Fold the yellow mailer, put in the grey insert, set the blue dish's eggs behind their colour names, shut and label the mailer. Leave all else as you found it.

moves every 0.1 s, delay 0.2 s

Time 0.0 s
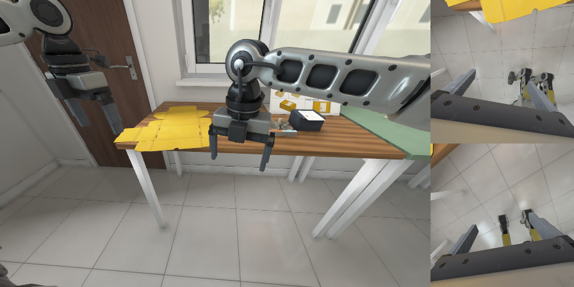C534 R512559318500600500594500465110e572512279 L426542332500600500594500465110e383506277 E520534

hold
R500499500 L500499500
R500495500e500495500 L500495500e500495500
R500489500e500489500 L500489500e500489500
R500484500e500484500 L500484500e500484500
R500481500e500481500 L500480500e500481500
R500476500e500478500 L500476500e501477500
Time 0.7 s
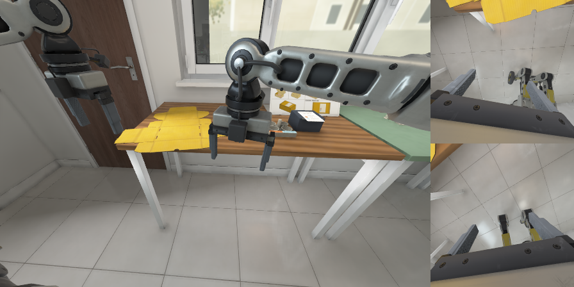C534 R512559318500600500594500465110e572512279 L426542332500600500594500465110e383506276 E520534

R500474500e499476500 L500474500e501475499
R500477500e500477500 L500477500e500477500
R500478500e500478500 L500478500e500478500
R500479500e500479500 L500479500e500479500
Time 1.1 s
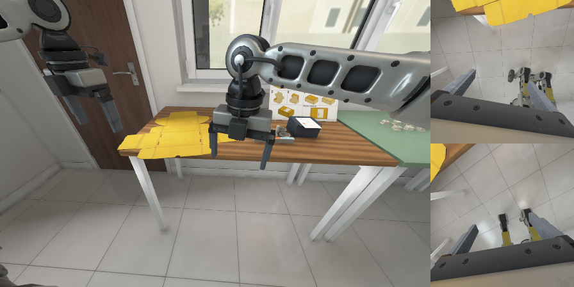C534 R512558318500600500594500465110e572512279 L426541332500600500594500465110e383505276 E520534

R500479500e500479500 L500479500e500479500
R500479500e500479500 L500479500e500479500
R500480500e500479500 L500480500e500480500
R500480500e500480500 L500480500e500480500
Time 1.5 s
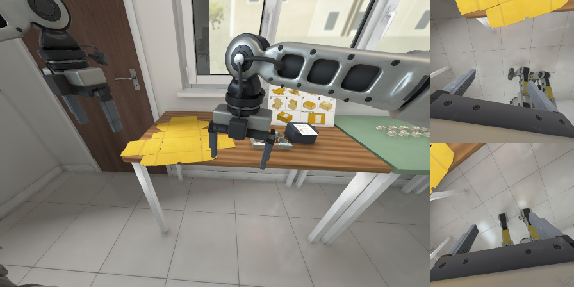C534 R512558318500600500594500465110e572512279 L426541332500600500594500465110e383505276 E520534

R500480500e500480500 L500481500e500480500
R500480500e500480500 L500480500e500480500
R500481500e500481500 L500481500e500481500
R500480500e500481500 L500480500e500481500
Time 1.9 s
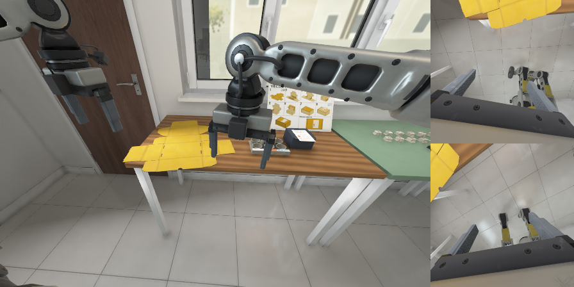C534 R512558318500600500594500465110e572510279 L426541332500600500594500465110e383504276 E520534

R500480500e500481500 L500480500e500480500
R500481500e500480500 L500481500e500480500
R500481500e500480500 L500481500e500480500
R500481500e500480500 L500481500e500481500
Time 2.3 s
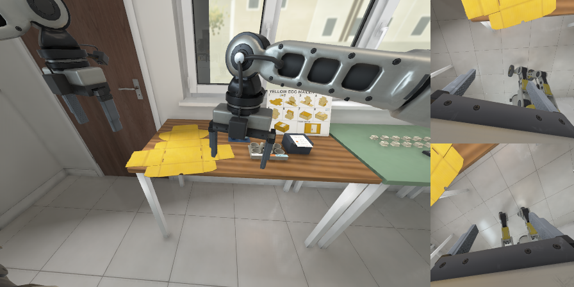C534 R512557318500600500594500465110e572511279 L426541332500600500594500465110e384504276 E520534

R500481500e500481500 L500481500e500481500
R500481500e500481500 L500481500e500481500
R500482500e500482500 L500482500e499482500
R500486500e501483501 L500486500e498485501
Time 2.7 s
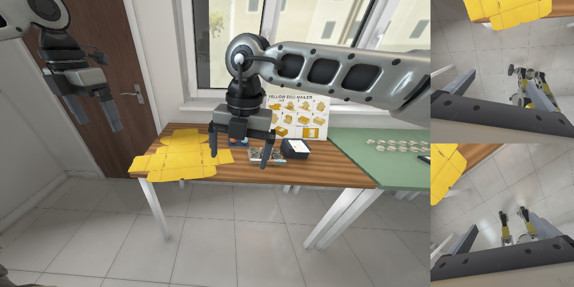C534 R512557318500600500594500465110e572510279 L426541332500600500594500465110e383504276 E520534

R500492500e501489501 L500492500e498490501
L500497500
hold
hold
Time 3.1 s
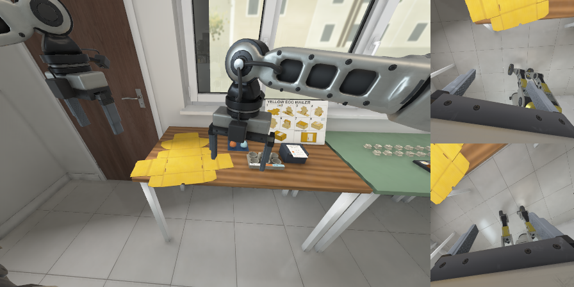C534 R512560318500600500594500465110e572513279 L426543332500600500594500465110e383507277 E520534

R500498500
hold
E498502
E483518
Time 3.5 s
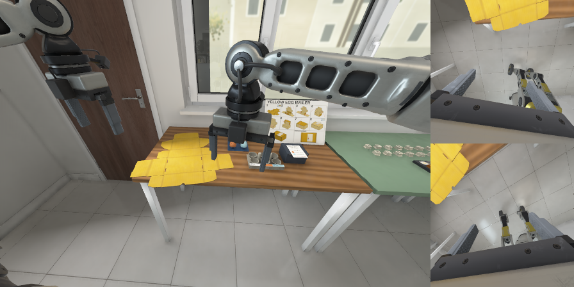C534 R512559318500600500594500465110e572513279 L426543332500600500594500465110e383507277 E520534

E457545
E433570
E425578
E440563
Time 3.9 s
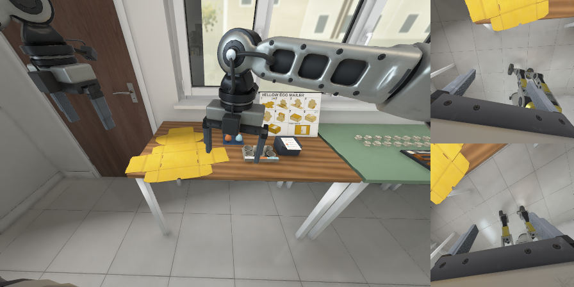C540 R503557320500600500597500475110e567510287 L415540325500600500597500475110e379504266 E514540

hold
hold
hold
hold
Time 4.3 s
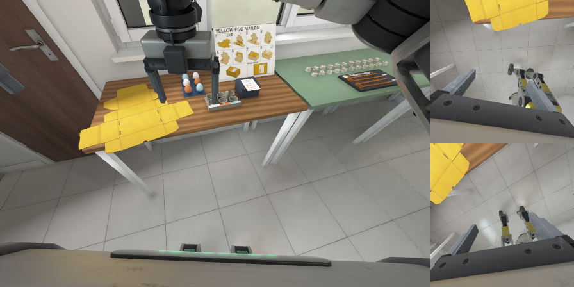C554 R481552321500600500600500499110e550505306 L395535305500600500600500499110e373499239 E501555

hold
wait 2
B500500503
B501500511
B501500522
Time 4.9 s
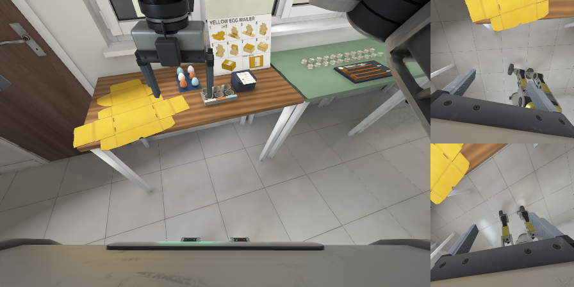C555 R480552321500600500600500500110e550505306 L394535304500600500600500500110e373499238 E500555

L499500500 B502500534
R499500500 L499500499 B503500544
L499500499 B503500554
R499500500 B503500562
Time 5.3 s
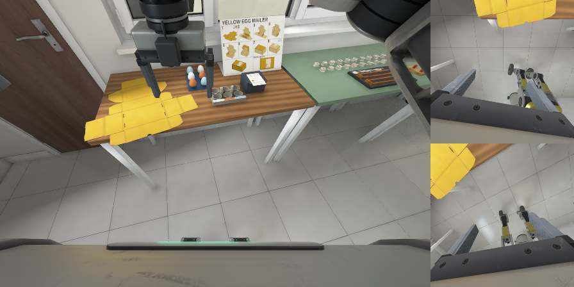C555 R480552321500600500600500500110e550505306 L394535304500600500600500500110e373499238 E500555

L499500499 B504500568
B504501573
L500500500 B504501576
B504500577
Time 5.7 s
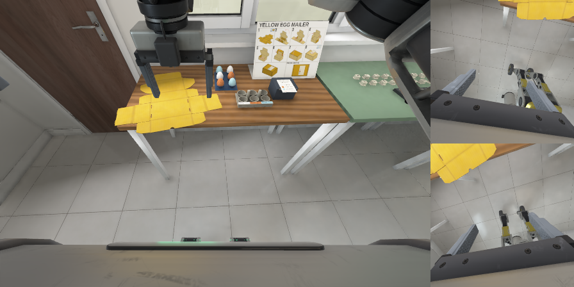C555 R479552321500600500600500500110e549505306 L393535304500600500600500500110e373500238 E500555

B505500576
B505500574
B504500570
B503500564
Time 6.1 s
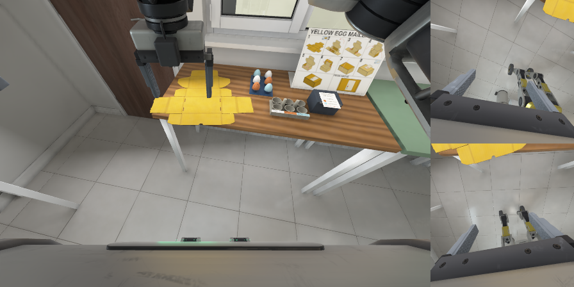C555 R479552321500600500600500500110e549505306 L393535304500600500600500500110e373500238 E500555

B503500556
B503500547
L501500501 B502500537
B501501526
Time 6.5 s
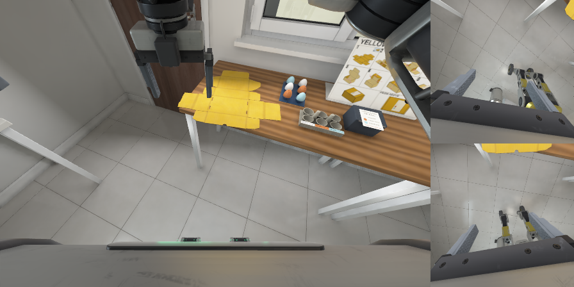C555 R479552321500600500600500500110e551505305 L394535304500600500600500500110e373500240 E500555

R501500500 B501500514
R501500500 L501500501 B503500503
B510500495
B521500489
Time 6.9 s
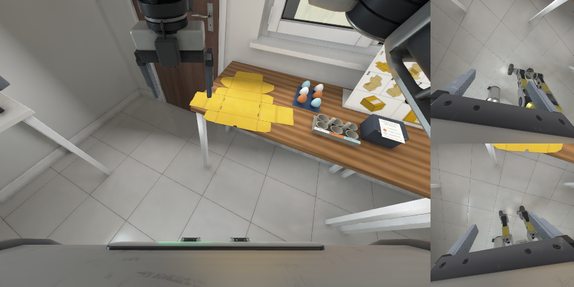C555 R480552321500600500600500500110e550505306 L394535304500600500600500500110e373499238 E500555

B533499484
B543499479
R501501502 B551499475
B558499472
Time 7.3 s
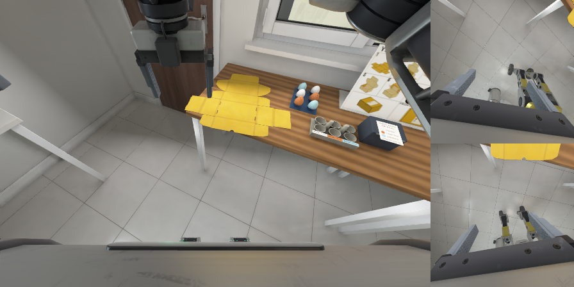C555 R480552321500600500600500500110e549505305 L394535305500600500600500500110e373499235 E500555

L500500501 B562499470
R501500501 B564498469
B564498469
B562498469
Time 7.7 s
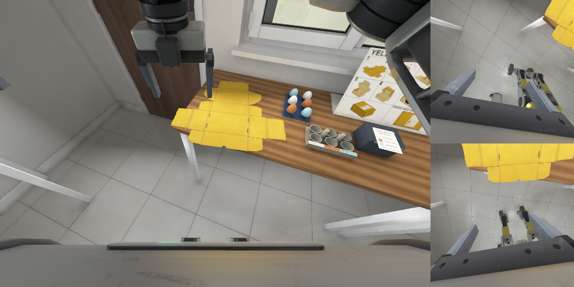C555 R480552321500600500600500500110e549505303 L394535305500600500600500500110e373499233 E500555

L500500500 B558498471
B551499475
R500500499 B543499479
B533499484
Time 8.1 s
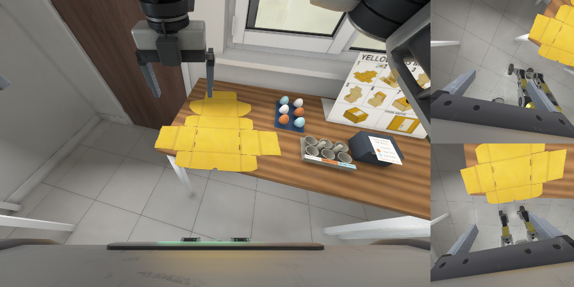C555 R480552321500600500600500500110e549505303 L394535305500600500600500500110e373499234 E500555

B522500489
B510500495
R499499498
hold
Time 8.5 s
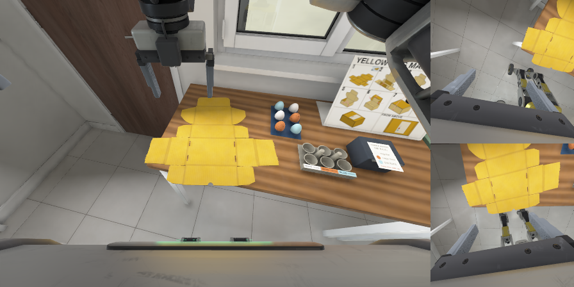C555 R480552321500600500600500500110e550505305 L394535305500600500600500500110e373499237 E500555

L500500499
hold
hold
hold
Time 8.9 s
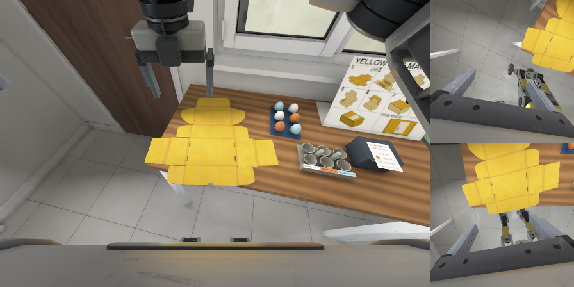C555 R480552321500600500600500500110e550505306 L394535305500600500600500500110e373499238 E500555

R497509501492511506496
R492518502482523512491
R489522505476531515500
R487521507473536517494
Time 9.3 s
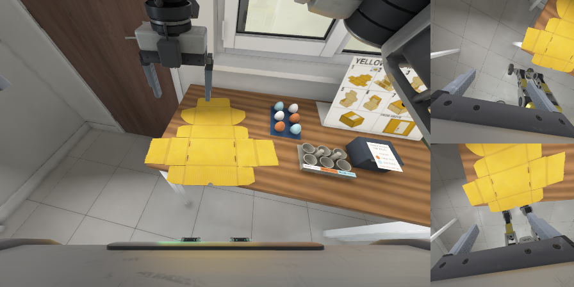C555 R479554322494599492599505488101e551507307 L394535305500600500600500500110e373499238 E500555

R487519511471538516500
R487517515470539515495
R487515519470539514500
R488512523470539514494
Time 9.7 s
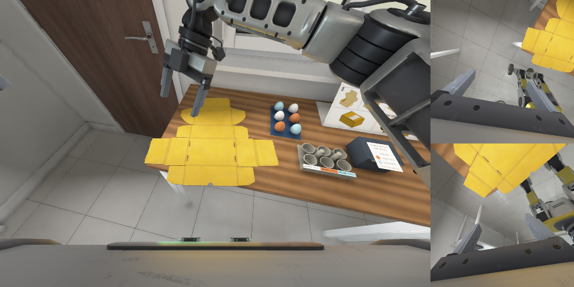C555 R473563326459584466575510435090e557523309 L394535305500600500600500500110e373499238 E500555

R489510526470539513500
R490508529469538513493
R492506531469538513500
R494505533469538513494e515524491
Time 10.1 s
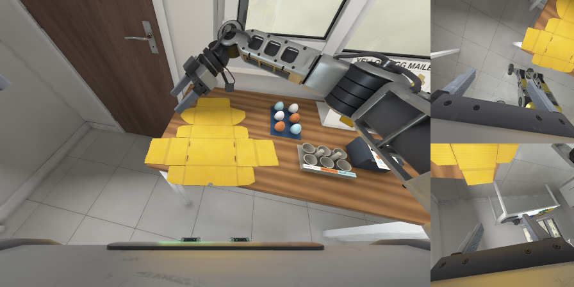C555 R468568336423556468526482405077e564539307 L394535305500600500600500500110e373499238 E500555

R496504535468537513500e514520490
R499503535467537513493e512517491
R502503534467537513500e512512492
R505504533467536513496e512503495
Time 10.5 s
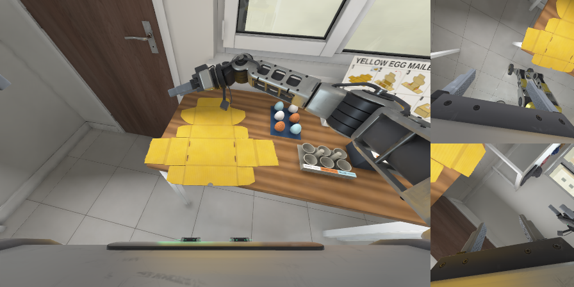C555 R466571353404528503479433429064e572552302 L394535305500600500600500500110e373499238 E500555

R509507531466536513500e511489501
R513510529465536512500
R519514525465535511500
R525519523465535510500
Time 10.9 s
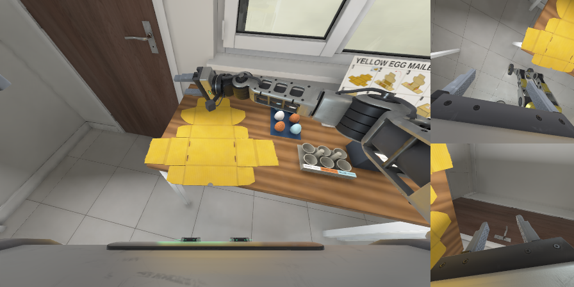C555 R469573365410521538470407480060e575551302 L394535305500600500600500500110e373499238 E500555

R531524520465536508500
R535527516465536507500
R540530511466536506500
R543531507466537506500
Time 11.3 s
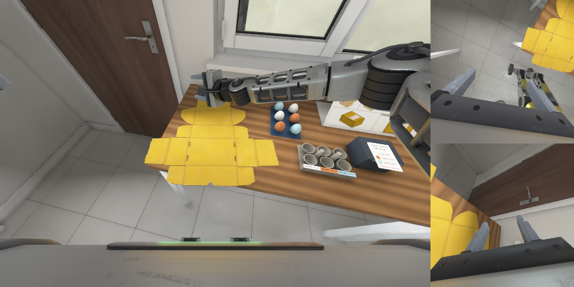C555 R480582374434538565490410542060e574532306 L394535305500600500600500500110e373499238 E500555

R544530503467537506500e487478502
R544528500469538506500e498496500
R545526495469538506500e507509499
R545525490469539507500e507510499
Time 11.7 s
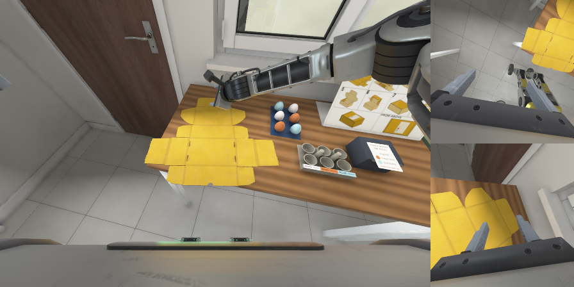C555 R500595377468567567532441574060e569520308 L394535305500600500600500500110e373499238 E500555

R543521487471540508500e505506499
R540518483471540508500
R536513480471541508500
R531510478472540508500
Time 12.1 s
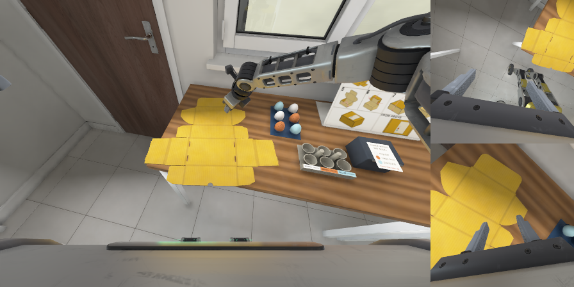C555 R519605373492590542579479558060e572523307 L394535305500600500600500500110e373499238 E500555

R524505479475536507500
R517501482479529506500
R508500489488517503500
Re499498500
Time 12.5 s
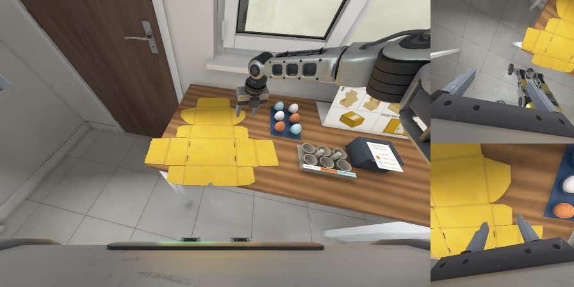C555 R532609363495600503600505504060e575529306 L394535305500600500600500500110e373499238 E500555

hold
hold
hold
L499501500
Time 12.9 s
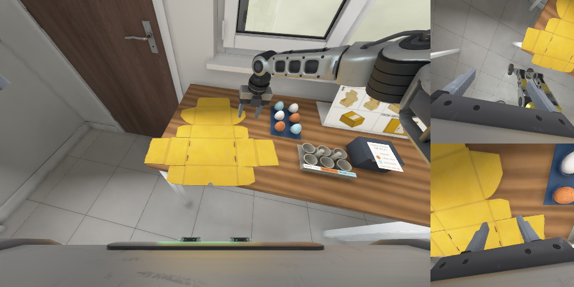C555 R533608362494600500600506498060e575529306 L394535305500600500600500500110e373499238 E500555

L497504501500498498500
L494508502501496496500
L491513503501495495500e495514497
L489518504501494494500e495515497
L488523506501493492500e493523497
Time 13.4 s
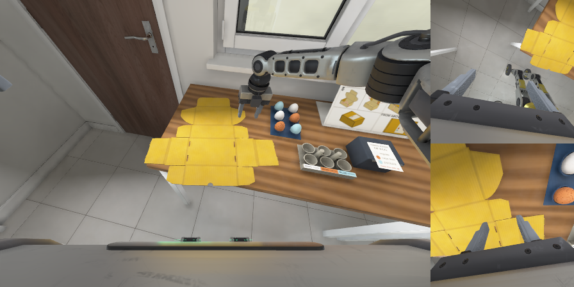C555 R533608362494600500600506499060e575529306 L392537305504600501600496504110e372502238 E500555

R500500500 L488529507500492490500e493528500
L490536509499491489500e494532504
L494541512499491489500
L499547514499493489500e497540509
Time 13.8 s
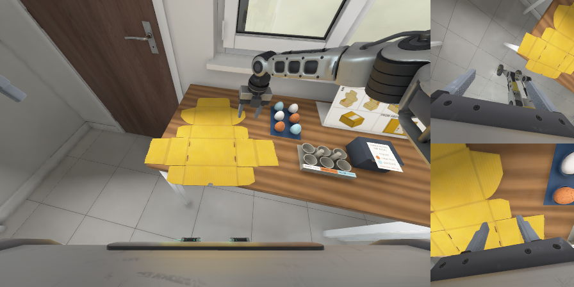C555 R533609362494600500600506499060e575529306 L386551308519598503597480517110e369515237 E500555

L506551516498494489500e499542514
L515554519497495489500e503542518
L524554524497497490500e507540524
L532555525495499491500e512540530
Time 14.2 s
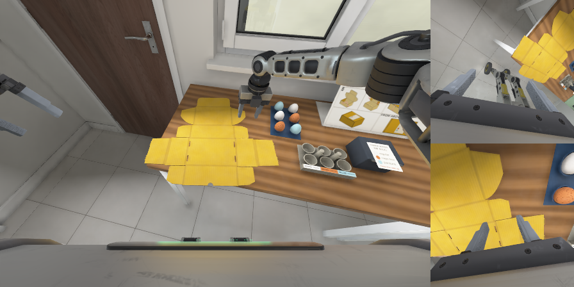C555 R533608362494600500600506499060e575529306 L388570314534594502591467526110e368529241 E500555

L541552528495501493500e516535535
L548549528496503496500e520531538
L553544528497505498500e523525540
L556538528497507501500e527519542
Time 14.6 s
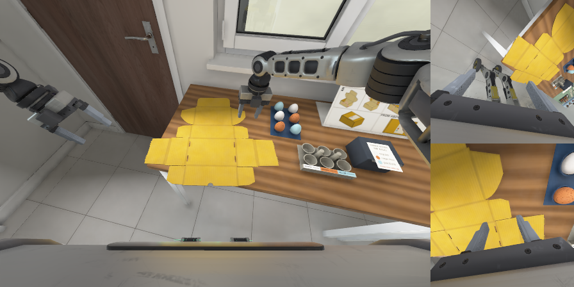C555 R533609362494600500600506499060e575529306 L403594326546589496586457529110e373546254 E500555

L556530528498508504500e531513545
L554523528500508506500e532506542
L550516528502508508500e533499540
L544510529504507510500e533493538
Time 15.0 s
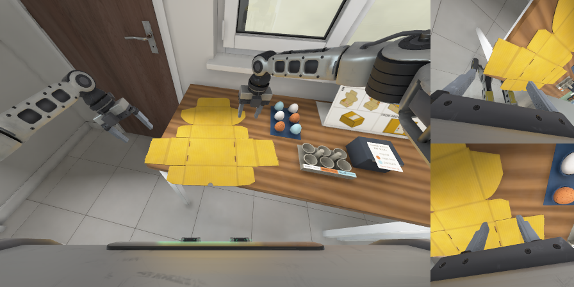C555 R533609362494600500600506499060e575529306 L431610340541590486590462520110e389555278 E500555

L538504529505506511500e533490534
L532499527506506511500e531487530
L527496525507505511500e528485525
L522494523507505511500e526485520
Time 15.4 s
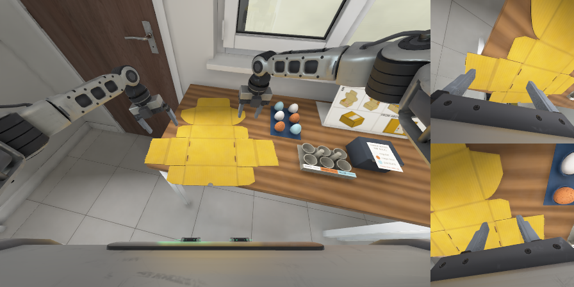C555 R533609362494600500600506499060e575529306 L446613350527596488596474509110e400553290 E500555

L517493520507504510500e522486516
L512493516506503508500e517488512
L508494512504502505500e512489508
L506495508503501503500e508494505
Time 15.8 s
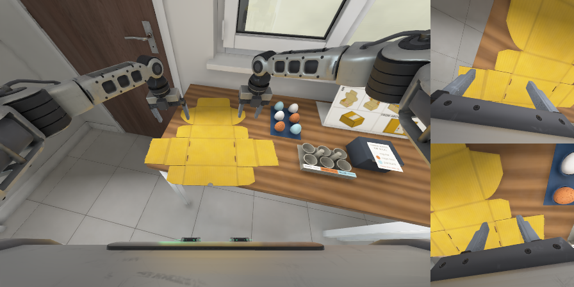C555 R533609362494600500600506499060e575529306 L455610360511599496599490501110e412546300 E500555

L503497504502501502500
hold
hold
hold
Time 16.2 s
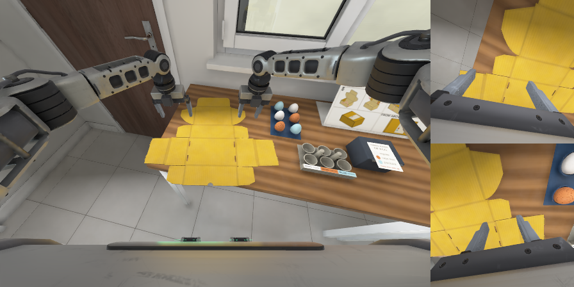C555 R533608362494600500600506499060e575529306 L457608363506600500600494498110e416543302 E500555

hold
R500515498 L500516498500500500484
R500530496 L500531496500500500467
R500537495 L500537495
R500536495500501501500 L500535495500500499484
R499536494e493519499 L501536494
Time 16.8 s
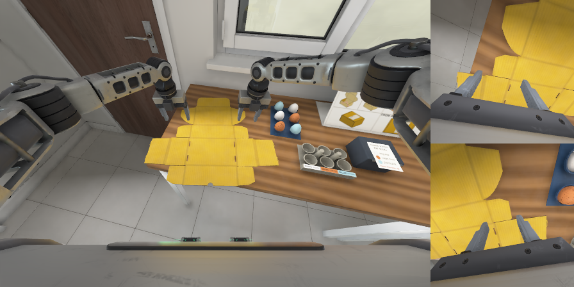C555 R533615361494600500600506499060e574532306 L457615362506600500600494498077e417546302 E500555

R499534495 L500534496
R499525497 L500525498
R500515499 L501515499
R499506500 L501506499
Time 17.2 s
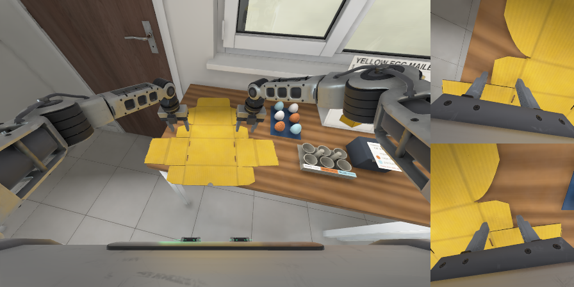C555 R532630359493600500600507498060e571541306 L457630360507600500600493498061e420554300 E500555

hold
hold
R497503500 L504504500
R494502501 L506503500
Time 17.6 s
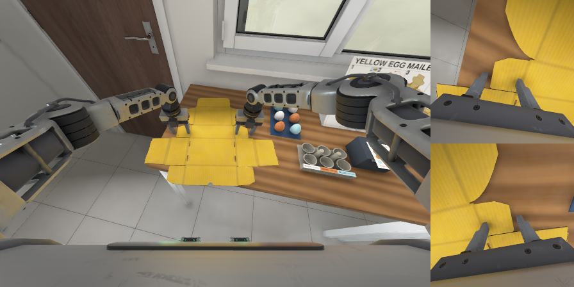C555 R532633359494600500600506498060e569543306 L457633360506600500600494498061e421556300 E500555

R491501501 L509502500
R490501500 L511501500
R493499500 L509500500
R496497500 L505498500
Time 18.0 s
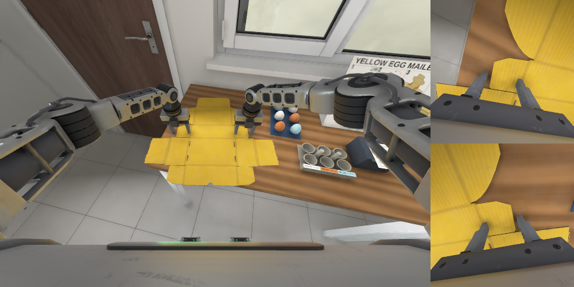C555 R531633359495600500600505498061e568544306 L458633360505600500600495499062e423555300 E500555

R496495500 L504496500
R496493500 L504493500
R495491500 L504491499e497494502
R495490500500500501500 L505490500e498492503
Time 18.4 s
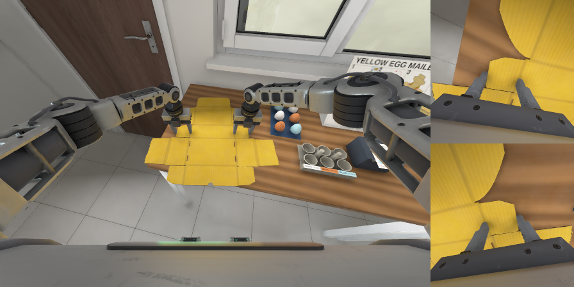C555 R530632359495600500600505498061e568543306 L460632360506600500600494498062e423555300 E500555

R494490500500500500500 L506490500500500500500
R493490500500500498500 L508489500500501502500
R491489500500500497500 L509488500500501503500
R489488500500500498500 L511488499500500502500
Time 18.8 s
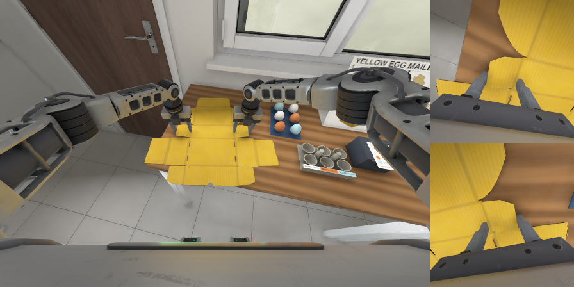C555 R529629359495600500600505498062e569541306 L460629360505600500600495499062e422553301 E500555

R487487499500499502500 L513488499500500498500
R485487499500499507500 L515487499500501494500
R483488499500500512500 L518488499499501488500
R481490500500500516500e514500497 L520489499499500483500
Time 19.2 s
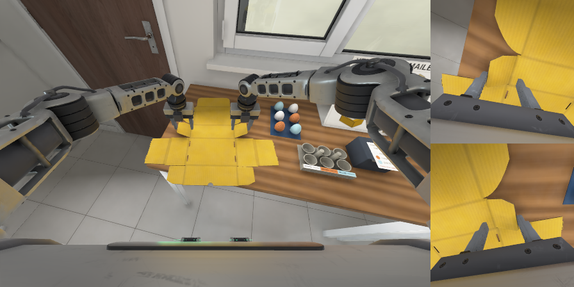C555 R527624359499600500600501498062e567538307 L463624360501600500600499499063e423550303 E500555

R478493499500500519500e515504496 L522494499499500481500
R477498499500499521472e515511494 L523499498499501479472
R482507499501499525500e521522490 L519507498500501475500
R488516499502499526466 L512516498501501473468
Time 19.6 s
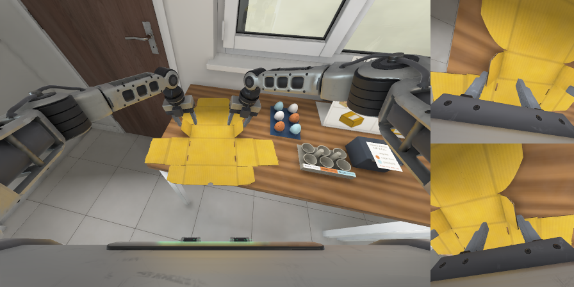C555 R521618360480598501598520497062e573536307 L468618361520598500598480499062e419550302 E500555

R491520499503499519500 L508521499503501481500
R487516500505500511500 L513517500504500489500
R483508500506500506500 L518509499505500494500
R484512500505500505500 L517512498505500495500
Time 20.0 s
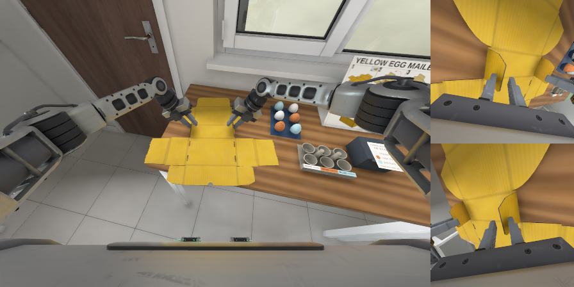C555 R514621358449586504586551500026e580547301 L475621359551586502586449496026e415559295 E500555

R486516501503500504500 L514516499503500496500
R491517500502500503500 L509516500501500497500
R495513500 L505512500
R497508500 L503508500
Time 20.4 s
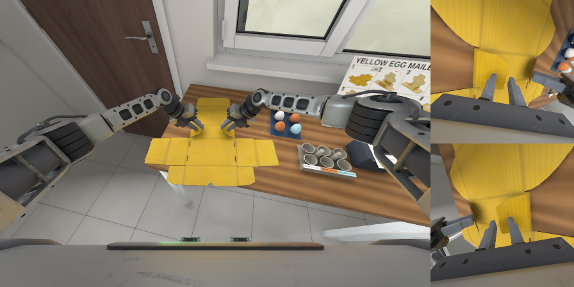C555 R508627359444582510583556504026e577553300 L482627359557582507582444493026e418564294 E500555

hold
R498504500
hold
hold
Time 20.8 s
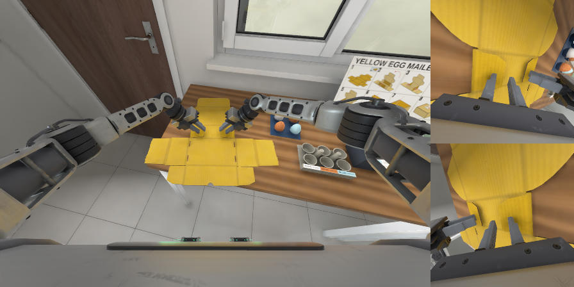C555 R507629359443582510582557504025e576554300 L482629360557582507582443493025e419564294 E500555

R506487499499500496504 L495488499500500504504
R514470496498500491518e515465507 L486471497499500509518e480478504
R524459489495501486500 L475460490496499515500e475468505
R529460477491501482505 L470460479492499518505e476467503
R528478465492501483500 L471478465493499516500e473478495
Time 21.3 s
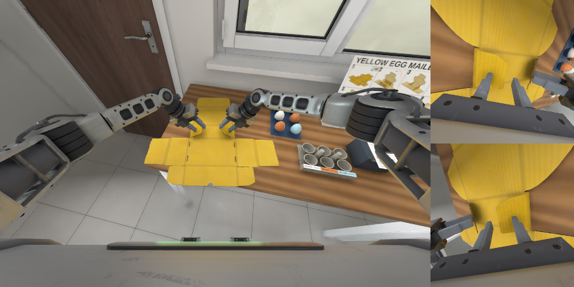C555 R510623358448585509586551503043e580547301 L480623359552585507586449493043e414560295 E500555

R523498454496501486504 L475498454496499514504
R519511446498500488500 L479511447498500512500
R516515443499500489504 L482516445499500510504
R515518442499500490500 L482518443499500510500
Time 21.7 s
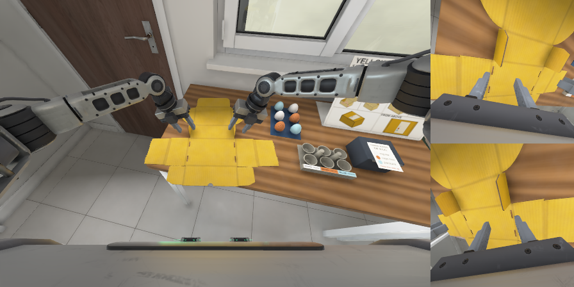C555 R522614341472596502596528498052e590529300 L467614342528596500596472498052e399551290 E500555

R515518444499500490504e507495496 L482518443500500510503
R515519446499500490500e506505496 L483519447500500510500
R513521452499500492500e506516495 L486521453499500508500
R508525470499500495500e502521497 L492525470499500505500
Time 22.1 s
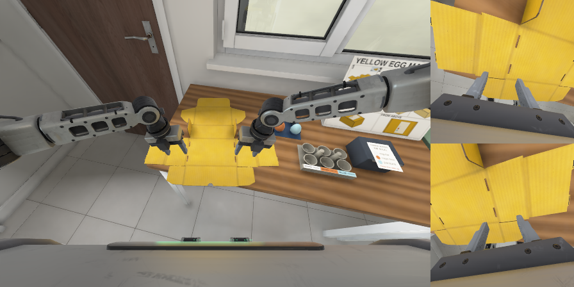C555 R528621319485599501599515498060e593528298 L460621320515599500599485498059e392552283 E500555

R502526489e495519501 L497526488
R499520498e494513502 L500520498
R498511500e495507502 L501511500
R496504500 L504505500
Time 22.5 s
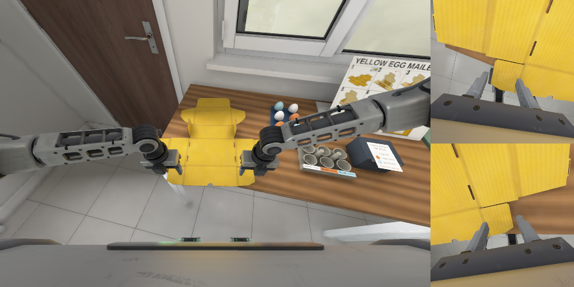C555 R531632305493600500600507498060e594536297 L456632307507600500600493499059e390556278 E500555

R495502500 L506501500
R493501500500500500500 L507500501
R492501500 L507500501
R494499500 L504499500
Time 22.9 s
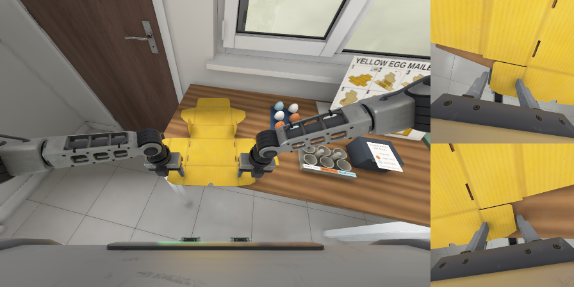C555 R530633305494600500600506498061e591537298 L458634307507600500600493499059e391557280 E500555

R495497500 L502497500
R496495500 L503495500
R496493500 L504493500
R496492500 L505492500
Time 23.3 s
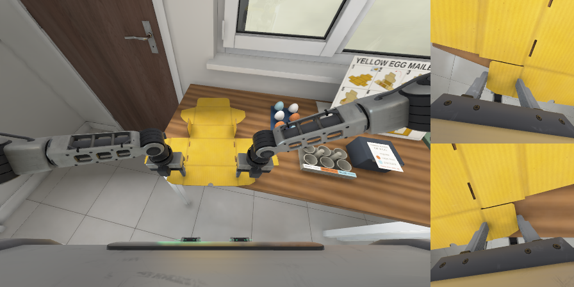C555 R529633305495600500600505498062e591537298 L459633307506600499600494499061e392557280 E500555

R495491501 L505491500500501499500e501494504
R494490501500500500500 L506490500500501501500
R493489501500500498500 L507489499500500502500
R492489500500500498500 L509489499500500502500
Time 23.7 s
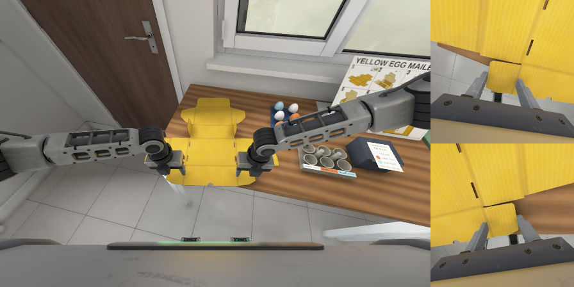C555 R528630305495600500600505498062e591536298 L459630307505600499600495498061e392556281 E500555

R490488500500500498500 L511489500500500502500
R487487500500499502500 L513488500500501498500
R485487501500499507500 L515487500500501493500
R483487501500500513500 L517487500500500487500
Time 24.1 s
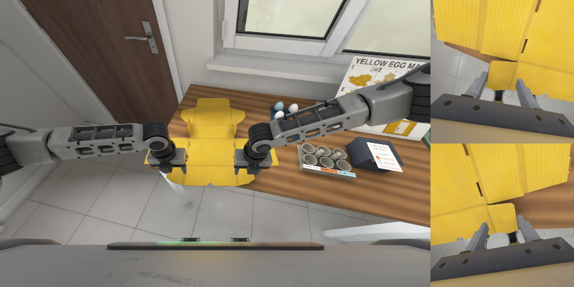C555 R526625305500600500600500497063e588533301 L461625307499600499600501499062e395554285 E500555

R482489501500500517500 L517489500500500483500
R484491500500500518500e519503488 L516491499500500482500
R484494500501500519474e520504487 L517494499499500481475
R488499500501500522500e524511481 L512500500499500478500
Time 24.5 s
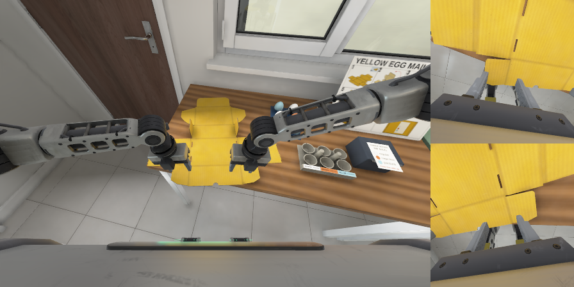C555 R520620306485599500599515498060e592533298 L467620307515599500599485498059e392554282 E500555

R493504500500500524482e527513477 L507505500499500476483
R491507500500500518500 L508507500500500482500
R487509501501500510500 L513508500501500490500
R484512501501500505500 L517511500500500494500
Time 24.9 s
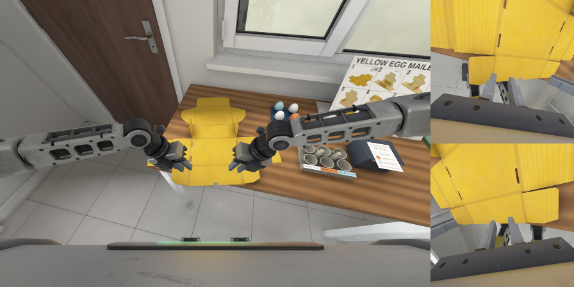C555 R515619305454589500589546498026e602536291 L473620306546589498589454499026e386554274 E500555

R484514501500500504500 L516514500500500496500
R487515500500500504500 L513516499500500497500
R491516500500500503500 L509517499500500497500
R495513500 L505513499
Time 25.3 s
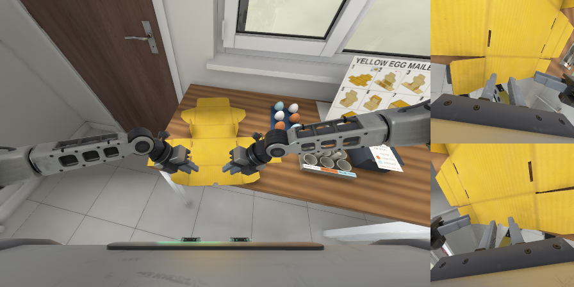C555 R508624306445583501583555498026e599542291 L479624306556583499583444498026e388559273 E500555

R498508500 L502507500
L501503500
hold
L500501500
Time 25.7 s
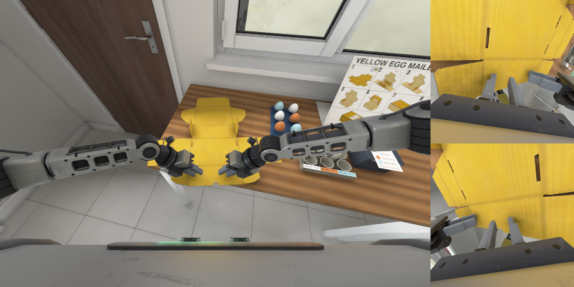C555 R506630306443582501582557499026e597547292 L482630306558582499582442498026e390562274 E500555

hold
R503499501500500500506 L498500500500500501506
R520494502500499498500 L489494500500498503500
R540489504500498495506e522476489 L478489500500497505507
R546485504500497493500e525473485 L474485500500497506500
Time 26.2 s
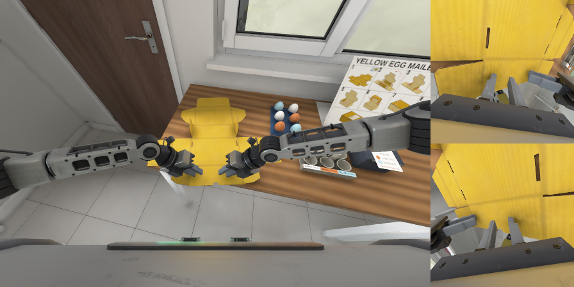C555 R506629306442582501582558499031e597546292 L482630306558582499582442498029e390562274 E500555

R548487503500497491511e522478483 L470487499500497509512
R549494503500498487500e517480486 L462494499500498513500
R546502502500499483500e513489488 L458502499499500517500
R528511501500499486500e503503496 L472511500499500514500
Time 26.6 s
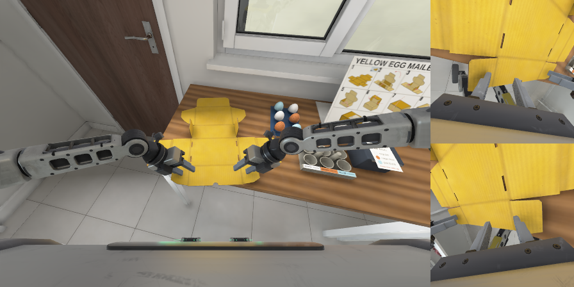C555 R528624308453588499588547502048e609534284 L468624306547588502588453503048e383554269 E500555

R509517500500500492500 L492517500500500508500
R499516500 L502516500
R496511500500500499500 L504511500
R492506500 L508506500
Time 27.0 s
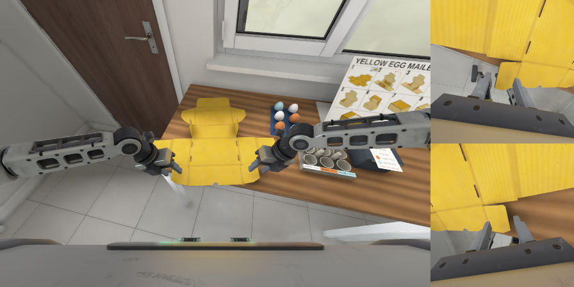C555 R538628308468595499595532503048e609536283 L459628306532595501595468503048e383554270 E500555

R488501500 L511501500
R490493500500500503500 L510493500500500497500e501496505
R492486500500500506500 L508486500500500494500e496493500
R492482500500500507500 L508482500500500493500
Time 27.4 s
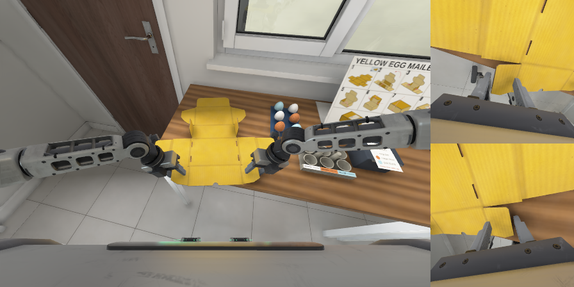C555 R534631308469595499595531503048e607538286 L462631306531595501595469503048e385556271 E500555

R490482500500500507496 L510482500500500493496
R486483499500500506500 L513483501500500494500
R484485499500500505497 L516486501500500495496
R483489500499500505500 L518489500500500495500
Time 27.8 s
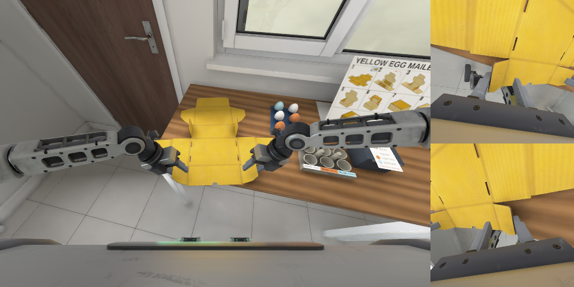C555 R531624308460592499592540503045e609536284 L466624306540592501592460503046e384554271 E500555

R482493500499500505492 L518493500500500495492
R483499499500500505500 L517498501500500495500
R484503499500500504491e492505507 L516503501500500496491
R485507500500500504500e491505508 L515506500500500496500
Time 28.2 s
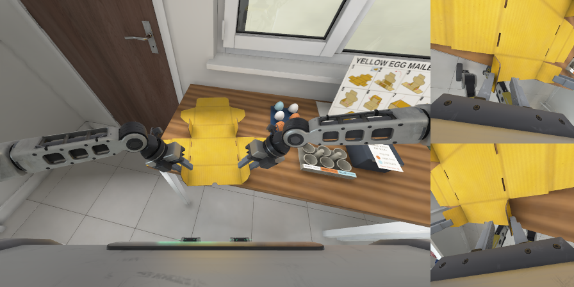C555 R522619308452588498588548502034e607537285 L474619306548588501588452503034e386555273 E500555

R484509500500500505500 L516508500500500495500
R484512499500500505500 L516512500500500495500
R484513499500500505500 L516515500501500496500
R488516500500500504500 L512516501501500496500
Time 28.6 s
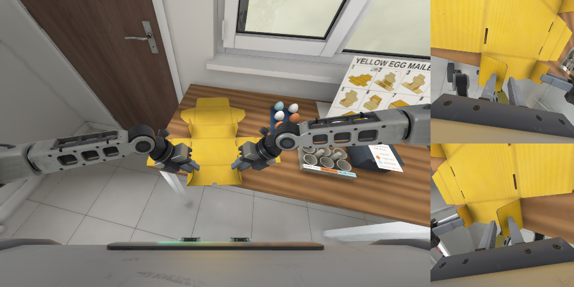C555 R517622308448585498585552502026e605539288 L480621306553585501585447503026e388558274 E500555

R491517500 L509516500500500497500
R495513500500500501500 L505513500
R498508500 L503508500
hold
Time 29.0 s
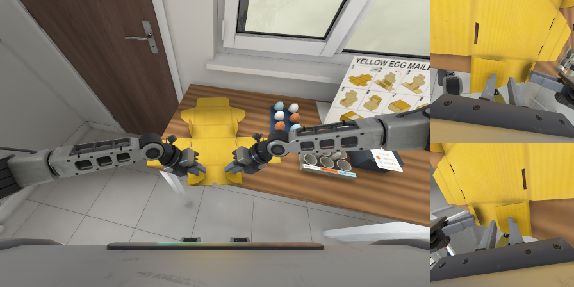C555 R511629307443582498582557502026e600545290 L486629307557582502582443503025e392564275 E500555

R499504500 L501505500
hold
hold
R504488499500500496505 L493489499500500504505
R511471499500501491518 L484473499499501509518
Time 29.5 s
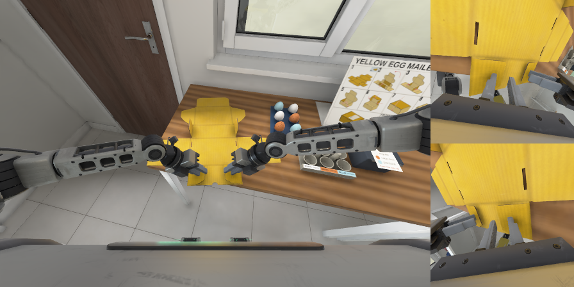C555 R511629308443582499582557503025e600546290 L486629307557582502582443502025e392564275 E500555

R521459500500501486500e509465500 L474460500500501514500e489472508
R531460502500500482505e508462499 L467460501500500517505e489469508
R540477512500500483500e508472496 L459477510499500517500
R545497522500500486504e508484494 L453496520499500514505
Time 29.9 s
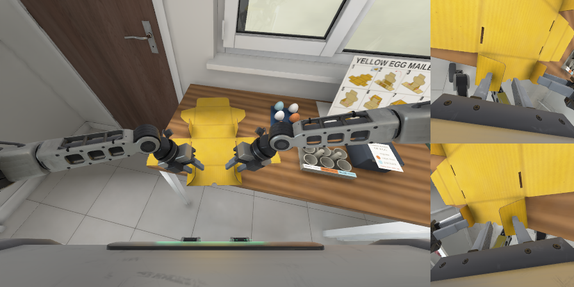C555 R517616307456590499590544502048e604533290 L478617306544590501590456502048e388554277 E500555

R548510528500500488500 L450509527499500512500
R549516531500500489504 L449516529500500511504
R550518532500500489500 L449518529500500511500
R550519531500500490504 L450518530500500511503
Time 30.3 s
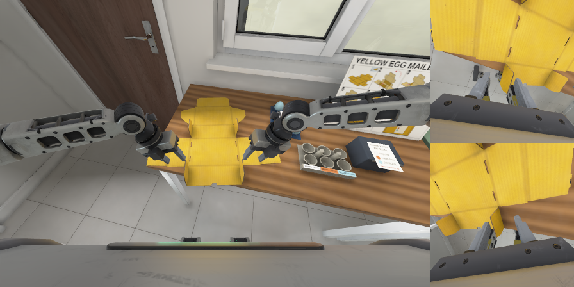C555 R537616317476597500597524502056e607529287 L457616315524597500597476502057e385548276 E500555

R546520529500500490500e497502503 L453520528500500510500
R540521525500500491500 L459522524500500508500
R523523517501500495500 L475524514500500505500e505504504
R508526506501500498500 L492525505e507506505
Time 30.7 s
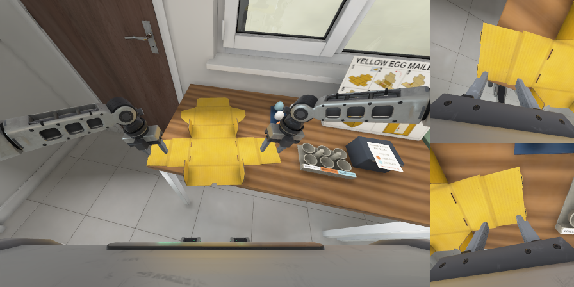C555 R558624330490600499600510502060e606531288 L436624328510600500599490502060e385549276 E500555

R500519501 L500519501501500501500
R498510500 L502511500
R496503500 L504504500
R494501500 L507501500
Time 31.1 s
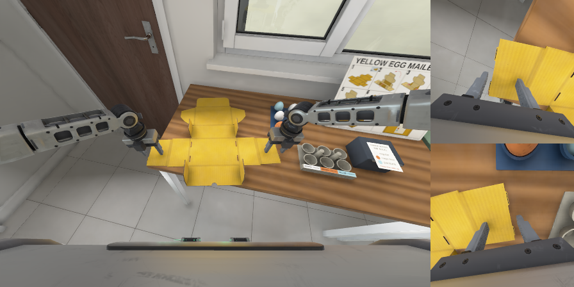C555 R562633333494600500600506502060e603535290 L432633330507600500600493502060e387551278 E500555

R492501500 L508500500
R490501500 L508500500
R493499499 L505499500
R496497499 L503497500
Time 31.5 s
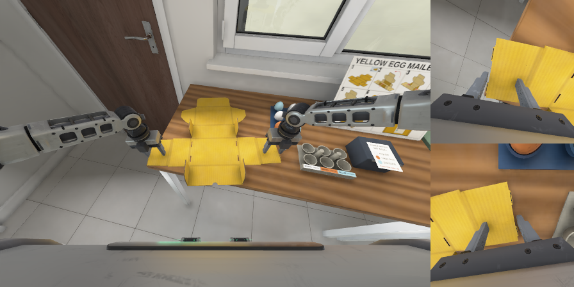C555 R560633333494600500600506502061e602535291 L434634330507600500600493502060e388552279 E500555

R496495500 L503495500
R496494500 L503493501
R496492500 L504492501
R496489501 L505490500
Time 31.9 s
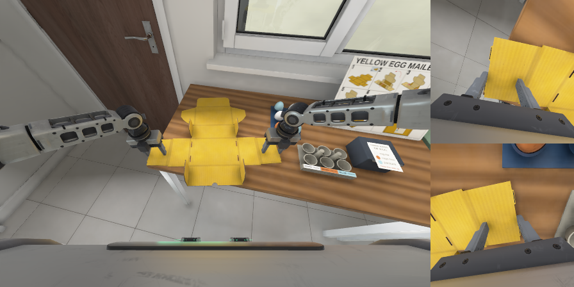C555 R559633333495600500600505502061e602535291 L435633330506600500600494503061e388552279 E500555

R494487500500500505500 L506487500500500495500
R493486500500500509500 L507485500500500491500
R491483500499500513500 L509483500500500487500
R489480500499500516494 L511481500500501484494
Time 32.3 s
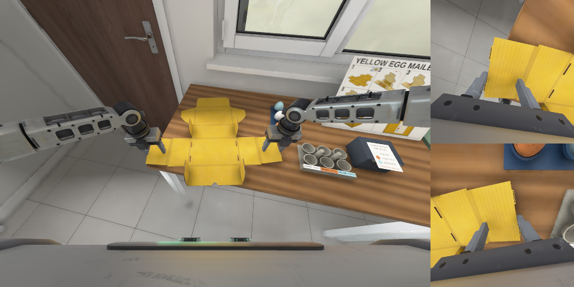C555 R559629333493600500600507502062e604533290 L435629330507600500600493503062e387550278 E500555

R488479500500500519500 L512479500501501481500
R486479499500499522492 L514479500501500478489
R487482499500499522500 L513482500500500478500
R489484500500500520497 L510484501500500481497
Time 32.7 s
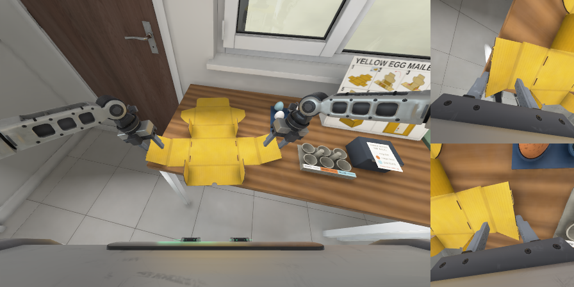C555 R556621333472596499596528501057e610533284 L438621330528596500596472502057e383548273 E500555

R490487500499500516500 L509488500500500485500
R493491500499500511506 L507492500500500489506
R502496499500500503500e502497498 L498496500500500496500
R514502500500500496503 L485501500500500503506
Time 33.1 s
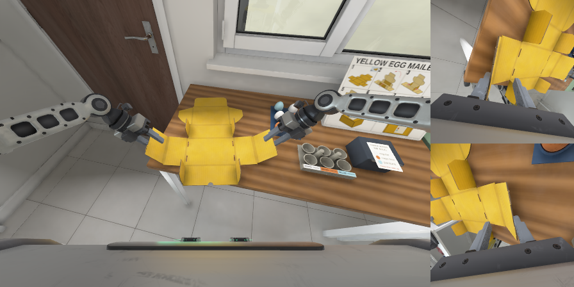C555 R551613333446584498584555502049e614536277 L442613330554584501584446502049e380548268 E500555

R523513501500500492500 L476513500500500508500
R526522500500500491500 L475523500500500510500
R517517500500500494500 L484517499500500507500
hold
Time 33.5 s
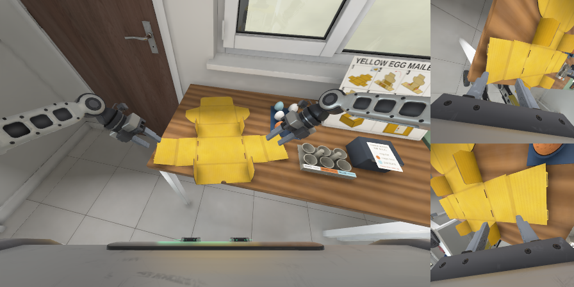C555 R558616333451587498587549502058e615536277 L436616330549587501587451502058e379548267 E500555

L499501500
hold
R503501501500500498496 L502501500500500501496e500497502
R519504507501499493500 L509504500500499507500e504497509
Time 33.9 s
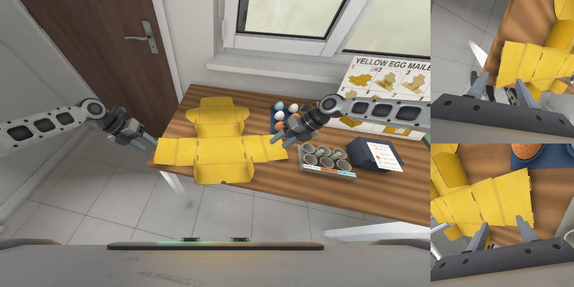C555 R561619333454589499589546502058e614536277 L433619330546589501589454502058e379548267 E500555

R533509512501498489500 L515509500499498512500
R524519509500498490500 L514519501499498511500
R507527503500499493500 L508526501500499507500
R498524500500500496500 L504523500
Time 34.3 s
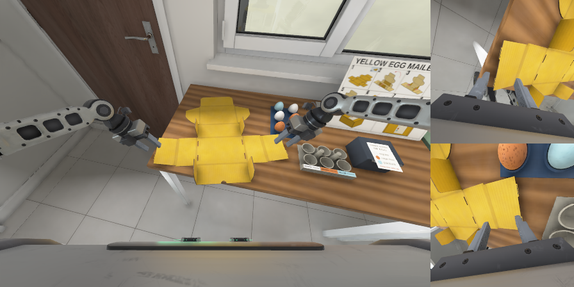C555 R570622336464593499593536504054e613536279 L437623330535594501593465504054e382549272 E500555

R496515500 L505514500
R492507500 L509506500
R490501499 L511500500
R491497499500500504500 L509496500500500496500
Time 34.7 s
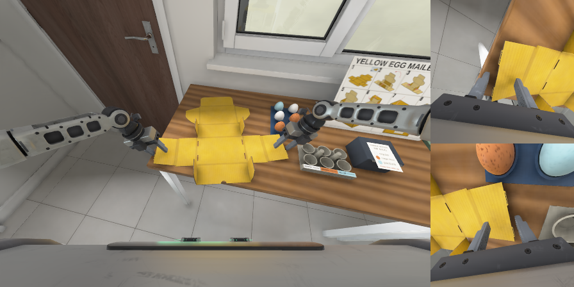C555 R569631336469595498595531504054e610539281 L440631330532595501595468505054e385552274 E500555

R495493500500500508497 L505493500501500492497
R497489500500500510500e505500494 L502490501501500490500
R496486500500500511494e505499495 L503487500501500489494
R495484500500500511500 L503485500500500489500
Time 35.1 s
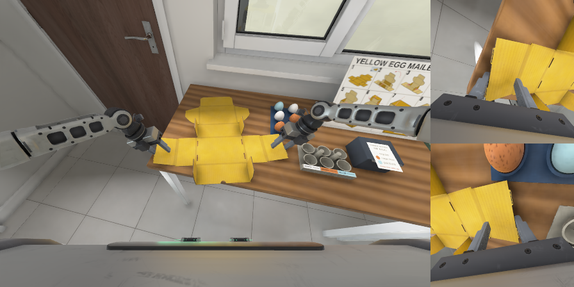C555 R567630336464593498593536504052e610540281 L442630330537593502593463505052e385553274 E500555

R494483500500500510493 L506484500500500490494
R491484500499500509500 L509484501500500492500
R488486499499500507490 L511487500500500493490
R486492499500500502500 L514493500500500498500
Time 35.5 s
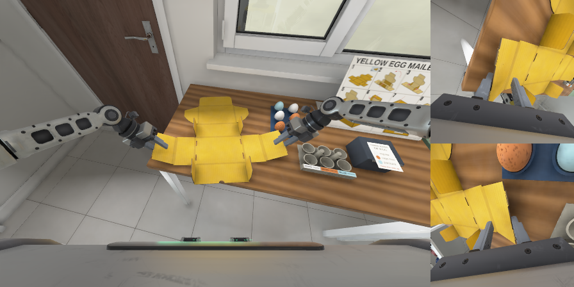C555 R564622336448586498586552504040e613539278 L445622331552586502585448504040e382551270 E500555

R486499499500500498488 L514499500500500503487
R494504500500500494500 L506503501500500506500
R505506501500500492500 L495506500500500507500
R505504500 L494504500500500505500
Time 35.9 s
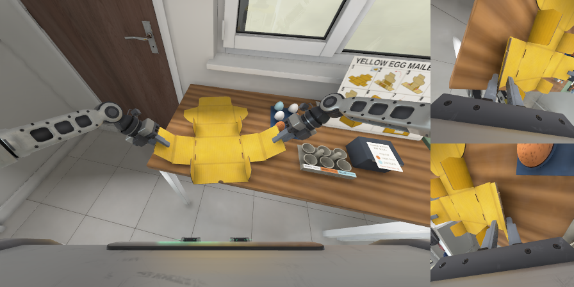C555 R559619336446584498584554504019e613539278 L450619331553585502584447504018e383552271 E500555

R502502500
R501501500
R500500500500500499491 L500500500500500500491
R500500500
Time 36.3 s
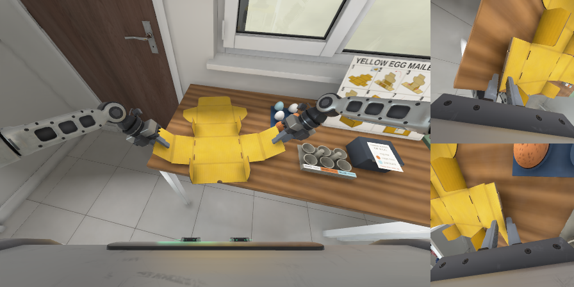C555 R560621336452588498588548504018e612538279 L448621331547588502588453504018e383551272 E500555

hold
R500500500500500500497
hold
R501501500500500500500
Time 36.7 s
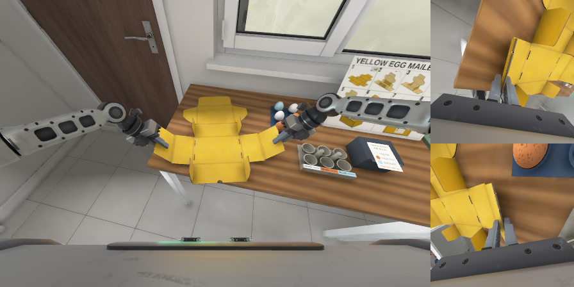C555 R560621336453588498588547504008e612538279 L448621331547588502588453504009e383551272 E500555

L500501500500500500495
hold
R500500500 L500500500
R501500500500500499495
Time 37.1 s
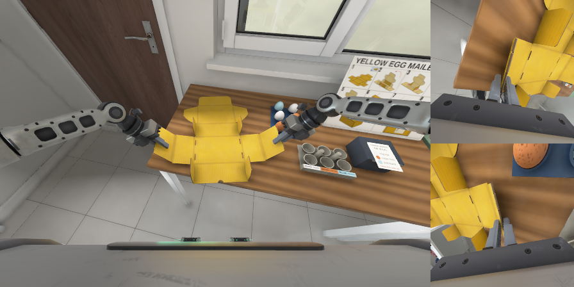C555 R561621336452588498588548504008e612538279 L448621331548588502588452504008e383551272 E500555

hold
hold
L498500500500500501490
hold
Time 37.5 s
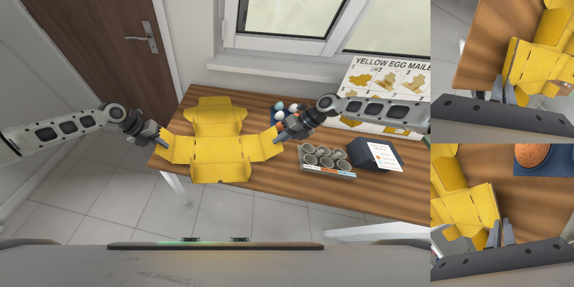C555 R560621336452588498588548504006e612538279 L449621331548588502587452504003e383552272 E500555

hold
hold
hold
R490485499500501492500 L500495502499501508500e504492511
R478470497501502485500 L504488504499502516500
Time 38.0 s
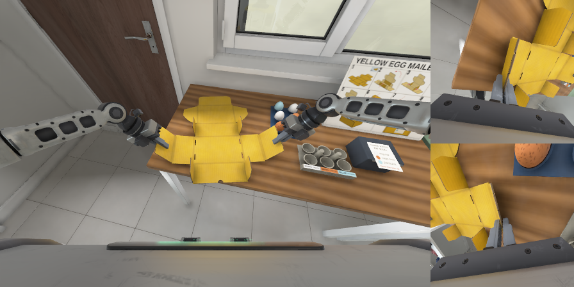C555 R560621336452588498587548504006e612538279 L449621331549587502587451504002e383552272 E500555

R473466497501502480500e488467519 L509480507499503520500
R471470497500503478500 L514475508499503521500
R464472498500503476500 L521473508500503523500
R460475497500503475500 L525475507501503525500
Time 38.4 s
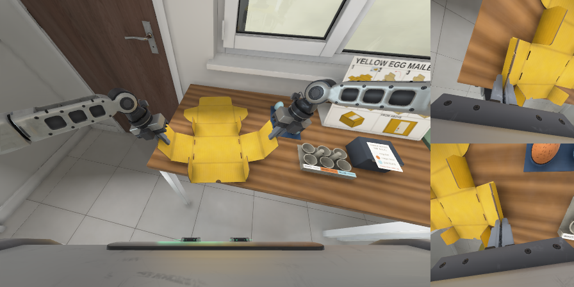C555 R551609335472596500596528501002e610530283 L451615333527596500596473502002e387548279 E500555

R463481498499502479500 L524481506501503521500
R471488499499501485500e456485525 L520487504501502515500
R483494499499501492500 L513493501501501508500
hold
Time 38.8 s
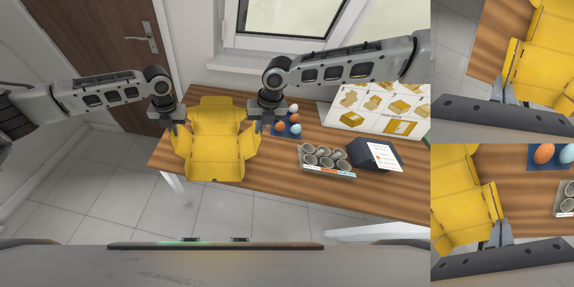C555 R536600334506600500600494497002e592519298 L461606335494600500600506498002e402543295 E500555

R500499500500500500500 L501500500
R500500500
L500500500500500500500
hold
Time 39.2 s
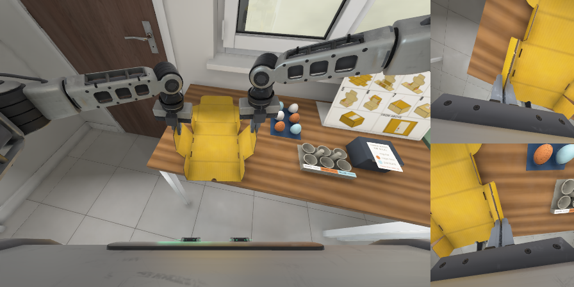C555 R533599334510599500599490497002e585516301 L463604336490599501599510498002e407542298 E500555

hold
R505501501500500504528 L495499501500500496528
R513502501500500509500 L488497502499500491500
R526504500500500517500 L476495501499500483500
R535504499500500523500 L467493501499500477500
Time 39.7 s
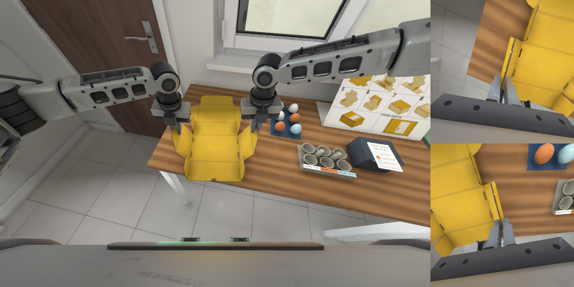C555 R536600334504600500600496497031e591517299 L460604336496600500600504498031e403542296 E500555

R535496499501500521500 L466487500500500480500
R524491500501497514512 L474485498501500487500
R496502502503482505500 L495498484509499496500
R469517504505467499512e477507524 L516515468517498504500
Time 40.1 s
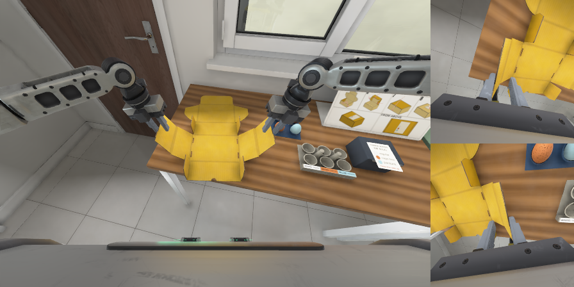C555 R549598334475597501597525499042e610523284 L447599336524597500597476497030e387541282 E500555

R455524504507460496500e464507534 L527522459521497508500
R454525504508460496512e461509533 L529521458522497508500
R455524505508460496500 L529519458522497507500
R455524505507459497512 L529518459522498507500e520533507
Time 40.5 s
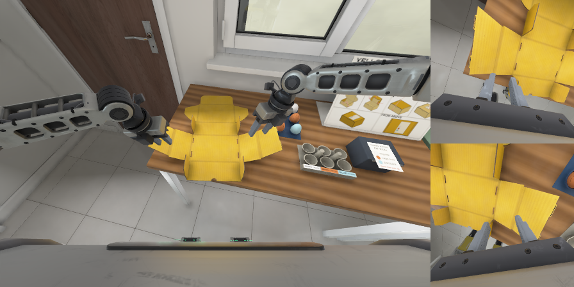C555 R533607336479598497583519552066e597526296 L456606320514595529599487495030e383545275 E500555

R455524506508459497500 L529518460522498507500
R455524506508460497512 L527516463521497506500
R455524506508460496500 L517509477514498503500
R458521506508462497500 L506502493
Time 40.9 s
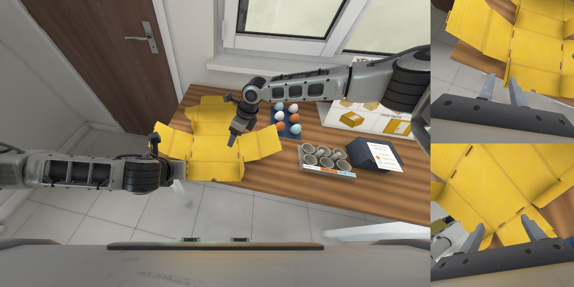C555 R515617338485599497545509589090e582532303 L467614304505584554600497496030e391558278 E500555

R474513503505476498500e472507504
R492505501
hold
hold
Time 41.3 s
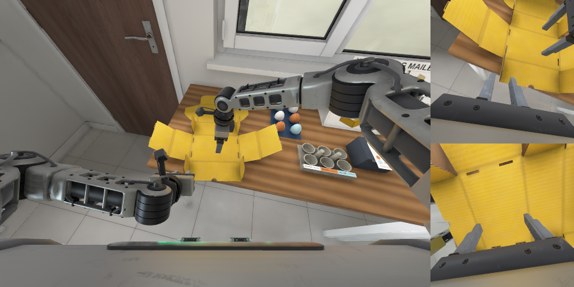C555 R501624339490600500502501600090e564538307 L470615300502579561600499497030e398567278 E500555

R500516500 L499518516
R500531500 L500534528500500500490e501499502
R500530500 L500527522
R500518501 L500511509500500500473
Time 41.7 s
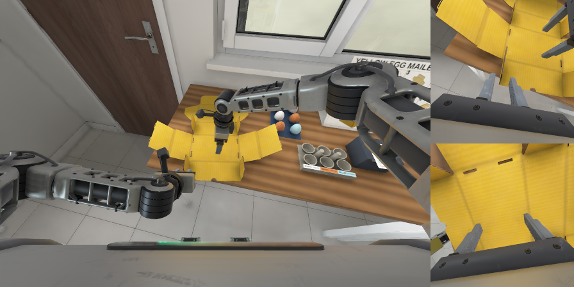C555 R501629339490599500503500600090e563540308 L470620305502579561600500497030e398567278 E500555

R500510499
L499501501
L499500502498500500500
R501510498 L499498503495500500500
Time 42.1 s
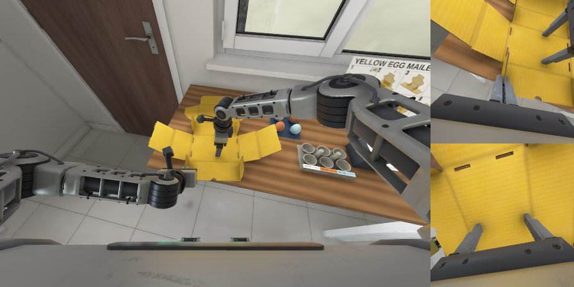C555 R501633340490599500503500600090e560544307 L470625309502579562600499497002e398568279 E500555

L499494508489500501500
L499491513483500502500
L500489518479500502500
L500488523476500501500
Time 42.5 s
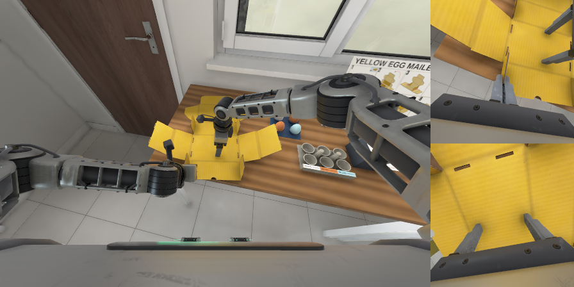C555 R501633341490599500503500600090e560544307 L470623311502588547600500497002e398563282 E500555

L501490528474499501500e512480523
L502493531474499501500e518484523
L502499532475499501500e524491521
L502504530476498500500
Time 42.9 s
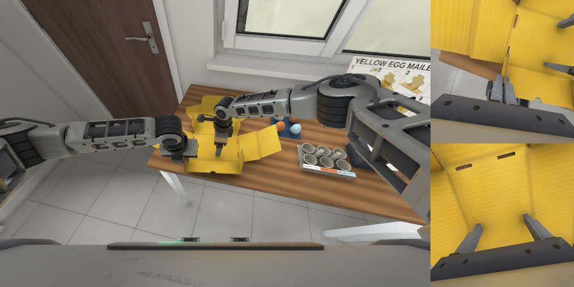C555 R501633341490599501504500600089e560544307 L470619319500600508600501496003e403555292 E500555

L502508526477498501500
L502511523480499501500
L502512517485499501500
L502511511491499501500
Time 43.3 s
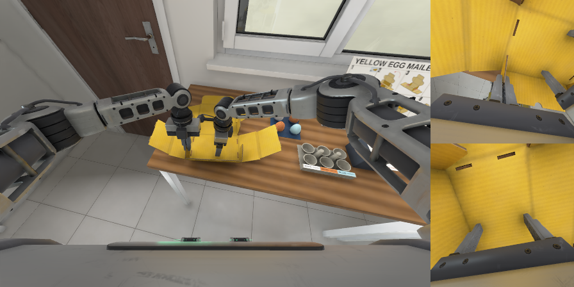C555 R501633341490599501504500600089e560545307 L471619329499597474600500496003e413554298 E500555

L502508506
L501506503500499500500
hold
hold
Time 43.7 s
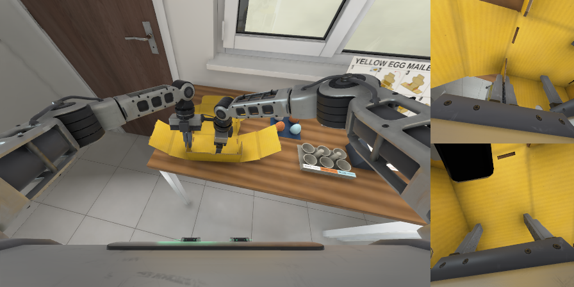C555 R501633341490599501504500600089e560544307 L471621332499592461600500497002e424555301 E500555

R501487497499500500500
R501464498e511474504
R499446502501501501500 L501505501502500500500
R499447496501501500485
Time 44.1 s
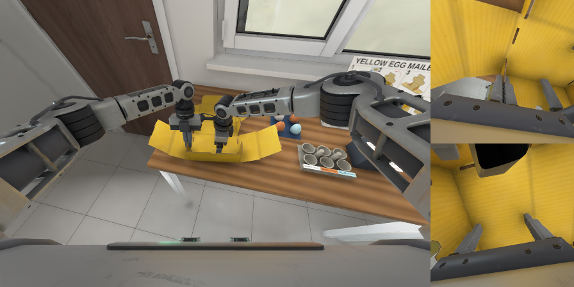C555 R501626340490599500504501600090e563539307 L471621332499592461600500497002e424555301 E500555

R498463478500501500500
R497483461499500500491e512481499
R498504458e507492499 L501504500
R499522465e503508499
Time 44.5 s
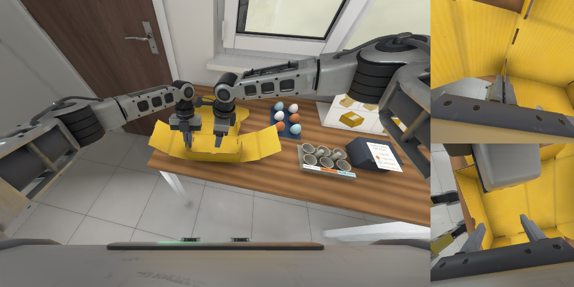C555 R500610331489599501505500600066e569528308 L471621332499592461600500497002e424555301 E500555

R499540481e494522500
R499551493500500500462
R500541499
R500523500500500500473
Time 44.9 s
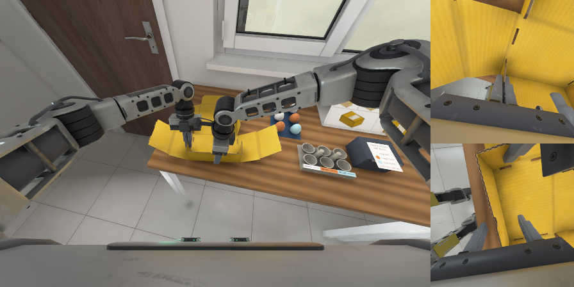C555 R500625321490599500505500600037e567535308 L471621332499592462600500497002e424555301 E500555

R500513501
R500511501500500500489
R500511500
R501513499
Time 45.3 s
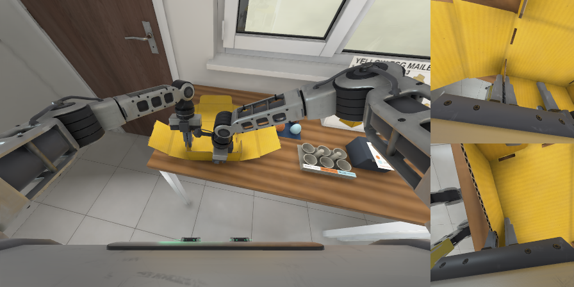C555 R500631322490599501505499600006e566540307 L471622332499593462600500497003e424555301 E500555

R501514499
hold
hold
L502501500500500500520
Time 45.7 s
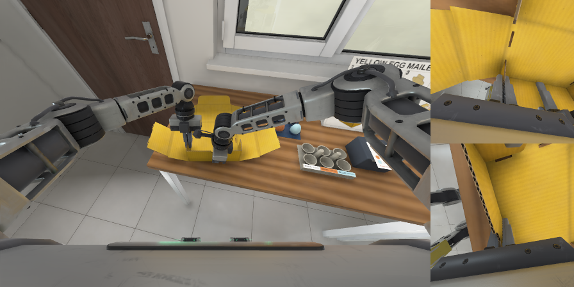C555 R499632322489599502504498600003e566541307 L471622332499593463600500497002e424556301 E500555

R502511499 L502497501500500500527
R502512499 L500479502500501500500
R502513499 L499463505501504499517
L498471517504520496500
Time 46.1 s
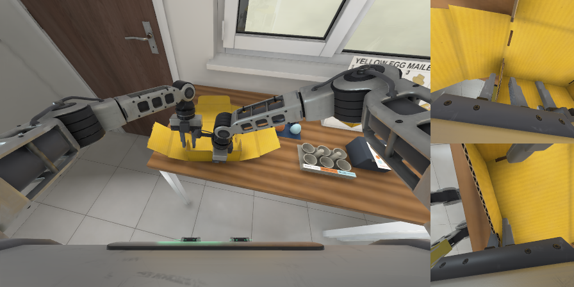C555 R499632322489599502504499600003e565541307 L471620332499593462600500497029e424556301 E500555

L497488531507537493518
L497499539508546491500e517486509
L497502542509549490518e515487507
L497503543510551490500e512491505
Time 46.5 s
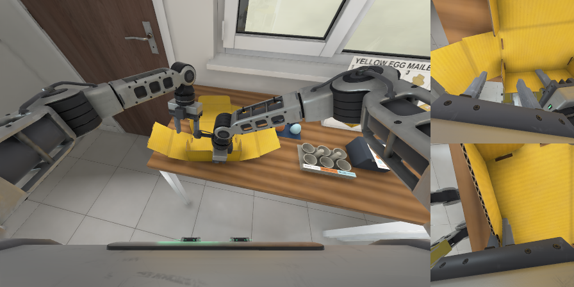C555 R499633322489599502504499600003e565541307 L470610341494596471591494460064e425549304 E500555

L498503543510552490517e510494503
L499503543510552490500e509496502
L500503540510548490500e508498502
L500502526507530494500
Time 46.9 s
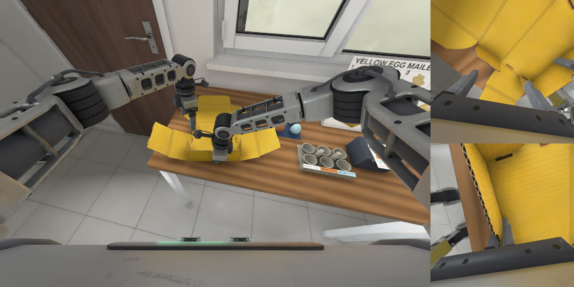C555 R499633322489599501504499600003e565541307 L469611359494599491536493407100e431545306 E500555

hold
hold
hold
hold
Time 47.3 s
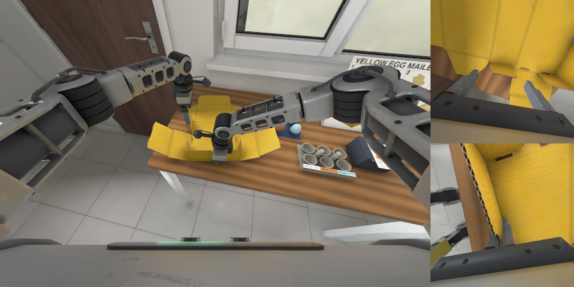C555 R499633322489599501504499600003e565541307 L469611368500600500500500400100e434544307 E500555

hold
L500502501
L500503501
hold
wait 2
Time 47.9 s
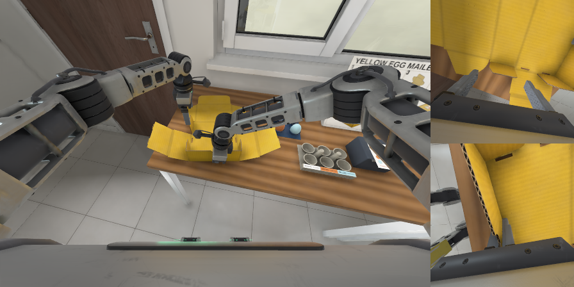C555 R499633322489599501504499600003e565541307 L469612368500600500501500400100e433545307 E500555

L500517500
L500534498
L500539496
L500533497
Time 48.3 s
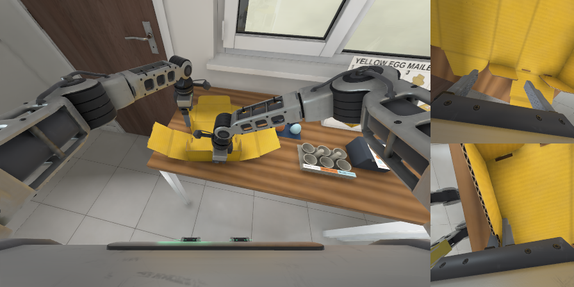C555 R499633322489599502504499600003e565541307 L469617367500600500501500400100e434546307 E500555

L500520496
L500508494500500500496
L500502493
L499500494
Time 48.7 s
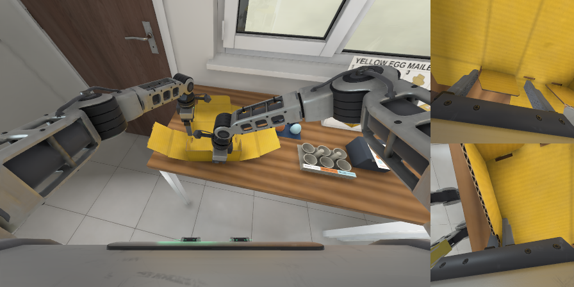C555 R499633322489599501504499600003e565541307 L470628365500600500501500400100e436553305 E500555

L499497491
L499494488
L499491486
L499489485
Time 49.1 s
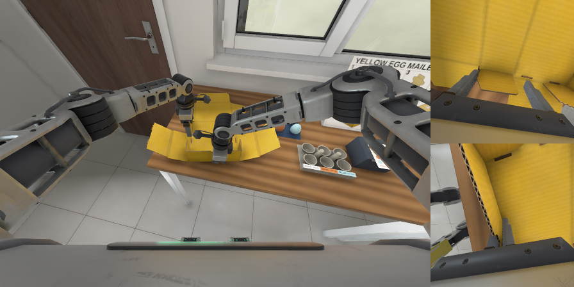C555 R499633321489599501504500600004e565541307 L469625363500600502501502400098e430552304 E500555

L499489483495501500500e486492499
L500490481493501500500
L501492478492500500507
L501494476491500500490
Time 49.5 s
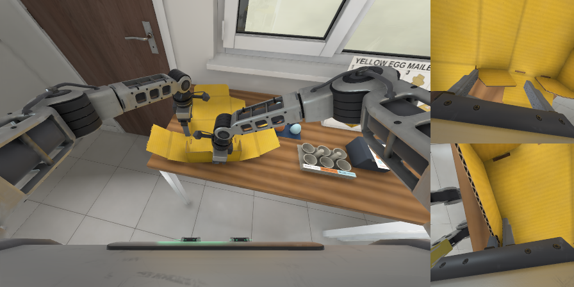C555 R499633321489599500504500600004e565541307 L469620359500600501500501400099e425550304 E500555

L500497476
L501502475494500500495
L501505475
L501508476495501500494
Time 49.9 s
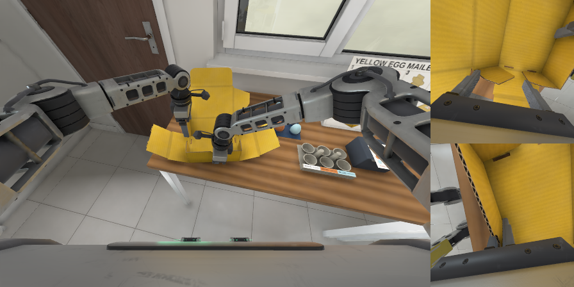C555 R499633321489599501504500600004e565541307 L469614351500600498501498400088e418547303 E500555

L501511477496501500500
L501513478497501500496
L500513481498500500500
L500511485498500501494
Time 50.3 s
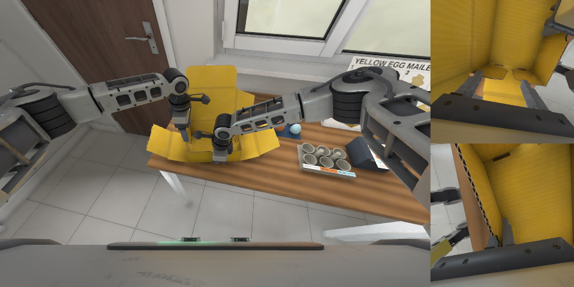C555 R499633322489599501504499600004e565541308 L470613343500600500501500400080e413548300 E500555

L500510491498501501500
hold
L500509494498500500500
L500509494498500500500
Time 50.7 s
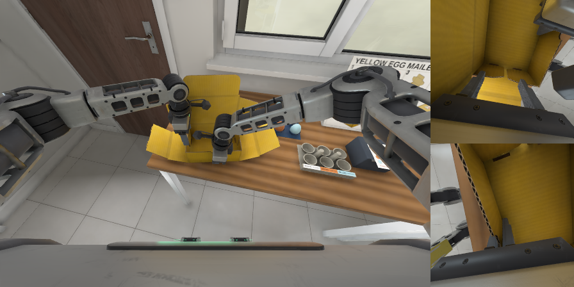C555 R499633321489599501504499600004e565541307 L470614340500600502500502400072e411548299 E500555

hold
hold
R502504501499497499522 L500511494498499500500
R502494500498493499524 L499513493
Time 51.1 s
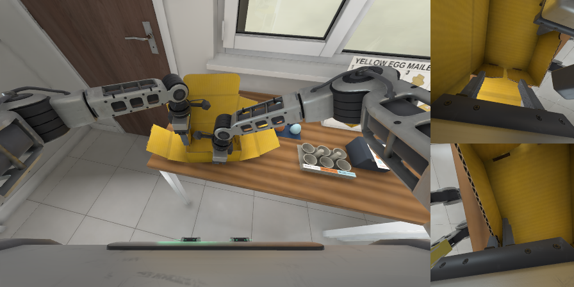C555 R499633321489599501504499600004e565541307 L470614340500600502501502400072e411548299 E500555

R502470500498495500500e508480502 L499515492498498500500
R501444500499500501500e512463503 L498517492497497501500
R507436504500507501500 Le503504500
R522448506498515499494 L499517495
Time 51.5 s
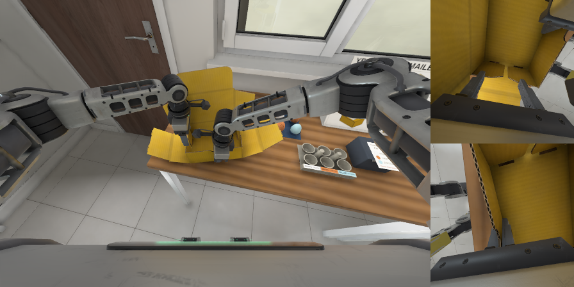C555 R500625321490600500496500600016e566538308 L470614339500600502503502400072e410549298 E500555

R540462512497526497500
R555474515497536495492
R561480517497540495500
R561483517496540497500e540486478
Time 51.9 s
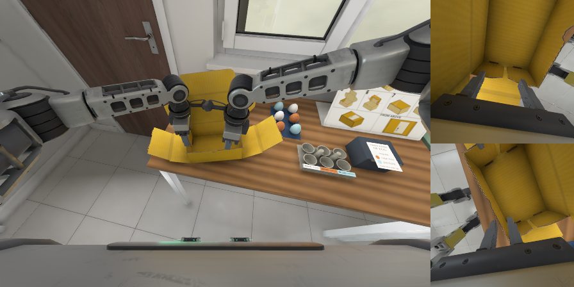C555 R516603325494600501533501595017e582521304 L470614339500600502504502400072e411548299 E500555

R559493517493539504500
R557504518491537512495
R556512518490536518500
R555515519490535521500
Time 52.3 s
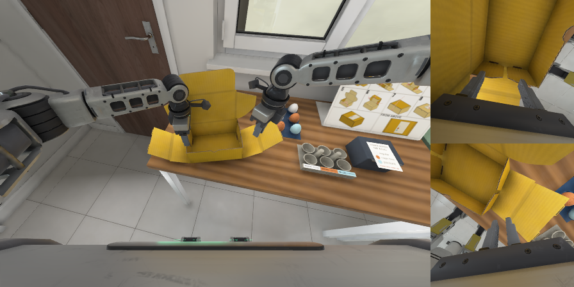C555 R542599332487599495579513560012e602521292 L470614339501600502504502400072e411548299 E500555

R554516520489535523500e527521469
R551514519490533521500e517519478
R532508513495520512500e509513487
R510504505499507504503e503503495
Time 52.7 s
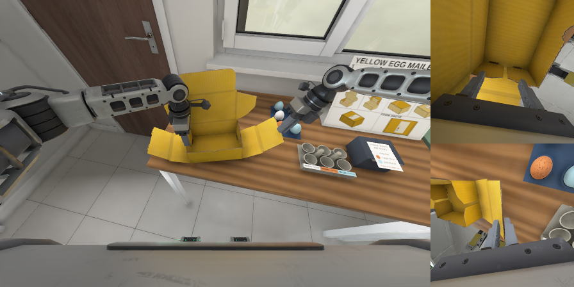C555 R563604339456590495589544515012e612528282 L470613339500600502504502400072e411548299 E500555

R499501502
hold
R499501501500499500495
R499501501
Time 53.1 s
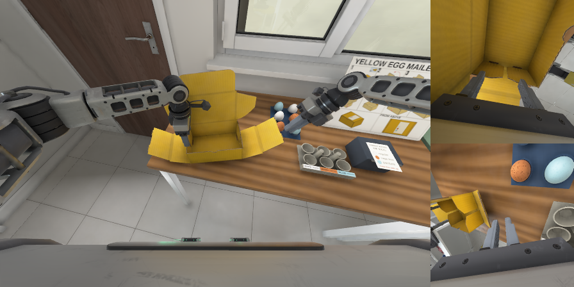C555 R569606341449586499586551503015e614532278 L470614339500600502504502400072e411548299 E500555

hold
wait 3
R499502502499500499500
hold
R499502502
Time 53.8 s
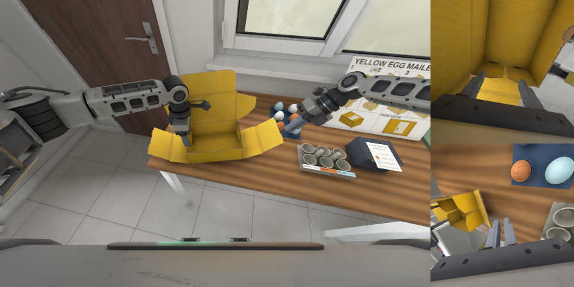C555 R568606341449586499586551504009e614532278 L470614339500600502504502400072e411548299 E500555

hold
R499501501
R500501501
R503505502 L499517495
R507510502 L501517495
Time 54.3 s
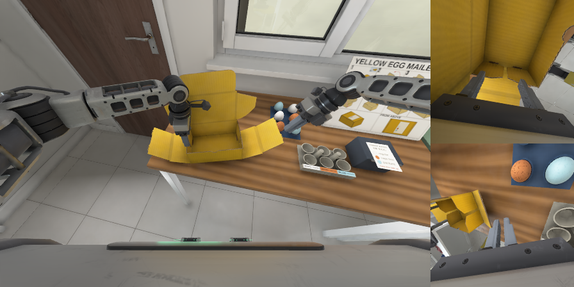C555 R568607341450587498587550503009e614532279 L470614339500600502504502400072e411548299 E500555

R508512502500499500500 L503517495
R508511502 L502517495
R505507502 L500517495
hold
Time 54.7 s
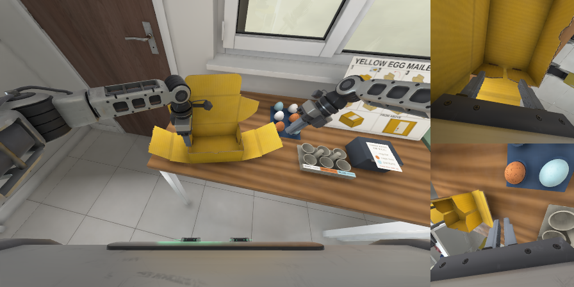C555 R571611342450587498587550504009e613534279 L472614339500600501504501400072e412548300 E500555

R500501501
L499517495498500500500
hold
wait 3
R501501502
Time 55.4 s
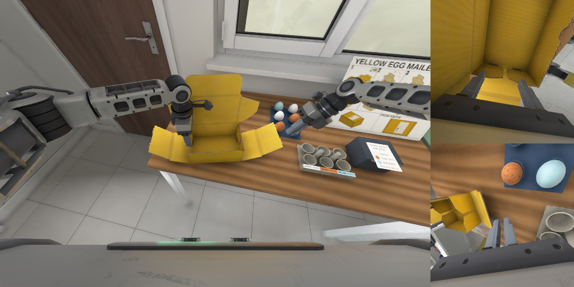C555 R572611342450587498587550504009e613534279 L472614339500600502504502400072e412548300 E500555

hold
hold
hold
R497511501499500504505
R494522501499500508515
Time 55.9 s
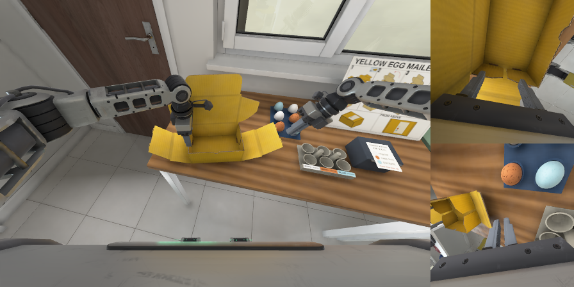C555 R572611342450587498587550504009e613534279 L472614339500600502504502400072e412548300 E500555

R492528501499500511500
R488524501500500513516
R473506499500500514500
R459487499499500514516
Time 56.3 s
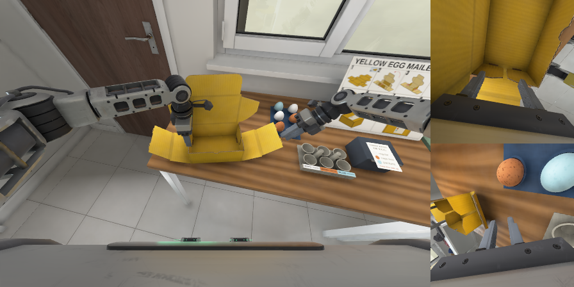C555 R569620342439579497579561504037e611541281 L472614339500600502504502400072e412548300 E500555

R458485500499500514500
R465494499499500513508
R467501499499500513500e492520500
R466506499499500511500e489526499
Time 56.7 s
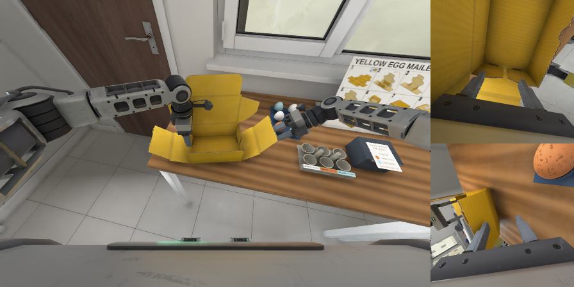C555 R554617341424565496565576503064e609546282 L472614339500600502504502400072e412548300 E500555

R469507499500500508500e490522499
R474504500501500503497e493512501
R478496502503500497500e500498502
R479488504506500492492
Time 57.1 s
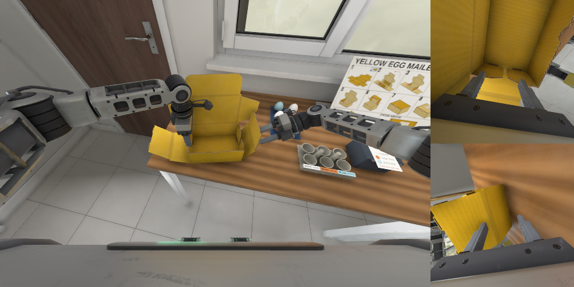C555 R540618340415553496553585503064e604555281 L472614339500600502504502400072e412548300 E500555

R479487507509501488500
R476491508511502485497
R475496508512503482500
R475500507511503482500
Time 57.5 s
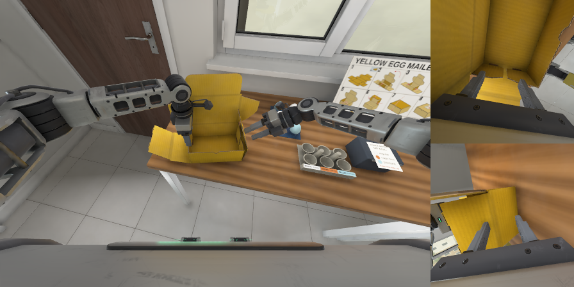C555 R529613342426567505567574513052e605549284 L472614339500600502504502400072e412548300 E500555

R478502510509503486500
R482506511506503488503e482482521
R489509507503504482500
R494510503501507474500
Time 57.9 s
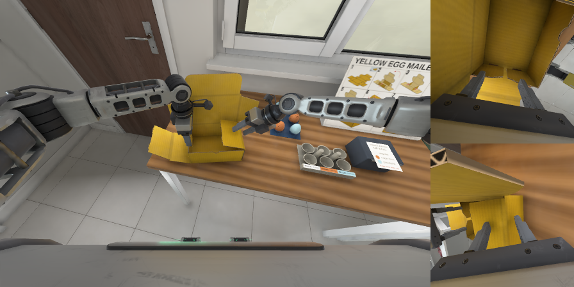C555 R521613345441579517580556519052e602542289 L472614339500600502504502400072e412548300 E500555

R498511501501508472494
R501513501501508474500
R503514500501506480486
R505514500500504486500
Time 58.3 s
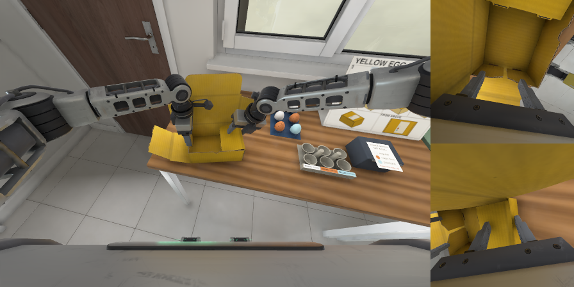C555 R519617346478594525597520510049e586530302 L472614339501600502504502400072e412548300 E500555

R503515499499503490490
R506515500499502492488
R504518499499501495492
R504522499
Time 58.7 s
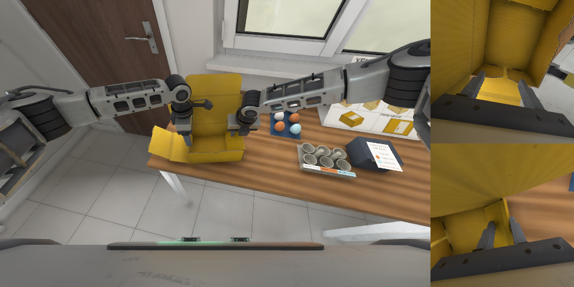C555 R521620346496596527600503506029e580529305 L472614339501600502504502400072e412548300 E500555

R504520500
R505517500e498507500
R506515500499501499495
R507514500
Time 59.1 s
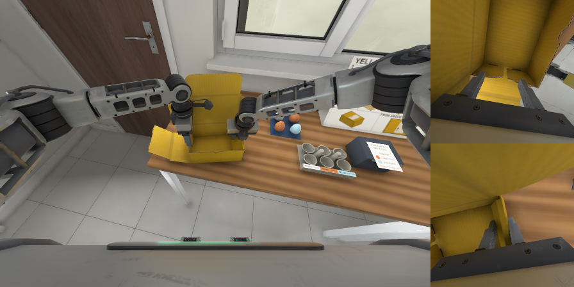C555 R522626346497596527600502506026e578533306 L472614339501600502504502400072e412548300 E500555

R507513500498501498490
R508513500
R508513500498501498490
R508512500499500497490
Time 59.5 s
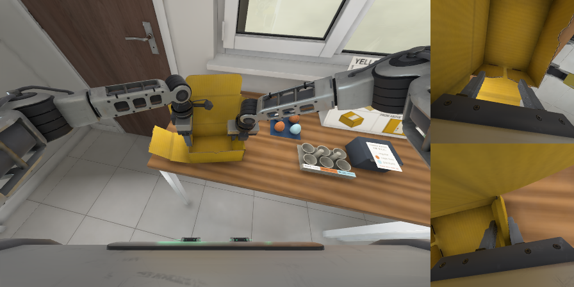C555 R522626346496596527600503506024e578533306 L472614339501600502504501400072e412548300 E500555

R508512500499500497490
hold
hold
R508513500498501497510
R508513500498501497504
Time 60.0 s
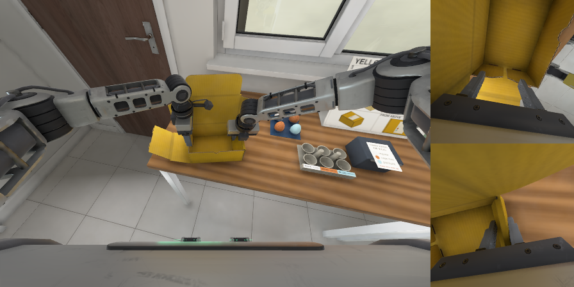C555 R522626346496596527600503506024e578533306 L473614339501600502504501400072e413548300 E500555

R504509501
R506507501500500497491
hold
R509506501499501497490
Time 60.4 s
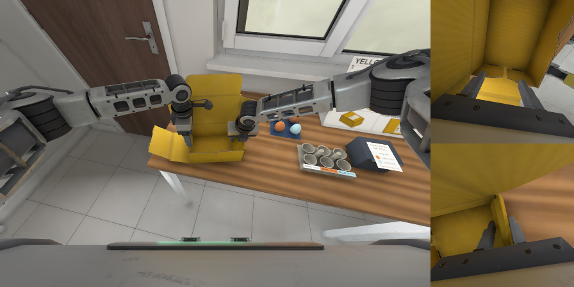C555 R522628346496596526600503506030e578534305 L473614339501600501504501400072e412548300 E500555

R509505501499501497490
R508504501499501497490
R508504501499501497490
R507504501499501497490
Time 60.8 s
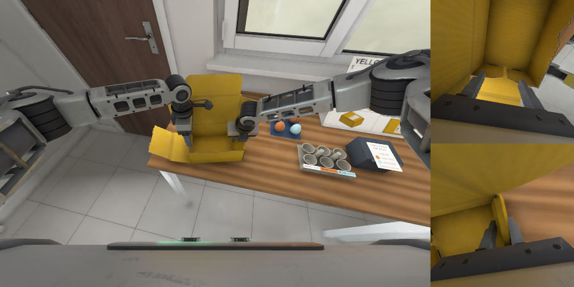C555 R522628346496596527600503506024e578534305 L473614339501600501504501400072e412548300 E500555

R506505501499501497490
R506505501499500497490
R506505501499500497490
R505505501499501497490
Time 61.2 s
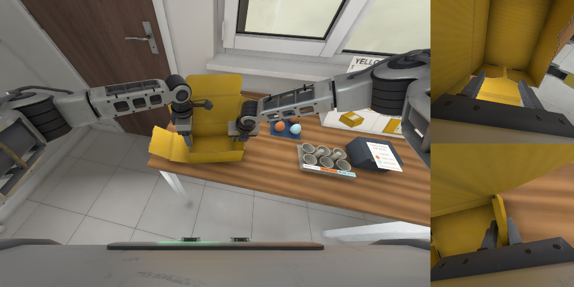C555 R523628346496596526600503505020e578534305 L472614339501600501504501400072e412548300 E500555

R505505501
hold
hold
R507503501
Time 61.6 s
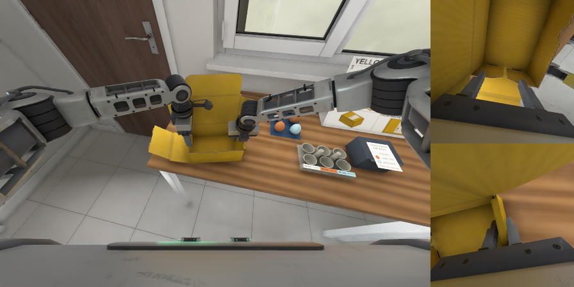C555 R523628346496596526600502505017e578534305 L472614339501600501504501400072e412548300 E500555

R509501501
R510501501499500498492
R510501502499500498493
R509501502500501498495
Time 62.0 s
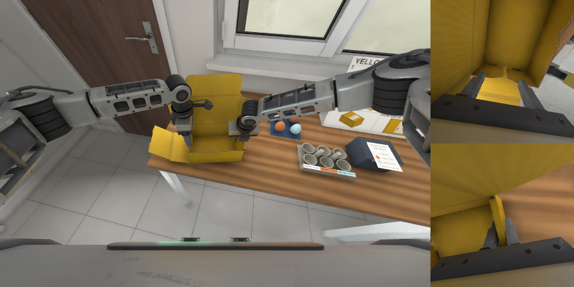C555 R524627346497596526600502506012e579533305 L473614339501600501504501400072e412548300 E500555

R509501502500501498495
R508501502499501499495
R508501503
hold
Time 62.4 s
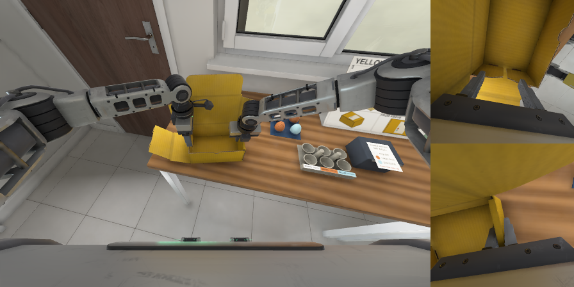C555 R525627345497596526600501506009e579533305 L473614339501600501504501400072e413548300 E500555

hold
R504505502500501500504
R501509502
R500515502
R500521502
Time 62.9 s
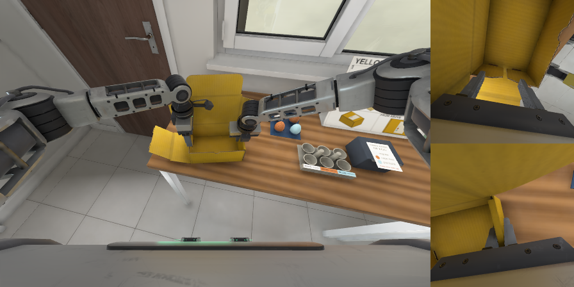C555 R525628346498596526600500506009e578534305 L473614339501600501504501400072e412548300 E500555

R500524501
R500524500498500500500
R500520499
hold
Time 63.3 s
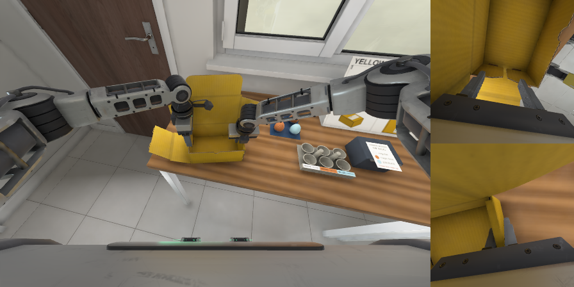C555 R524632347499596527600500505010e577537306 L473614339501600501504501400072e412548300 E500555

hold
hold
R499514499e497505500 L495500496498497501497
R499512499e496502501 L492483496498491501480
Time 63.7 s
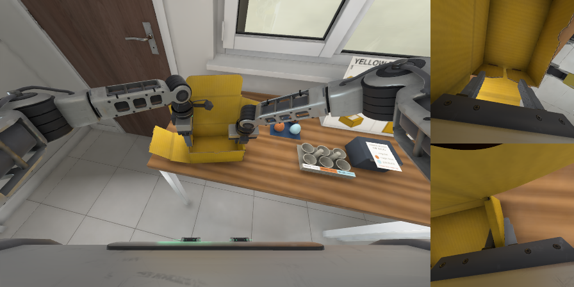C555 R524632347499596526600500505009e577537306 L473614339501600501504501400071e412549300 E500555

R499511499e498505500 L486472499500477500500
L479472498500464500483
L473479497499459500500
L471483498498458498490
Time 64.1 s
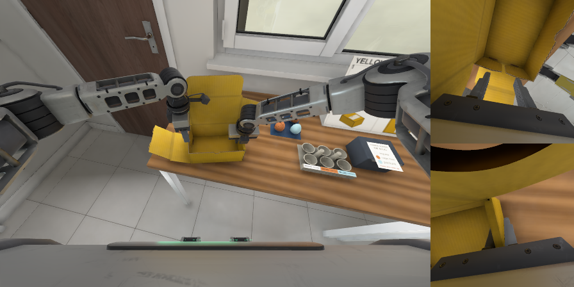C555 R524632346499597526600500506009e576536306 L468605337500600500528500404038e406545298 E500555

L465491497495458492500
L457500496493459486493e460499466
L451509497491461481500
L449513498491463477493
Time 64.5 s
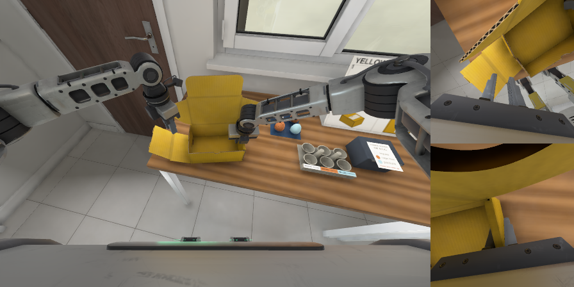C555 R524632346499597526600500506009e576536305 L454599335509600497579491440017e392544287 E500555

L448515499491464476500
L451516500492467477504
L472523501495479483500
L496531501499493488514
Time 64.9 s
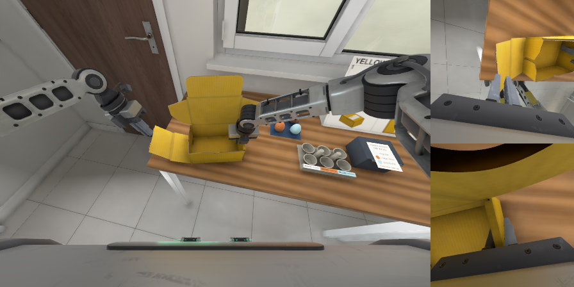C555 R525632346499597526600500506009e577536305 L434604334539592498591461487010e380545271 E500555

L509534502501500489500
L512529502501500487516
L523513502500500486500
L534498502500500487516e507510505
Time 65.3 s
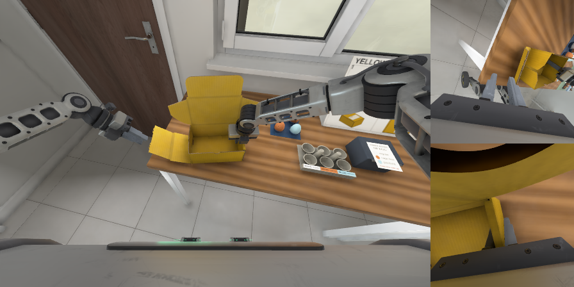C555 R524632346499597526600500506009e576536305 L428615334559581503581441505024e379550266 E500555

L536493503501500487500e506508505
L533497503501500487508
L533503503501500487500
L534506502500500489500
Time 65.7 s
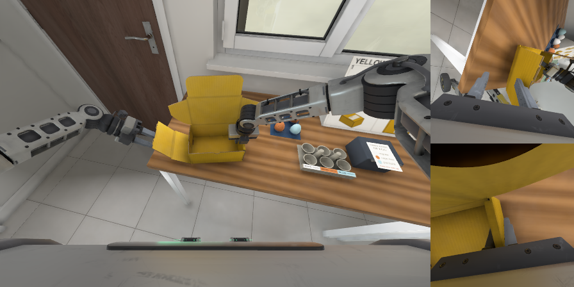C555 R524632346499597526600500506009e576536306 L441617335574567504567426504056e382555267 E500555

L531506502500501492500
L526504503501500497497
L522496504503500503500
L520489506505500508492
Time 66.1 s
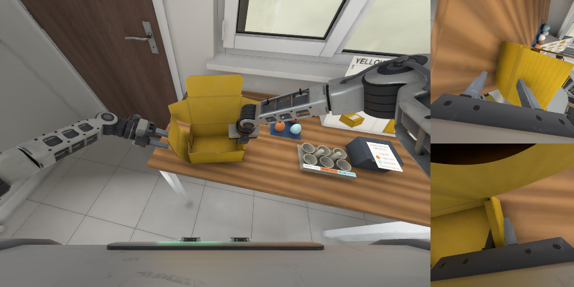C555 R524632346499597526600500506009e576536306 L455618335584554504553416503064e387563270 E500555

L521487509507499513500
L523491510509498517497
L524496510510498519500e504482519
L524500510510497518500e509485522
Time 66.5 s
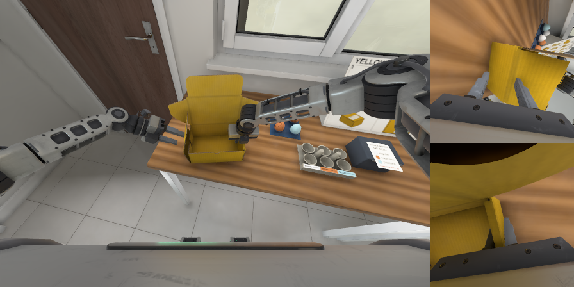C555 R524632346499597526600500506009e576536306 L466614338576564510565424496052e388558274 E500555

L521502512508497515500
L516506512505497513503
L510510508501495522500
L506512503499492531496
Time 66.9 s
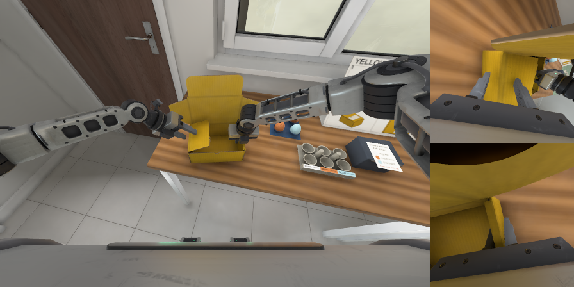C555 R525632346499597526600500505009e576536306 L474613342559578522580441490052e391554281 E500555

L502513502499491531500
L497514501499492525487
L495514500499494518500
L497514499498497512490
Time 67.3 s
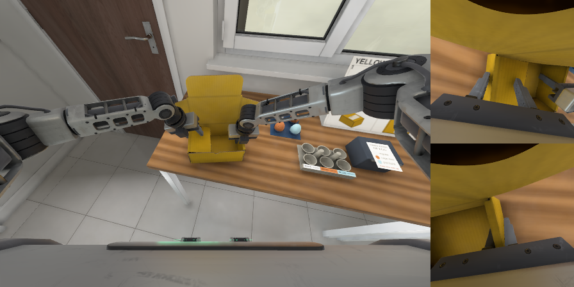C555 R524632346499597525600500505009e576536306 L477617343524593527597475498052e403552293 E500555

L496515499498498508500
L497517499498498505496
L496518499498499503500
L497520499499500501497
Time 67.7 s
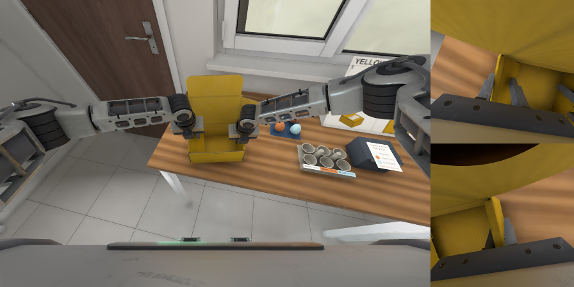C555 R525632346499597525600499505009e576536306 L475620343502596527600496505032e411553297 E500555

L497518499e502504499
L498515499
L497509500
L495507500498500500490
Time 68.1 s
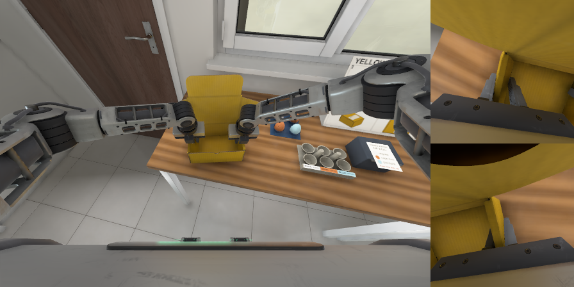C555 R524632346499597525600500505009e576536306 L474627343499596527600499506028e413555297 E500555

L492505500498500501490
L490505499499500501490
L486504499499500502490
L486504500499500502490
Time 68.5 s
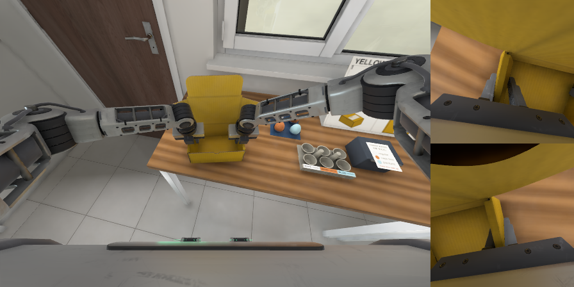C555 R524632346499597525600500505009e576536306 L474627343501596527600498505025e412555297 E500555

L488504500499500503490
L490504500499500504490
L491505500499499504491
L492505501499499503492
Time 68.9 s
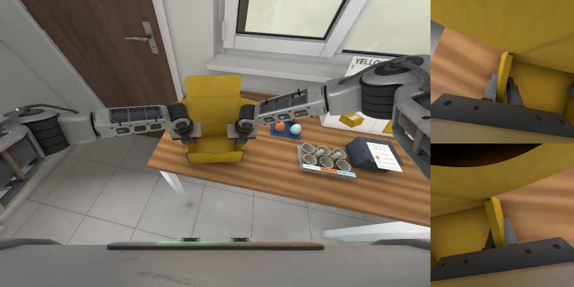C555 R523632346498597525600500506009e576536306 L472627343502596527600496505019e409555296 E500555

L493505501499500503492
L493505501499500502493
L494505501499500502493
L494505500499500502494
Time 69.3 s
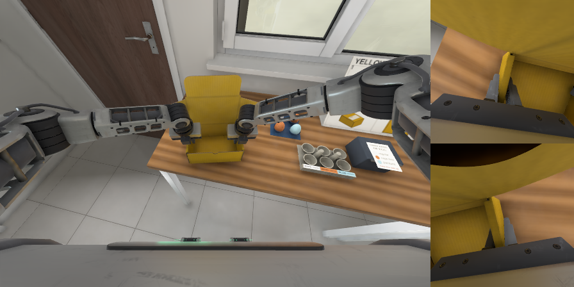C555 R523632346498597525600500506009e576536306 L471627343501596527600498505014e409554296 E500555

L495505501499500502495
R504510500501500500490 L495504501499500502495
R505510500 L493502500499499501495
R506510500 L492501500
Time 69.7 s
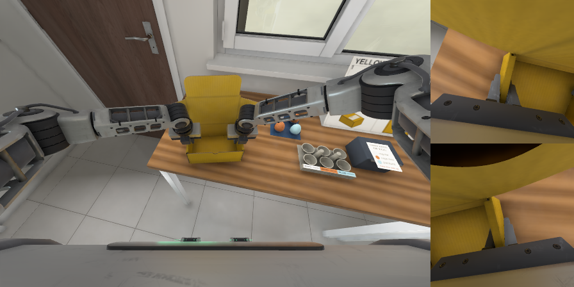C555 R523632346498597525600500506009e576536306 L471627343500596527600498505010e409554296 E500555

L491500501499500501500
R507510500 L490500501
hold
hold
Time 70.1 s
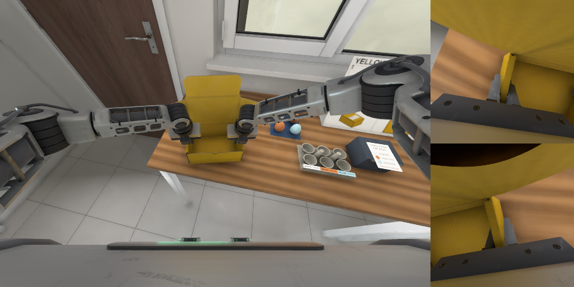C555 R523632346498597525600501506009e576536306 L470627342499596526600499505009e409554296 E500555

R505509500501501500504 L495506501499500500504
R502509500 L498511502
R501508500 L499517501
L499522501
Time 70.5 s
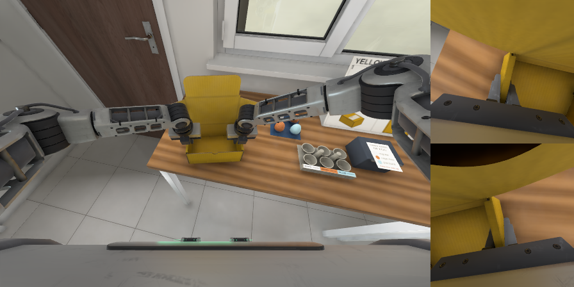C555 R523632346498597525600500506009e575537306 L470627342499596526600500505009e410554296 E500555

L500525500
L500526499
L500522499
hold
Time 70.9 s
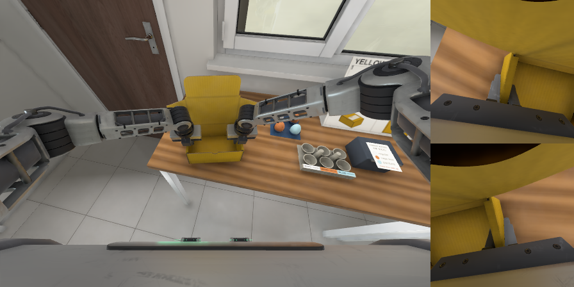C555 R523632346498597525600500506009e575537306 L470632343498596527600500506010e411557296 E500555

hold
R501502500 L500508499
R501495500 L501498501
R503490499501503500500 L503492504500503499500e499493503
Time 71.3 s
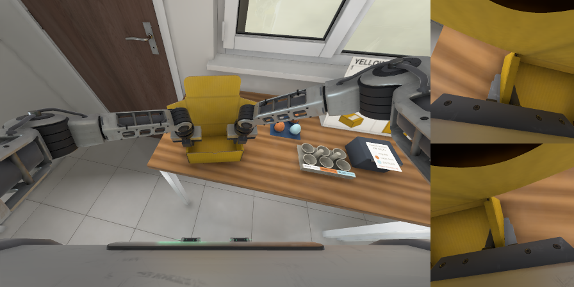C555 R523632346498597525600500505009e576537306 L470632343498597526600500506009e411557296 E500555

R504487498501505500500 L505488506500505499500
R503492498 L504493504
L502498502
R500500500
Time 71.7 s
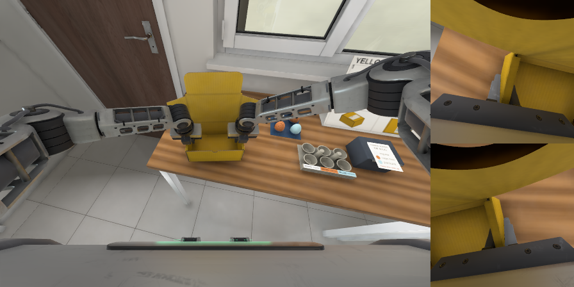C555 R524629345500596526600500501009e577534305 L471629344500596526600499501009e411555296 E500555

R500500500500500501500 L500500500500500500500
hold
hold
hold
L500500499
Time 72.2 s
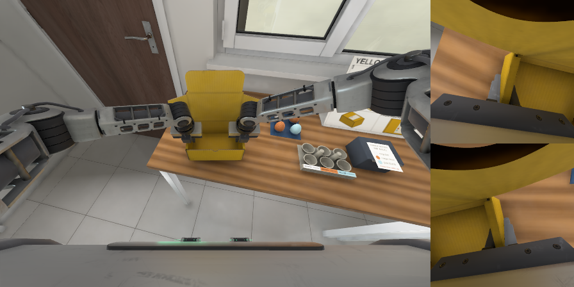C555 R524628345500597526600500500009e578534305 L472628344501597526600499501009e411554296 E500555

hold
hold
R500500500
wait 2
B504500500
B517500500
L500501500 B532500500
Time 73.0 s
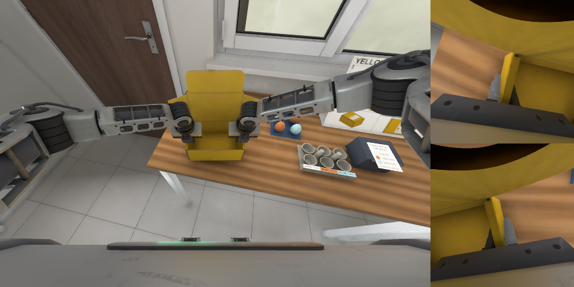C555 R524628345500597526600500501009e578534305 L472628344500597526600499501009e411554297 E500555

B541500500
L500502501 B539500500
B527500500
hold
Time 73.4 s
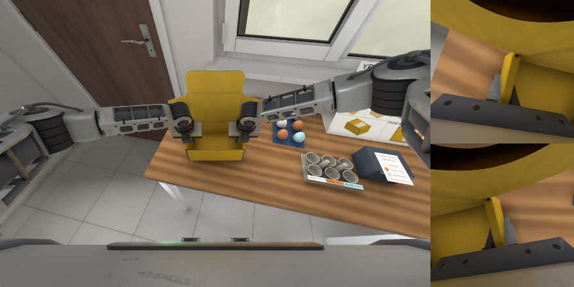C555 R524628344500597526600500501009e578534304 L472629344500597526600499501009e411554296 E500555

hold
hold
hold
hold
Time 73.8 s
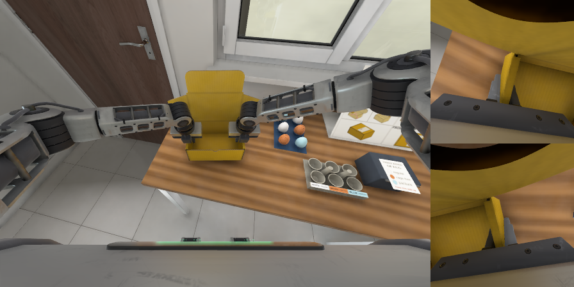C555 R524628345500597526600500501009e578534305 L472628344500597526600499501009e411554297 E500555

hold
R500505500 L501505501
R501510500 L501510502500501501500
R500510500 L501510501
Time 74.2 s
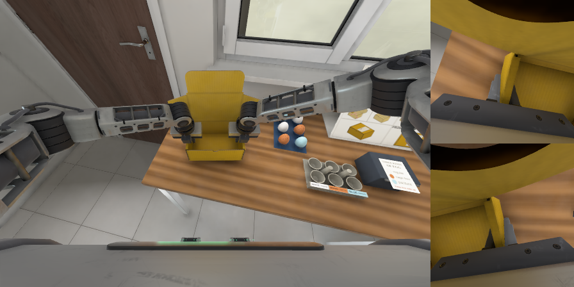C555 R525629345500597526600500500009e578535305 L472629345501597526600499501009e412555296 E500555

R499506500500500500517 L500506500500500500517
L500502500500500500500
hold
hold
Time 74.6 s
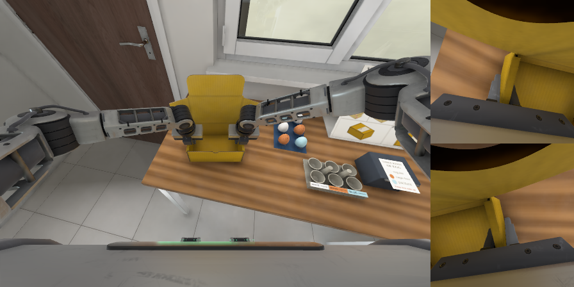C555 R524632345500597526600500500026e577537305 L472632345500597526600500500022e413556296 E500555

hold
hold
R501480500 L500480500
R501458500500500500506 L501458500501500500506
R501448500e512467498 L501448501501500500500
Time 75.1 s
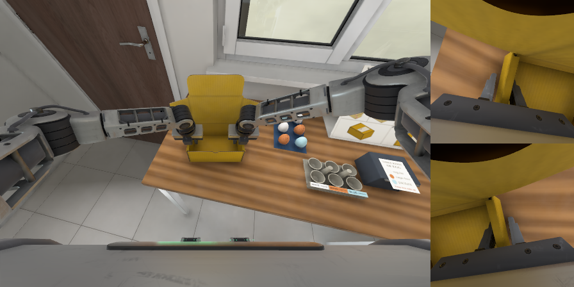C555 R525629344500597525600500500026e578535304 L472629344500597525600500500026e412555296 E500555

R503452498500500500503e512468496 L497451499500500500511e496488503
R517465494501501500500 L482462492499500500500e478478495
R532480487501502500500 L466474483498500500508
R545493480501503500500 L453484476
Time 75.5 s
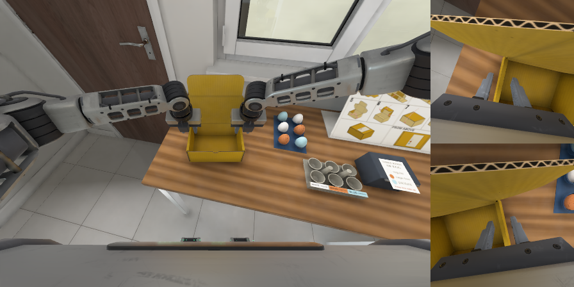C555 R526610344500596526600500500035e583524303 L471610344500597526600500500038e409549297 E500555

R553501477501504499504 L446492472498500500507
R556505476501504499500 L443495470498500500500
R556505476501504500500e547509455 L442495470498500500507
R556505476501504500500e545516448 L443496470497500500500
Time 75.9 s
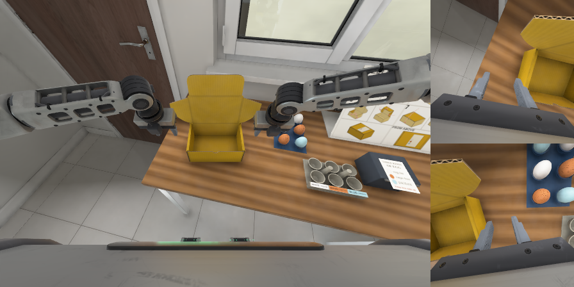C555 R550608334502596528600500494039e605521289 L447603332500597524600500500053e386540281 E500555

R556506476501504499504 L447496473
R556506476501504499500 L467497483
R555505476502504500500 L489499494499500501500
R557505477502504500500
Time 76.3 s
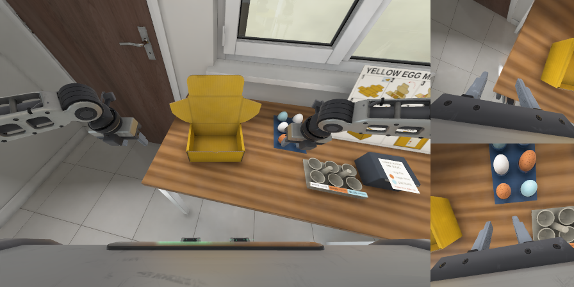C555 R571610325503595530599500489043e619525271 L427602321501598522600499500060e375536264 E500555

R557505477501503499504
R556505476501504499500
R556505476501504500500
R556505476501504500500
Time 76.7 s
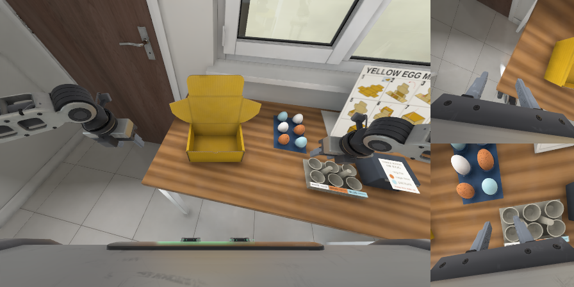C555 R599612313506595532599500483047e628529239 L426602321500598521600500500060e374535262 E500555

R552504478501503499500
R532502486501502499500
R511501495501501500503
hold
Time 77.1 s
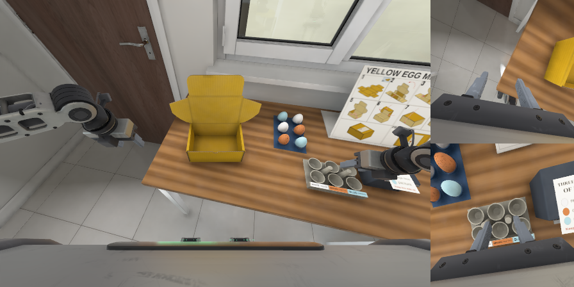C555 R619614304507594534598500479047e627529223 L426602321500598521600500500060e374535262 E500555

hold
hold
hold
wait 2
R500499500
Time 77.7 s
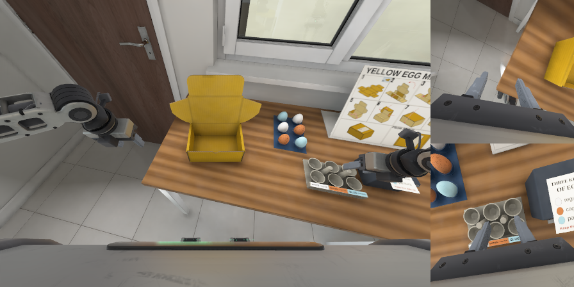C555 R619614304507594534598500479050e627529223 L426602321500598521600500500060e374535262 E500555

hold
hold
hold
R500512500500500500495
R501523501500500500491
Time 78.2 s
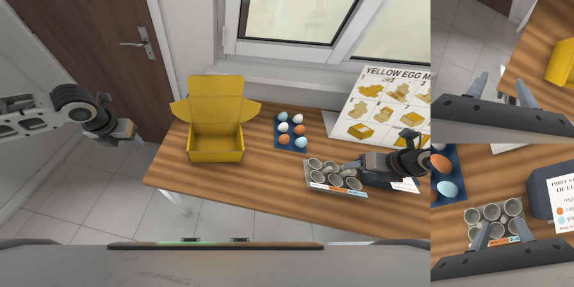C555 R619614304507594534598500479050e627529222 L426602321500598521600500500060e374535262 E500555

R501528502
R501526501500500500492
R500516500
R500506500
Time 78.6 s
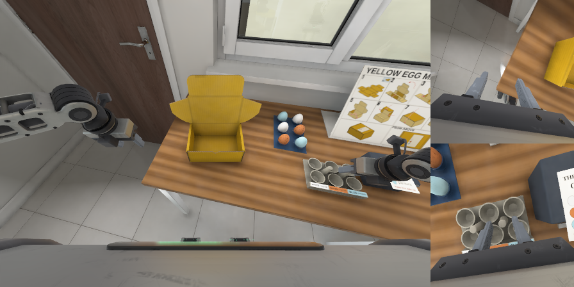C555 R620625305507594534598500479034e628529230 L426602321500598521600500500060e374535262 E500555

R500501500
hold
R500500500500500500466
hold
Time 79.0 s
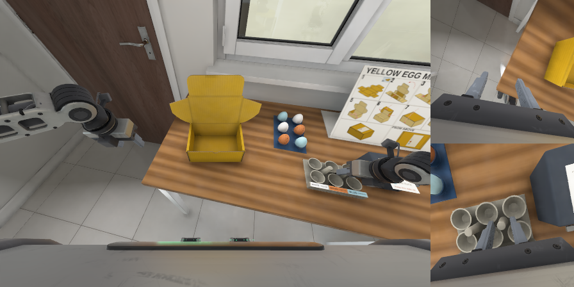C555 R620626305507594534598500479034e628529231 L426602321500598521600500500060e374535262 E500555

hold
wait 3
R498483501
R494466502
R481466508500499500500
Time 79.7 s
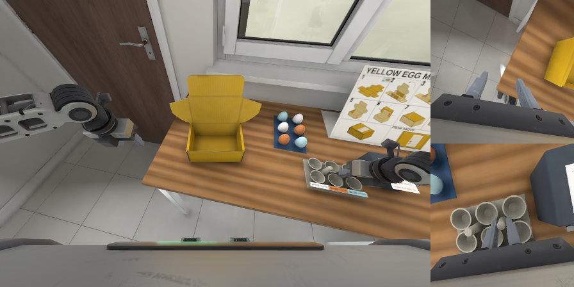C555 R620626304507594534598500479018e628529230 L426602321500598521600500500060e374535262 E500555

R465475515499498500500
R453481521499497500500
R446484523500497500500
R444485523500497500500
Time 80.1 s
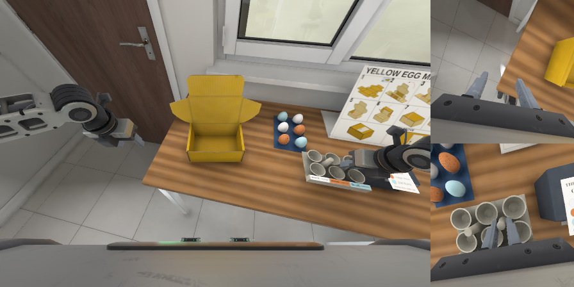C555 R609612309507594533598500481018e628528232 L426602321500598521600500500060e374535262 E500555

R444486523500496500500
R444486524500496501500
R443486523500497501500
R442488521501497500500
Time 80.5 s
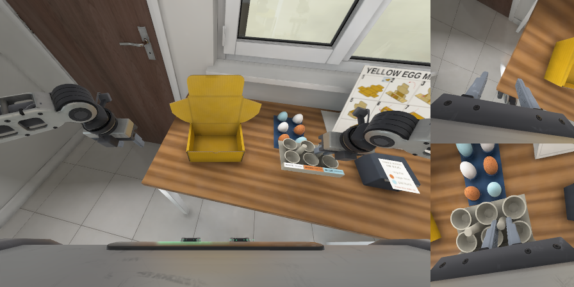C555 R584606319505594534599500486018e626528254 L426602321500598521600500500060e374535262 E500555

R442491518501496500500
R441494516500496500500e468498554
R440496515500497501500e462498552
R440497514500497501500
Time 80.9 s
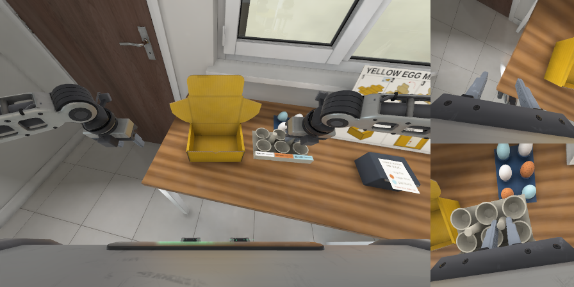C555 R559601328503594534600500491018e615528278 L426602321500598521600500500060e374535262 E500555

R439499511500497500500
R438500511500497500500
R438500511500496500500e447503534
R439500511500496501500e446502528
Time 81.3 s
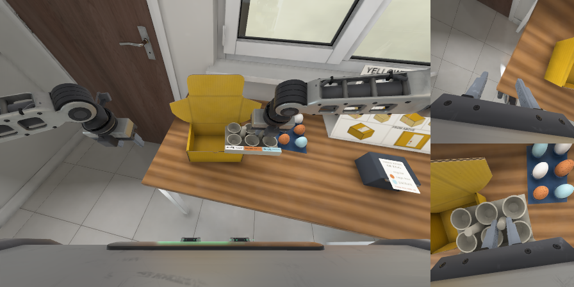C555 R536600333502594534600500494018e600529293 L426601321500598521600500500060e374535262 E500555

R443499510501497501500e450503521
R464500506
L500500500
R501499501500499501500
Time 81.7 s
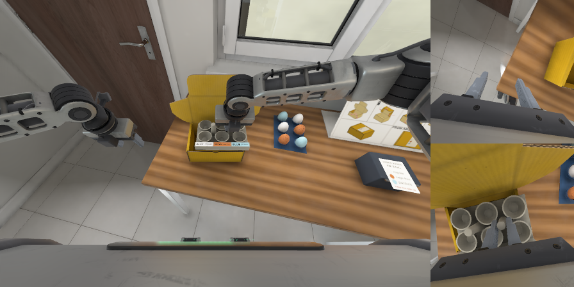C555 R509600338500594534600500499018e578530305 L426601321500598521600500500060e374535262 E500555

hold
R500500500
R500501500
R500504504
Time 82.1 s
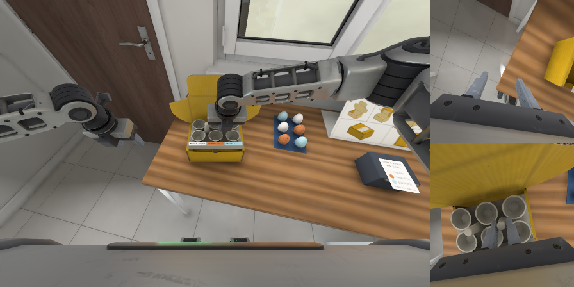C555 R506600339499594534600501500018e575531306 L426602321500598521600500500060e374535262 E500555

R500509508500501499500
R500514507
R500519503500500500500
R501525501
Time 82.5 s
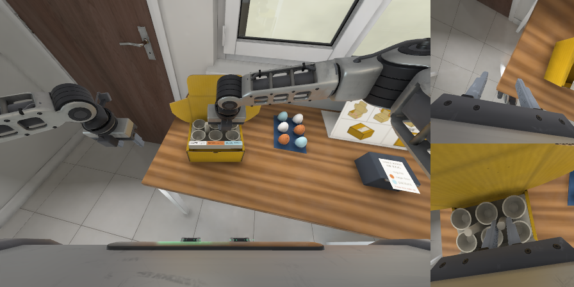C555 R506602340500594534600500500018e574532306 L426601321500598521600500500060e374535262 E500555

R501531501
R500534501
R499534501e492516499
R500526501
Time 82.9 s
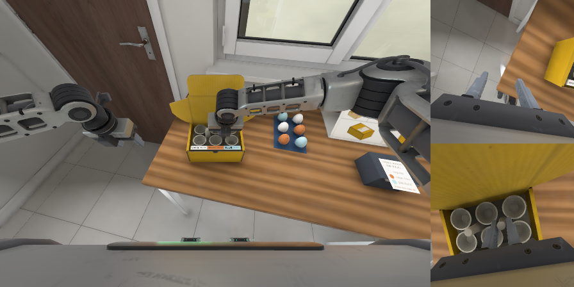C555 R506615342500594534600500500018e572541306 L426602321500598521600500500060e374535262 E500555

R500516502
R500508501
R500504500500500500518
hold
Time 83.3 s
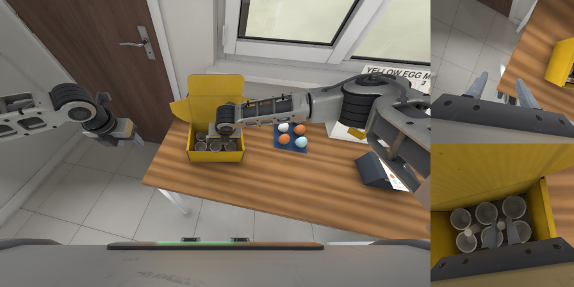C555 R506625342500594534600500500018e570544305 L426601321500598521600500500060e374535262 E500555

hold
hold
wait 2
R500479500
R501460500
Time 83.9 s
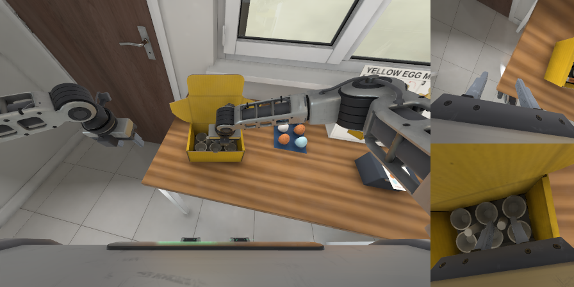C555 R506625342500594534600500500036e570545305 L426601321500598521600500500060e374535262 E500555

R506457500e514475501
R515465499499500500506e519477498
R534478499e533483491
R552492498499500500505e545488483
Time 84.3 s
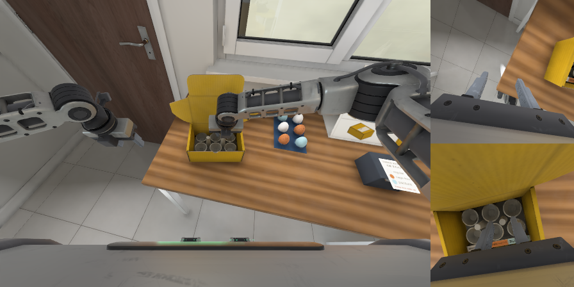C555 R507612342500594535600500500036e574538306 L426601321500598521600500500060e374535262 E500555

R560499497498500500500
R561500498498500500505
R560500503
R558501510498500500500
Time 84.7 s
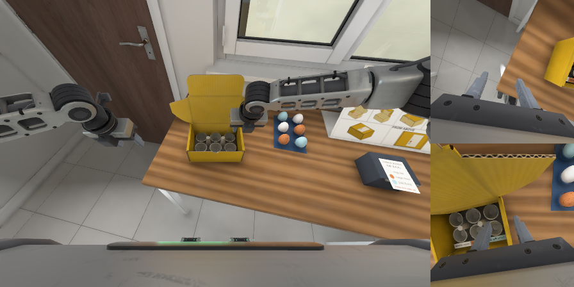C555 R527606341500594533600500500046e591532299 L426602321500598521600500500060e373535262 E500555

R555501518e523495479
R553500525499500499504e515495485
R549501530499500499500e508497492
R544505532498500500500
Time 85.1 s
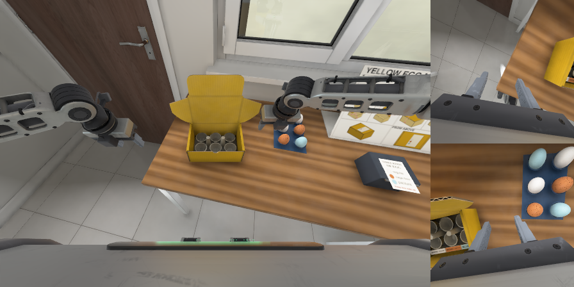C555 R555607347500595530600500500056e608530286 L426602321500598521600500500060e374535262 E500555

R541515532
R537524529499500500500
R523519517
R507507506
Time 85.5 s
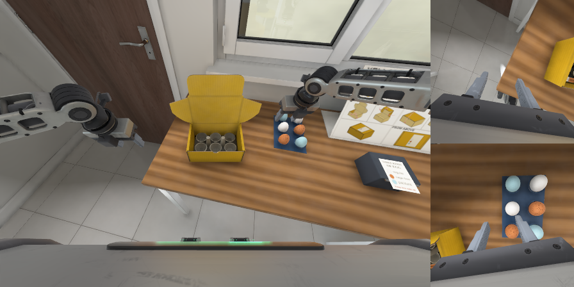C555 R575611360500596528600501500055e607533287 L426602321500598521600500500060e374535262 E500555

hold
hold
hold
hold
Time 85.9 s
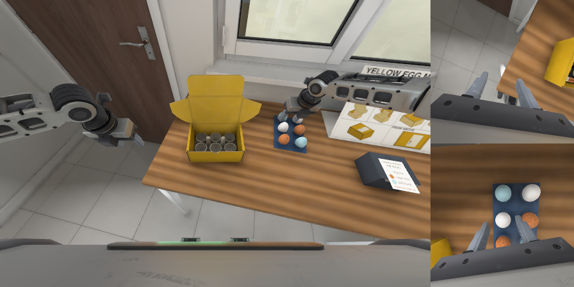C555 R579615363500596528600500500055e606534287 L426602321500598521600500500060e374535262 E500555

R499512500
R499524500
R499529500
R499526500500500500497
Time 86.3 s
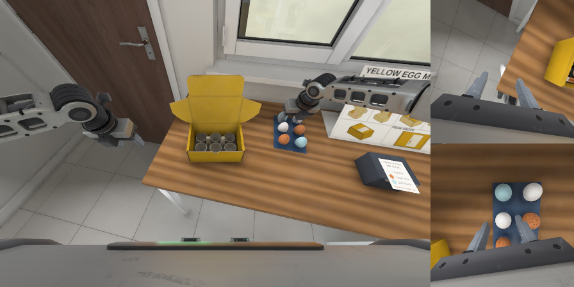C555 R578620363500596528600500500055e605537288 L426602321500598521600500500060e374535262 E500555

R499517500
R500507500
hold
hold
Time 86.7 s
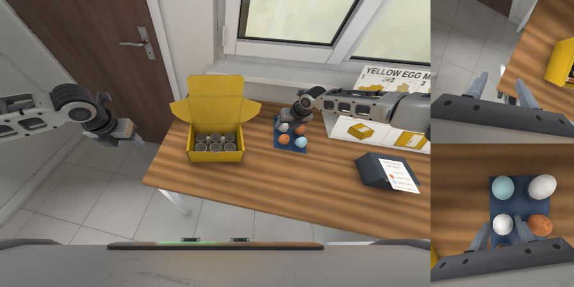C555 R578627363500596528600500500052e603541289 L426602321500598521600500500060e374535262 E500555

R500500500500500500495
hold
R500500500500500500495
hold
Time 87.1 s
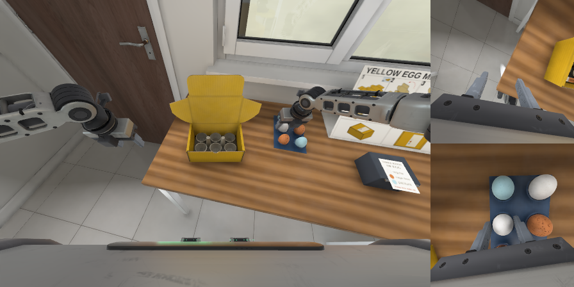C555 R578627363500596528600500500047e603541289 L426602321500598521600500500060e374535262 E500555

R500500500500500500495
hold
hold
hold
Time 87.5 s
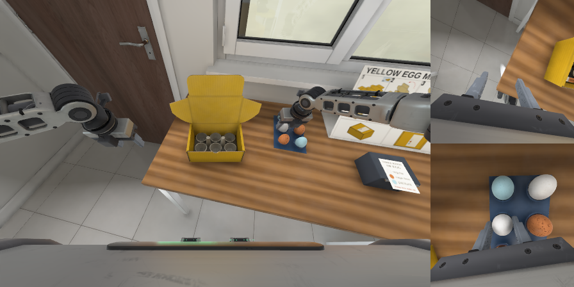C555 R578627363500596528600500500041e603541289 L426602321500598521600500500060e374535262 E500555

R500482500500500500495e504488500
R499465499
R492460493
R482465485
R468474476500500501500
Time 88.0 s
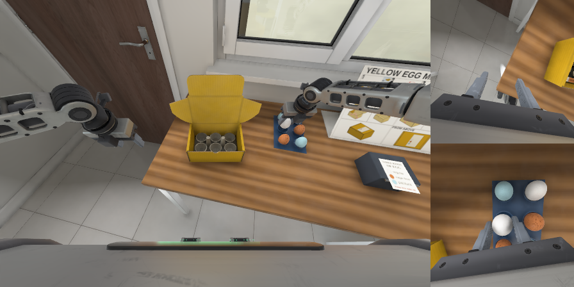C555 R577616362500596528600500500041e606534287 L426602321500598521600500500060e374535262 E500555

R456483467e504489497
R450488465499500501500e498491503
R447489469499499502500e493494508
R445492477500499502500
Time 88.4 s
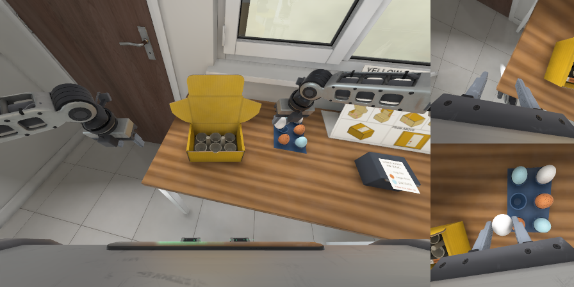C555 R562608351499596528600501500041e608530285 L426602321500598521600500500060e374535262 E500555

R443494486500500502500
R440496496
R438498503500499502500e457502530
R436500508500499502500
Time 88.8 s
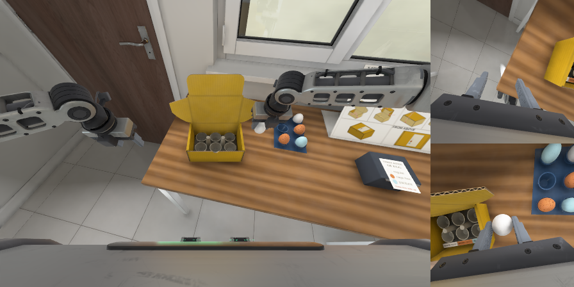C555 R538604342496596528600504500041e602529292 L426601321500598521600500500060e374535262 E500555

R436499510500499502500
R436500510
R436500510500500502500e444506515
R436500510501500502500e443504510
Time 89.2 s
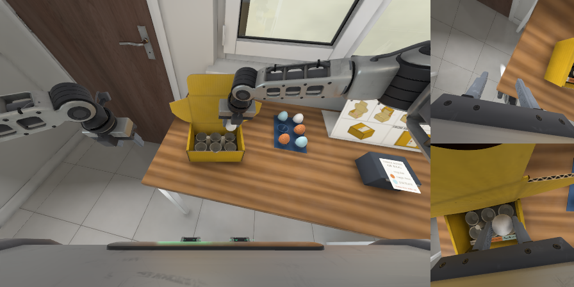C555 R506603346494596527600506501041e575532306 L426601321500598521600500500060e374535262 E500555

R441499509501499502500e446506505
R463500505e466505501
hold
hold
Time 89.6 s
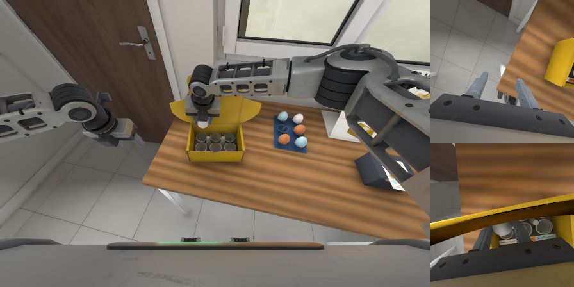C555 R484604349492596527600508502041e556534309 L426602321500598521600500500060e374535262 E500555

hold
hold
hold
R500511500
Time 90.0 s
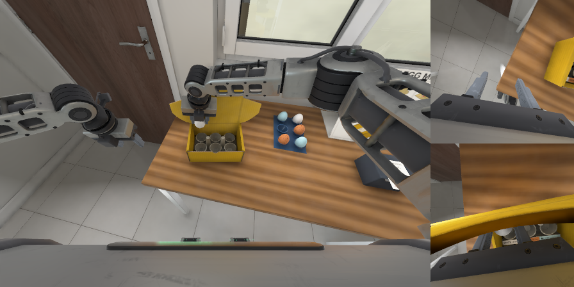C555 R483604350491596528600509502041e553535309 L426602321500598521600500500060e374535262 E500555

R500524499
R500530498
R501530499
R501530499
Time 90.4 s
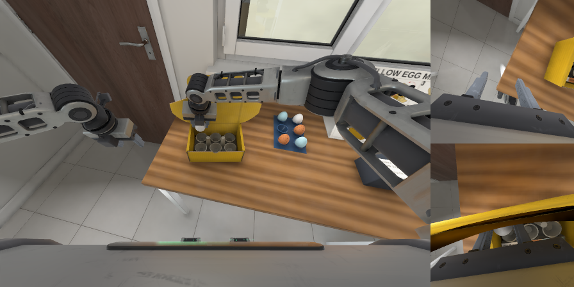C555 R483611350491596527600508502041e552538308 L426602321500598521600500500060e374535262 E500555

R500529499e493513497
R499521499
R500513500500500500510
R500506500500500500507
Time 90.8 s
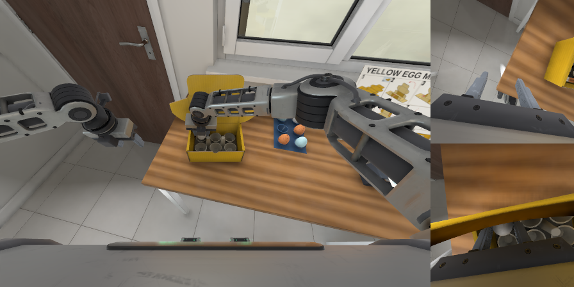C555 R483624349491596528600508502041e549545307 L426601321500598521600500500060e374535262 E500555

hold
hold
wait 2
R501482500
R501464500
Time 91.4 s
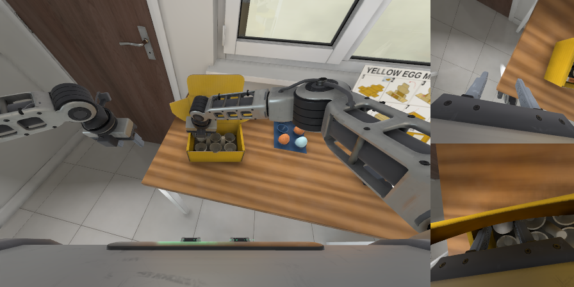C555 R483626349491596528600508502048e549546306 L426601321500598521600500500060e374535262 E500555

R500456500
R503458500e509474505
R519467497
R539478494500500499503
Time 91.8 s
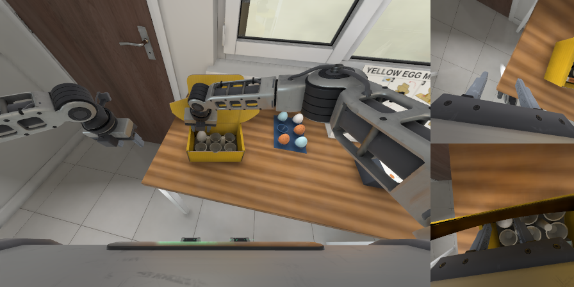C555 R483611349491596528600509502048e553537308 L426601321500598521600500500060e374535262 E500555

R554489493500501499500
R562497492499501498500
R565501491e556492484
R566502490500500498500e555490479
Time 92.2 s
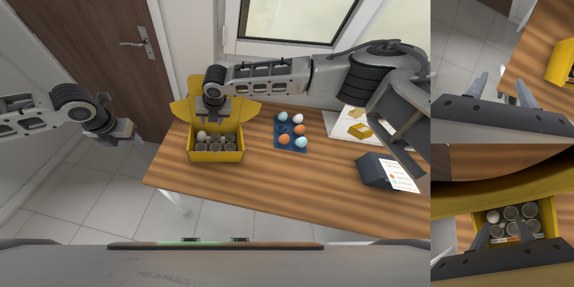C555 R501602347492596528600507501051e574532306 L426601321500598521600500500060e374535262 E500555

R566501490
R565501491499501498504
R565504493499501498500
R564507494e539498466
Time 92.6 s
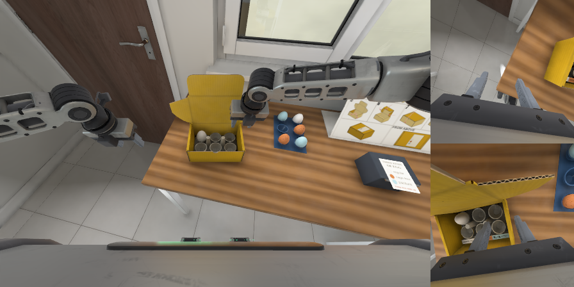C555 R526602343494596528600506501051e592529299 L426601321500598521600500500060e374535262 E500555

R564510496500500498500e535497465
R563511499 Le500497501
R563514501500501498500
R564517503
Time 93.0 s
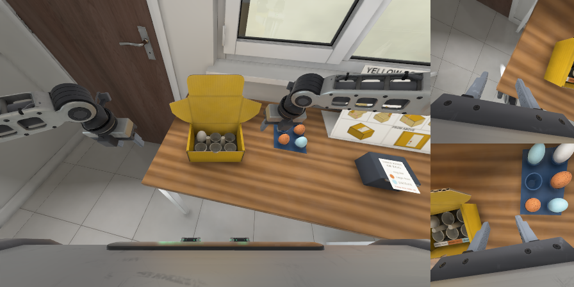C555 R554605340497596528600503501055e610528284 L426601321500598521600500500060e374535262 E500555

R563518503500501498500
R558516503
R536509501500500499500
R513503501
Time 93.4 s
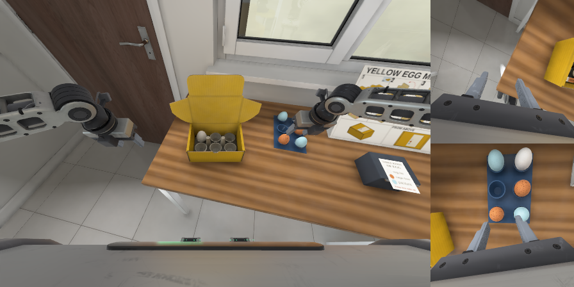C555 R582612341499596528600501499055e619530271 L426602321500598521600500500060e374534262 E500555

hold
hold
R499512500
R499524500
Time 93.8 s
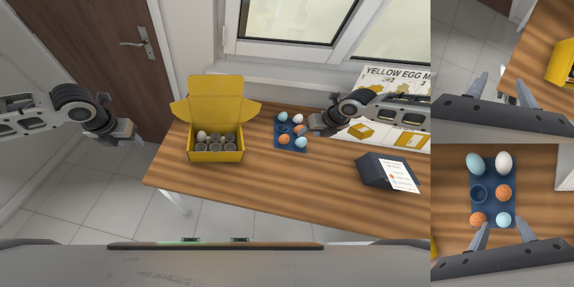C555 R592615342500596528600500499055e620531268 L426602321500598521600500500060e374534262 E500555

R500529500
R501526501500500500497e494508509
R500516500e496503506
R500506500
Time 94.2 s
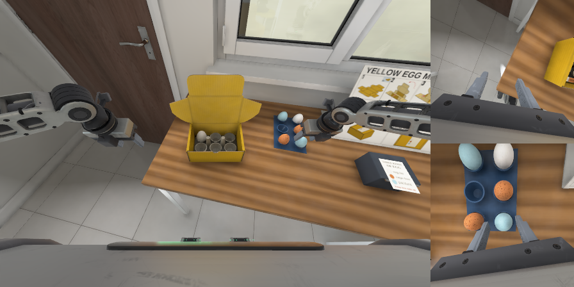C555 R592623342500596528600500500055e619534270 L426602321500598521600500500060e374534262 E500555

hold
hold
R500500500500500500495
hold
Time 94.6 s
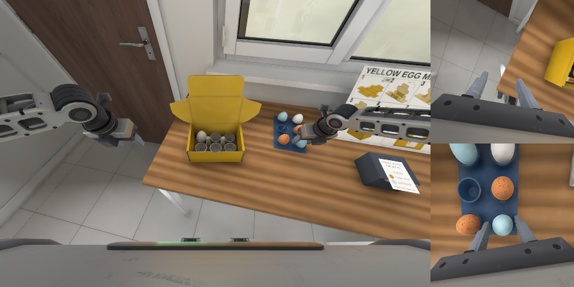C555 R592628342500596528600500500052e618535272 L426602321500598521600500500060e374534262 E500555

R500500500500500500495
hold
R500500500500500500495
hold
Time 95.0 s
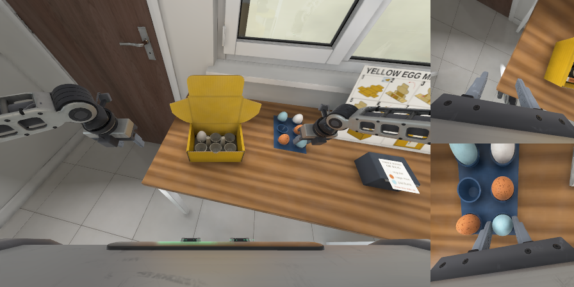C555 R592628342500596528600500500042e618535272 L426602321500598521600500500060e374534262 E500555

R500500500500500500495
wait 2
R500483500
R498466500
R488460499
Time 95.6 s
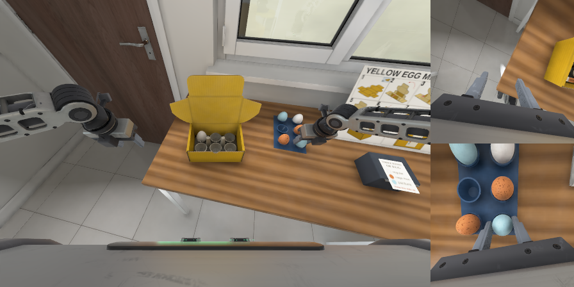C555 R592627342500596528600500500041e618535272 L426602321500598521600500500060e374534262 E500555

R475465498
R457475499500501498500e492490516
R441484498
R434488498500500498500
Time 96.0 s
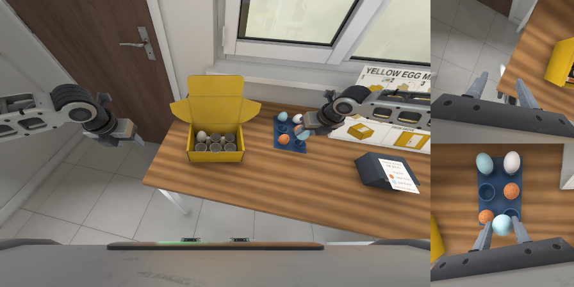C555 R581610341501596528600499499041e618529272 L426602321500598521600500500060e373534262 E500555

R434489499500500498500
R435491502499501498500
R435493506499501498500e456499542
R435496510e451499539
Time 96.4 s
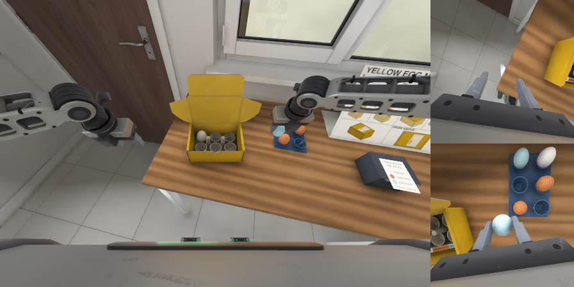C555 R556605341504596528600496499041e610529283 L426601321500598521600500500060e373534262 E500555

R435498514501500499500e446503535
R435499516501500498500e440504531
R440500516500500498500
R462499510
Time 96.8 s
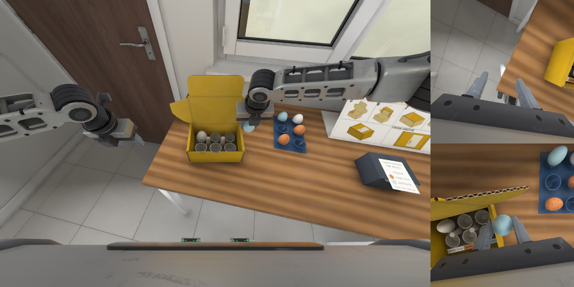C555 R527604346507596528600493497041e589529300 L426602321500598521600500500060e374534262 E500555

hold
hold
R501500500
R500502500
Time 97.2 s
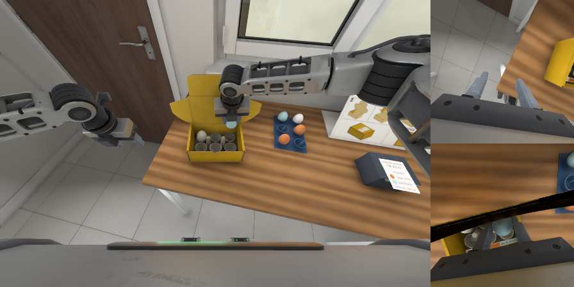C555 R514604349509596527600492497041e572531307 L426601321500598521600500500060e374534262 E500555

R500512500
R501523500
R501529500
R501530501
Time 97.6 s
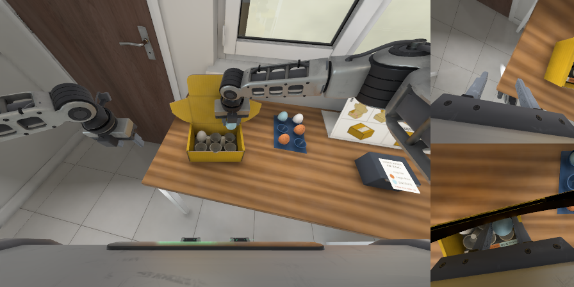C555 R514609349509596527600492497041e572534307 L426601321500598521600500500060e374534262 E500555

R501530500e494515499
R500528500e493514499
R500521500e495511499
R500514500500500500510e495507500
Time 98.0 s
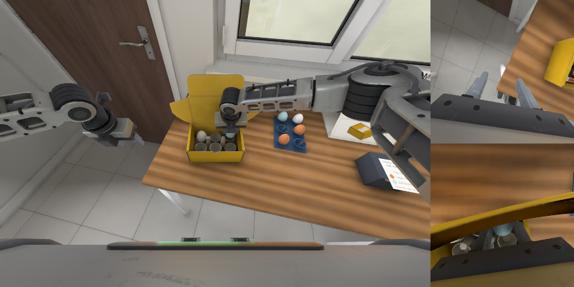C555 R514622350509596527600492497041e570541306 L426602321500598521600500500060e374534262 E500555

R500506500500501500506
hold
hold
hold
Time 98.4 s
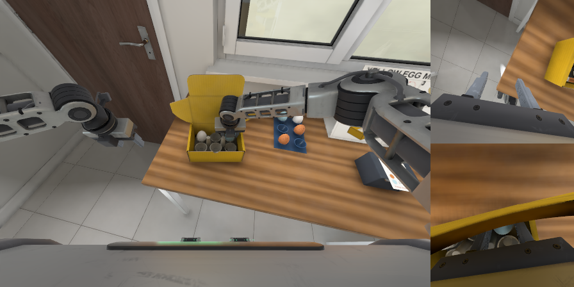C555 R514626349509596527600492497047e568543306 L426601321500598521600500500060e374534262 E500555

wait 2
R500482500
R500464500
R500456500
R503458499
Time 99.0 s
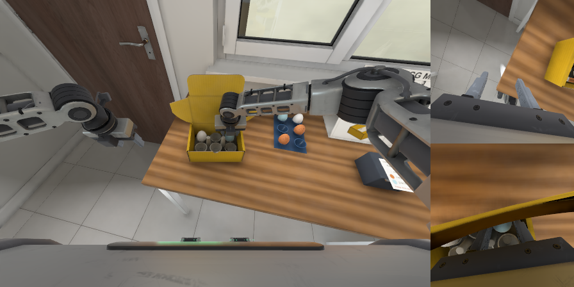C555 R514618349509596527600492497047e570539306 L426601321500598521600500500060e374534262 E500555

R517470499500499500500e521480496
R533485499500499501503e531487491
R547499498500500502500e542493484
R555508497500500503500
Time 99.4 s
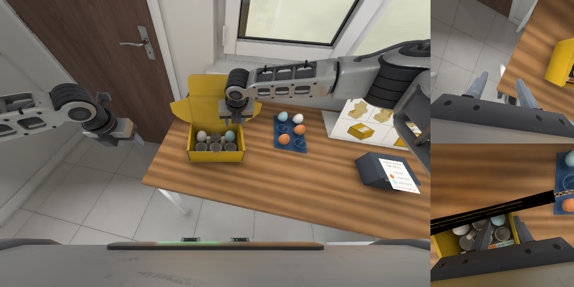C555 R522605349508596528600492498050e580531304 L426601321500598521600500500060e374534262 E500555

R558511496500499502500
R558512496500499502504
R558512497500499502500e537502470
R558512497499499502500e533498470
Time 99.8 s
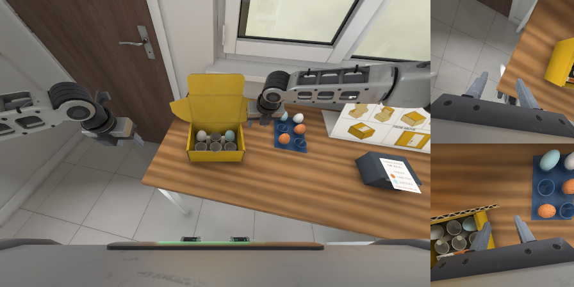C555 R543607348505596528600496498055e595530297 L426601321500598521600500500060e373534262 E500555

R558512497500500502500
R553511497500500502500
R533506498
R512502499
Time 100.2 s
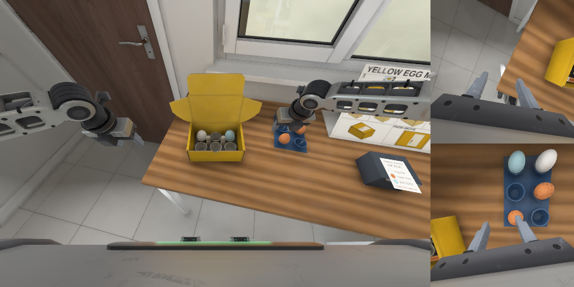C555 R569612346501596528600499499054e610530283 L426601321500598521600500500060e374534262 E500555

R500500501500500500500
hold
R499502500
R500512500
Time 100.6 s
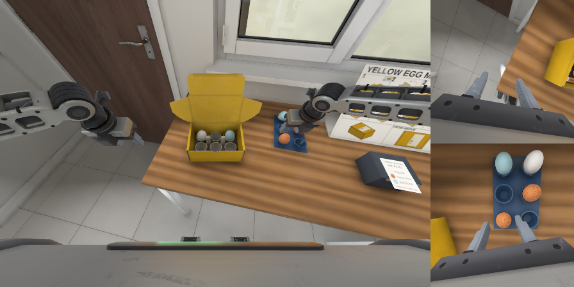C555 R574614346500596528600500499054e614531278 L426601321500598521600500500060e374534262 E500555

R500523500
R500528499
R500526499500500500497
R500517500
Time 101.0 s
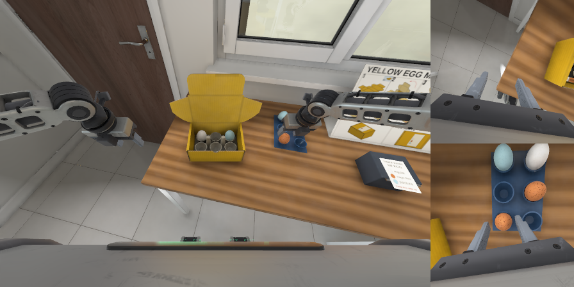C555 R574620346500596528600500499054e613533280 L426601321500598521600500500060e374534262 E500555

R500507500e497500503
hold
hold
hold
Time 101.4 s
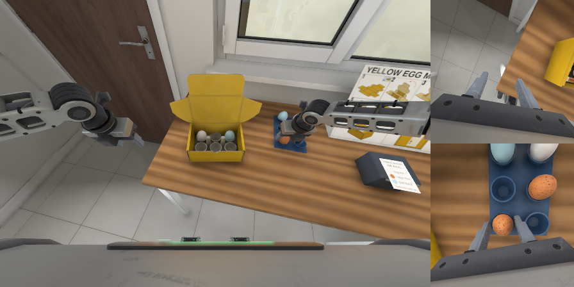C555 R574627346500596528600500499051e611537281 L426601321500598521600500500060e374534262 E500555

R500500500500500500495
hold
R500499500500500500495
hold
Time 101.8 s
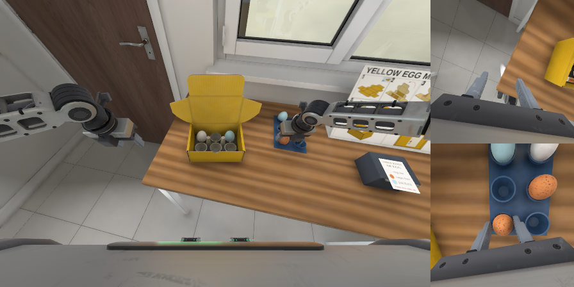C555 R574627346500596528600500499046e611537281 L426602321500598521600500500060e374534262 E500555

R500500500500500500495
hold
hold
hold
R500482500
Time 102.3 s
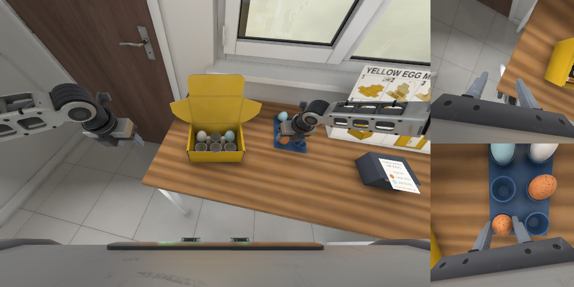C555 R574627346500596528600500499042e611537281 L426601321500598521600500500060e374534262 E500555

R498465500
R489459497
R477464494
R460472492e492488512
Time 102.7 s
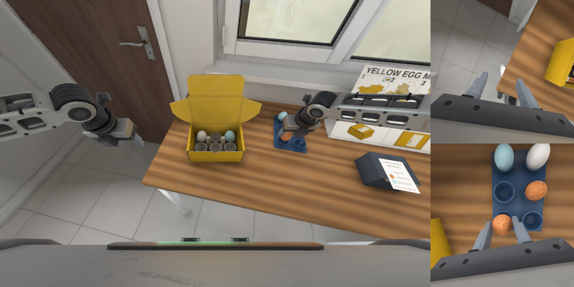C555 R572616345500596528600500499042e613532279 L426601321500598521600500500060e374534262 E500555

R444480490
R437486493
R437490499
R437495504e458502534
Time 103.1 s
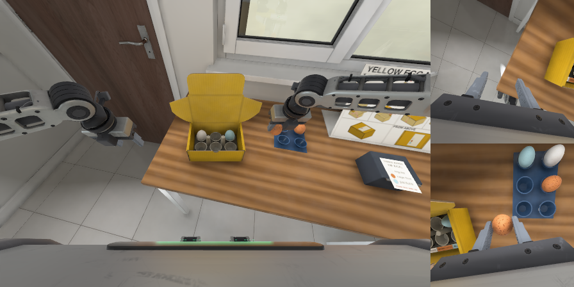C555 R554605342500596528600500499042e609528284 L426600321500598521600500500060e374534262 E500555

R437498508e452502533
R436500511e447504530
R436500512e445505525
R436499513e442505520
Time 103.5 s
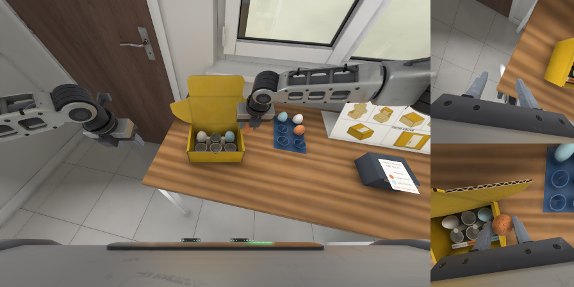C555 R526605344501596527600500499042e591530299 L426602321500598521600500500060e374534262 E500555

R440499512e443506514
R463500507
R488500502
hold
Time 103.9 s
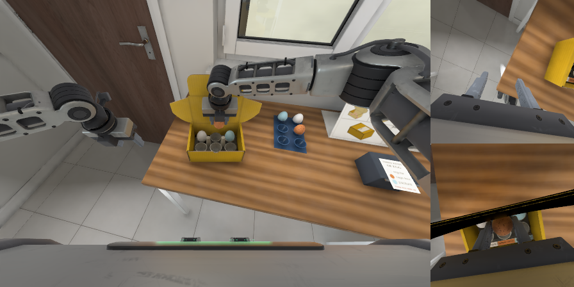C555 R499605349501596527600499499042e563533308 L426602321500598521600500500060e374534262 E500555

hold
hold
hold
hold
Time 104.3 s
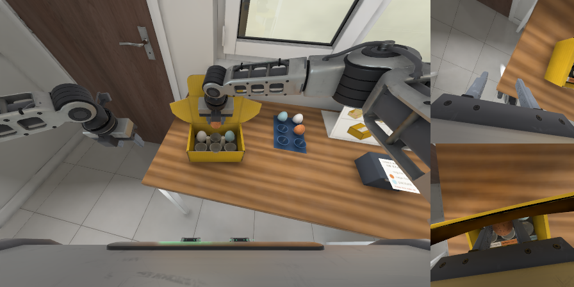C555 R499605349500596527600500499042e563533308 L426602321500598521600500500060e374534262 E500555

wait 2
R501512500
R500524500
R499530499
R499530499
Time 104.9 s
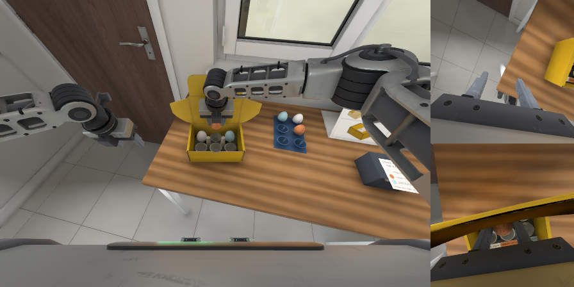C555 R499608350500596527600500499042e563534308 L426602321500598521600500500060e374534262 E500555

R500530499
R501529500
R500522500e495509498
R500513500500500500510
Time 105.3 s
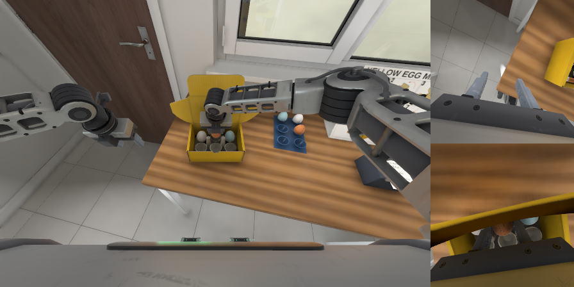C555 R499621349500596527600500499042e561542307 L426602321500598521600500500060e374534262 E500555

R500505500500500500506
hold
hold
hold
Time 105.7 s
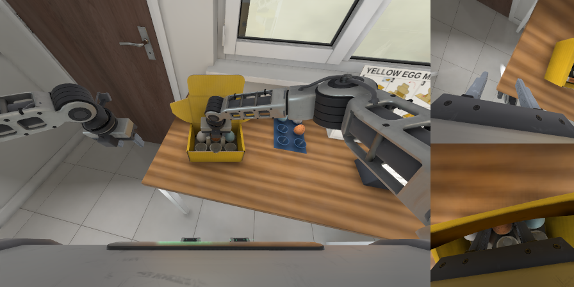C555 R499626349500596527600500499048e559545307 L426602321500598521600500500060e374534262 E500555

hold
R500482500
R500464500
R500456500
R503458499500500500500e510476503
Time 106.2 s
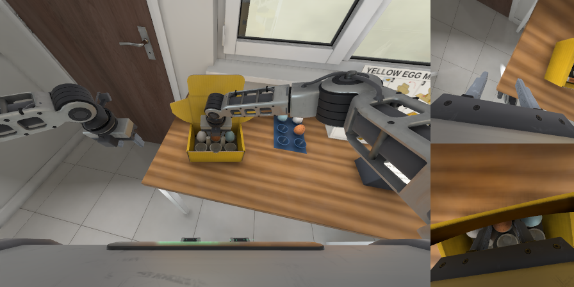C555 R499621349500596528600500499048e560544307 L426602321500598521600500500060e374534262 E500555

R520466497501500500500e526475499
R540478493501500500503
R556490490501500500500
R564497489501500500500
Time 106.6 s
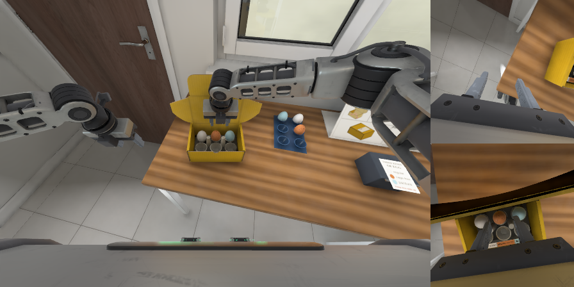C555 R508604348500596529600500500050e573531307 L426601321500598521600500500060e374534262 E500555

R567500489501500499500e556494473
R566501491502500499503e553494468
R563503498e546495467
R562506507501500500500e536499469
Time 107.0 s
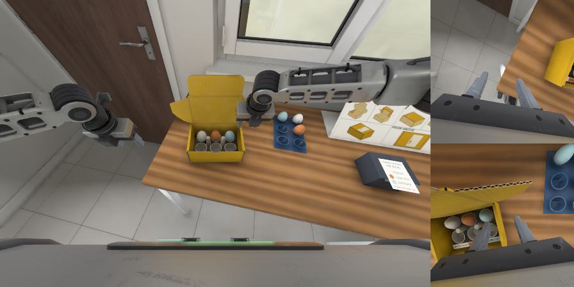C555 R532603344500595531600500500054e592530299 L426602321500598521600500500060e374534262 E500555

R559507519501500500500e526500475
R557510527502500500500e516502483
R555511534
R554511538502501500500
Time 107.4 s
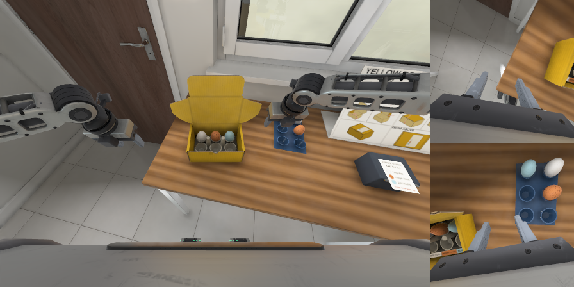C555 R559606349500594533600500500054e608529286 L426602321500598521600500500060e374534262 E500555

R554512539
R554511539502500499503
R550510537502500499500
R546510535502500500500
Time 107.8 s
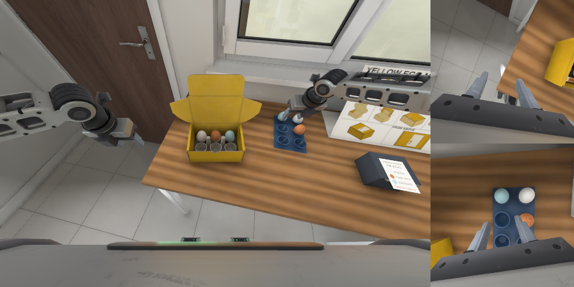C555 R586611367500593535600500499057e609533284 L426601321500598521600500500060e374534262 E500555

R532507525502500500500
R513503511
hold
R499500500
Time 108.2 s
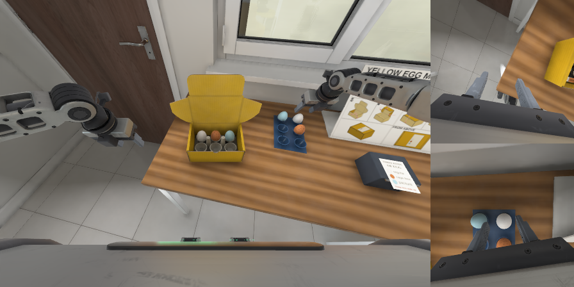C555 R600614377500593537600500499057e603538289 L426601321500598521600500500060e374534262 E500555

hold
R499508500
R499520500e492507506
R499527500
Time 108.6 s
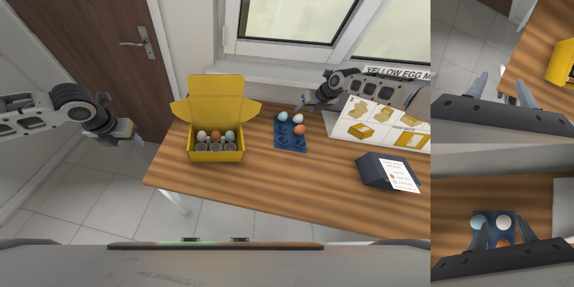C555 R600614377500593538600500499057e603538289 L426601321500598521600500500060e374534262 E500555

R499528500500500500495
R499521500
R500510500
R500502501
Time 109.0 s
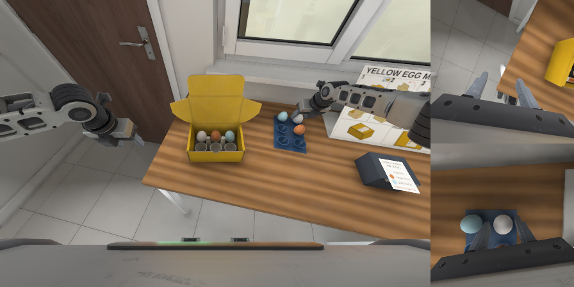C555 R600627377500593537600500499052e598545291 L426602321500598521600500500060e374534262 E500555

hold
hold
R500500499500500500495
hold
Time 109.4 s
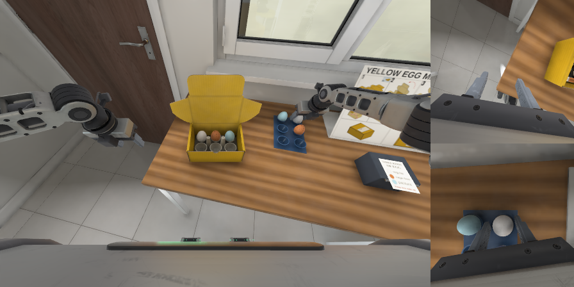C555 R600627378500593537600500499052e598545292 L426602321500598521600500500060e374534262 E500555

R500500500500500500495
hold
R500500500500500500495
hold
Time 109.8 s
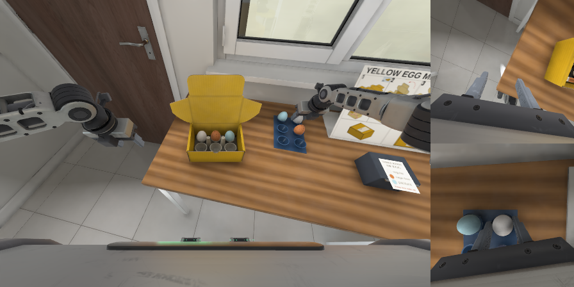C555 R600627377500593538600500499043e598545291 L426602321500598521600500500060e374534262 E500555

hold
hold
R500483500500500500495
R499466499
R492461494
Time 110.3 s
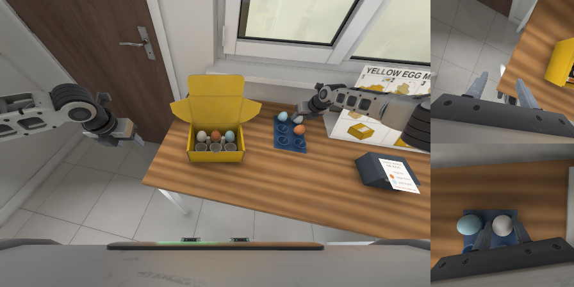C555 R600627377500593537600500499042e598545291 L426602321500598521600500500060e374534262 E500555

R482467487
R468478477500499501500
R456487468e516484486
R450492464e510486491
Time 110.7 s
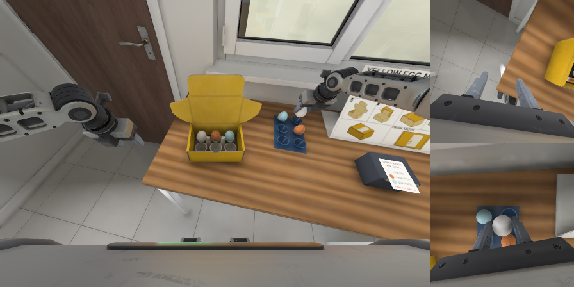C555 R594611373500592538600500499042e606536287 L426602321500598521600500500060e374534262 E500555

R448493464499500502500e506490494
R448493464
R449493464499499502500
R448493466
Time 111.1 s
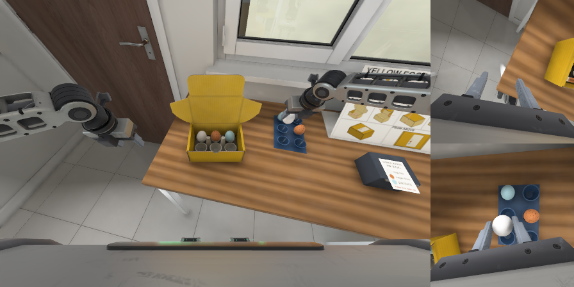C555 R573607358498593538600502500042e611530282 L426602321500598521600500500060e374534262 E500555

R446494469500499501500
R444496476500499501500e482500520
R443497482e473500527
R440498487500500502500e465503530
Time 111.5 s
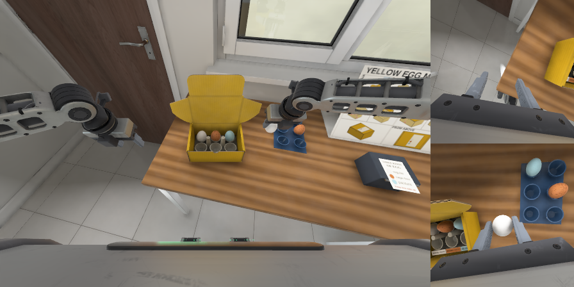C555 R549604344496593538600503501042e609530284 L426601321500598521600500500060e374534262 E500555

R438499492e460506530
R438500495500499502500e454506529
R438500496
R437499495
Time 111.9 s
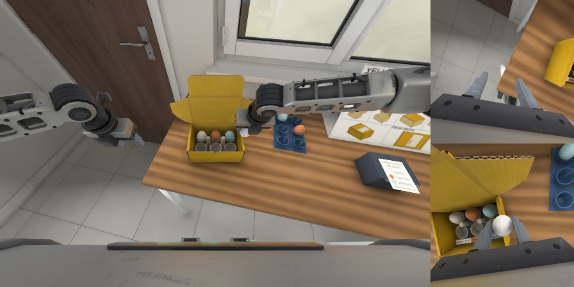C555 R520604339494592538600506502042e589531300 L426602321500598521600500500060e374534262 E500555

R437500495500499501500
R438500496500499502500e444505513
R442500496
R464499498
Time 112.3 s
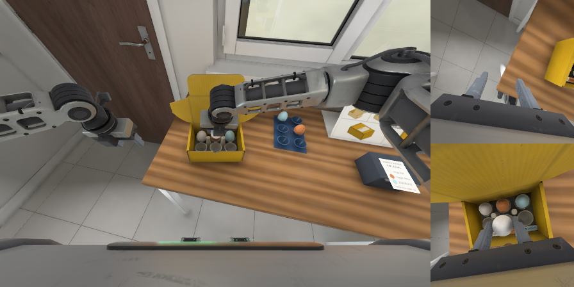C555 R492604337493593537600507502042e566535308 L426601321500598521600500500060e374534262 E500555

R488499499
hold
hold
hold
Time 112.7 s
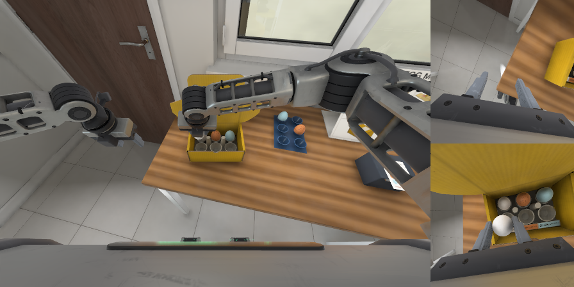C555 R483603336492592537600508503042e557536309 L426601321500598521600500500060e373534262 E500555

hold
R501512499
R501524499
R500530499
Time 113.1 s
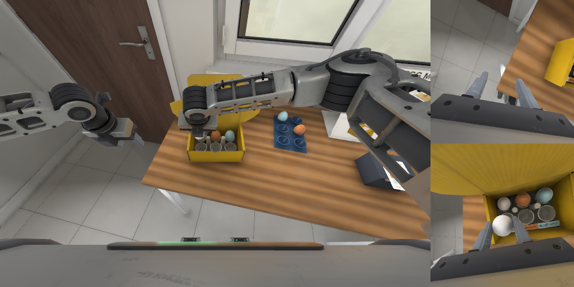C555 R483604336492592538600508503042e557536309 L426601321500598521600500500060e374534262 E500555

R500530500
R500530500
R500528499e494512497
R500522499e496509497
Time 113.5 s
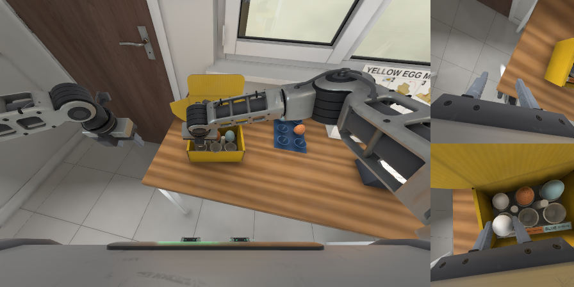C555 R483617336492592537600508502041e556543307 L426601321500598521600500500060e374534262 E500555

R500513500500500501510e498507498
R500506500500500500506
R500501500500500500500
R500500500
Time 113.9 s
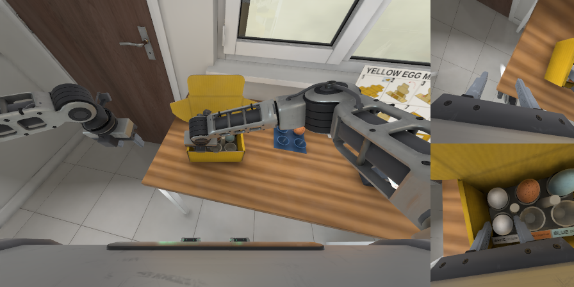C555 R483626336492592538600508503050e554548306 L426602321500598521600500500060e374534262 E500555

hold
hold
R500482500
R500464500
R500456500
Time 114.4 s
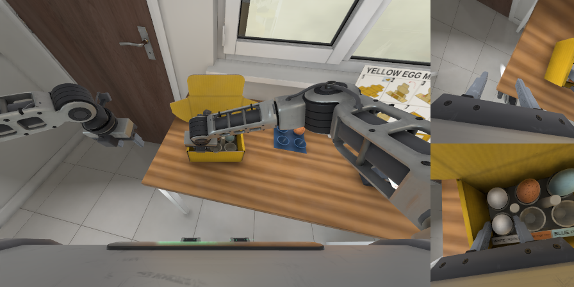C555 R483626336491592537600508503048e554548306 L426602321500598521600500500060e374534262 E500555

R503458500e508474505
R520466501499500499500
R540478503498500499503
R555490504498500499500
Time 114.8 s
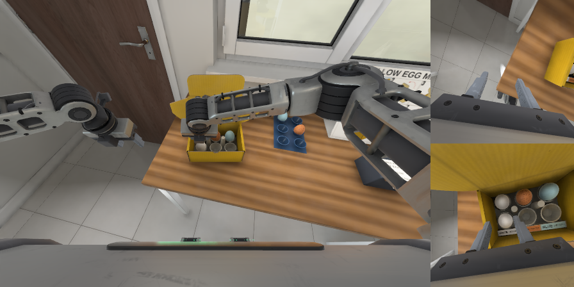C555 R484608336491592538600508503048e558539308 L426601321500598521600500500060e374534262 E500555

R562497504497501499500e556490486
R565501504497501498500e553490482
R566501505497500498500e551493477
R566501505497500499500e550495472
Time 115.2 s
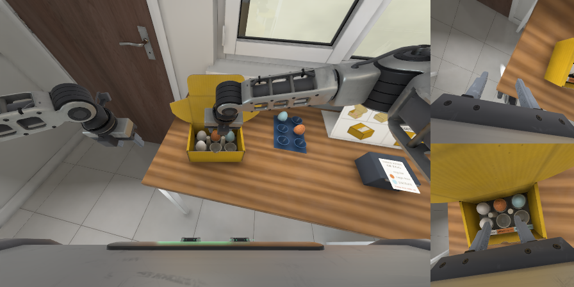C555 R509602337493594534600507502051e584532303 L426601321500598521600500500060e374534262 E500555

R565501506497501499504e545494470
R561500512497501498500e535494473
R557500520e525495478
R552501530497500498500
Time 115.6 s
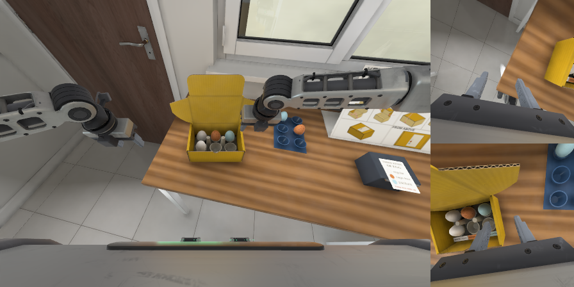C555 R534603339494595531600505501054e600530293 L426601321500598521600500500060e373534262 E500555

R548501538497500498500
R544500545497501499500
R542501548498501499500
R537502546498500498500
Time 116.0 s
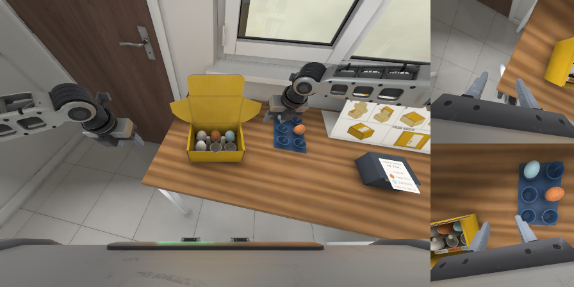C555 R560603354497596526600503500055e606529288 L426601321500598521600500500060e374534262 E500555

R533506541498500498500
R526515532
R520524525499500499500
R517529522498500498500
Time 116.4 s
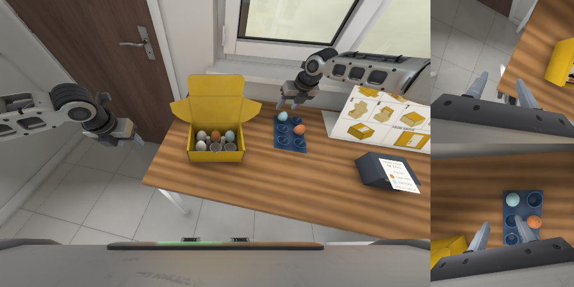C555 R576605373498597523600502500055e597534295 L426601321500598521600500500060e374534262 E500555

R510521515
R503509506
hold
hold
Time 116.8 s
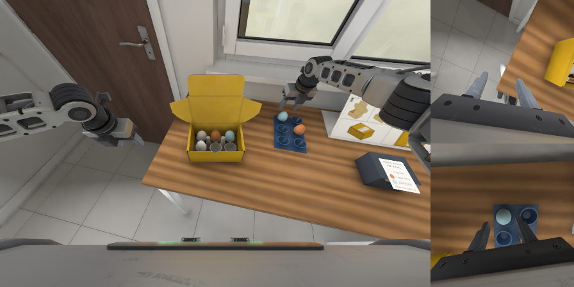C555 R582614380500598520600501499055e587540300 L426601321500598521600500500060e374534262 E500555

hold
hold
R500512499
R500524499
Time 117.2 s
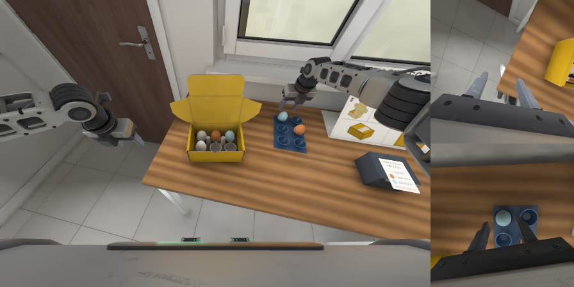C555 R582614381500598521600500500055e587540300 L426601321500598521600500500060e374534262 E500555

R500530499
R500527500500500500497
R500517500
R500507500
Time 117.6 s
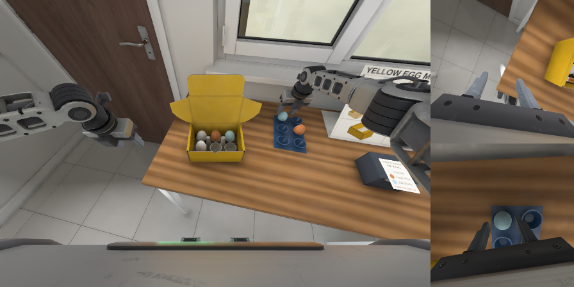C555 R582623380500598521600500500055e583546301 L426601321500598521600500500060e374534262 E500555

hold
hold
R499499501500500500495
hold
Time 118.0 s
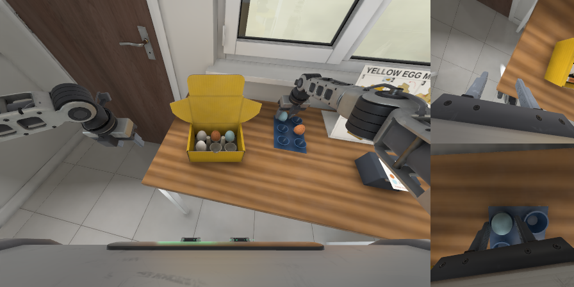C555 R582627380500598521600500500052e579549301 L426601321500598521600500500060e374534262 E500555

R500500500500500500495
hold
R500500500500500500495
hold
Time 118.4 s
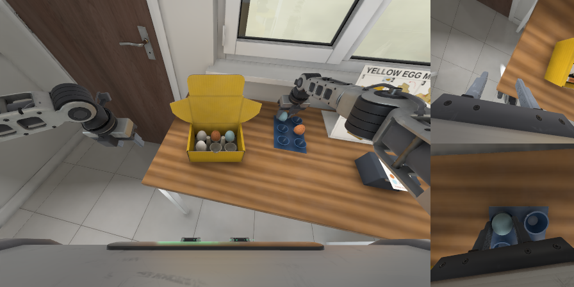C555 R582627380500598521600500500042e578549301 L426601321500598521600500500060e374534262 E500555

hold
hold
R500483500e514485499
R500464499
R497452494
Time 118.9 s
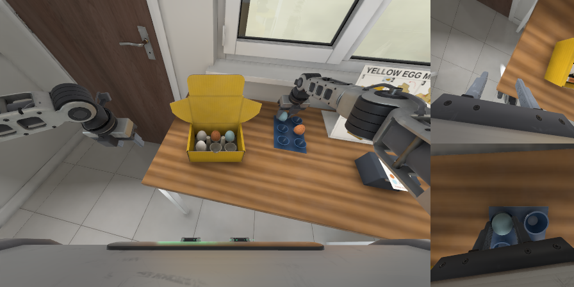C555 R582627380500598521600500500041e578549301 L426601321500598521600500500060e374534262 E500555

R491452488500500500500
R481465477500500499500
R472481465
R466492457499501498500e522484485
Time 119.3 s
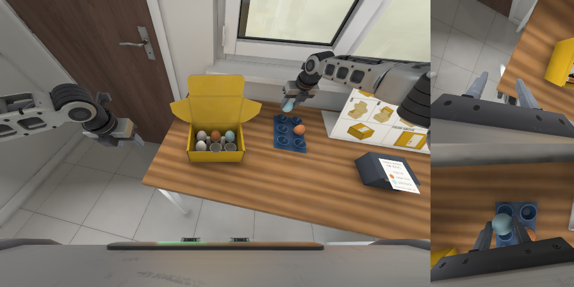C555 R579607377501598522600499499041e592536298 L426602321500598521600500500060e374534262 E500555

R462497453e516486488
R459499451499500499500
R457500451499500499500
R454501457500500498500
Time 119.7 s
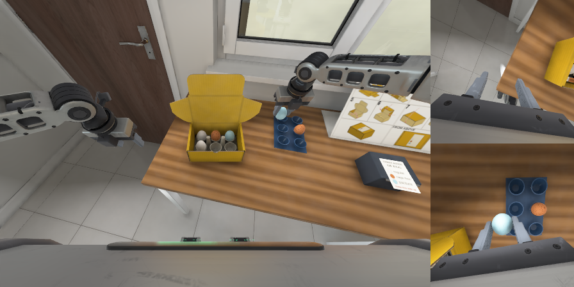C555 R564604358503598521600497499041e602528291 L426601321500598521600500500060e374534262 E500555

R450501464500501498500
R444500473499501498500e470499523
R440500482e460501527
R437500488500500499500e453503527
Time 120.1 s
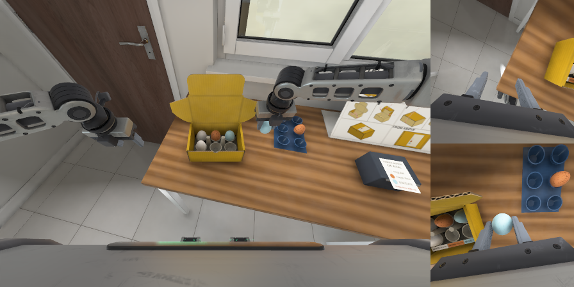C555 R543604340506597521600494498041e600527293 L426601321500598521600500500060e374534262 E500555

R436501491500500499500e446506525
R454500494500500499505e460504516
R481499497e483500506
Re498499501
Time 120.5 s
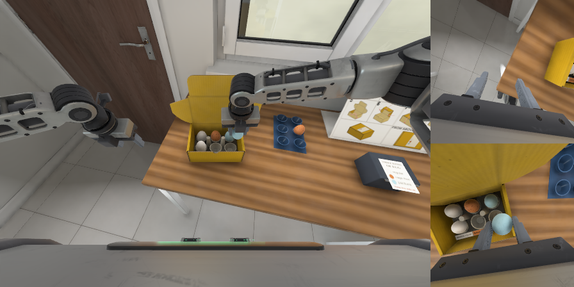C555 R515604335509597521600491497041e577530306 L426602321500598521600500500060e374534262 E500555

R501500500
hold
hold
hold
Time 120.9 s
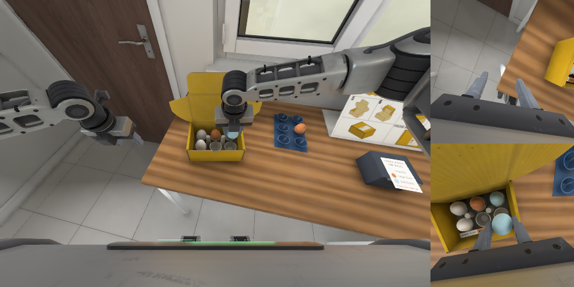C555 R514602335509597521600492498041e576527306 L426600321500598521600500500060e374534262 E500555

R501512500
R500524500
R500530500
R501530500
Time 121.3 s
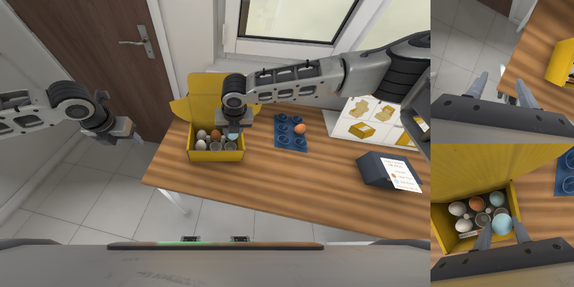C555 R514606335509597521600492497041e576529306 L426600321500598521600500500060e373534262 E500555

R500530500
R500529500e493514500
R500522499
R500513500500500500510
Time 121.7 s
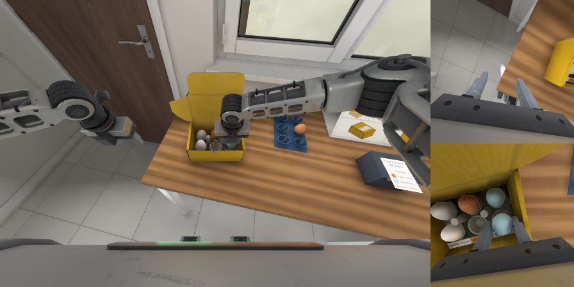C555 R514621335509597521600491497041e573538306 L426600321500598521600500500060e373534262 E500555

R500506500500500500507
hold
hold
hold
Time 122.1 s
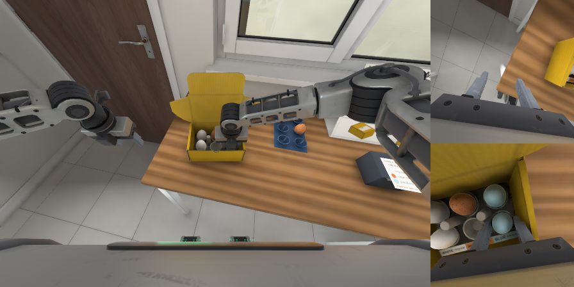C555 R515625335509597521600491497048e572540306 L426600321500598521600500500060e373534262 E500555

hold
R500482500
R500464500
R500456500
R503457500e508473500
R517466502
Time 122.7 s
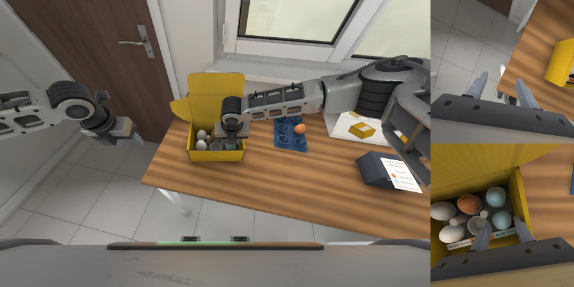C555 R514617335509597521600492498048e574536306 L426600321500598521600500500060e373534262 E500555

R534478505500500501503
R548490506
R556498507500499502500
R558502510
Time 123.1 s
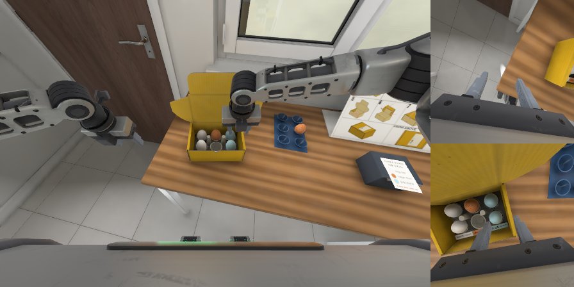C555 R522602336508597521600492498051e583526303 L426600321500598521600500500060e374534262 E500555

R557504512500500501500e537499474
R556507514499500501500e529500476
R555509517500500502503e524501478
R554511519
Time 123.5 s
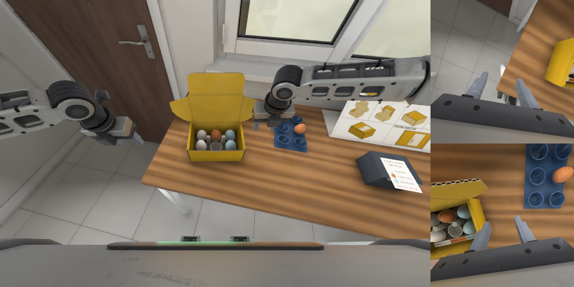C555 R549603341505598521600495498051e605526289 L426600321500598521600500500060e373534262 E500555

R554512522500500501504
R553513522500500501500
R553514522500499502500
R553514522
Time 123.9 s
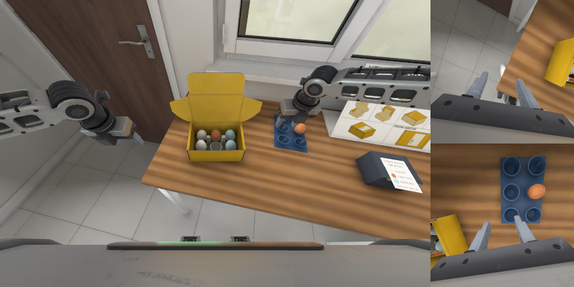C555 R573607350503598521600498499051e611529282 L426600321500598521600500500060e373534262 E500555

R549512521501500501500
R530507513e497502504
R510502504e499499501
R500499501e500500500
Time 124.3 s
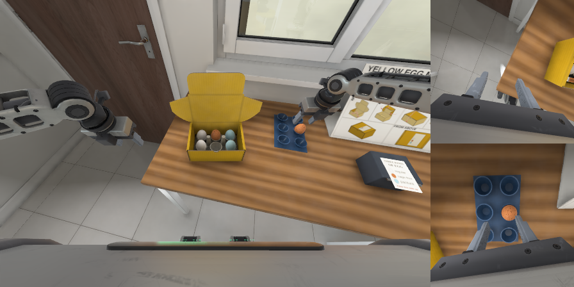C555 R595613358500598521600500499055e611532282 L426600321500598521600500500060e373534262 E500555

hold
R499502500
R499512500
R499523500
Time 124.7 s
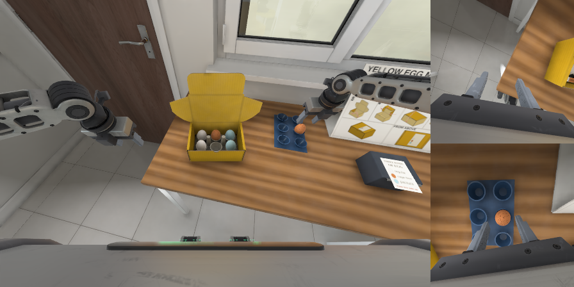C555 R596613359500598521600500499055e611532282 L426600321500598521600500500060e373534262 E500555

R500528500
R500526500500500500497
R500517500
R500507500
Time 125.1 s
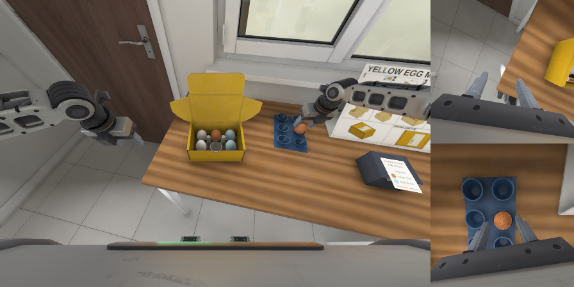C555 R596621359500598521600500499055e609536284 L426600321500598521600500500060e373534262 E500555

hold
hold
R500500500500500500495
hold
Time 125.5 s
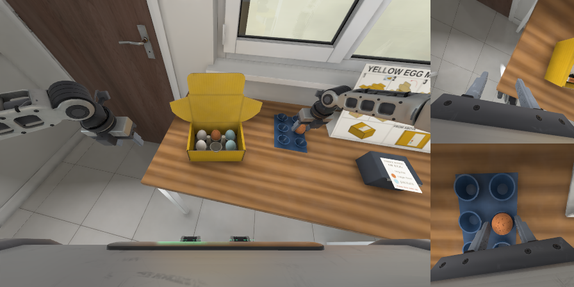C555 R596626359500598521600500499052e608539284 L426600321500598521600500500060e373534262 E500555

R500499500500500500495
hold
R500500501500500500495
hold
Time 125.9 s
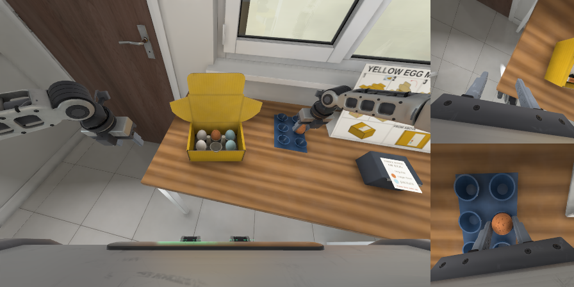C555 R596626359500598521600500499042e608539284 L426600321500598521600500500060e373534262 E500555

R500500500500500500495
hold
hold
R500483500
R498466500e508482496
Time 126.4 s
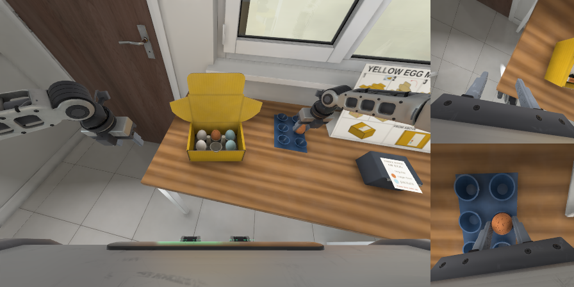C555 R596626359500598521600500499041e608539284 L426600321500598521600500500060e373534262 E500555

R491461496e509478494
R480467491
R464477485
R449486479
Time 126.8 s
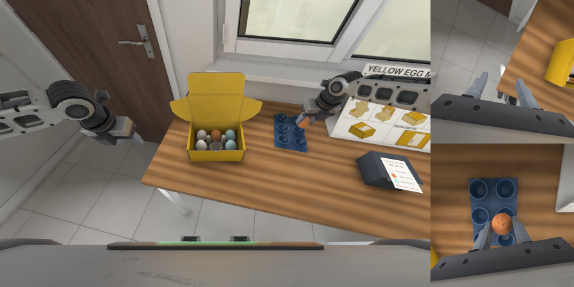C555 R593613358500598521600500499041e611532282 L426600321500598521600500500060e373534262 E500555

R443491477
R443492477e493493509
R443492477e488493514
R442492479e483495519
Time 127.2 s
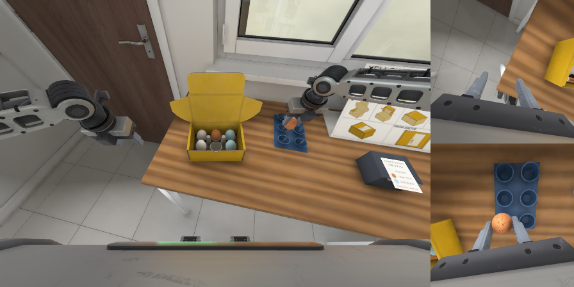C555 R571607349501598521600500499041e611528282 L426600321500598521600500500060e374534262 E500555

R441494482
R440496486
R439498489
R438499492e459502528
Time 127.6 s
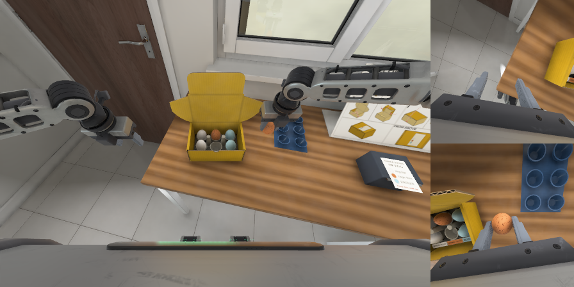C555 R546603340501598521600500499041e604526290 L426600321500598521600500500060e373534262 E500555

R438499494e453500527
R437499495e451503523
R437500495e449504519
R442500495
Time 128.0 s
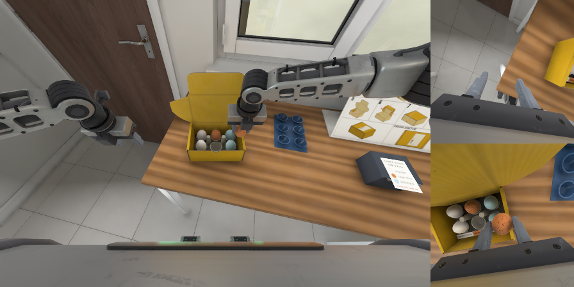C555 R515603336501598521600500499041e580528304 L426600321500598521600500500060e374534262 E500555

R465500497
R488499499
hold
hold
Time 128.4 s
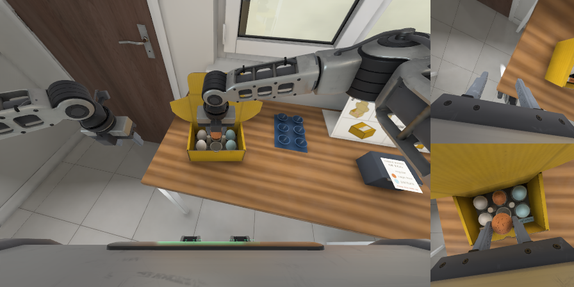C555 R499603335501598521600500499041e566529308 L426600321500598521600500500060e374534262 E500555

R501512500
R501525499
R501530499
R501530500
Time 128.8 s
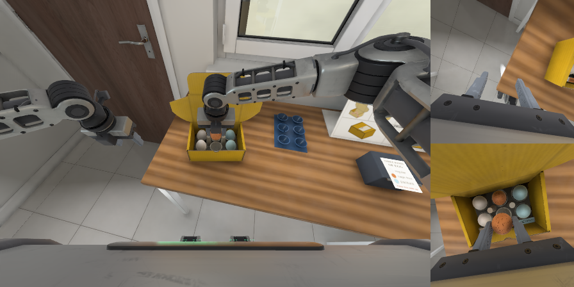C555 R499606335500598521600500499041e566530308 L426600321500598521600500500060e374534262 E500555

R500530499e494514499
R500529499
R500521500
R500513500500500500510
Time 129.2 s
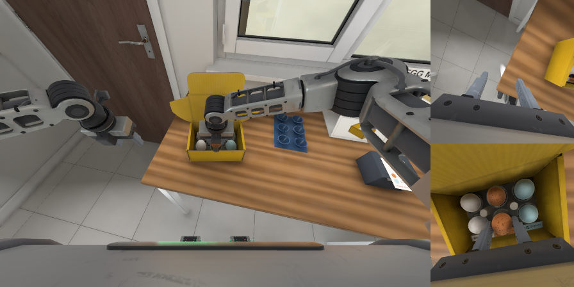C555 R499620335500598521600500499041e564538308 L426600321500598521600500500060e373534262 E500555

R500505500500500500507
hold
R500500500
hold
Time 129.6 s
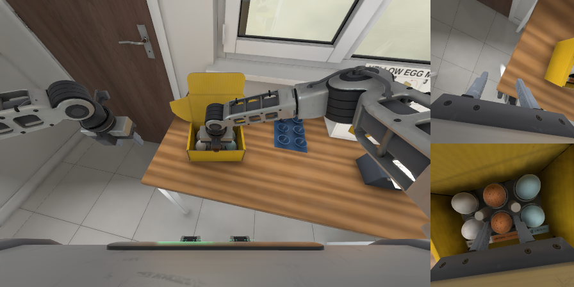C555 R499625335500598521600500499048e563542307 L426600321500598521600500500060e373534262 E500555

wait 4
R500483500 L505490511502512497493
R500465500 L510480521505525495500
R500456501 L512476525506529494494
R502455499499501501497e511474501 L513476525506529494500
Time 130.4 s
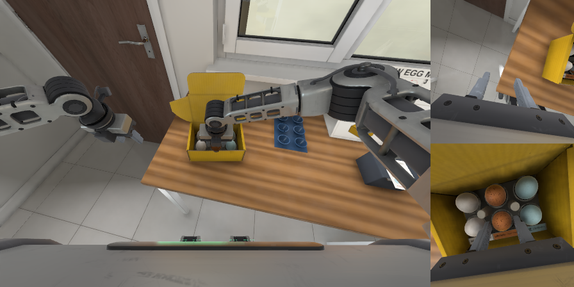C555 R499617335500598521600500499048e564538308 L428596325508597523598497482053e373533262 E500555

R512457496495506505500e525475497 L514478524506529494494
R523460494489512510500 L515479523506529494500
R532464492485516514500 L517482523505529494495
R536466490483519517495 L518485524505529494500
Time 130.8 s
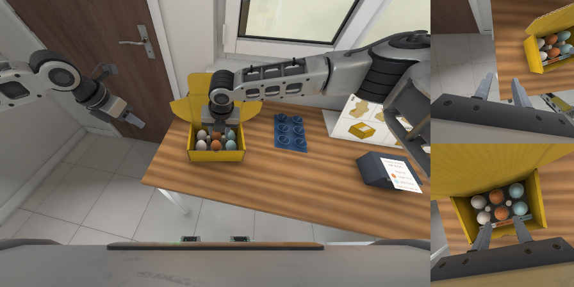C555 R503600334496599516600505493045e570529307 L434587334525594524584492446041e375532264 E500555

R538468489482521518500 L520489523506529494500
R538468490481521518497 L522492523506530494496
R537468491481520518500 L525495523506530493500e520504528
R537468492482520517497 L526498523506529493500
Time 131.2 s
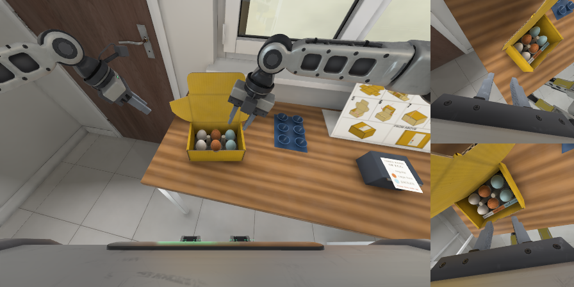C555 R520583329469595494587525457037e598528295 L443580346545588515546491412032e381534276 E500555

R535468494482520517500 L525499523507529494500
R531469498482520518500 L524500520506527495500
R523473507481521518500e517502478 L515500512504517497500
R513477518480522519500e508502489 L505500504502506499497
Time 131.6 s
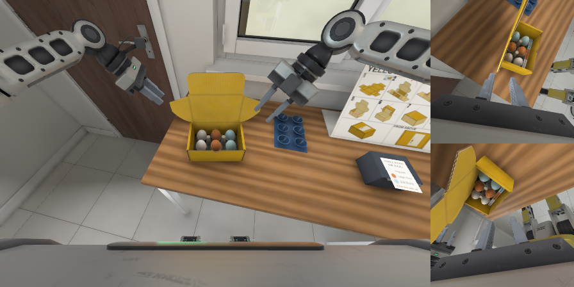C555 R535569326442580484561530427034e613529280 L454580356557582500504497400032e394537290 E500555

R499482533480523520500 L499500500501500500497
R489486547479524521497 L499500500500499500500
R480491558478525522500
R477495559480524521500e473527525
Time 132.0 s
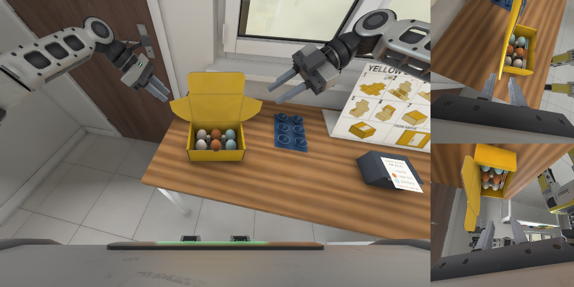C555 R537561337419557487529519406034e614530279 L455579357557582499499499400029e395537292 E500555

R485498538487516513500e481521516
R495500513e494509503
hold
hold
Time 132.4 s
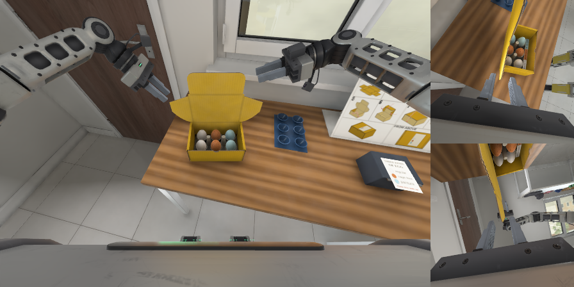C555 R530559356406534500500498400031e604539288 L455580357557582498500498400029e395537291 E500555

hold
hold
L500500500
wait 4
R499500500
L499499501
hold
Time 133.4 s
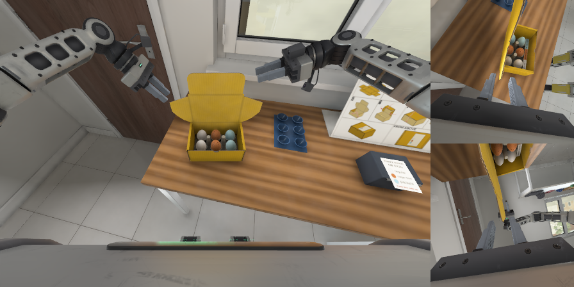C555 R530560356406534500499498400031e604540288 L455580357557582499500498400029e395537291 E500555

L500500500
hold
R498500499500500500497 L501502499
R491503498501500500500 L507509498501500500500
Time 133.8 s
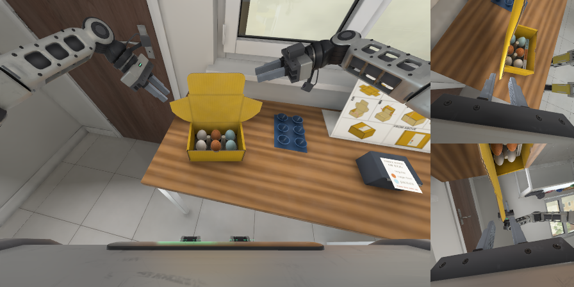C555 R530560356406534500499498400031e604540288 L455580357557582499500499400029e395537291 E500555

R482507498502499500500e494512502 L513518498502500500497
R477509498e492513503 L517523498
R477509500e492506505 L516523499
R486505500e495502503 L510513500
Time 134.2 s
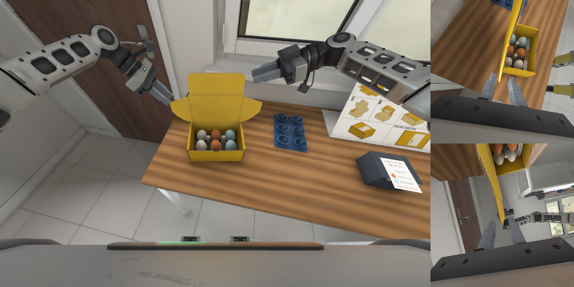C555 R524561356406534500500500400028e602543289 L459585356557582500499500400026e396540292 E500555

R495501500
R500500500500500500497 L500500500
R500500500500500500492 L500501500500500500494
hold
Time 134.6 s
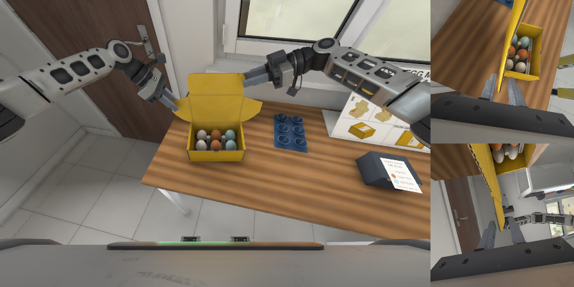C555 R519564355406534500500500400028e601544290 L463590356557582500500500400026e398542292 E500555

hold
hold
R500500500500500500480 L500499500500500500480
hold
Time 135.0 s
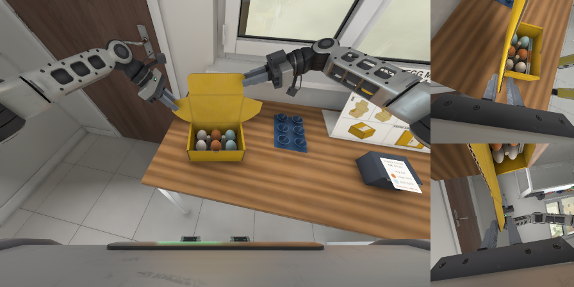C555 R519563355406534500500500400020e601544290 L463590356557582500500500400020e398542292 E500555

hold
hold
R500500499
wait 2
R501500499
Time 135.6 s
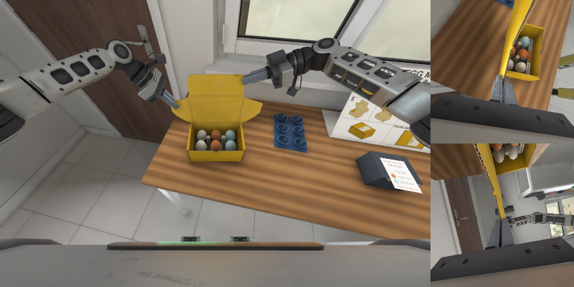C555 R519563355406534500500501400002e601544290 L463590356557582500499501400002e398542292 E500555

hold
L499499500
hold
R500500499501500500500
R500501496508500500500
R500501492516500500500
R501503487525500500500
R501505485532500500500
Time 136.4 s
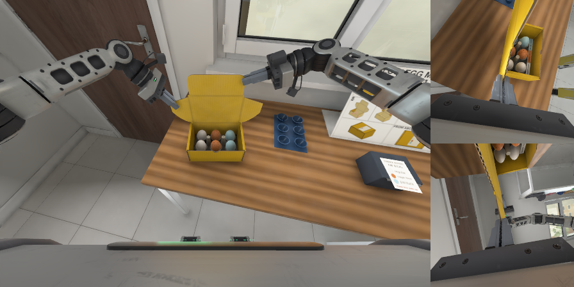C555 R519563355406534502500506400002e602544288 L463590356557582500499501400002e398542292 E500555

R501506486530499500500
R500507489526499500500
R500507491524499500500
R501508492524499500500e507510485
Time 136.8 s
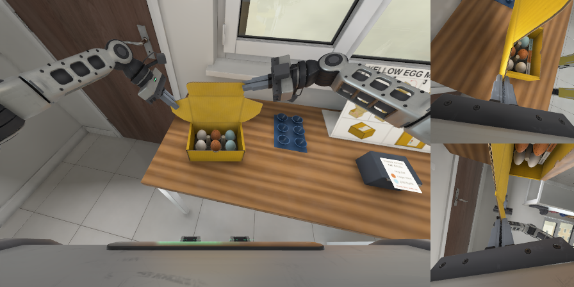C555 R519565349406530517499549413002e610550277 L463590356557582500499501400002e398542292 E500555

R501509492524500500500
R501510493525500500500
R501510494525499499500
R501510494525499499500
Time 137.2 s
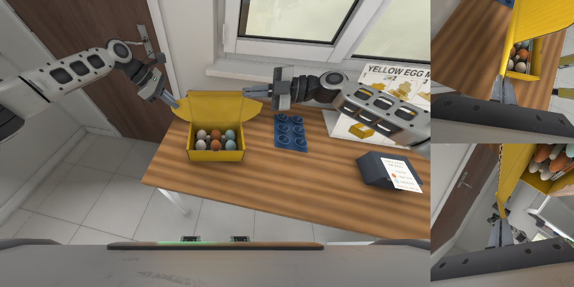C555 R519568345406521527499577436002e612555270 L463590356557582500499501400002e398542292 E500555

R500511496526500500500
R500512497526500500500
R501512498525500499500
R501511498525500499500
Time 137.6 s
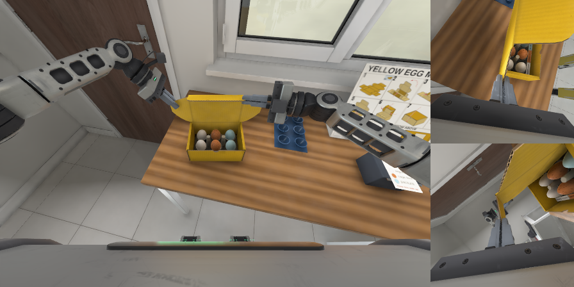C555 R519573343406510533499595470002e610566263 L463590356557582500499501400002e398542292 E500555

R500511499526501500500
R500511501526501500500
R500512502526500499500e479521495 L499499499
R500511503526501499500e479518497
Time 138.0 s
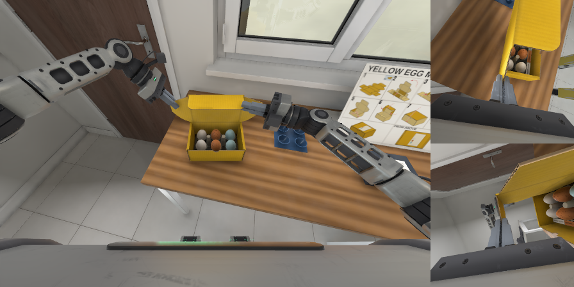C555 R519577342406498534499600503002e604575259 L463590356557582500499501400002e398542292 E500555

R500510504525501500500e478517500
R500509505524501500500
R500509505524501500500
R500508506524501500500
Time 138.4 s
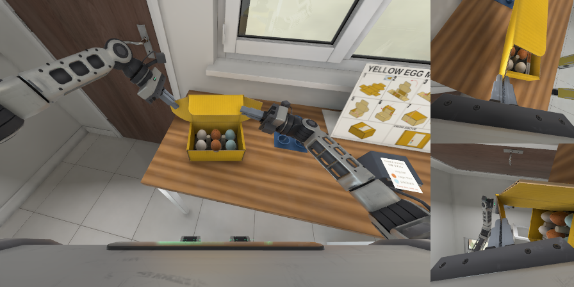C555 R519582343406486531499592539002e594584258 L463590356557582500500501400002e398542292 E500555

R500509508527501500500
R500509510530501500500
R500506509525501500500
R500503506517501500500
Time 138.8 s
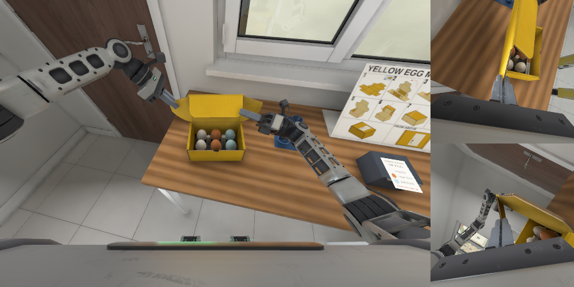C555 R519587346406475522499567574002e581588265 L463589356557582500500501400002e398542292 E500555

R500501503510501500500
hold
hold
hold
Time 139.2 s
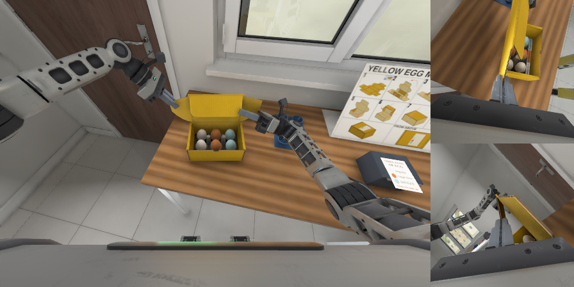C555 R519589349406471517500550586002e577588269 L463589356558582500499501400002e397542292 E500555

hold
hold
R501499500
R501498501
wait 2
R501499500
R501498499498501501522
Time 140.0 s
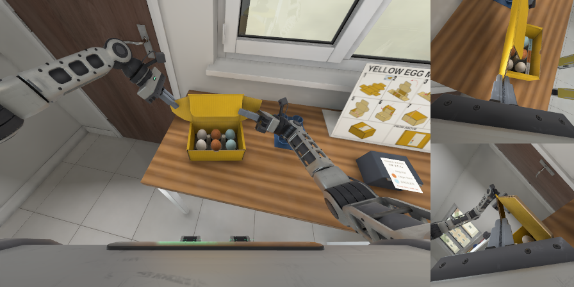C555 R519588349406471517500550586002e577588270 L463589356558582500500501400002e397542292 E500555

R501494495485501501500e514501486
R502490491471500501530e527500476
R512486485460500501500e541493469
R524483481453500500500e554481468
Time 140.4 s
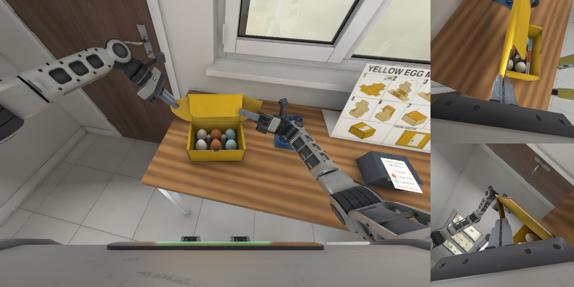C555 R519587347406476523500569573002e583588264 L463590356558581500500501400002e398542292 E500555

R540479479453499498500e561465472
R543479479458497496500e554458480
R532484489480492489500
R518492500504484483500
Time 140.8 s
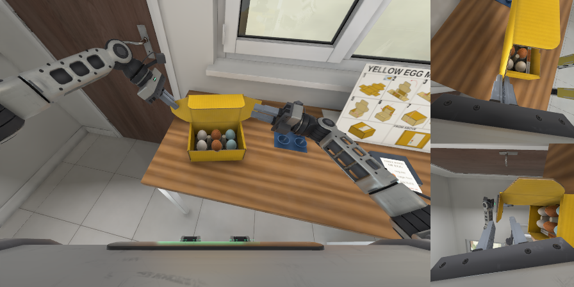C555 R531579339405495532502598521032e602580254 L462590356557582500500500400002e398542292 E500555

R509498509520479480500
R504502512528477478500
R502504514532475476500
R502505517535473475500 L500499500
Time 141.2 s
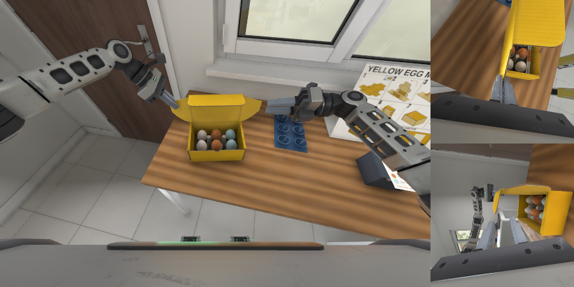C555 R539576341403523507524589538032e608567266 L463590356557582500499500400002e398542292 E500555

R503505519536473474500
R504505519536473474500
R504505520535474475500
R503505520533475477496e491480520
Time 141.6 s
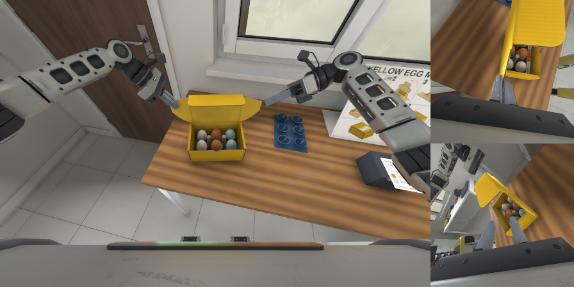C555 R540578347417555493526551582032e601561280 L463590356557582500499500400002e398542292 E500555

R498510516526480482500
R493516512518486487500
R486523506510493493500
R483524502503498498492
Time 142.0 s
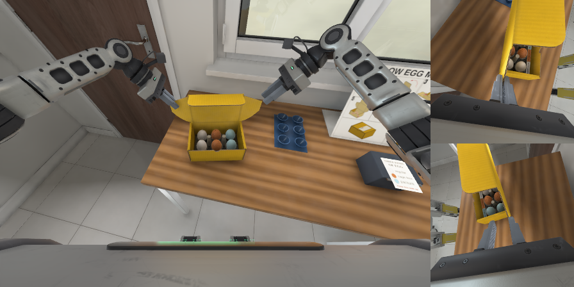C555 R540582355439580497503505600028e597553289 L463590356557582500500500400002e398542292 E500555

R488516500
R496506500500501500480
hold
hold
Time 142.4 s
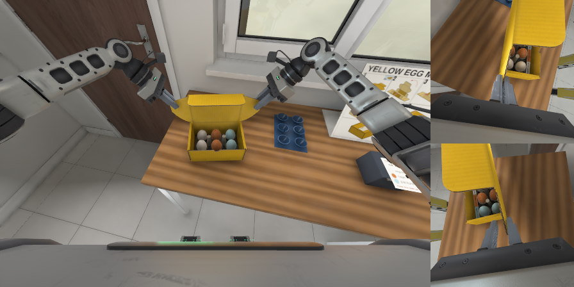C555 R535590356443582500499500600003e593556290 L463590356557582500499500400002e398542292 E500555

R500500499
hold
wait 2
R500500495500508500500 L500499496500492500500
R499500490500517500500 L500499493500482500500
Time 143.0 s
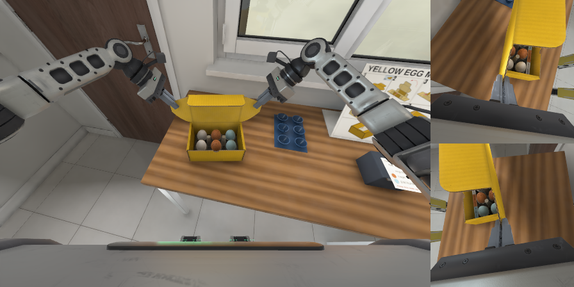C555 R535590356443582500500500600002e593556290 L463590356557582500499500400002e398542292 E500555

R498500487500526500500 L501500488500473500500e476495479
R497500486499531500500 L503500487500468500500e477492479
R496500488499529501500 L505499488499471500500e484492485
R495500491499524501500 L505499491499476500500e492493493
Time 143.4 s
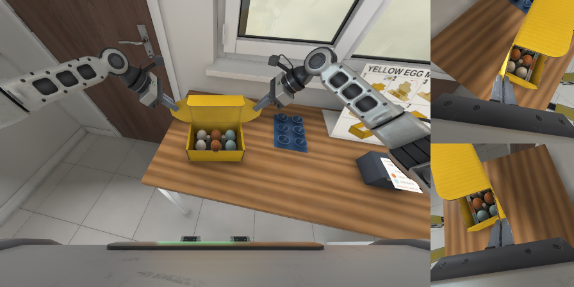C555 R534590352445582518529499596002e600559283 L463590352555582518530501405002e391541286 E500555

R495500493499521500500 L505499493499479499500
R494500493499520500500 L505500493499480499500
R494500494500520500500 L506499493499479500500
R494500494500520500500 L507499494499479500500
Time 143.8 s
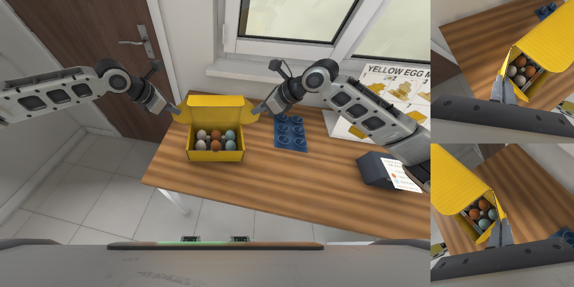C555 R532590348456582538565499576002e605561276 L465590348544582538565501424002e386538281 E500555

R493500494499520500500 L507500495500480499500
R493500495500521500500 L507500495500480499500
R492501495501521501500 L508500495500480499500
R492501495501520501500 L509500495501480499500
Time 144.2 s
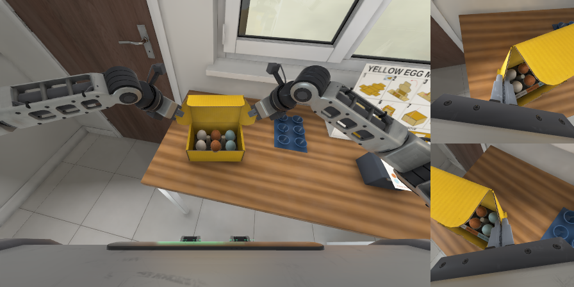C555 R529590345470582550585499552002e602564277 L468590346530581550585501448002e388540284 E500555

R492501495502520501500 L509501495502479499500
R491502495503521501500 L509501495502479499500
R489503495504525501500 L511502494504475499500e527512518
R488504494506527502500 L512504493506472498500e533515519
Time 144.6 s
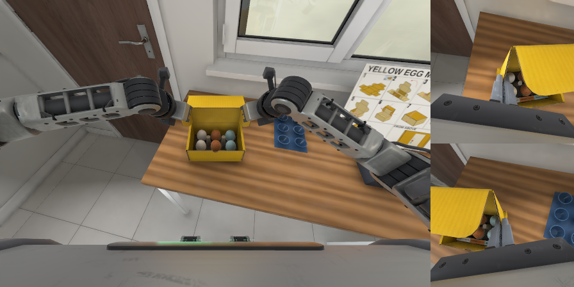C555 R526590343487579559597499523002e594570280 L472590344513579559597501478002e396545289 E500555

R491507491512521503500 L510507491511479497500
R495511488518513502500e495516487 L506510488517488498500
R498515486522506501500 L503514485522495499500
R500518486525501500500 L501517485525499500500
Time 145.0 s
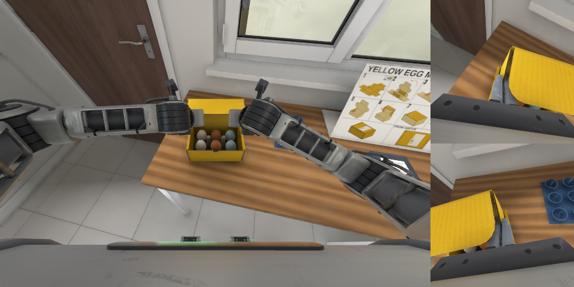C555 R522593339505567574600502491002e585578279 L475593340494567574600498510002e407554294 E500555

R501520487527499500500 L500519487527501501500e505524489
R502521488526498499500 L499520488526502501500e507522490
R502520491523496497500 L498519491523503503500e507519491
R503518493520495495500 L498517493520504504500e506515492
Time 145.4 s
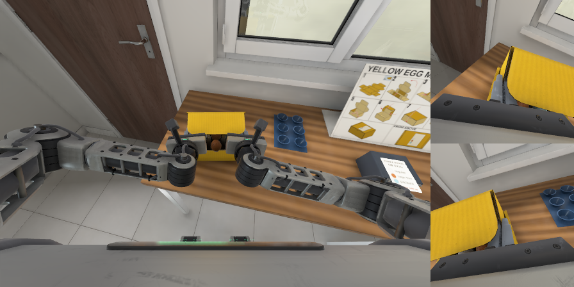C555 R522600334505532595600506493002e590583266 L475601334495532595600495507002e409564289 E500555

R503515495516494494500 L497514495516506505500
R503511497511495494500 L497511497511506506500e498508493
R502506498505497496500 L498506498505503504500e497506494
hold
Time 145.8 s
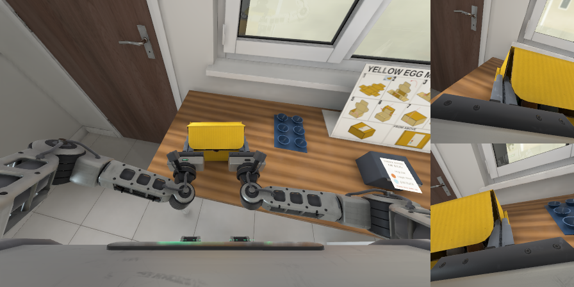C555 R523607332499508600600500501002e592584262 L474606332500508600600500500002e411569287 E500555

hold
hold
E491500
E469501
E441502
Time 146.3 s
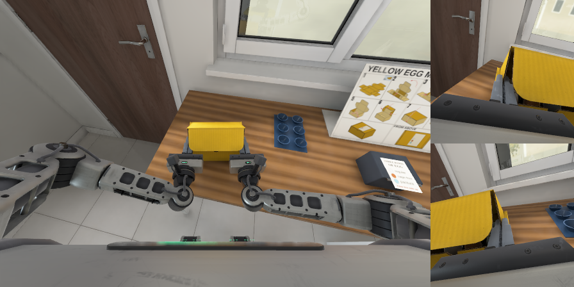C555 R523607332497505600600498503002e592584262 L473607332501505600600503499002e410570285 E500555

E422503
E424503
E447503
hold
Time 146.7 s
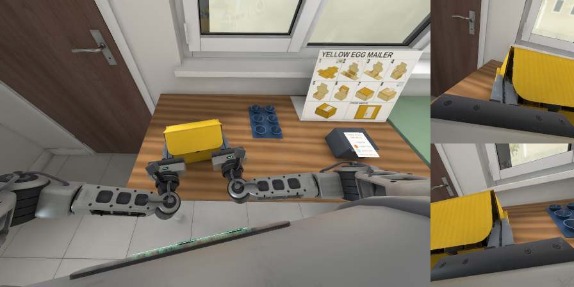C556 R494607335470505595595498531002e580584287 L447607321473505596596503527002e399570259 E484556

hold
hold
hold
hold
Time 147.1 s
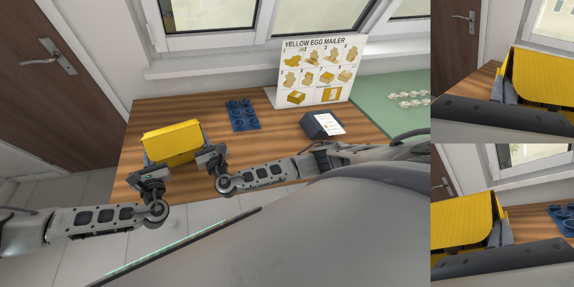C556 R484607334461505592592498540002e574584295 L439607316464505593593503536002e397570249 E478556

hold
R500501500500500499512 L500501500499501500512
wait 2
L500499500500500500500
R501499498 L501499498
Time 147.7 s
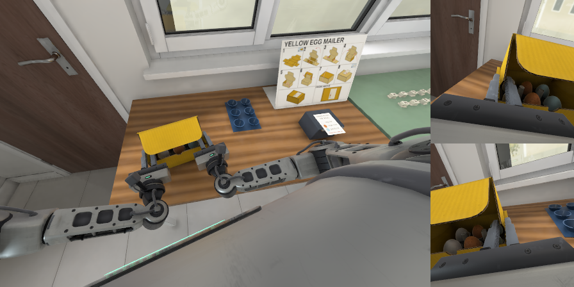C556 R484607334461505592592497539014e574584295 L439607316465505593593503535014e397570249 E478556

R507496484498500500500 L506497483499500499500
R516493470495500499514e515498492 L510493467495500498515e495511476
R529485481486501495500e529484500 L491484466485498494500e476494466
R539477504476502491510e540467511 L468475476476498490516e458465466
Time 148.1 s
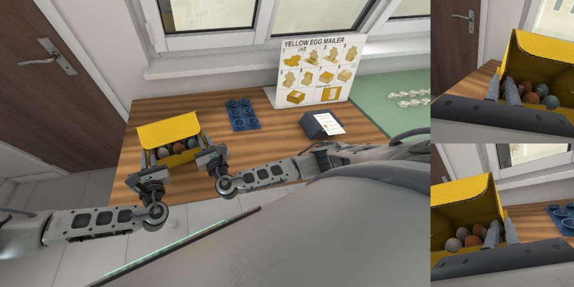C556 R486606331461506592592497540014e576584294 L440607313465506593594503535014e396570247 E478556

R540477516474502491500e539458516 L466472488472502492500e456449472
R535481517477501492500e533456516 L475474494472507496500e467453474
R533484520479500492493 L483475499473510500509e475456480
R534488525481500491500 L490477504474514503500
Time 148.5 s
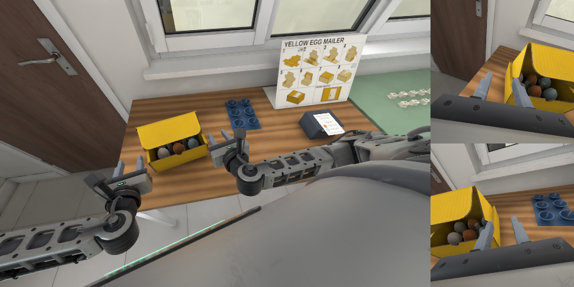C556 R501599329465537586592499538038e590572297 L431598302467539586594504534044e382560234 E478556

R535491527483499491500 L496478509474517505510
R538494521490497492500 L499478511474520507500
R542496512497494491500 L501477512473522508500
R547498505503491489500 L504476513472524508510e505476528
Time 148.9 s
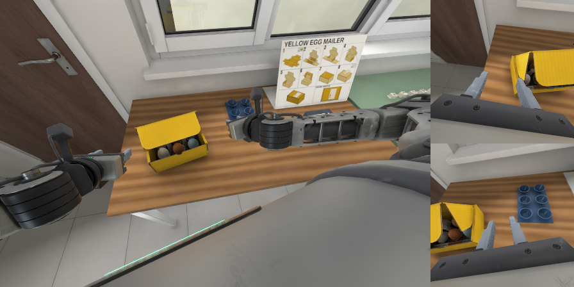C556 R515593340471564571592498539031e603551300 L426587303480569570598517511062e374541230 E478556

R554498501508488488500 L507477514472525508500e510481535
R560499497512486487497 L514481517473528508505
R562499495513484487500 L525487521475530507500
R559499495512484487500 L534495524479529504504
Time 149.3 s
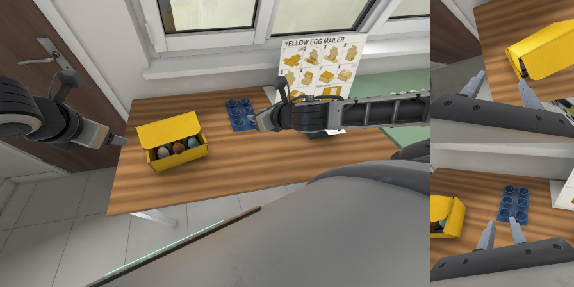C556 R536591343472566570585483550031e616528287 L427576309491590542592524468073e376529241 E478556

R554499495510486488500e504471458 L540503524485527502500
R548499495509488489500e505488458 L541507523489524500504
R536499496507491492500e504498466 L532507517493517500500
R524500497505493495500e503504474 L521505512496511500500
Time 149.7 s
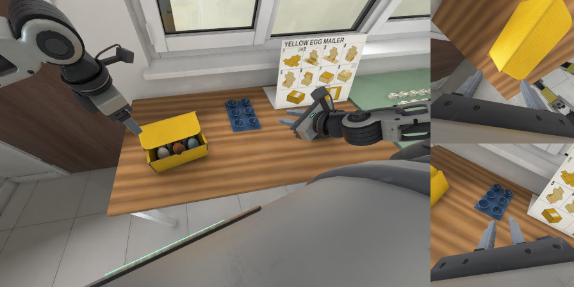C556 R562591341467559574566458562028e620507269 L441573319497599514567513426081e390525263 E478556

R517500498504495496500 L515504509497508499500
R516499499504496496500 L514504508497508499500
R516499499504495496500e502515475 L515503508497508500500
R518500499504496496500e501513478 L515503509497508500500
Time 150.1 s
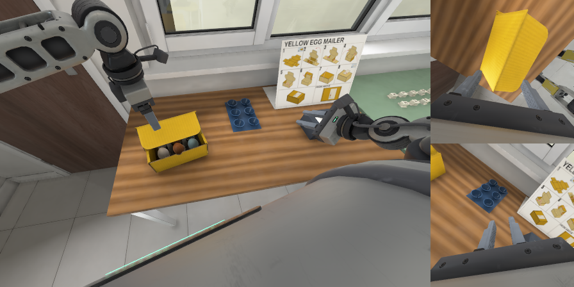C556 R574591339464555575554447565028e621508256 L452576325499600506550505414085e400526273 E478556

R520500498504496496500e499500490 L514503508497507500500
R527500498505493494500e497481508 L509502505498505500500
R537499497507490491500 L503501502
R543499495509488490500
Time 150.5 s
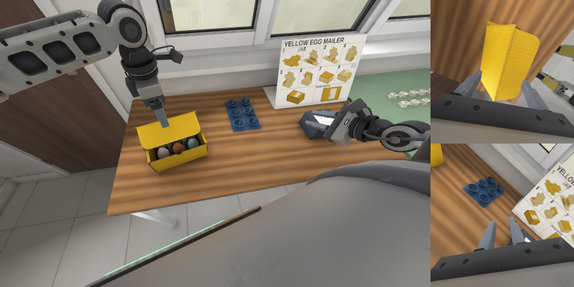C556 R582590339463553576547440565028e621512248 L459577329500600501539501408085e407526278 E478556

R551499494511486489500e498492514
R556500494512485488497
R555504494512485487500
R551510495512485487500e503518525
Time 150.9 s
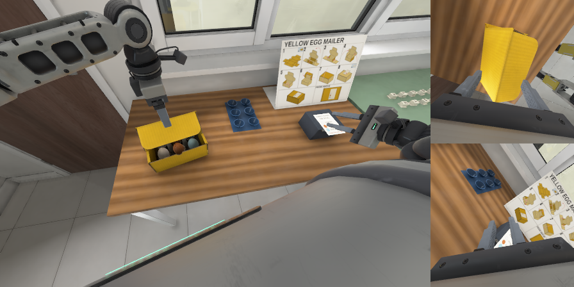C556 R601590337457549576525426562028e620503255 L460578330500600500538500407085e409526279 E478556

R546521495512485487500
R540532496513485487500
R530537498512487488500
R521540500510488489500
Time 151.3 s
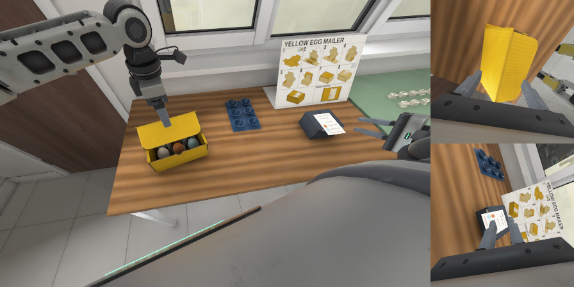C556 R626597334447544573493413548025e621517270 L459577330500600500538500407085e409526279 E478556

R513534501508491491500e482557542
R504518502505495495500e489532517
hold
hold
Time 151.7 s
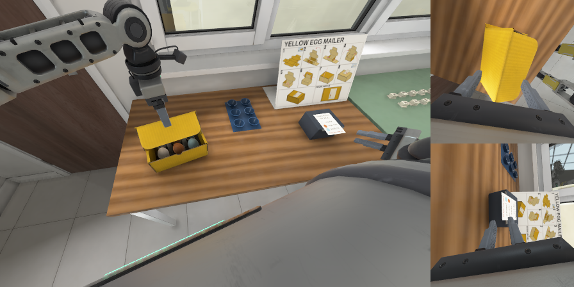C556 R634611333441543569473410534025e616537286 L459577329500600500538500407085e408526278 E478556

hold
hold
hold
L500500501
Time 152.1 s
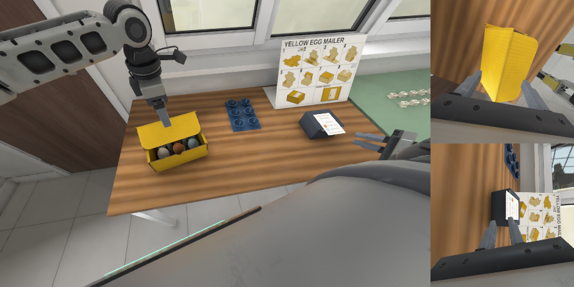C556 R634612333442542569473409533025e616538286 L459577330500600500538500407085e408526279 E478556

L500501501
hold
hold
hold
L500516500
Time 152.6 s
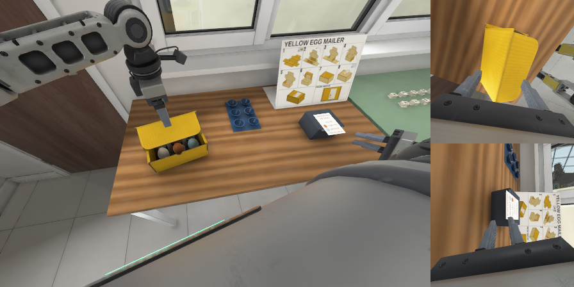C556 R634612333442542569473409533025e616538286 L460578330500600500538500407085e409526279 E478556

L500530499
L501529496
L503520494500500500489
L503516493
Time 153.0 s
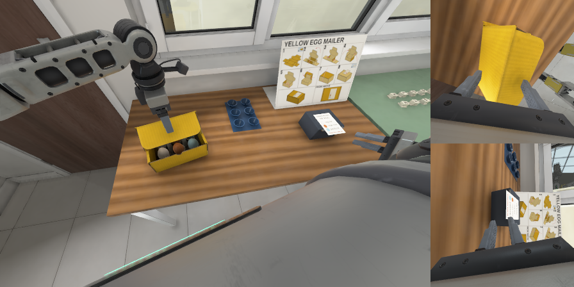C556 R634612333442543569473409533025e616538286 L460586329500600500538500407085e409530278 E478556

L503515494500500500487
L502514495502500500500
L501513496504500501493e497503498
L500512498508500504500e496498498
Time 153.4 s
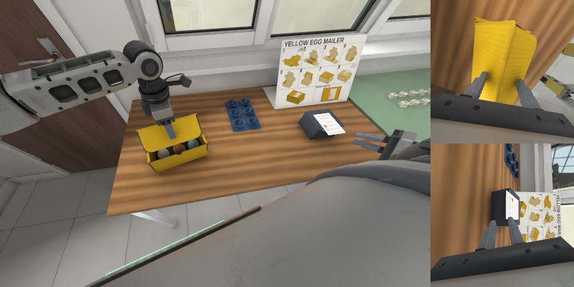C556 R634612333442542569473409533025e616538286 L461592327500600501538501407063e408534278 E478556

L500508501512500505493e495499497
L500507502513500505494e497501498
L500507501513500505500
L500509499513500505500
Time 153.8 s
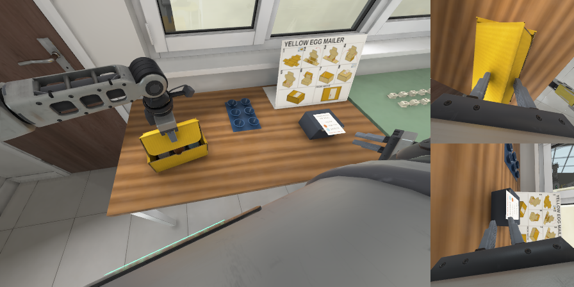C556 R634612333442542569473409533025e616538286 L461597326493598517537518409051e406535276 E478556

L501511497513500505500
L501513495512500505500
L502513495511500505500
L501511496509500504500
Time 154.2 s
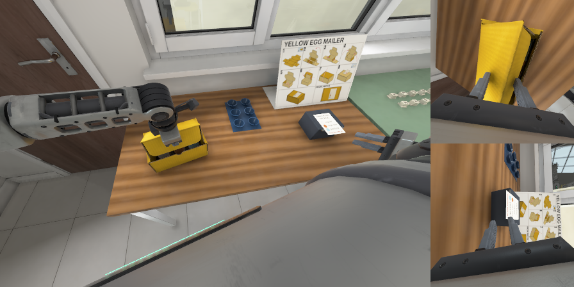C556 R634612333442542569473409533025e616538286 L462601325486592536535539415051e405536276 E478556

L501508498506500503500
L500505499503500502500
L500503499
hold
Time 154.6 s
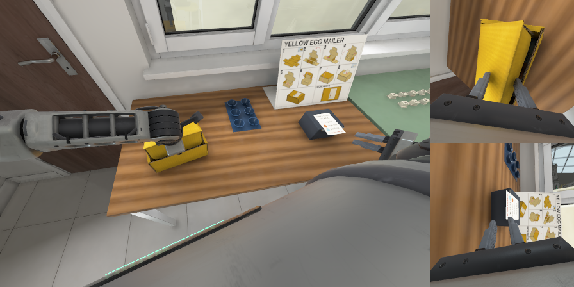C556 R634612333442542569473409533025e616538286 L462604324482587545533549419052e406539276 E478556

hold
L502503495489500496518
L504504490479500492526
L504505490479500491500
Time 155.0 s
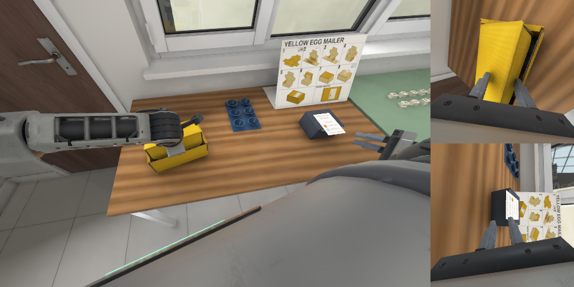C556 R634612333442542569473409533025e616538286 L462605323483590540534544417068e406539276 E478556

L504506491481500492500
L503508493483500493500
L502508496485500494500
L500506500488500495500
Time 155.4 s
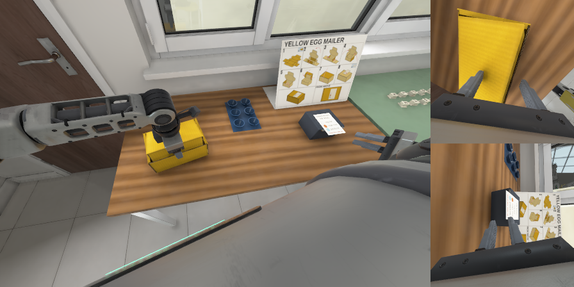C556 R634612333442542569473409533025e616538286 L464607319495599513538514408078e406540275 E478556

L499504503492500496503e504499503
L498504506496500498503e503499502
L497506507498500500500
L497509505
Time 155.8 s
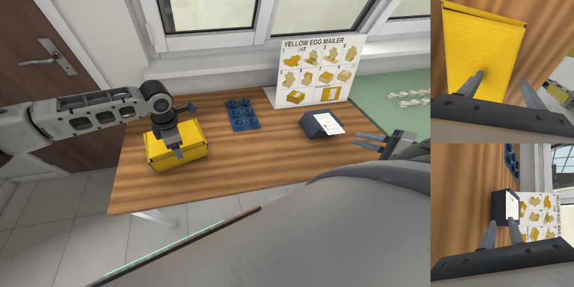C556 R634612333442542569473409533025e616538286 L464608320500600501538501407079e407541277 E478556

L498511502
L498511501
L499506501
hold
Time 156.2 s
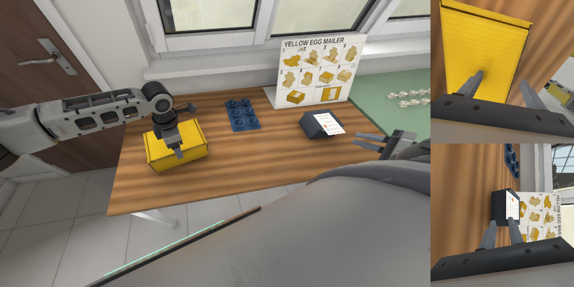C556 R634612333442542569473409533025e616538286 L463611321500600500538500407080e408542276 E478556

L499502501
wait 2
R495501508 L496485503500494500497
R489501516 L492470504501486500490
R487500519501501500500 L489474506502479499500
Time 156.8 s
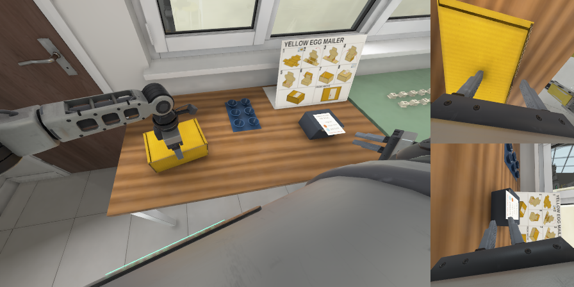C556 R634612333442543569473410533025e616537286 L463611321500600500539500408080e408542276 E478556

R489500516500501500493 L487488507502473499493
R493500510 L486495509502470499500
R498498504500500500478 L484497509502468499493e493497496
L484497509502468499500
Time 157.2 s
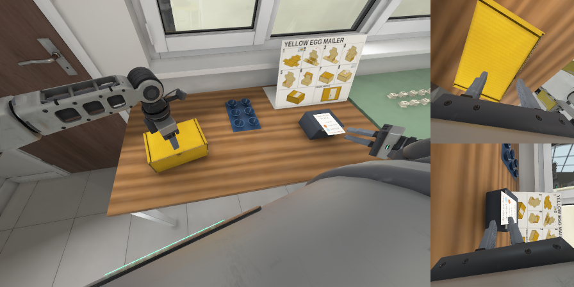C556 R629612341442542570473409533018e616534286 L458602324501600503568502427063e404539274 E478556

R500500499 L484496509502468499493
L484496509502468499500
L484497509502468499492
L484497509502468499500
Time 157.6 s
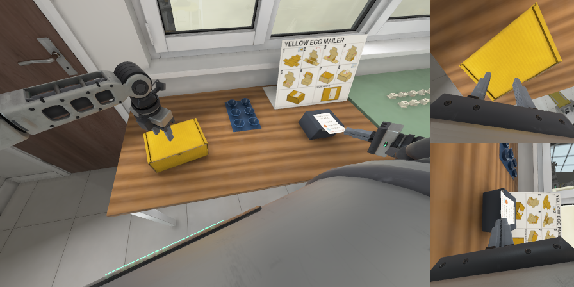C556 R629611341442541570474409532001e617534286 L451600328500600506594502467049e401539272 E478556

L484497509502468500493
L484497509502468500500e497497498
L485497508503470499500
L490498505502481499500
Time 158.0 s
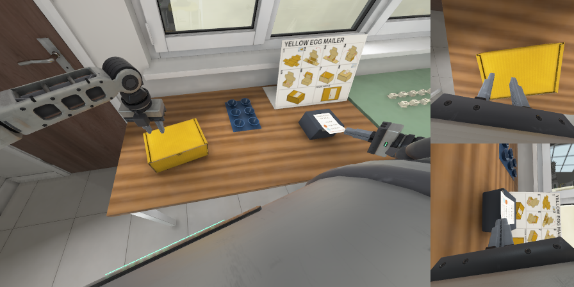C556 R629611341442541570474409532001e617534286 L445599331498600508600501509034e400539271 E478556

hold
L500500500
hold
hold
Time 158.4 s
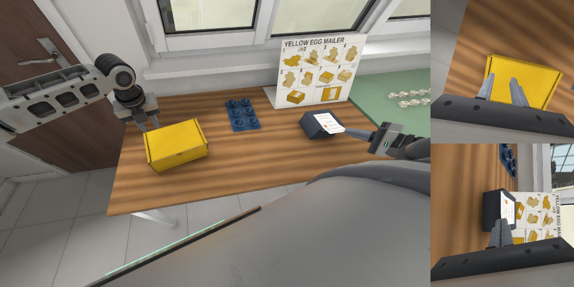C556 R629611341442541570474409532001e617534286 L441598333496599510593500538034e399538271 E478556

hold
R501492496
R501481494
R502473489e509470478 Le500501500
R502467488501500500500e507469478
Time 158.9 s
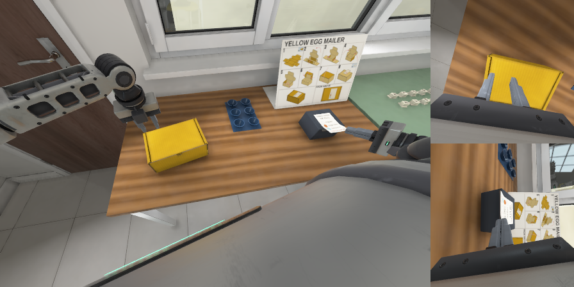C556 R628609341442542570474409532000e617532284 L441598333496599510593500538034e399538270 E478556

R501465485503500502500
R496466483505499504500
R479475484504499504500
R460486489503498503500
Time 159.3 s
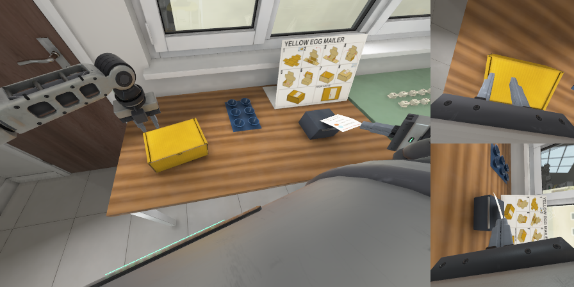C556 R629594335442539572475408530000e620519275 L441598333496599510593500537034e399539271 E478556

R445494494502497502500
R437499496501497501500e499485484
R434501496501497501500
R434502496
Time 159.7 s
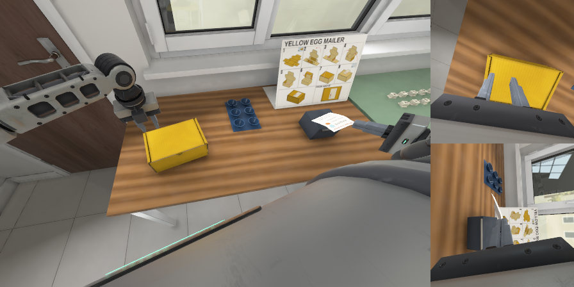C556 R610589331438534571478406526000e620508267 L441598333496599510593500537034e399539271 E478556

R434503497500498501500
R434501497500497501500e502506496
R435501496501497501500
R435502496501497501500
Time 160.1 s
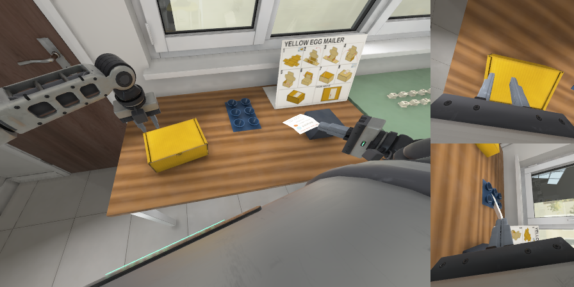C556 R581590329436532570478405524000e620505263 L441598333496599510593500537034e399539271 E478556

R434502497500497501500
R434501497500497500500
R435501496501497500500
R435502496501497500500
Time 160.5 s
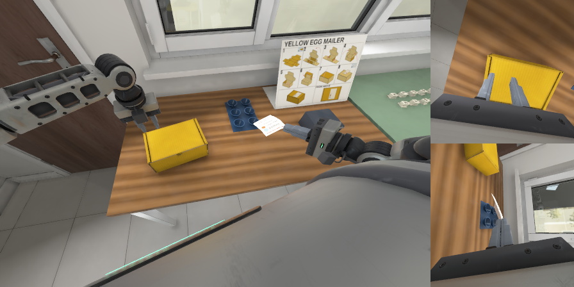C556 R549590328432531567478405522000e622515268 L441598333496599510593500537034e399539271 E478556

R435502497500498500500
R435502496500498500500
R435502496501498500500
R435502497501498500500e458541556
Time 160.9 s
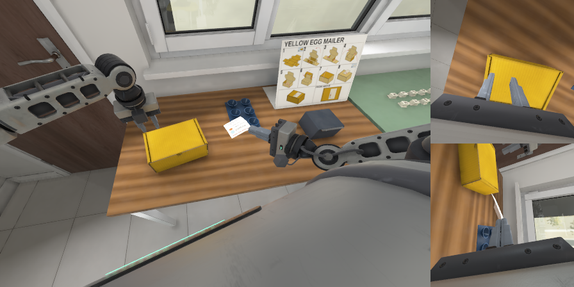C556 R520591326430529565479404520000e616531287 L441598333496599510593500537034e399539271 E478556

R435502496500497500500e449536553
R435502496500497500500e443533546
R435502496501498501500e439530539
R439501496501498501500e440525529
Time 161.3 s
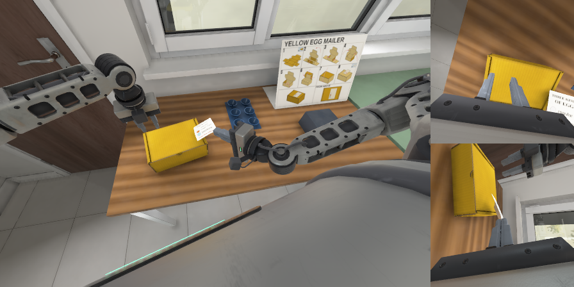C556 R491592325427529562478404518000e595548310 L441598333496599510593500537034e399539271 E478556

R462500498
R487500499
hold
hold
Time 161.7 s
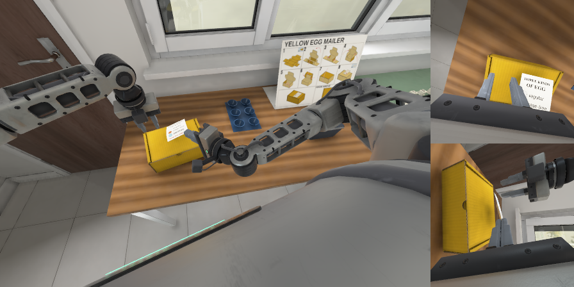C556 R474592324426527561479404517000e578555318 L441598333496599510593500537034e399539271 E478556

hold
hold
hold
R501501500
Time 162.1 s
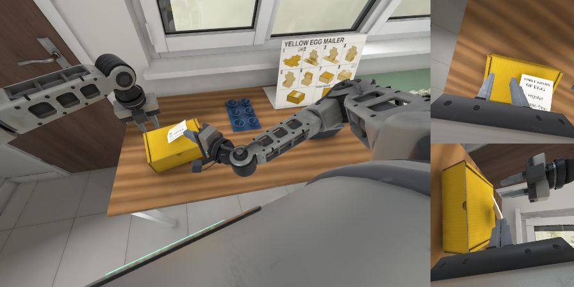C556 R474592324426527561479404517000e578555318 L441598333496599510593500537034e399539271 E478556

hold
hold
hold
R500511500501500501500 L519505507
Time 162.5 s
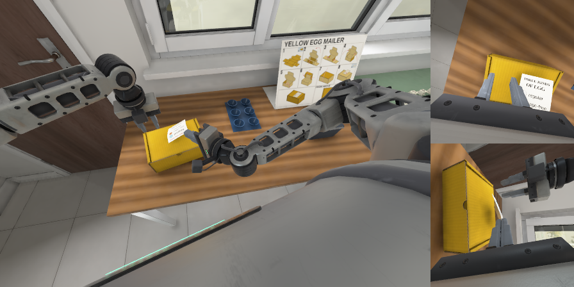C556 R474593324426527561479404517000e578555318 L441598333496599510593500537034e399539271 E478556

R500522500502500502500 L538510515
R500527501502500503500 L546513517
R500525500502500503500 L541513515
R500521499502499502500e495510496 L526514509
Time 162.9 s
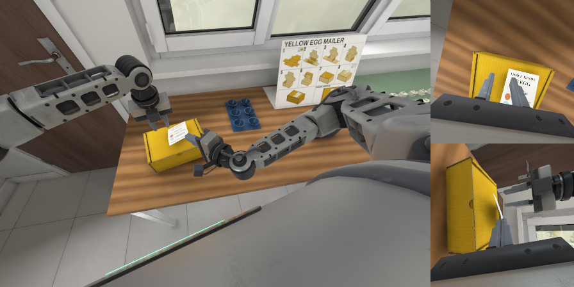C556 R474600324425524562481403515000e577560315 L453602338496599510593500537034e410541277 E478556

R500516500501499502500 L511514504
R499508500500500501500 L502513501
L500512500e501502500
R500500500 L500511500
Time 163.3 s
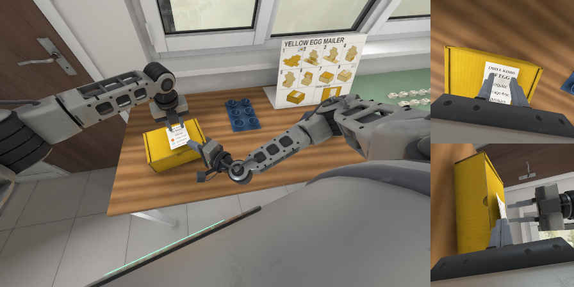C556 R474607324424521561484402513000e576563314 L460607341496599510593500538034e417544280 E478556

L500510501
L500507500
hold
hold
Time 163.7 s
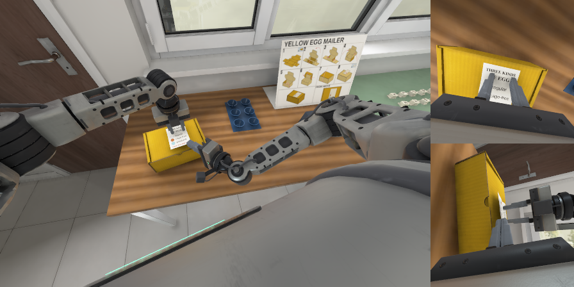C556 R474607324424521562484402513000e576564314 L461611341496599510593500537034e418545281 E478556

R500500500500500500510
hold
hold
hold
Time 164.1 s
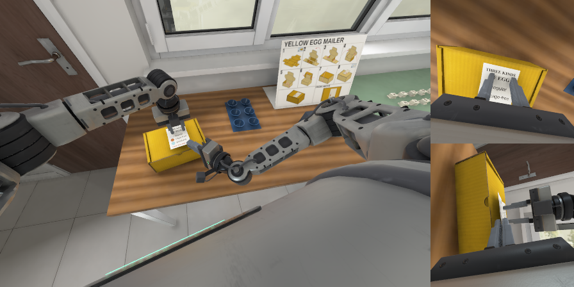C556 R474607324424521562484402513010e576564314 L461611341496599510593500537034e418545281 E478556

hold
hold
R505500501
R514500502
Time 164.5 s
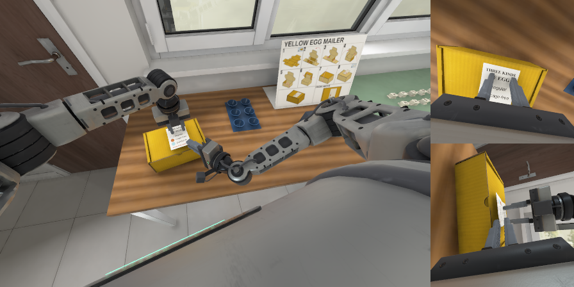C556 R474607324424521562484402513010e576564314 L461611341496599510593500537034e418545281 E478556

R520501502
R522501503
R527493506 L499502499
R537482513e536470492 L500495498
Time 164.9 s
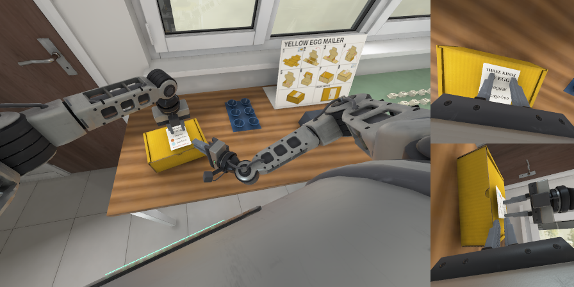C556 R480607324424521562484402513010e580562313 L461611341496599510593500537034e418545281 E478556

R544477520500500500507 L503492490
R546479524 L509493477
R547485527501500500517 L510501475
R547490530 L505511487
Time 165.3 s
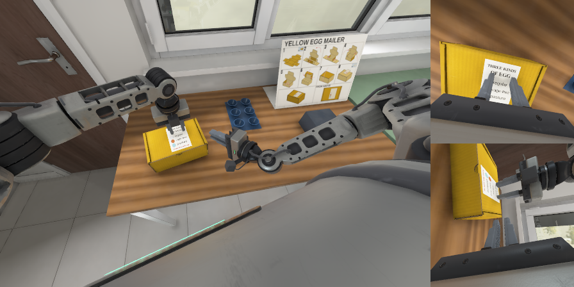C556 R500599332424521562484402514017e600546305 L462608336496599510593500537034e415544279 E478556

R548493532500500500512 L501512497
R548495532 L500507500
R537496525 L500501500
R518499512 L501494498
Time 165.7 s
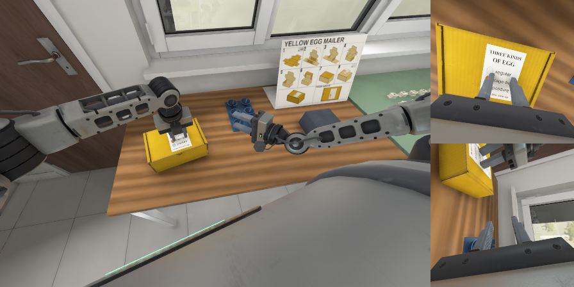C556 R518595344424521562483402513040e610537296 L464611333496599510593500538034e414546278 E478556

L505490489
L510492475e492496497
L510502474
R500500500 L505512486
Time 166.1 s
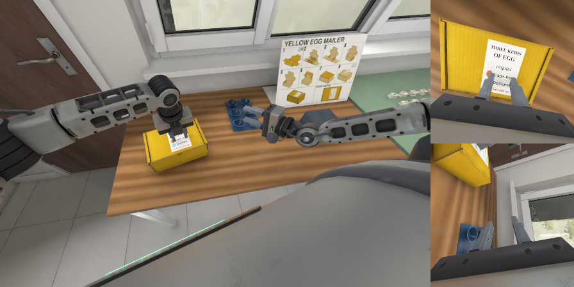C556 R525595348424521562483402513040e614533291 L466608327496599510593500538034e412545277 E478556

L502514497
L501508500
hold
hold
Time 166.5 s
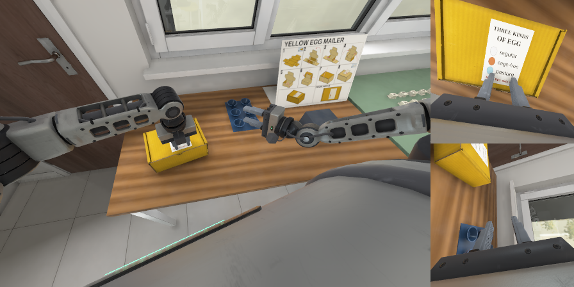C556 R525595348424521562484402513040e614533292 L467611324496599510593500538034e411547277 E478556

hold
L494486498500500500500
L485470495501500500506
L469472489
L454486481502500501511e459488473
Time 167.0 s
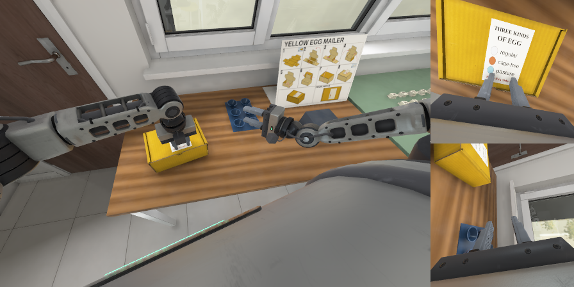C556 R525595348424521562484402513040e614533291 L466609323496599510593500538034e410546276 E478556

L446494479502500501500e456489465
L445495479502500501505
L445495478502500501500
L446495478502500501505
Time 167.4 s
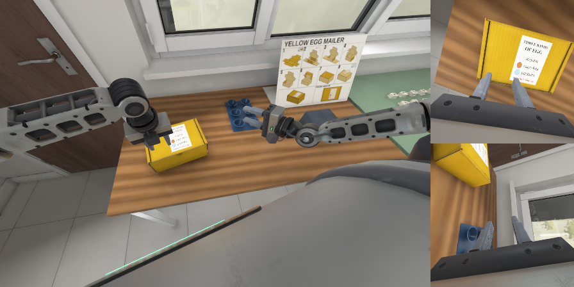C556 R525595348424521562484402513040e614533292 L446601315495599513593499538050e390540261 E478556

L446495478502500501500
L446495478502500502505
L446495479502500502500e480489450
L450495480502500501500e486489454
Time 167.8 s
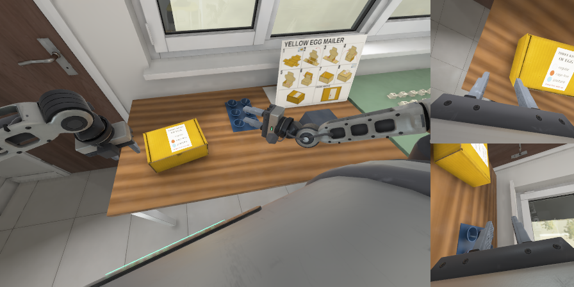C556 R525595348424521562484402513040e614533292 L422599305494598517593499538060e376537239 E478556

L469497487e492491470
L489498496e498496491
hold
hold
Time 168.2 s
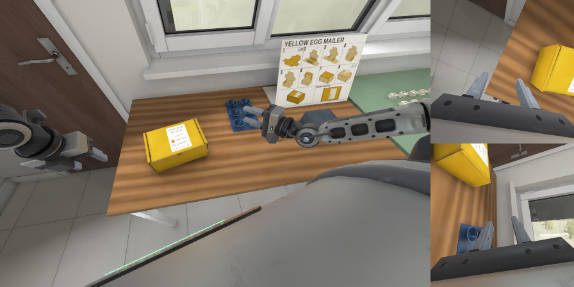C556 R525595348424521562484402513040e614533292 L405597298493598520593499537060e373533226 E478556

hold
hold
hold
hold
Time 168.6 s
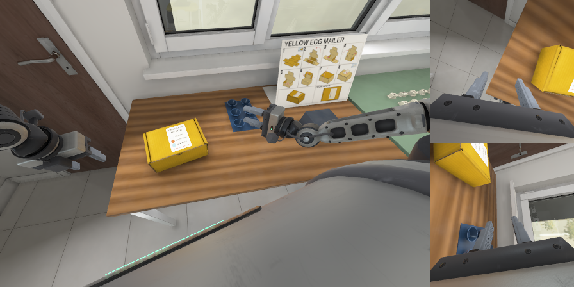C556 R525595348424521562484402513040e614533291 L405597298492598519593500537060e373533226 E478556

hold
hold
hold
hold
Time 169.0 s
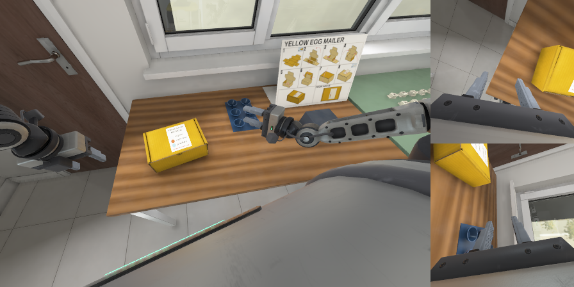C556 R525595348424521562484402513040e614533291 L405597298492598519593500538060e373533226 E478556

hold
hold
hold
hold
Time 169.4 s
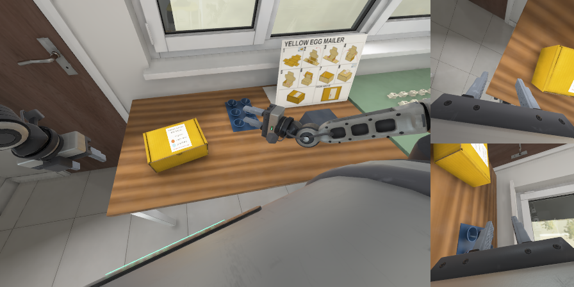C556 R525595348424521562484402513040e614533291 L405597298492598519593500538060e373533226 E478556

done
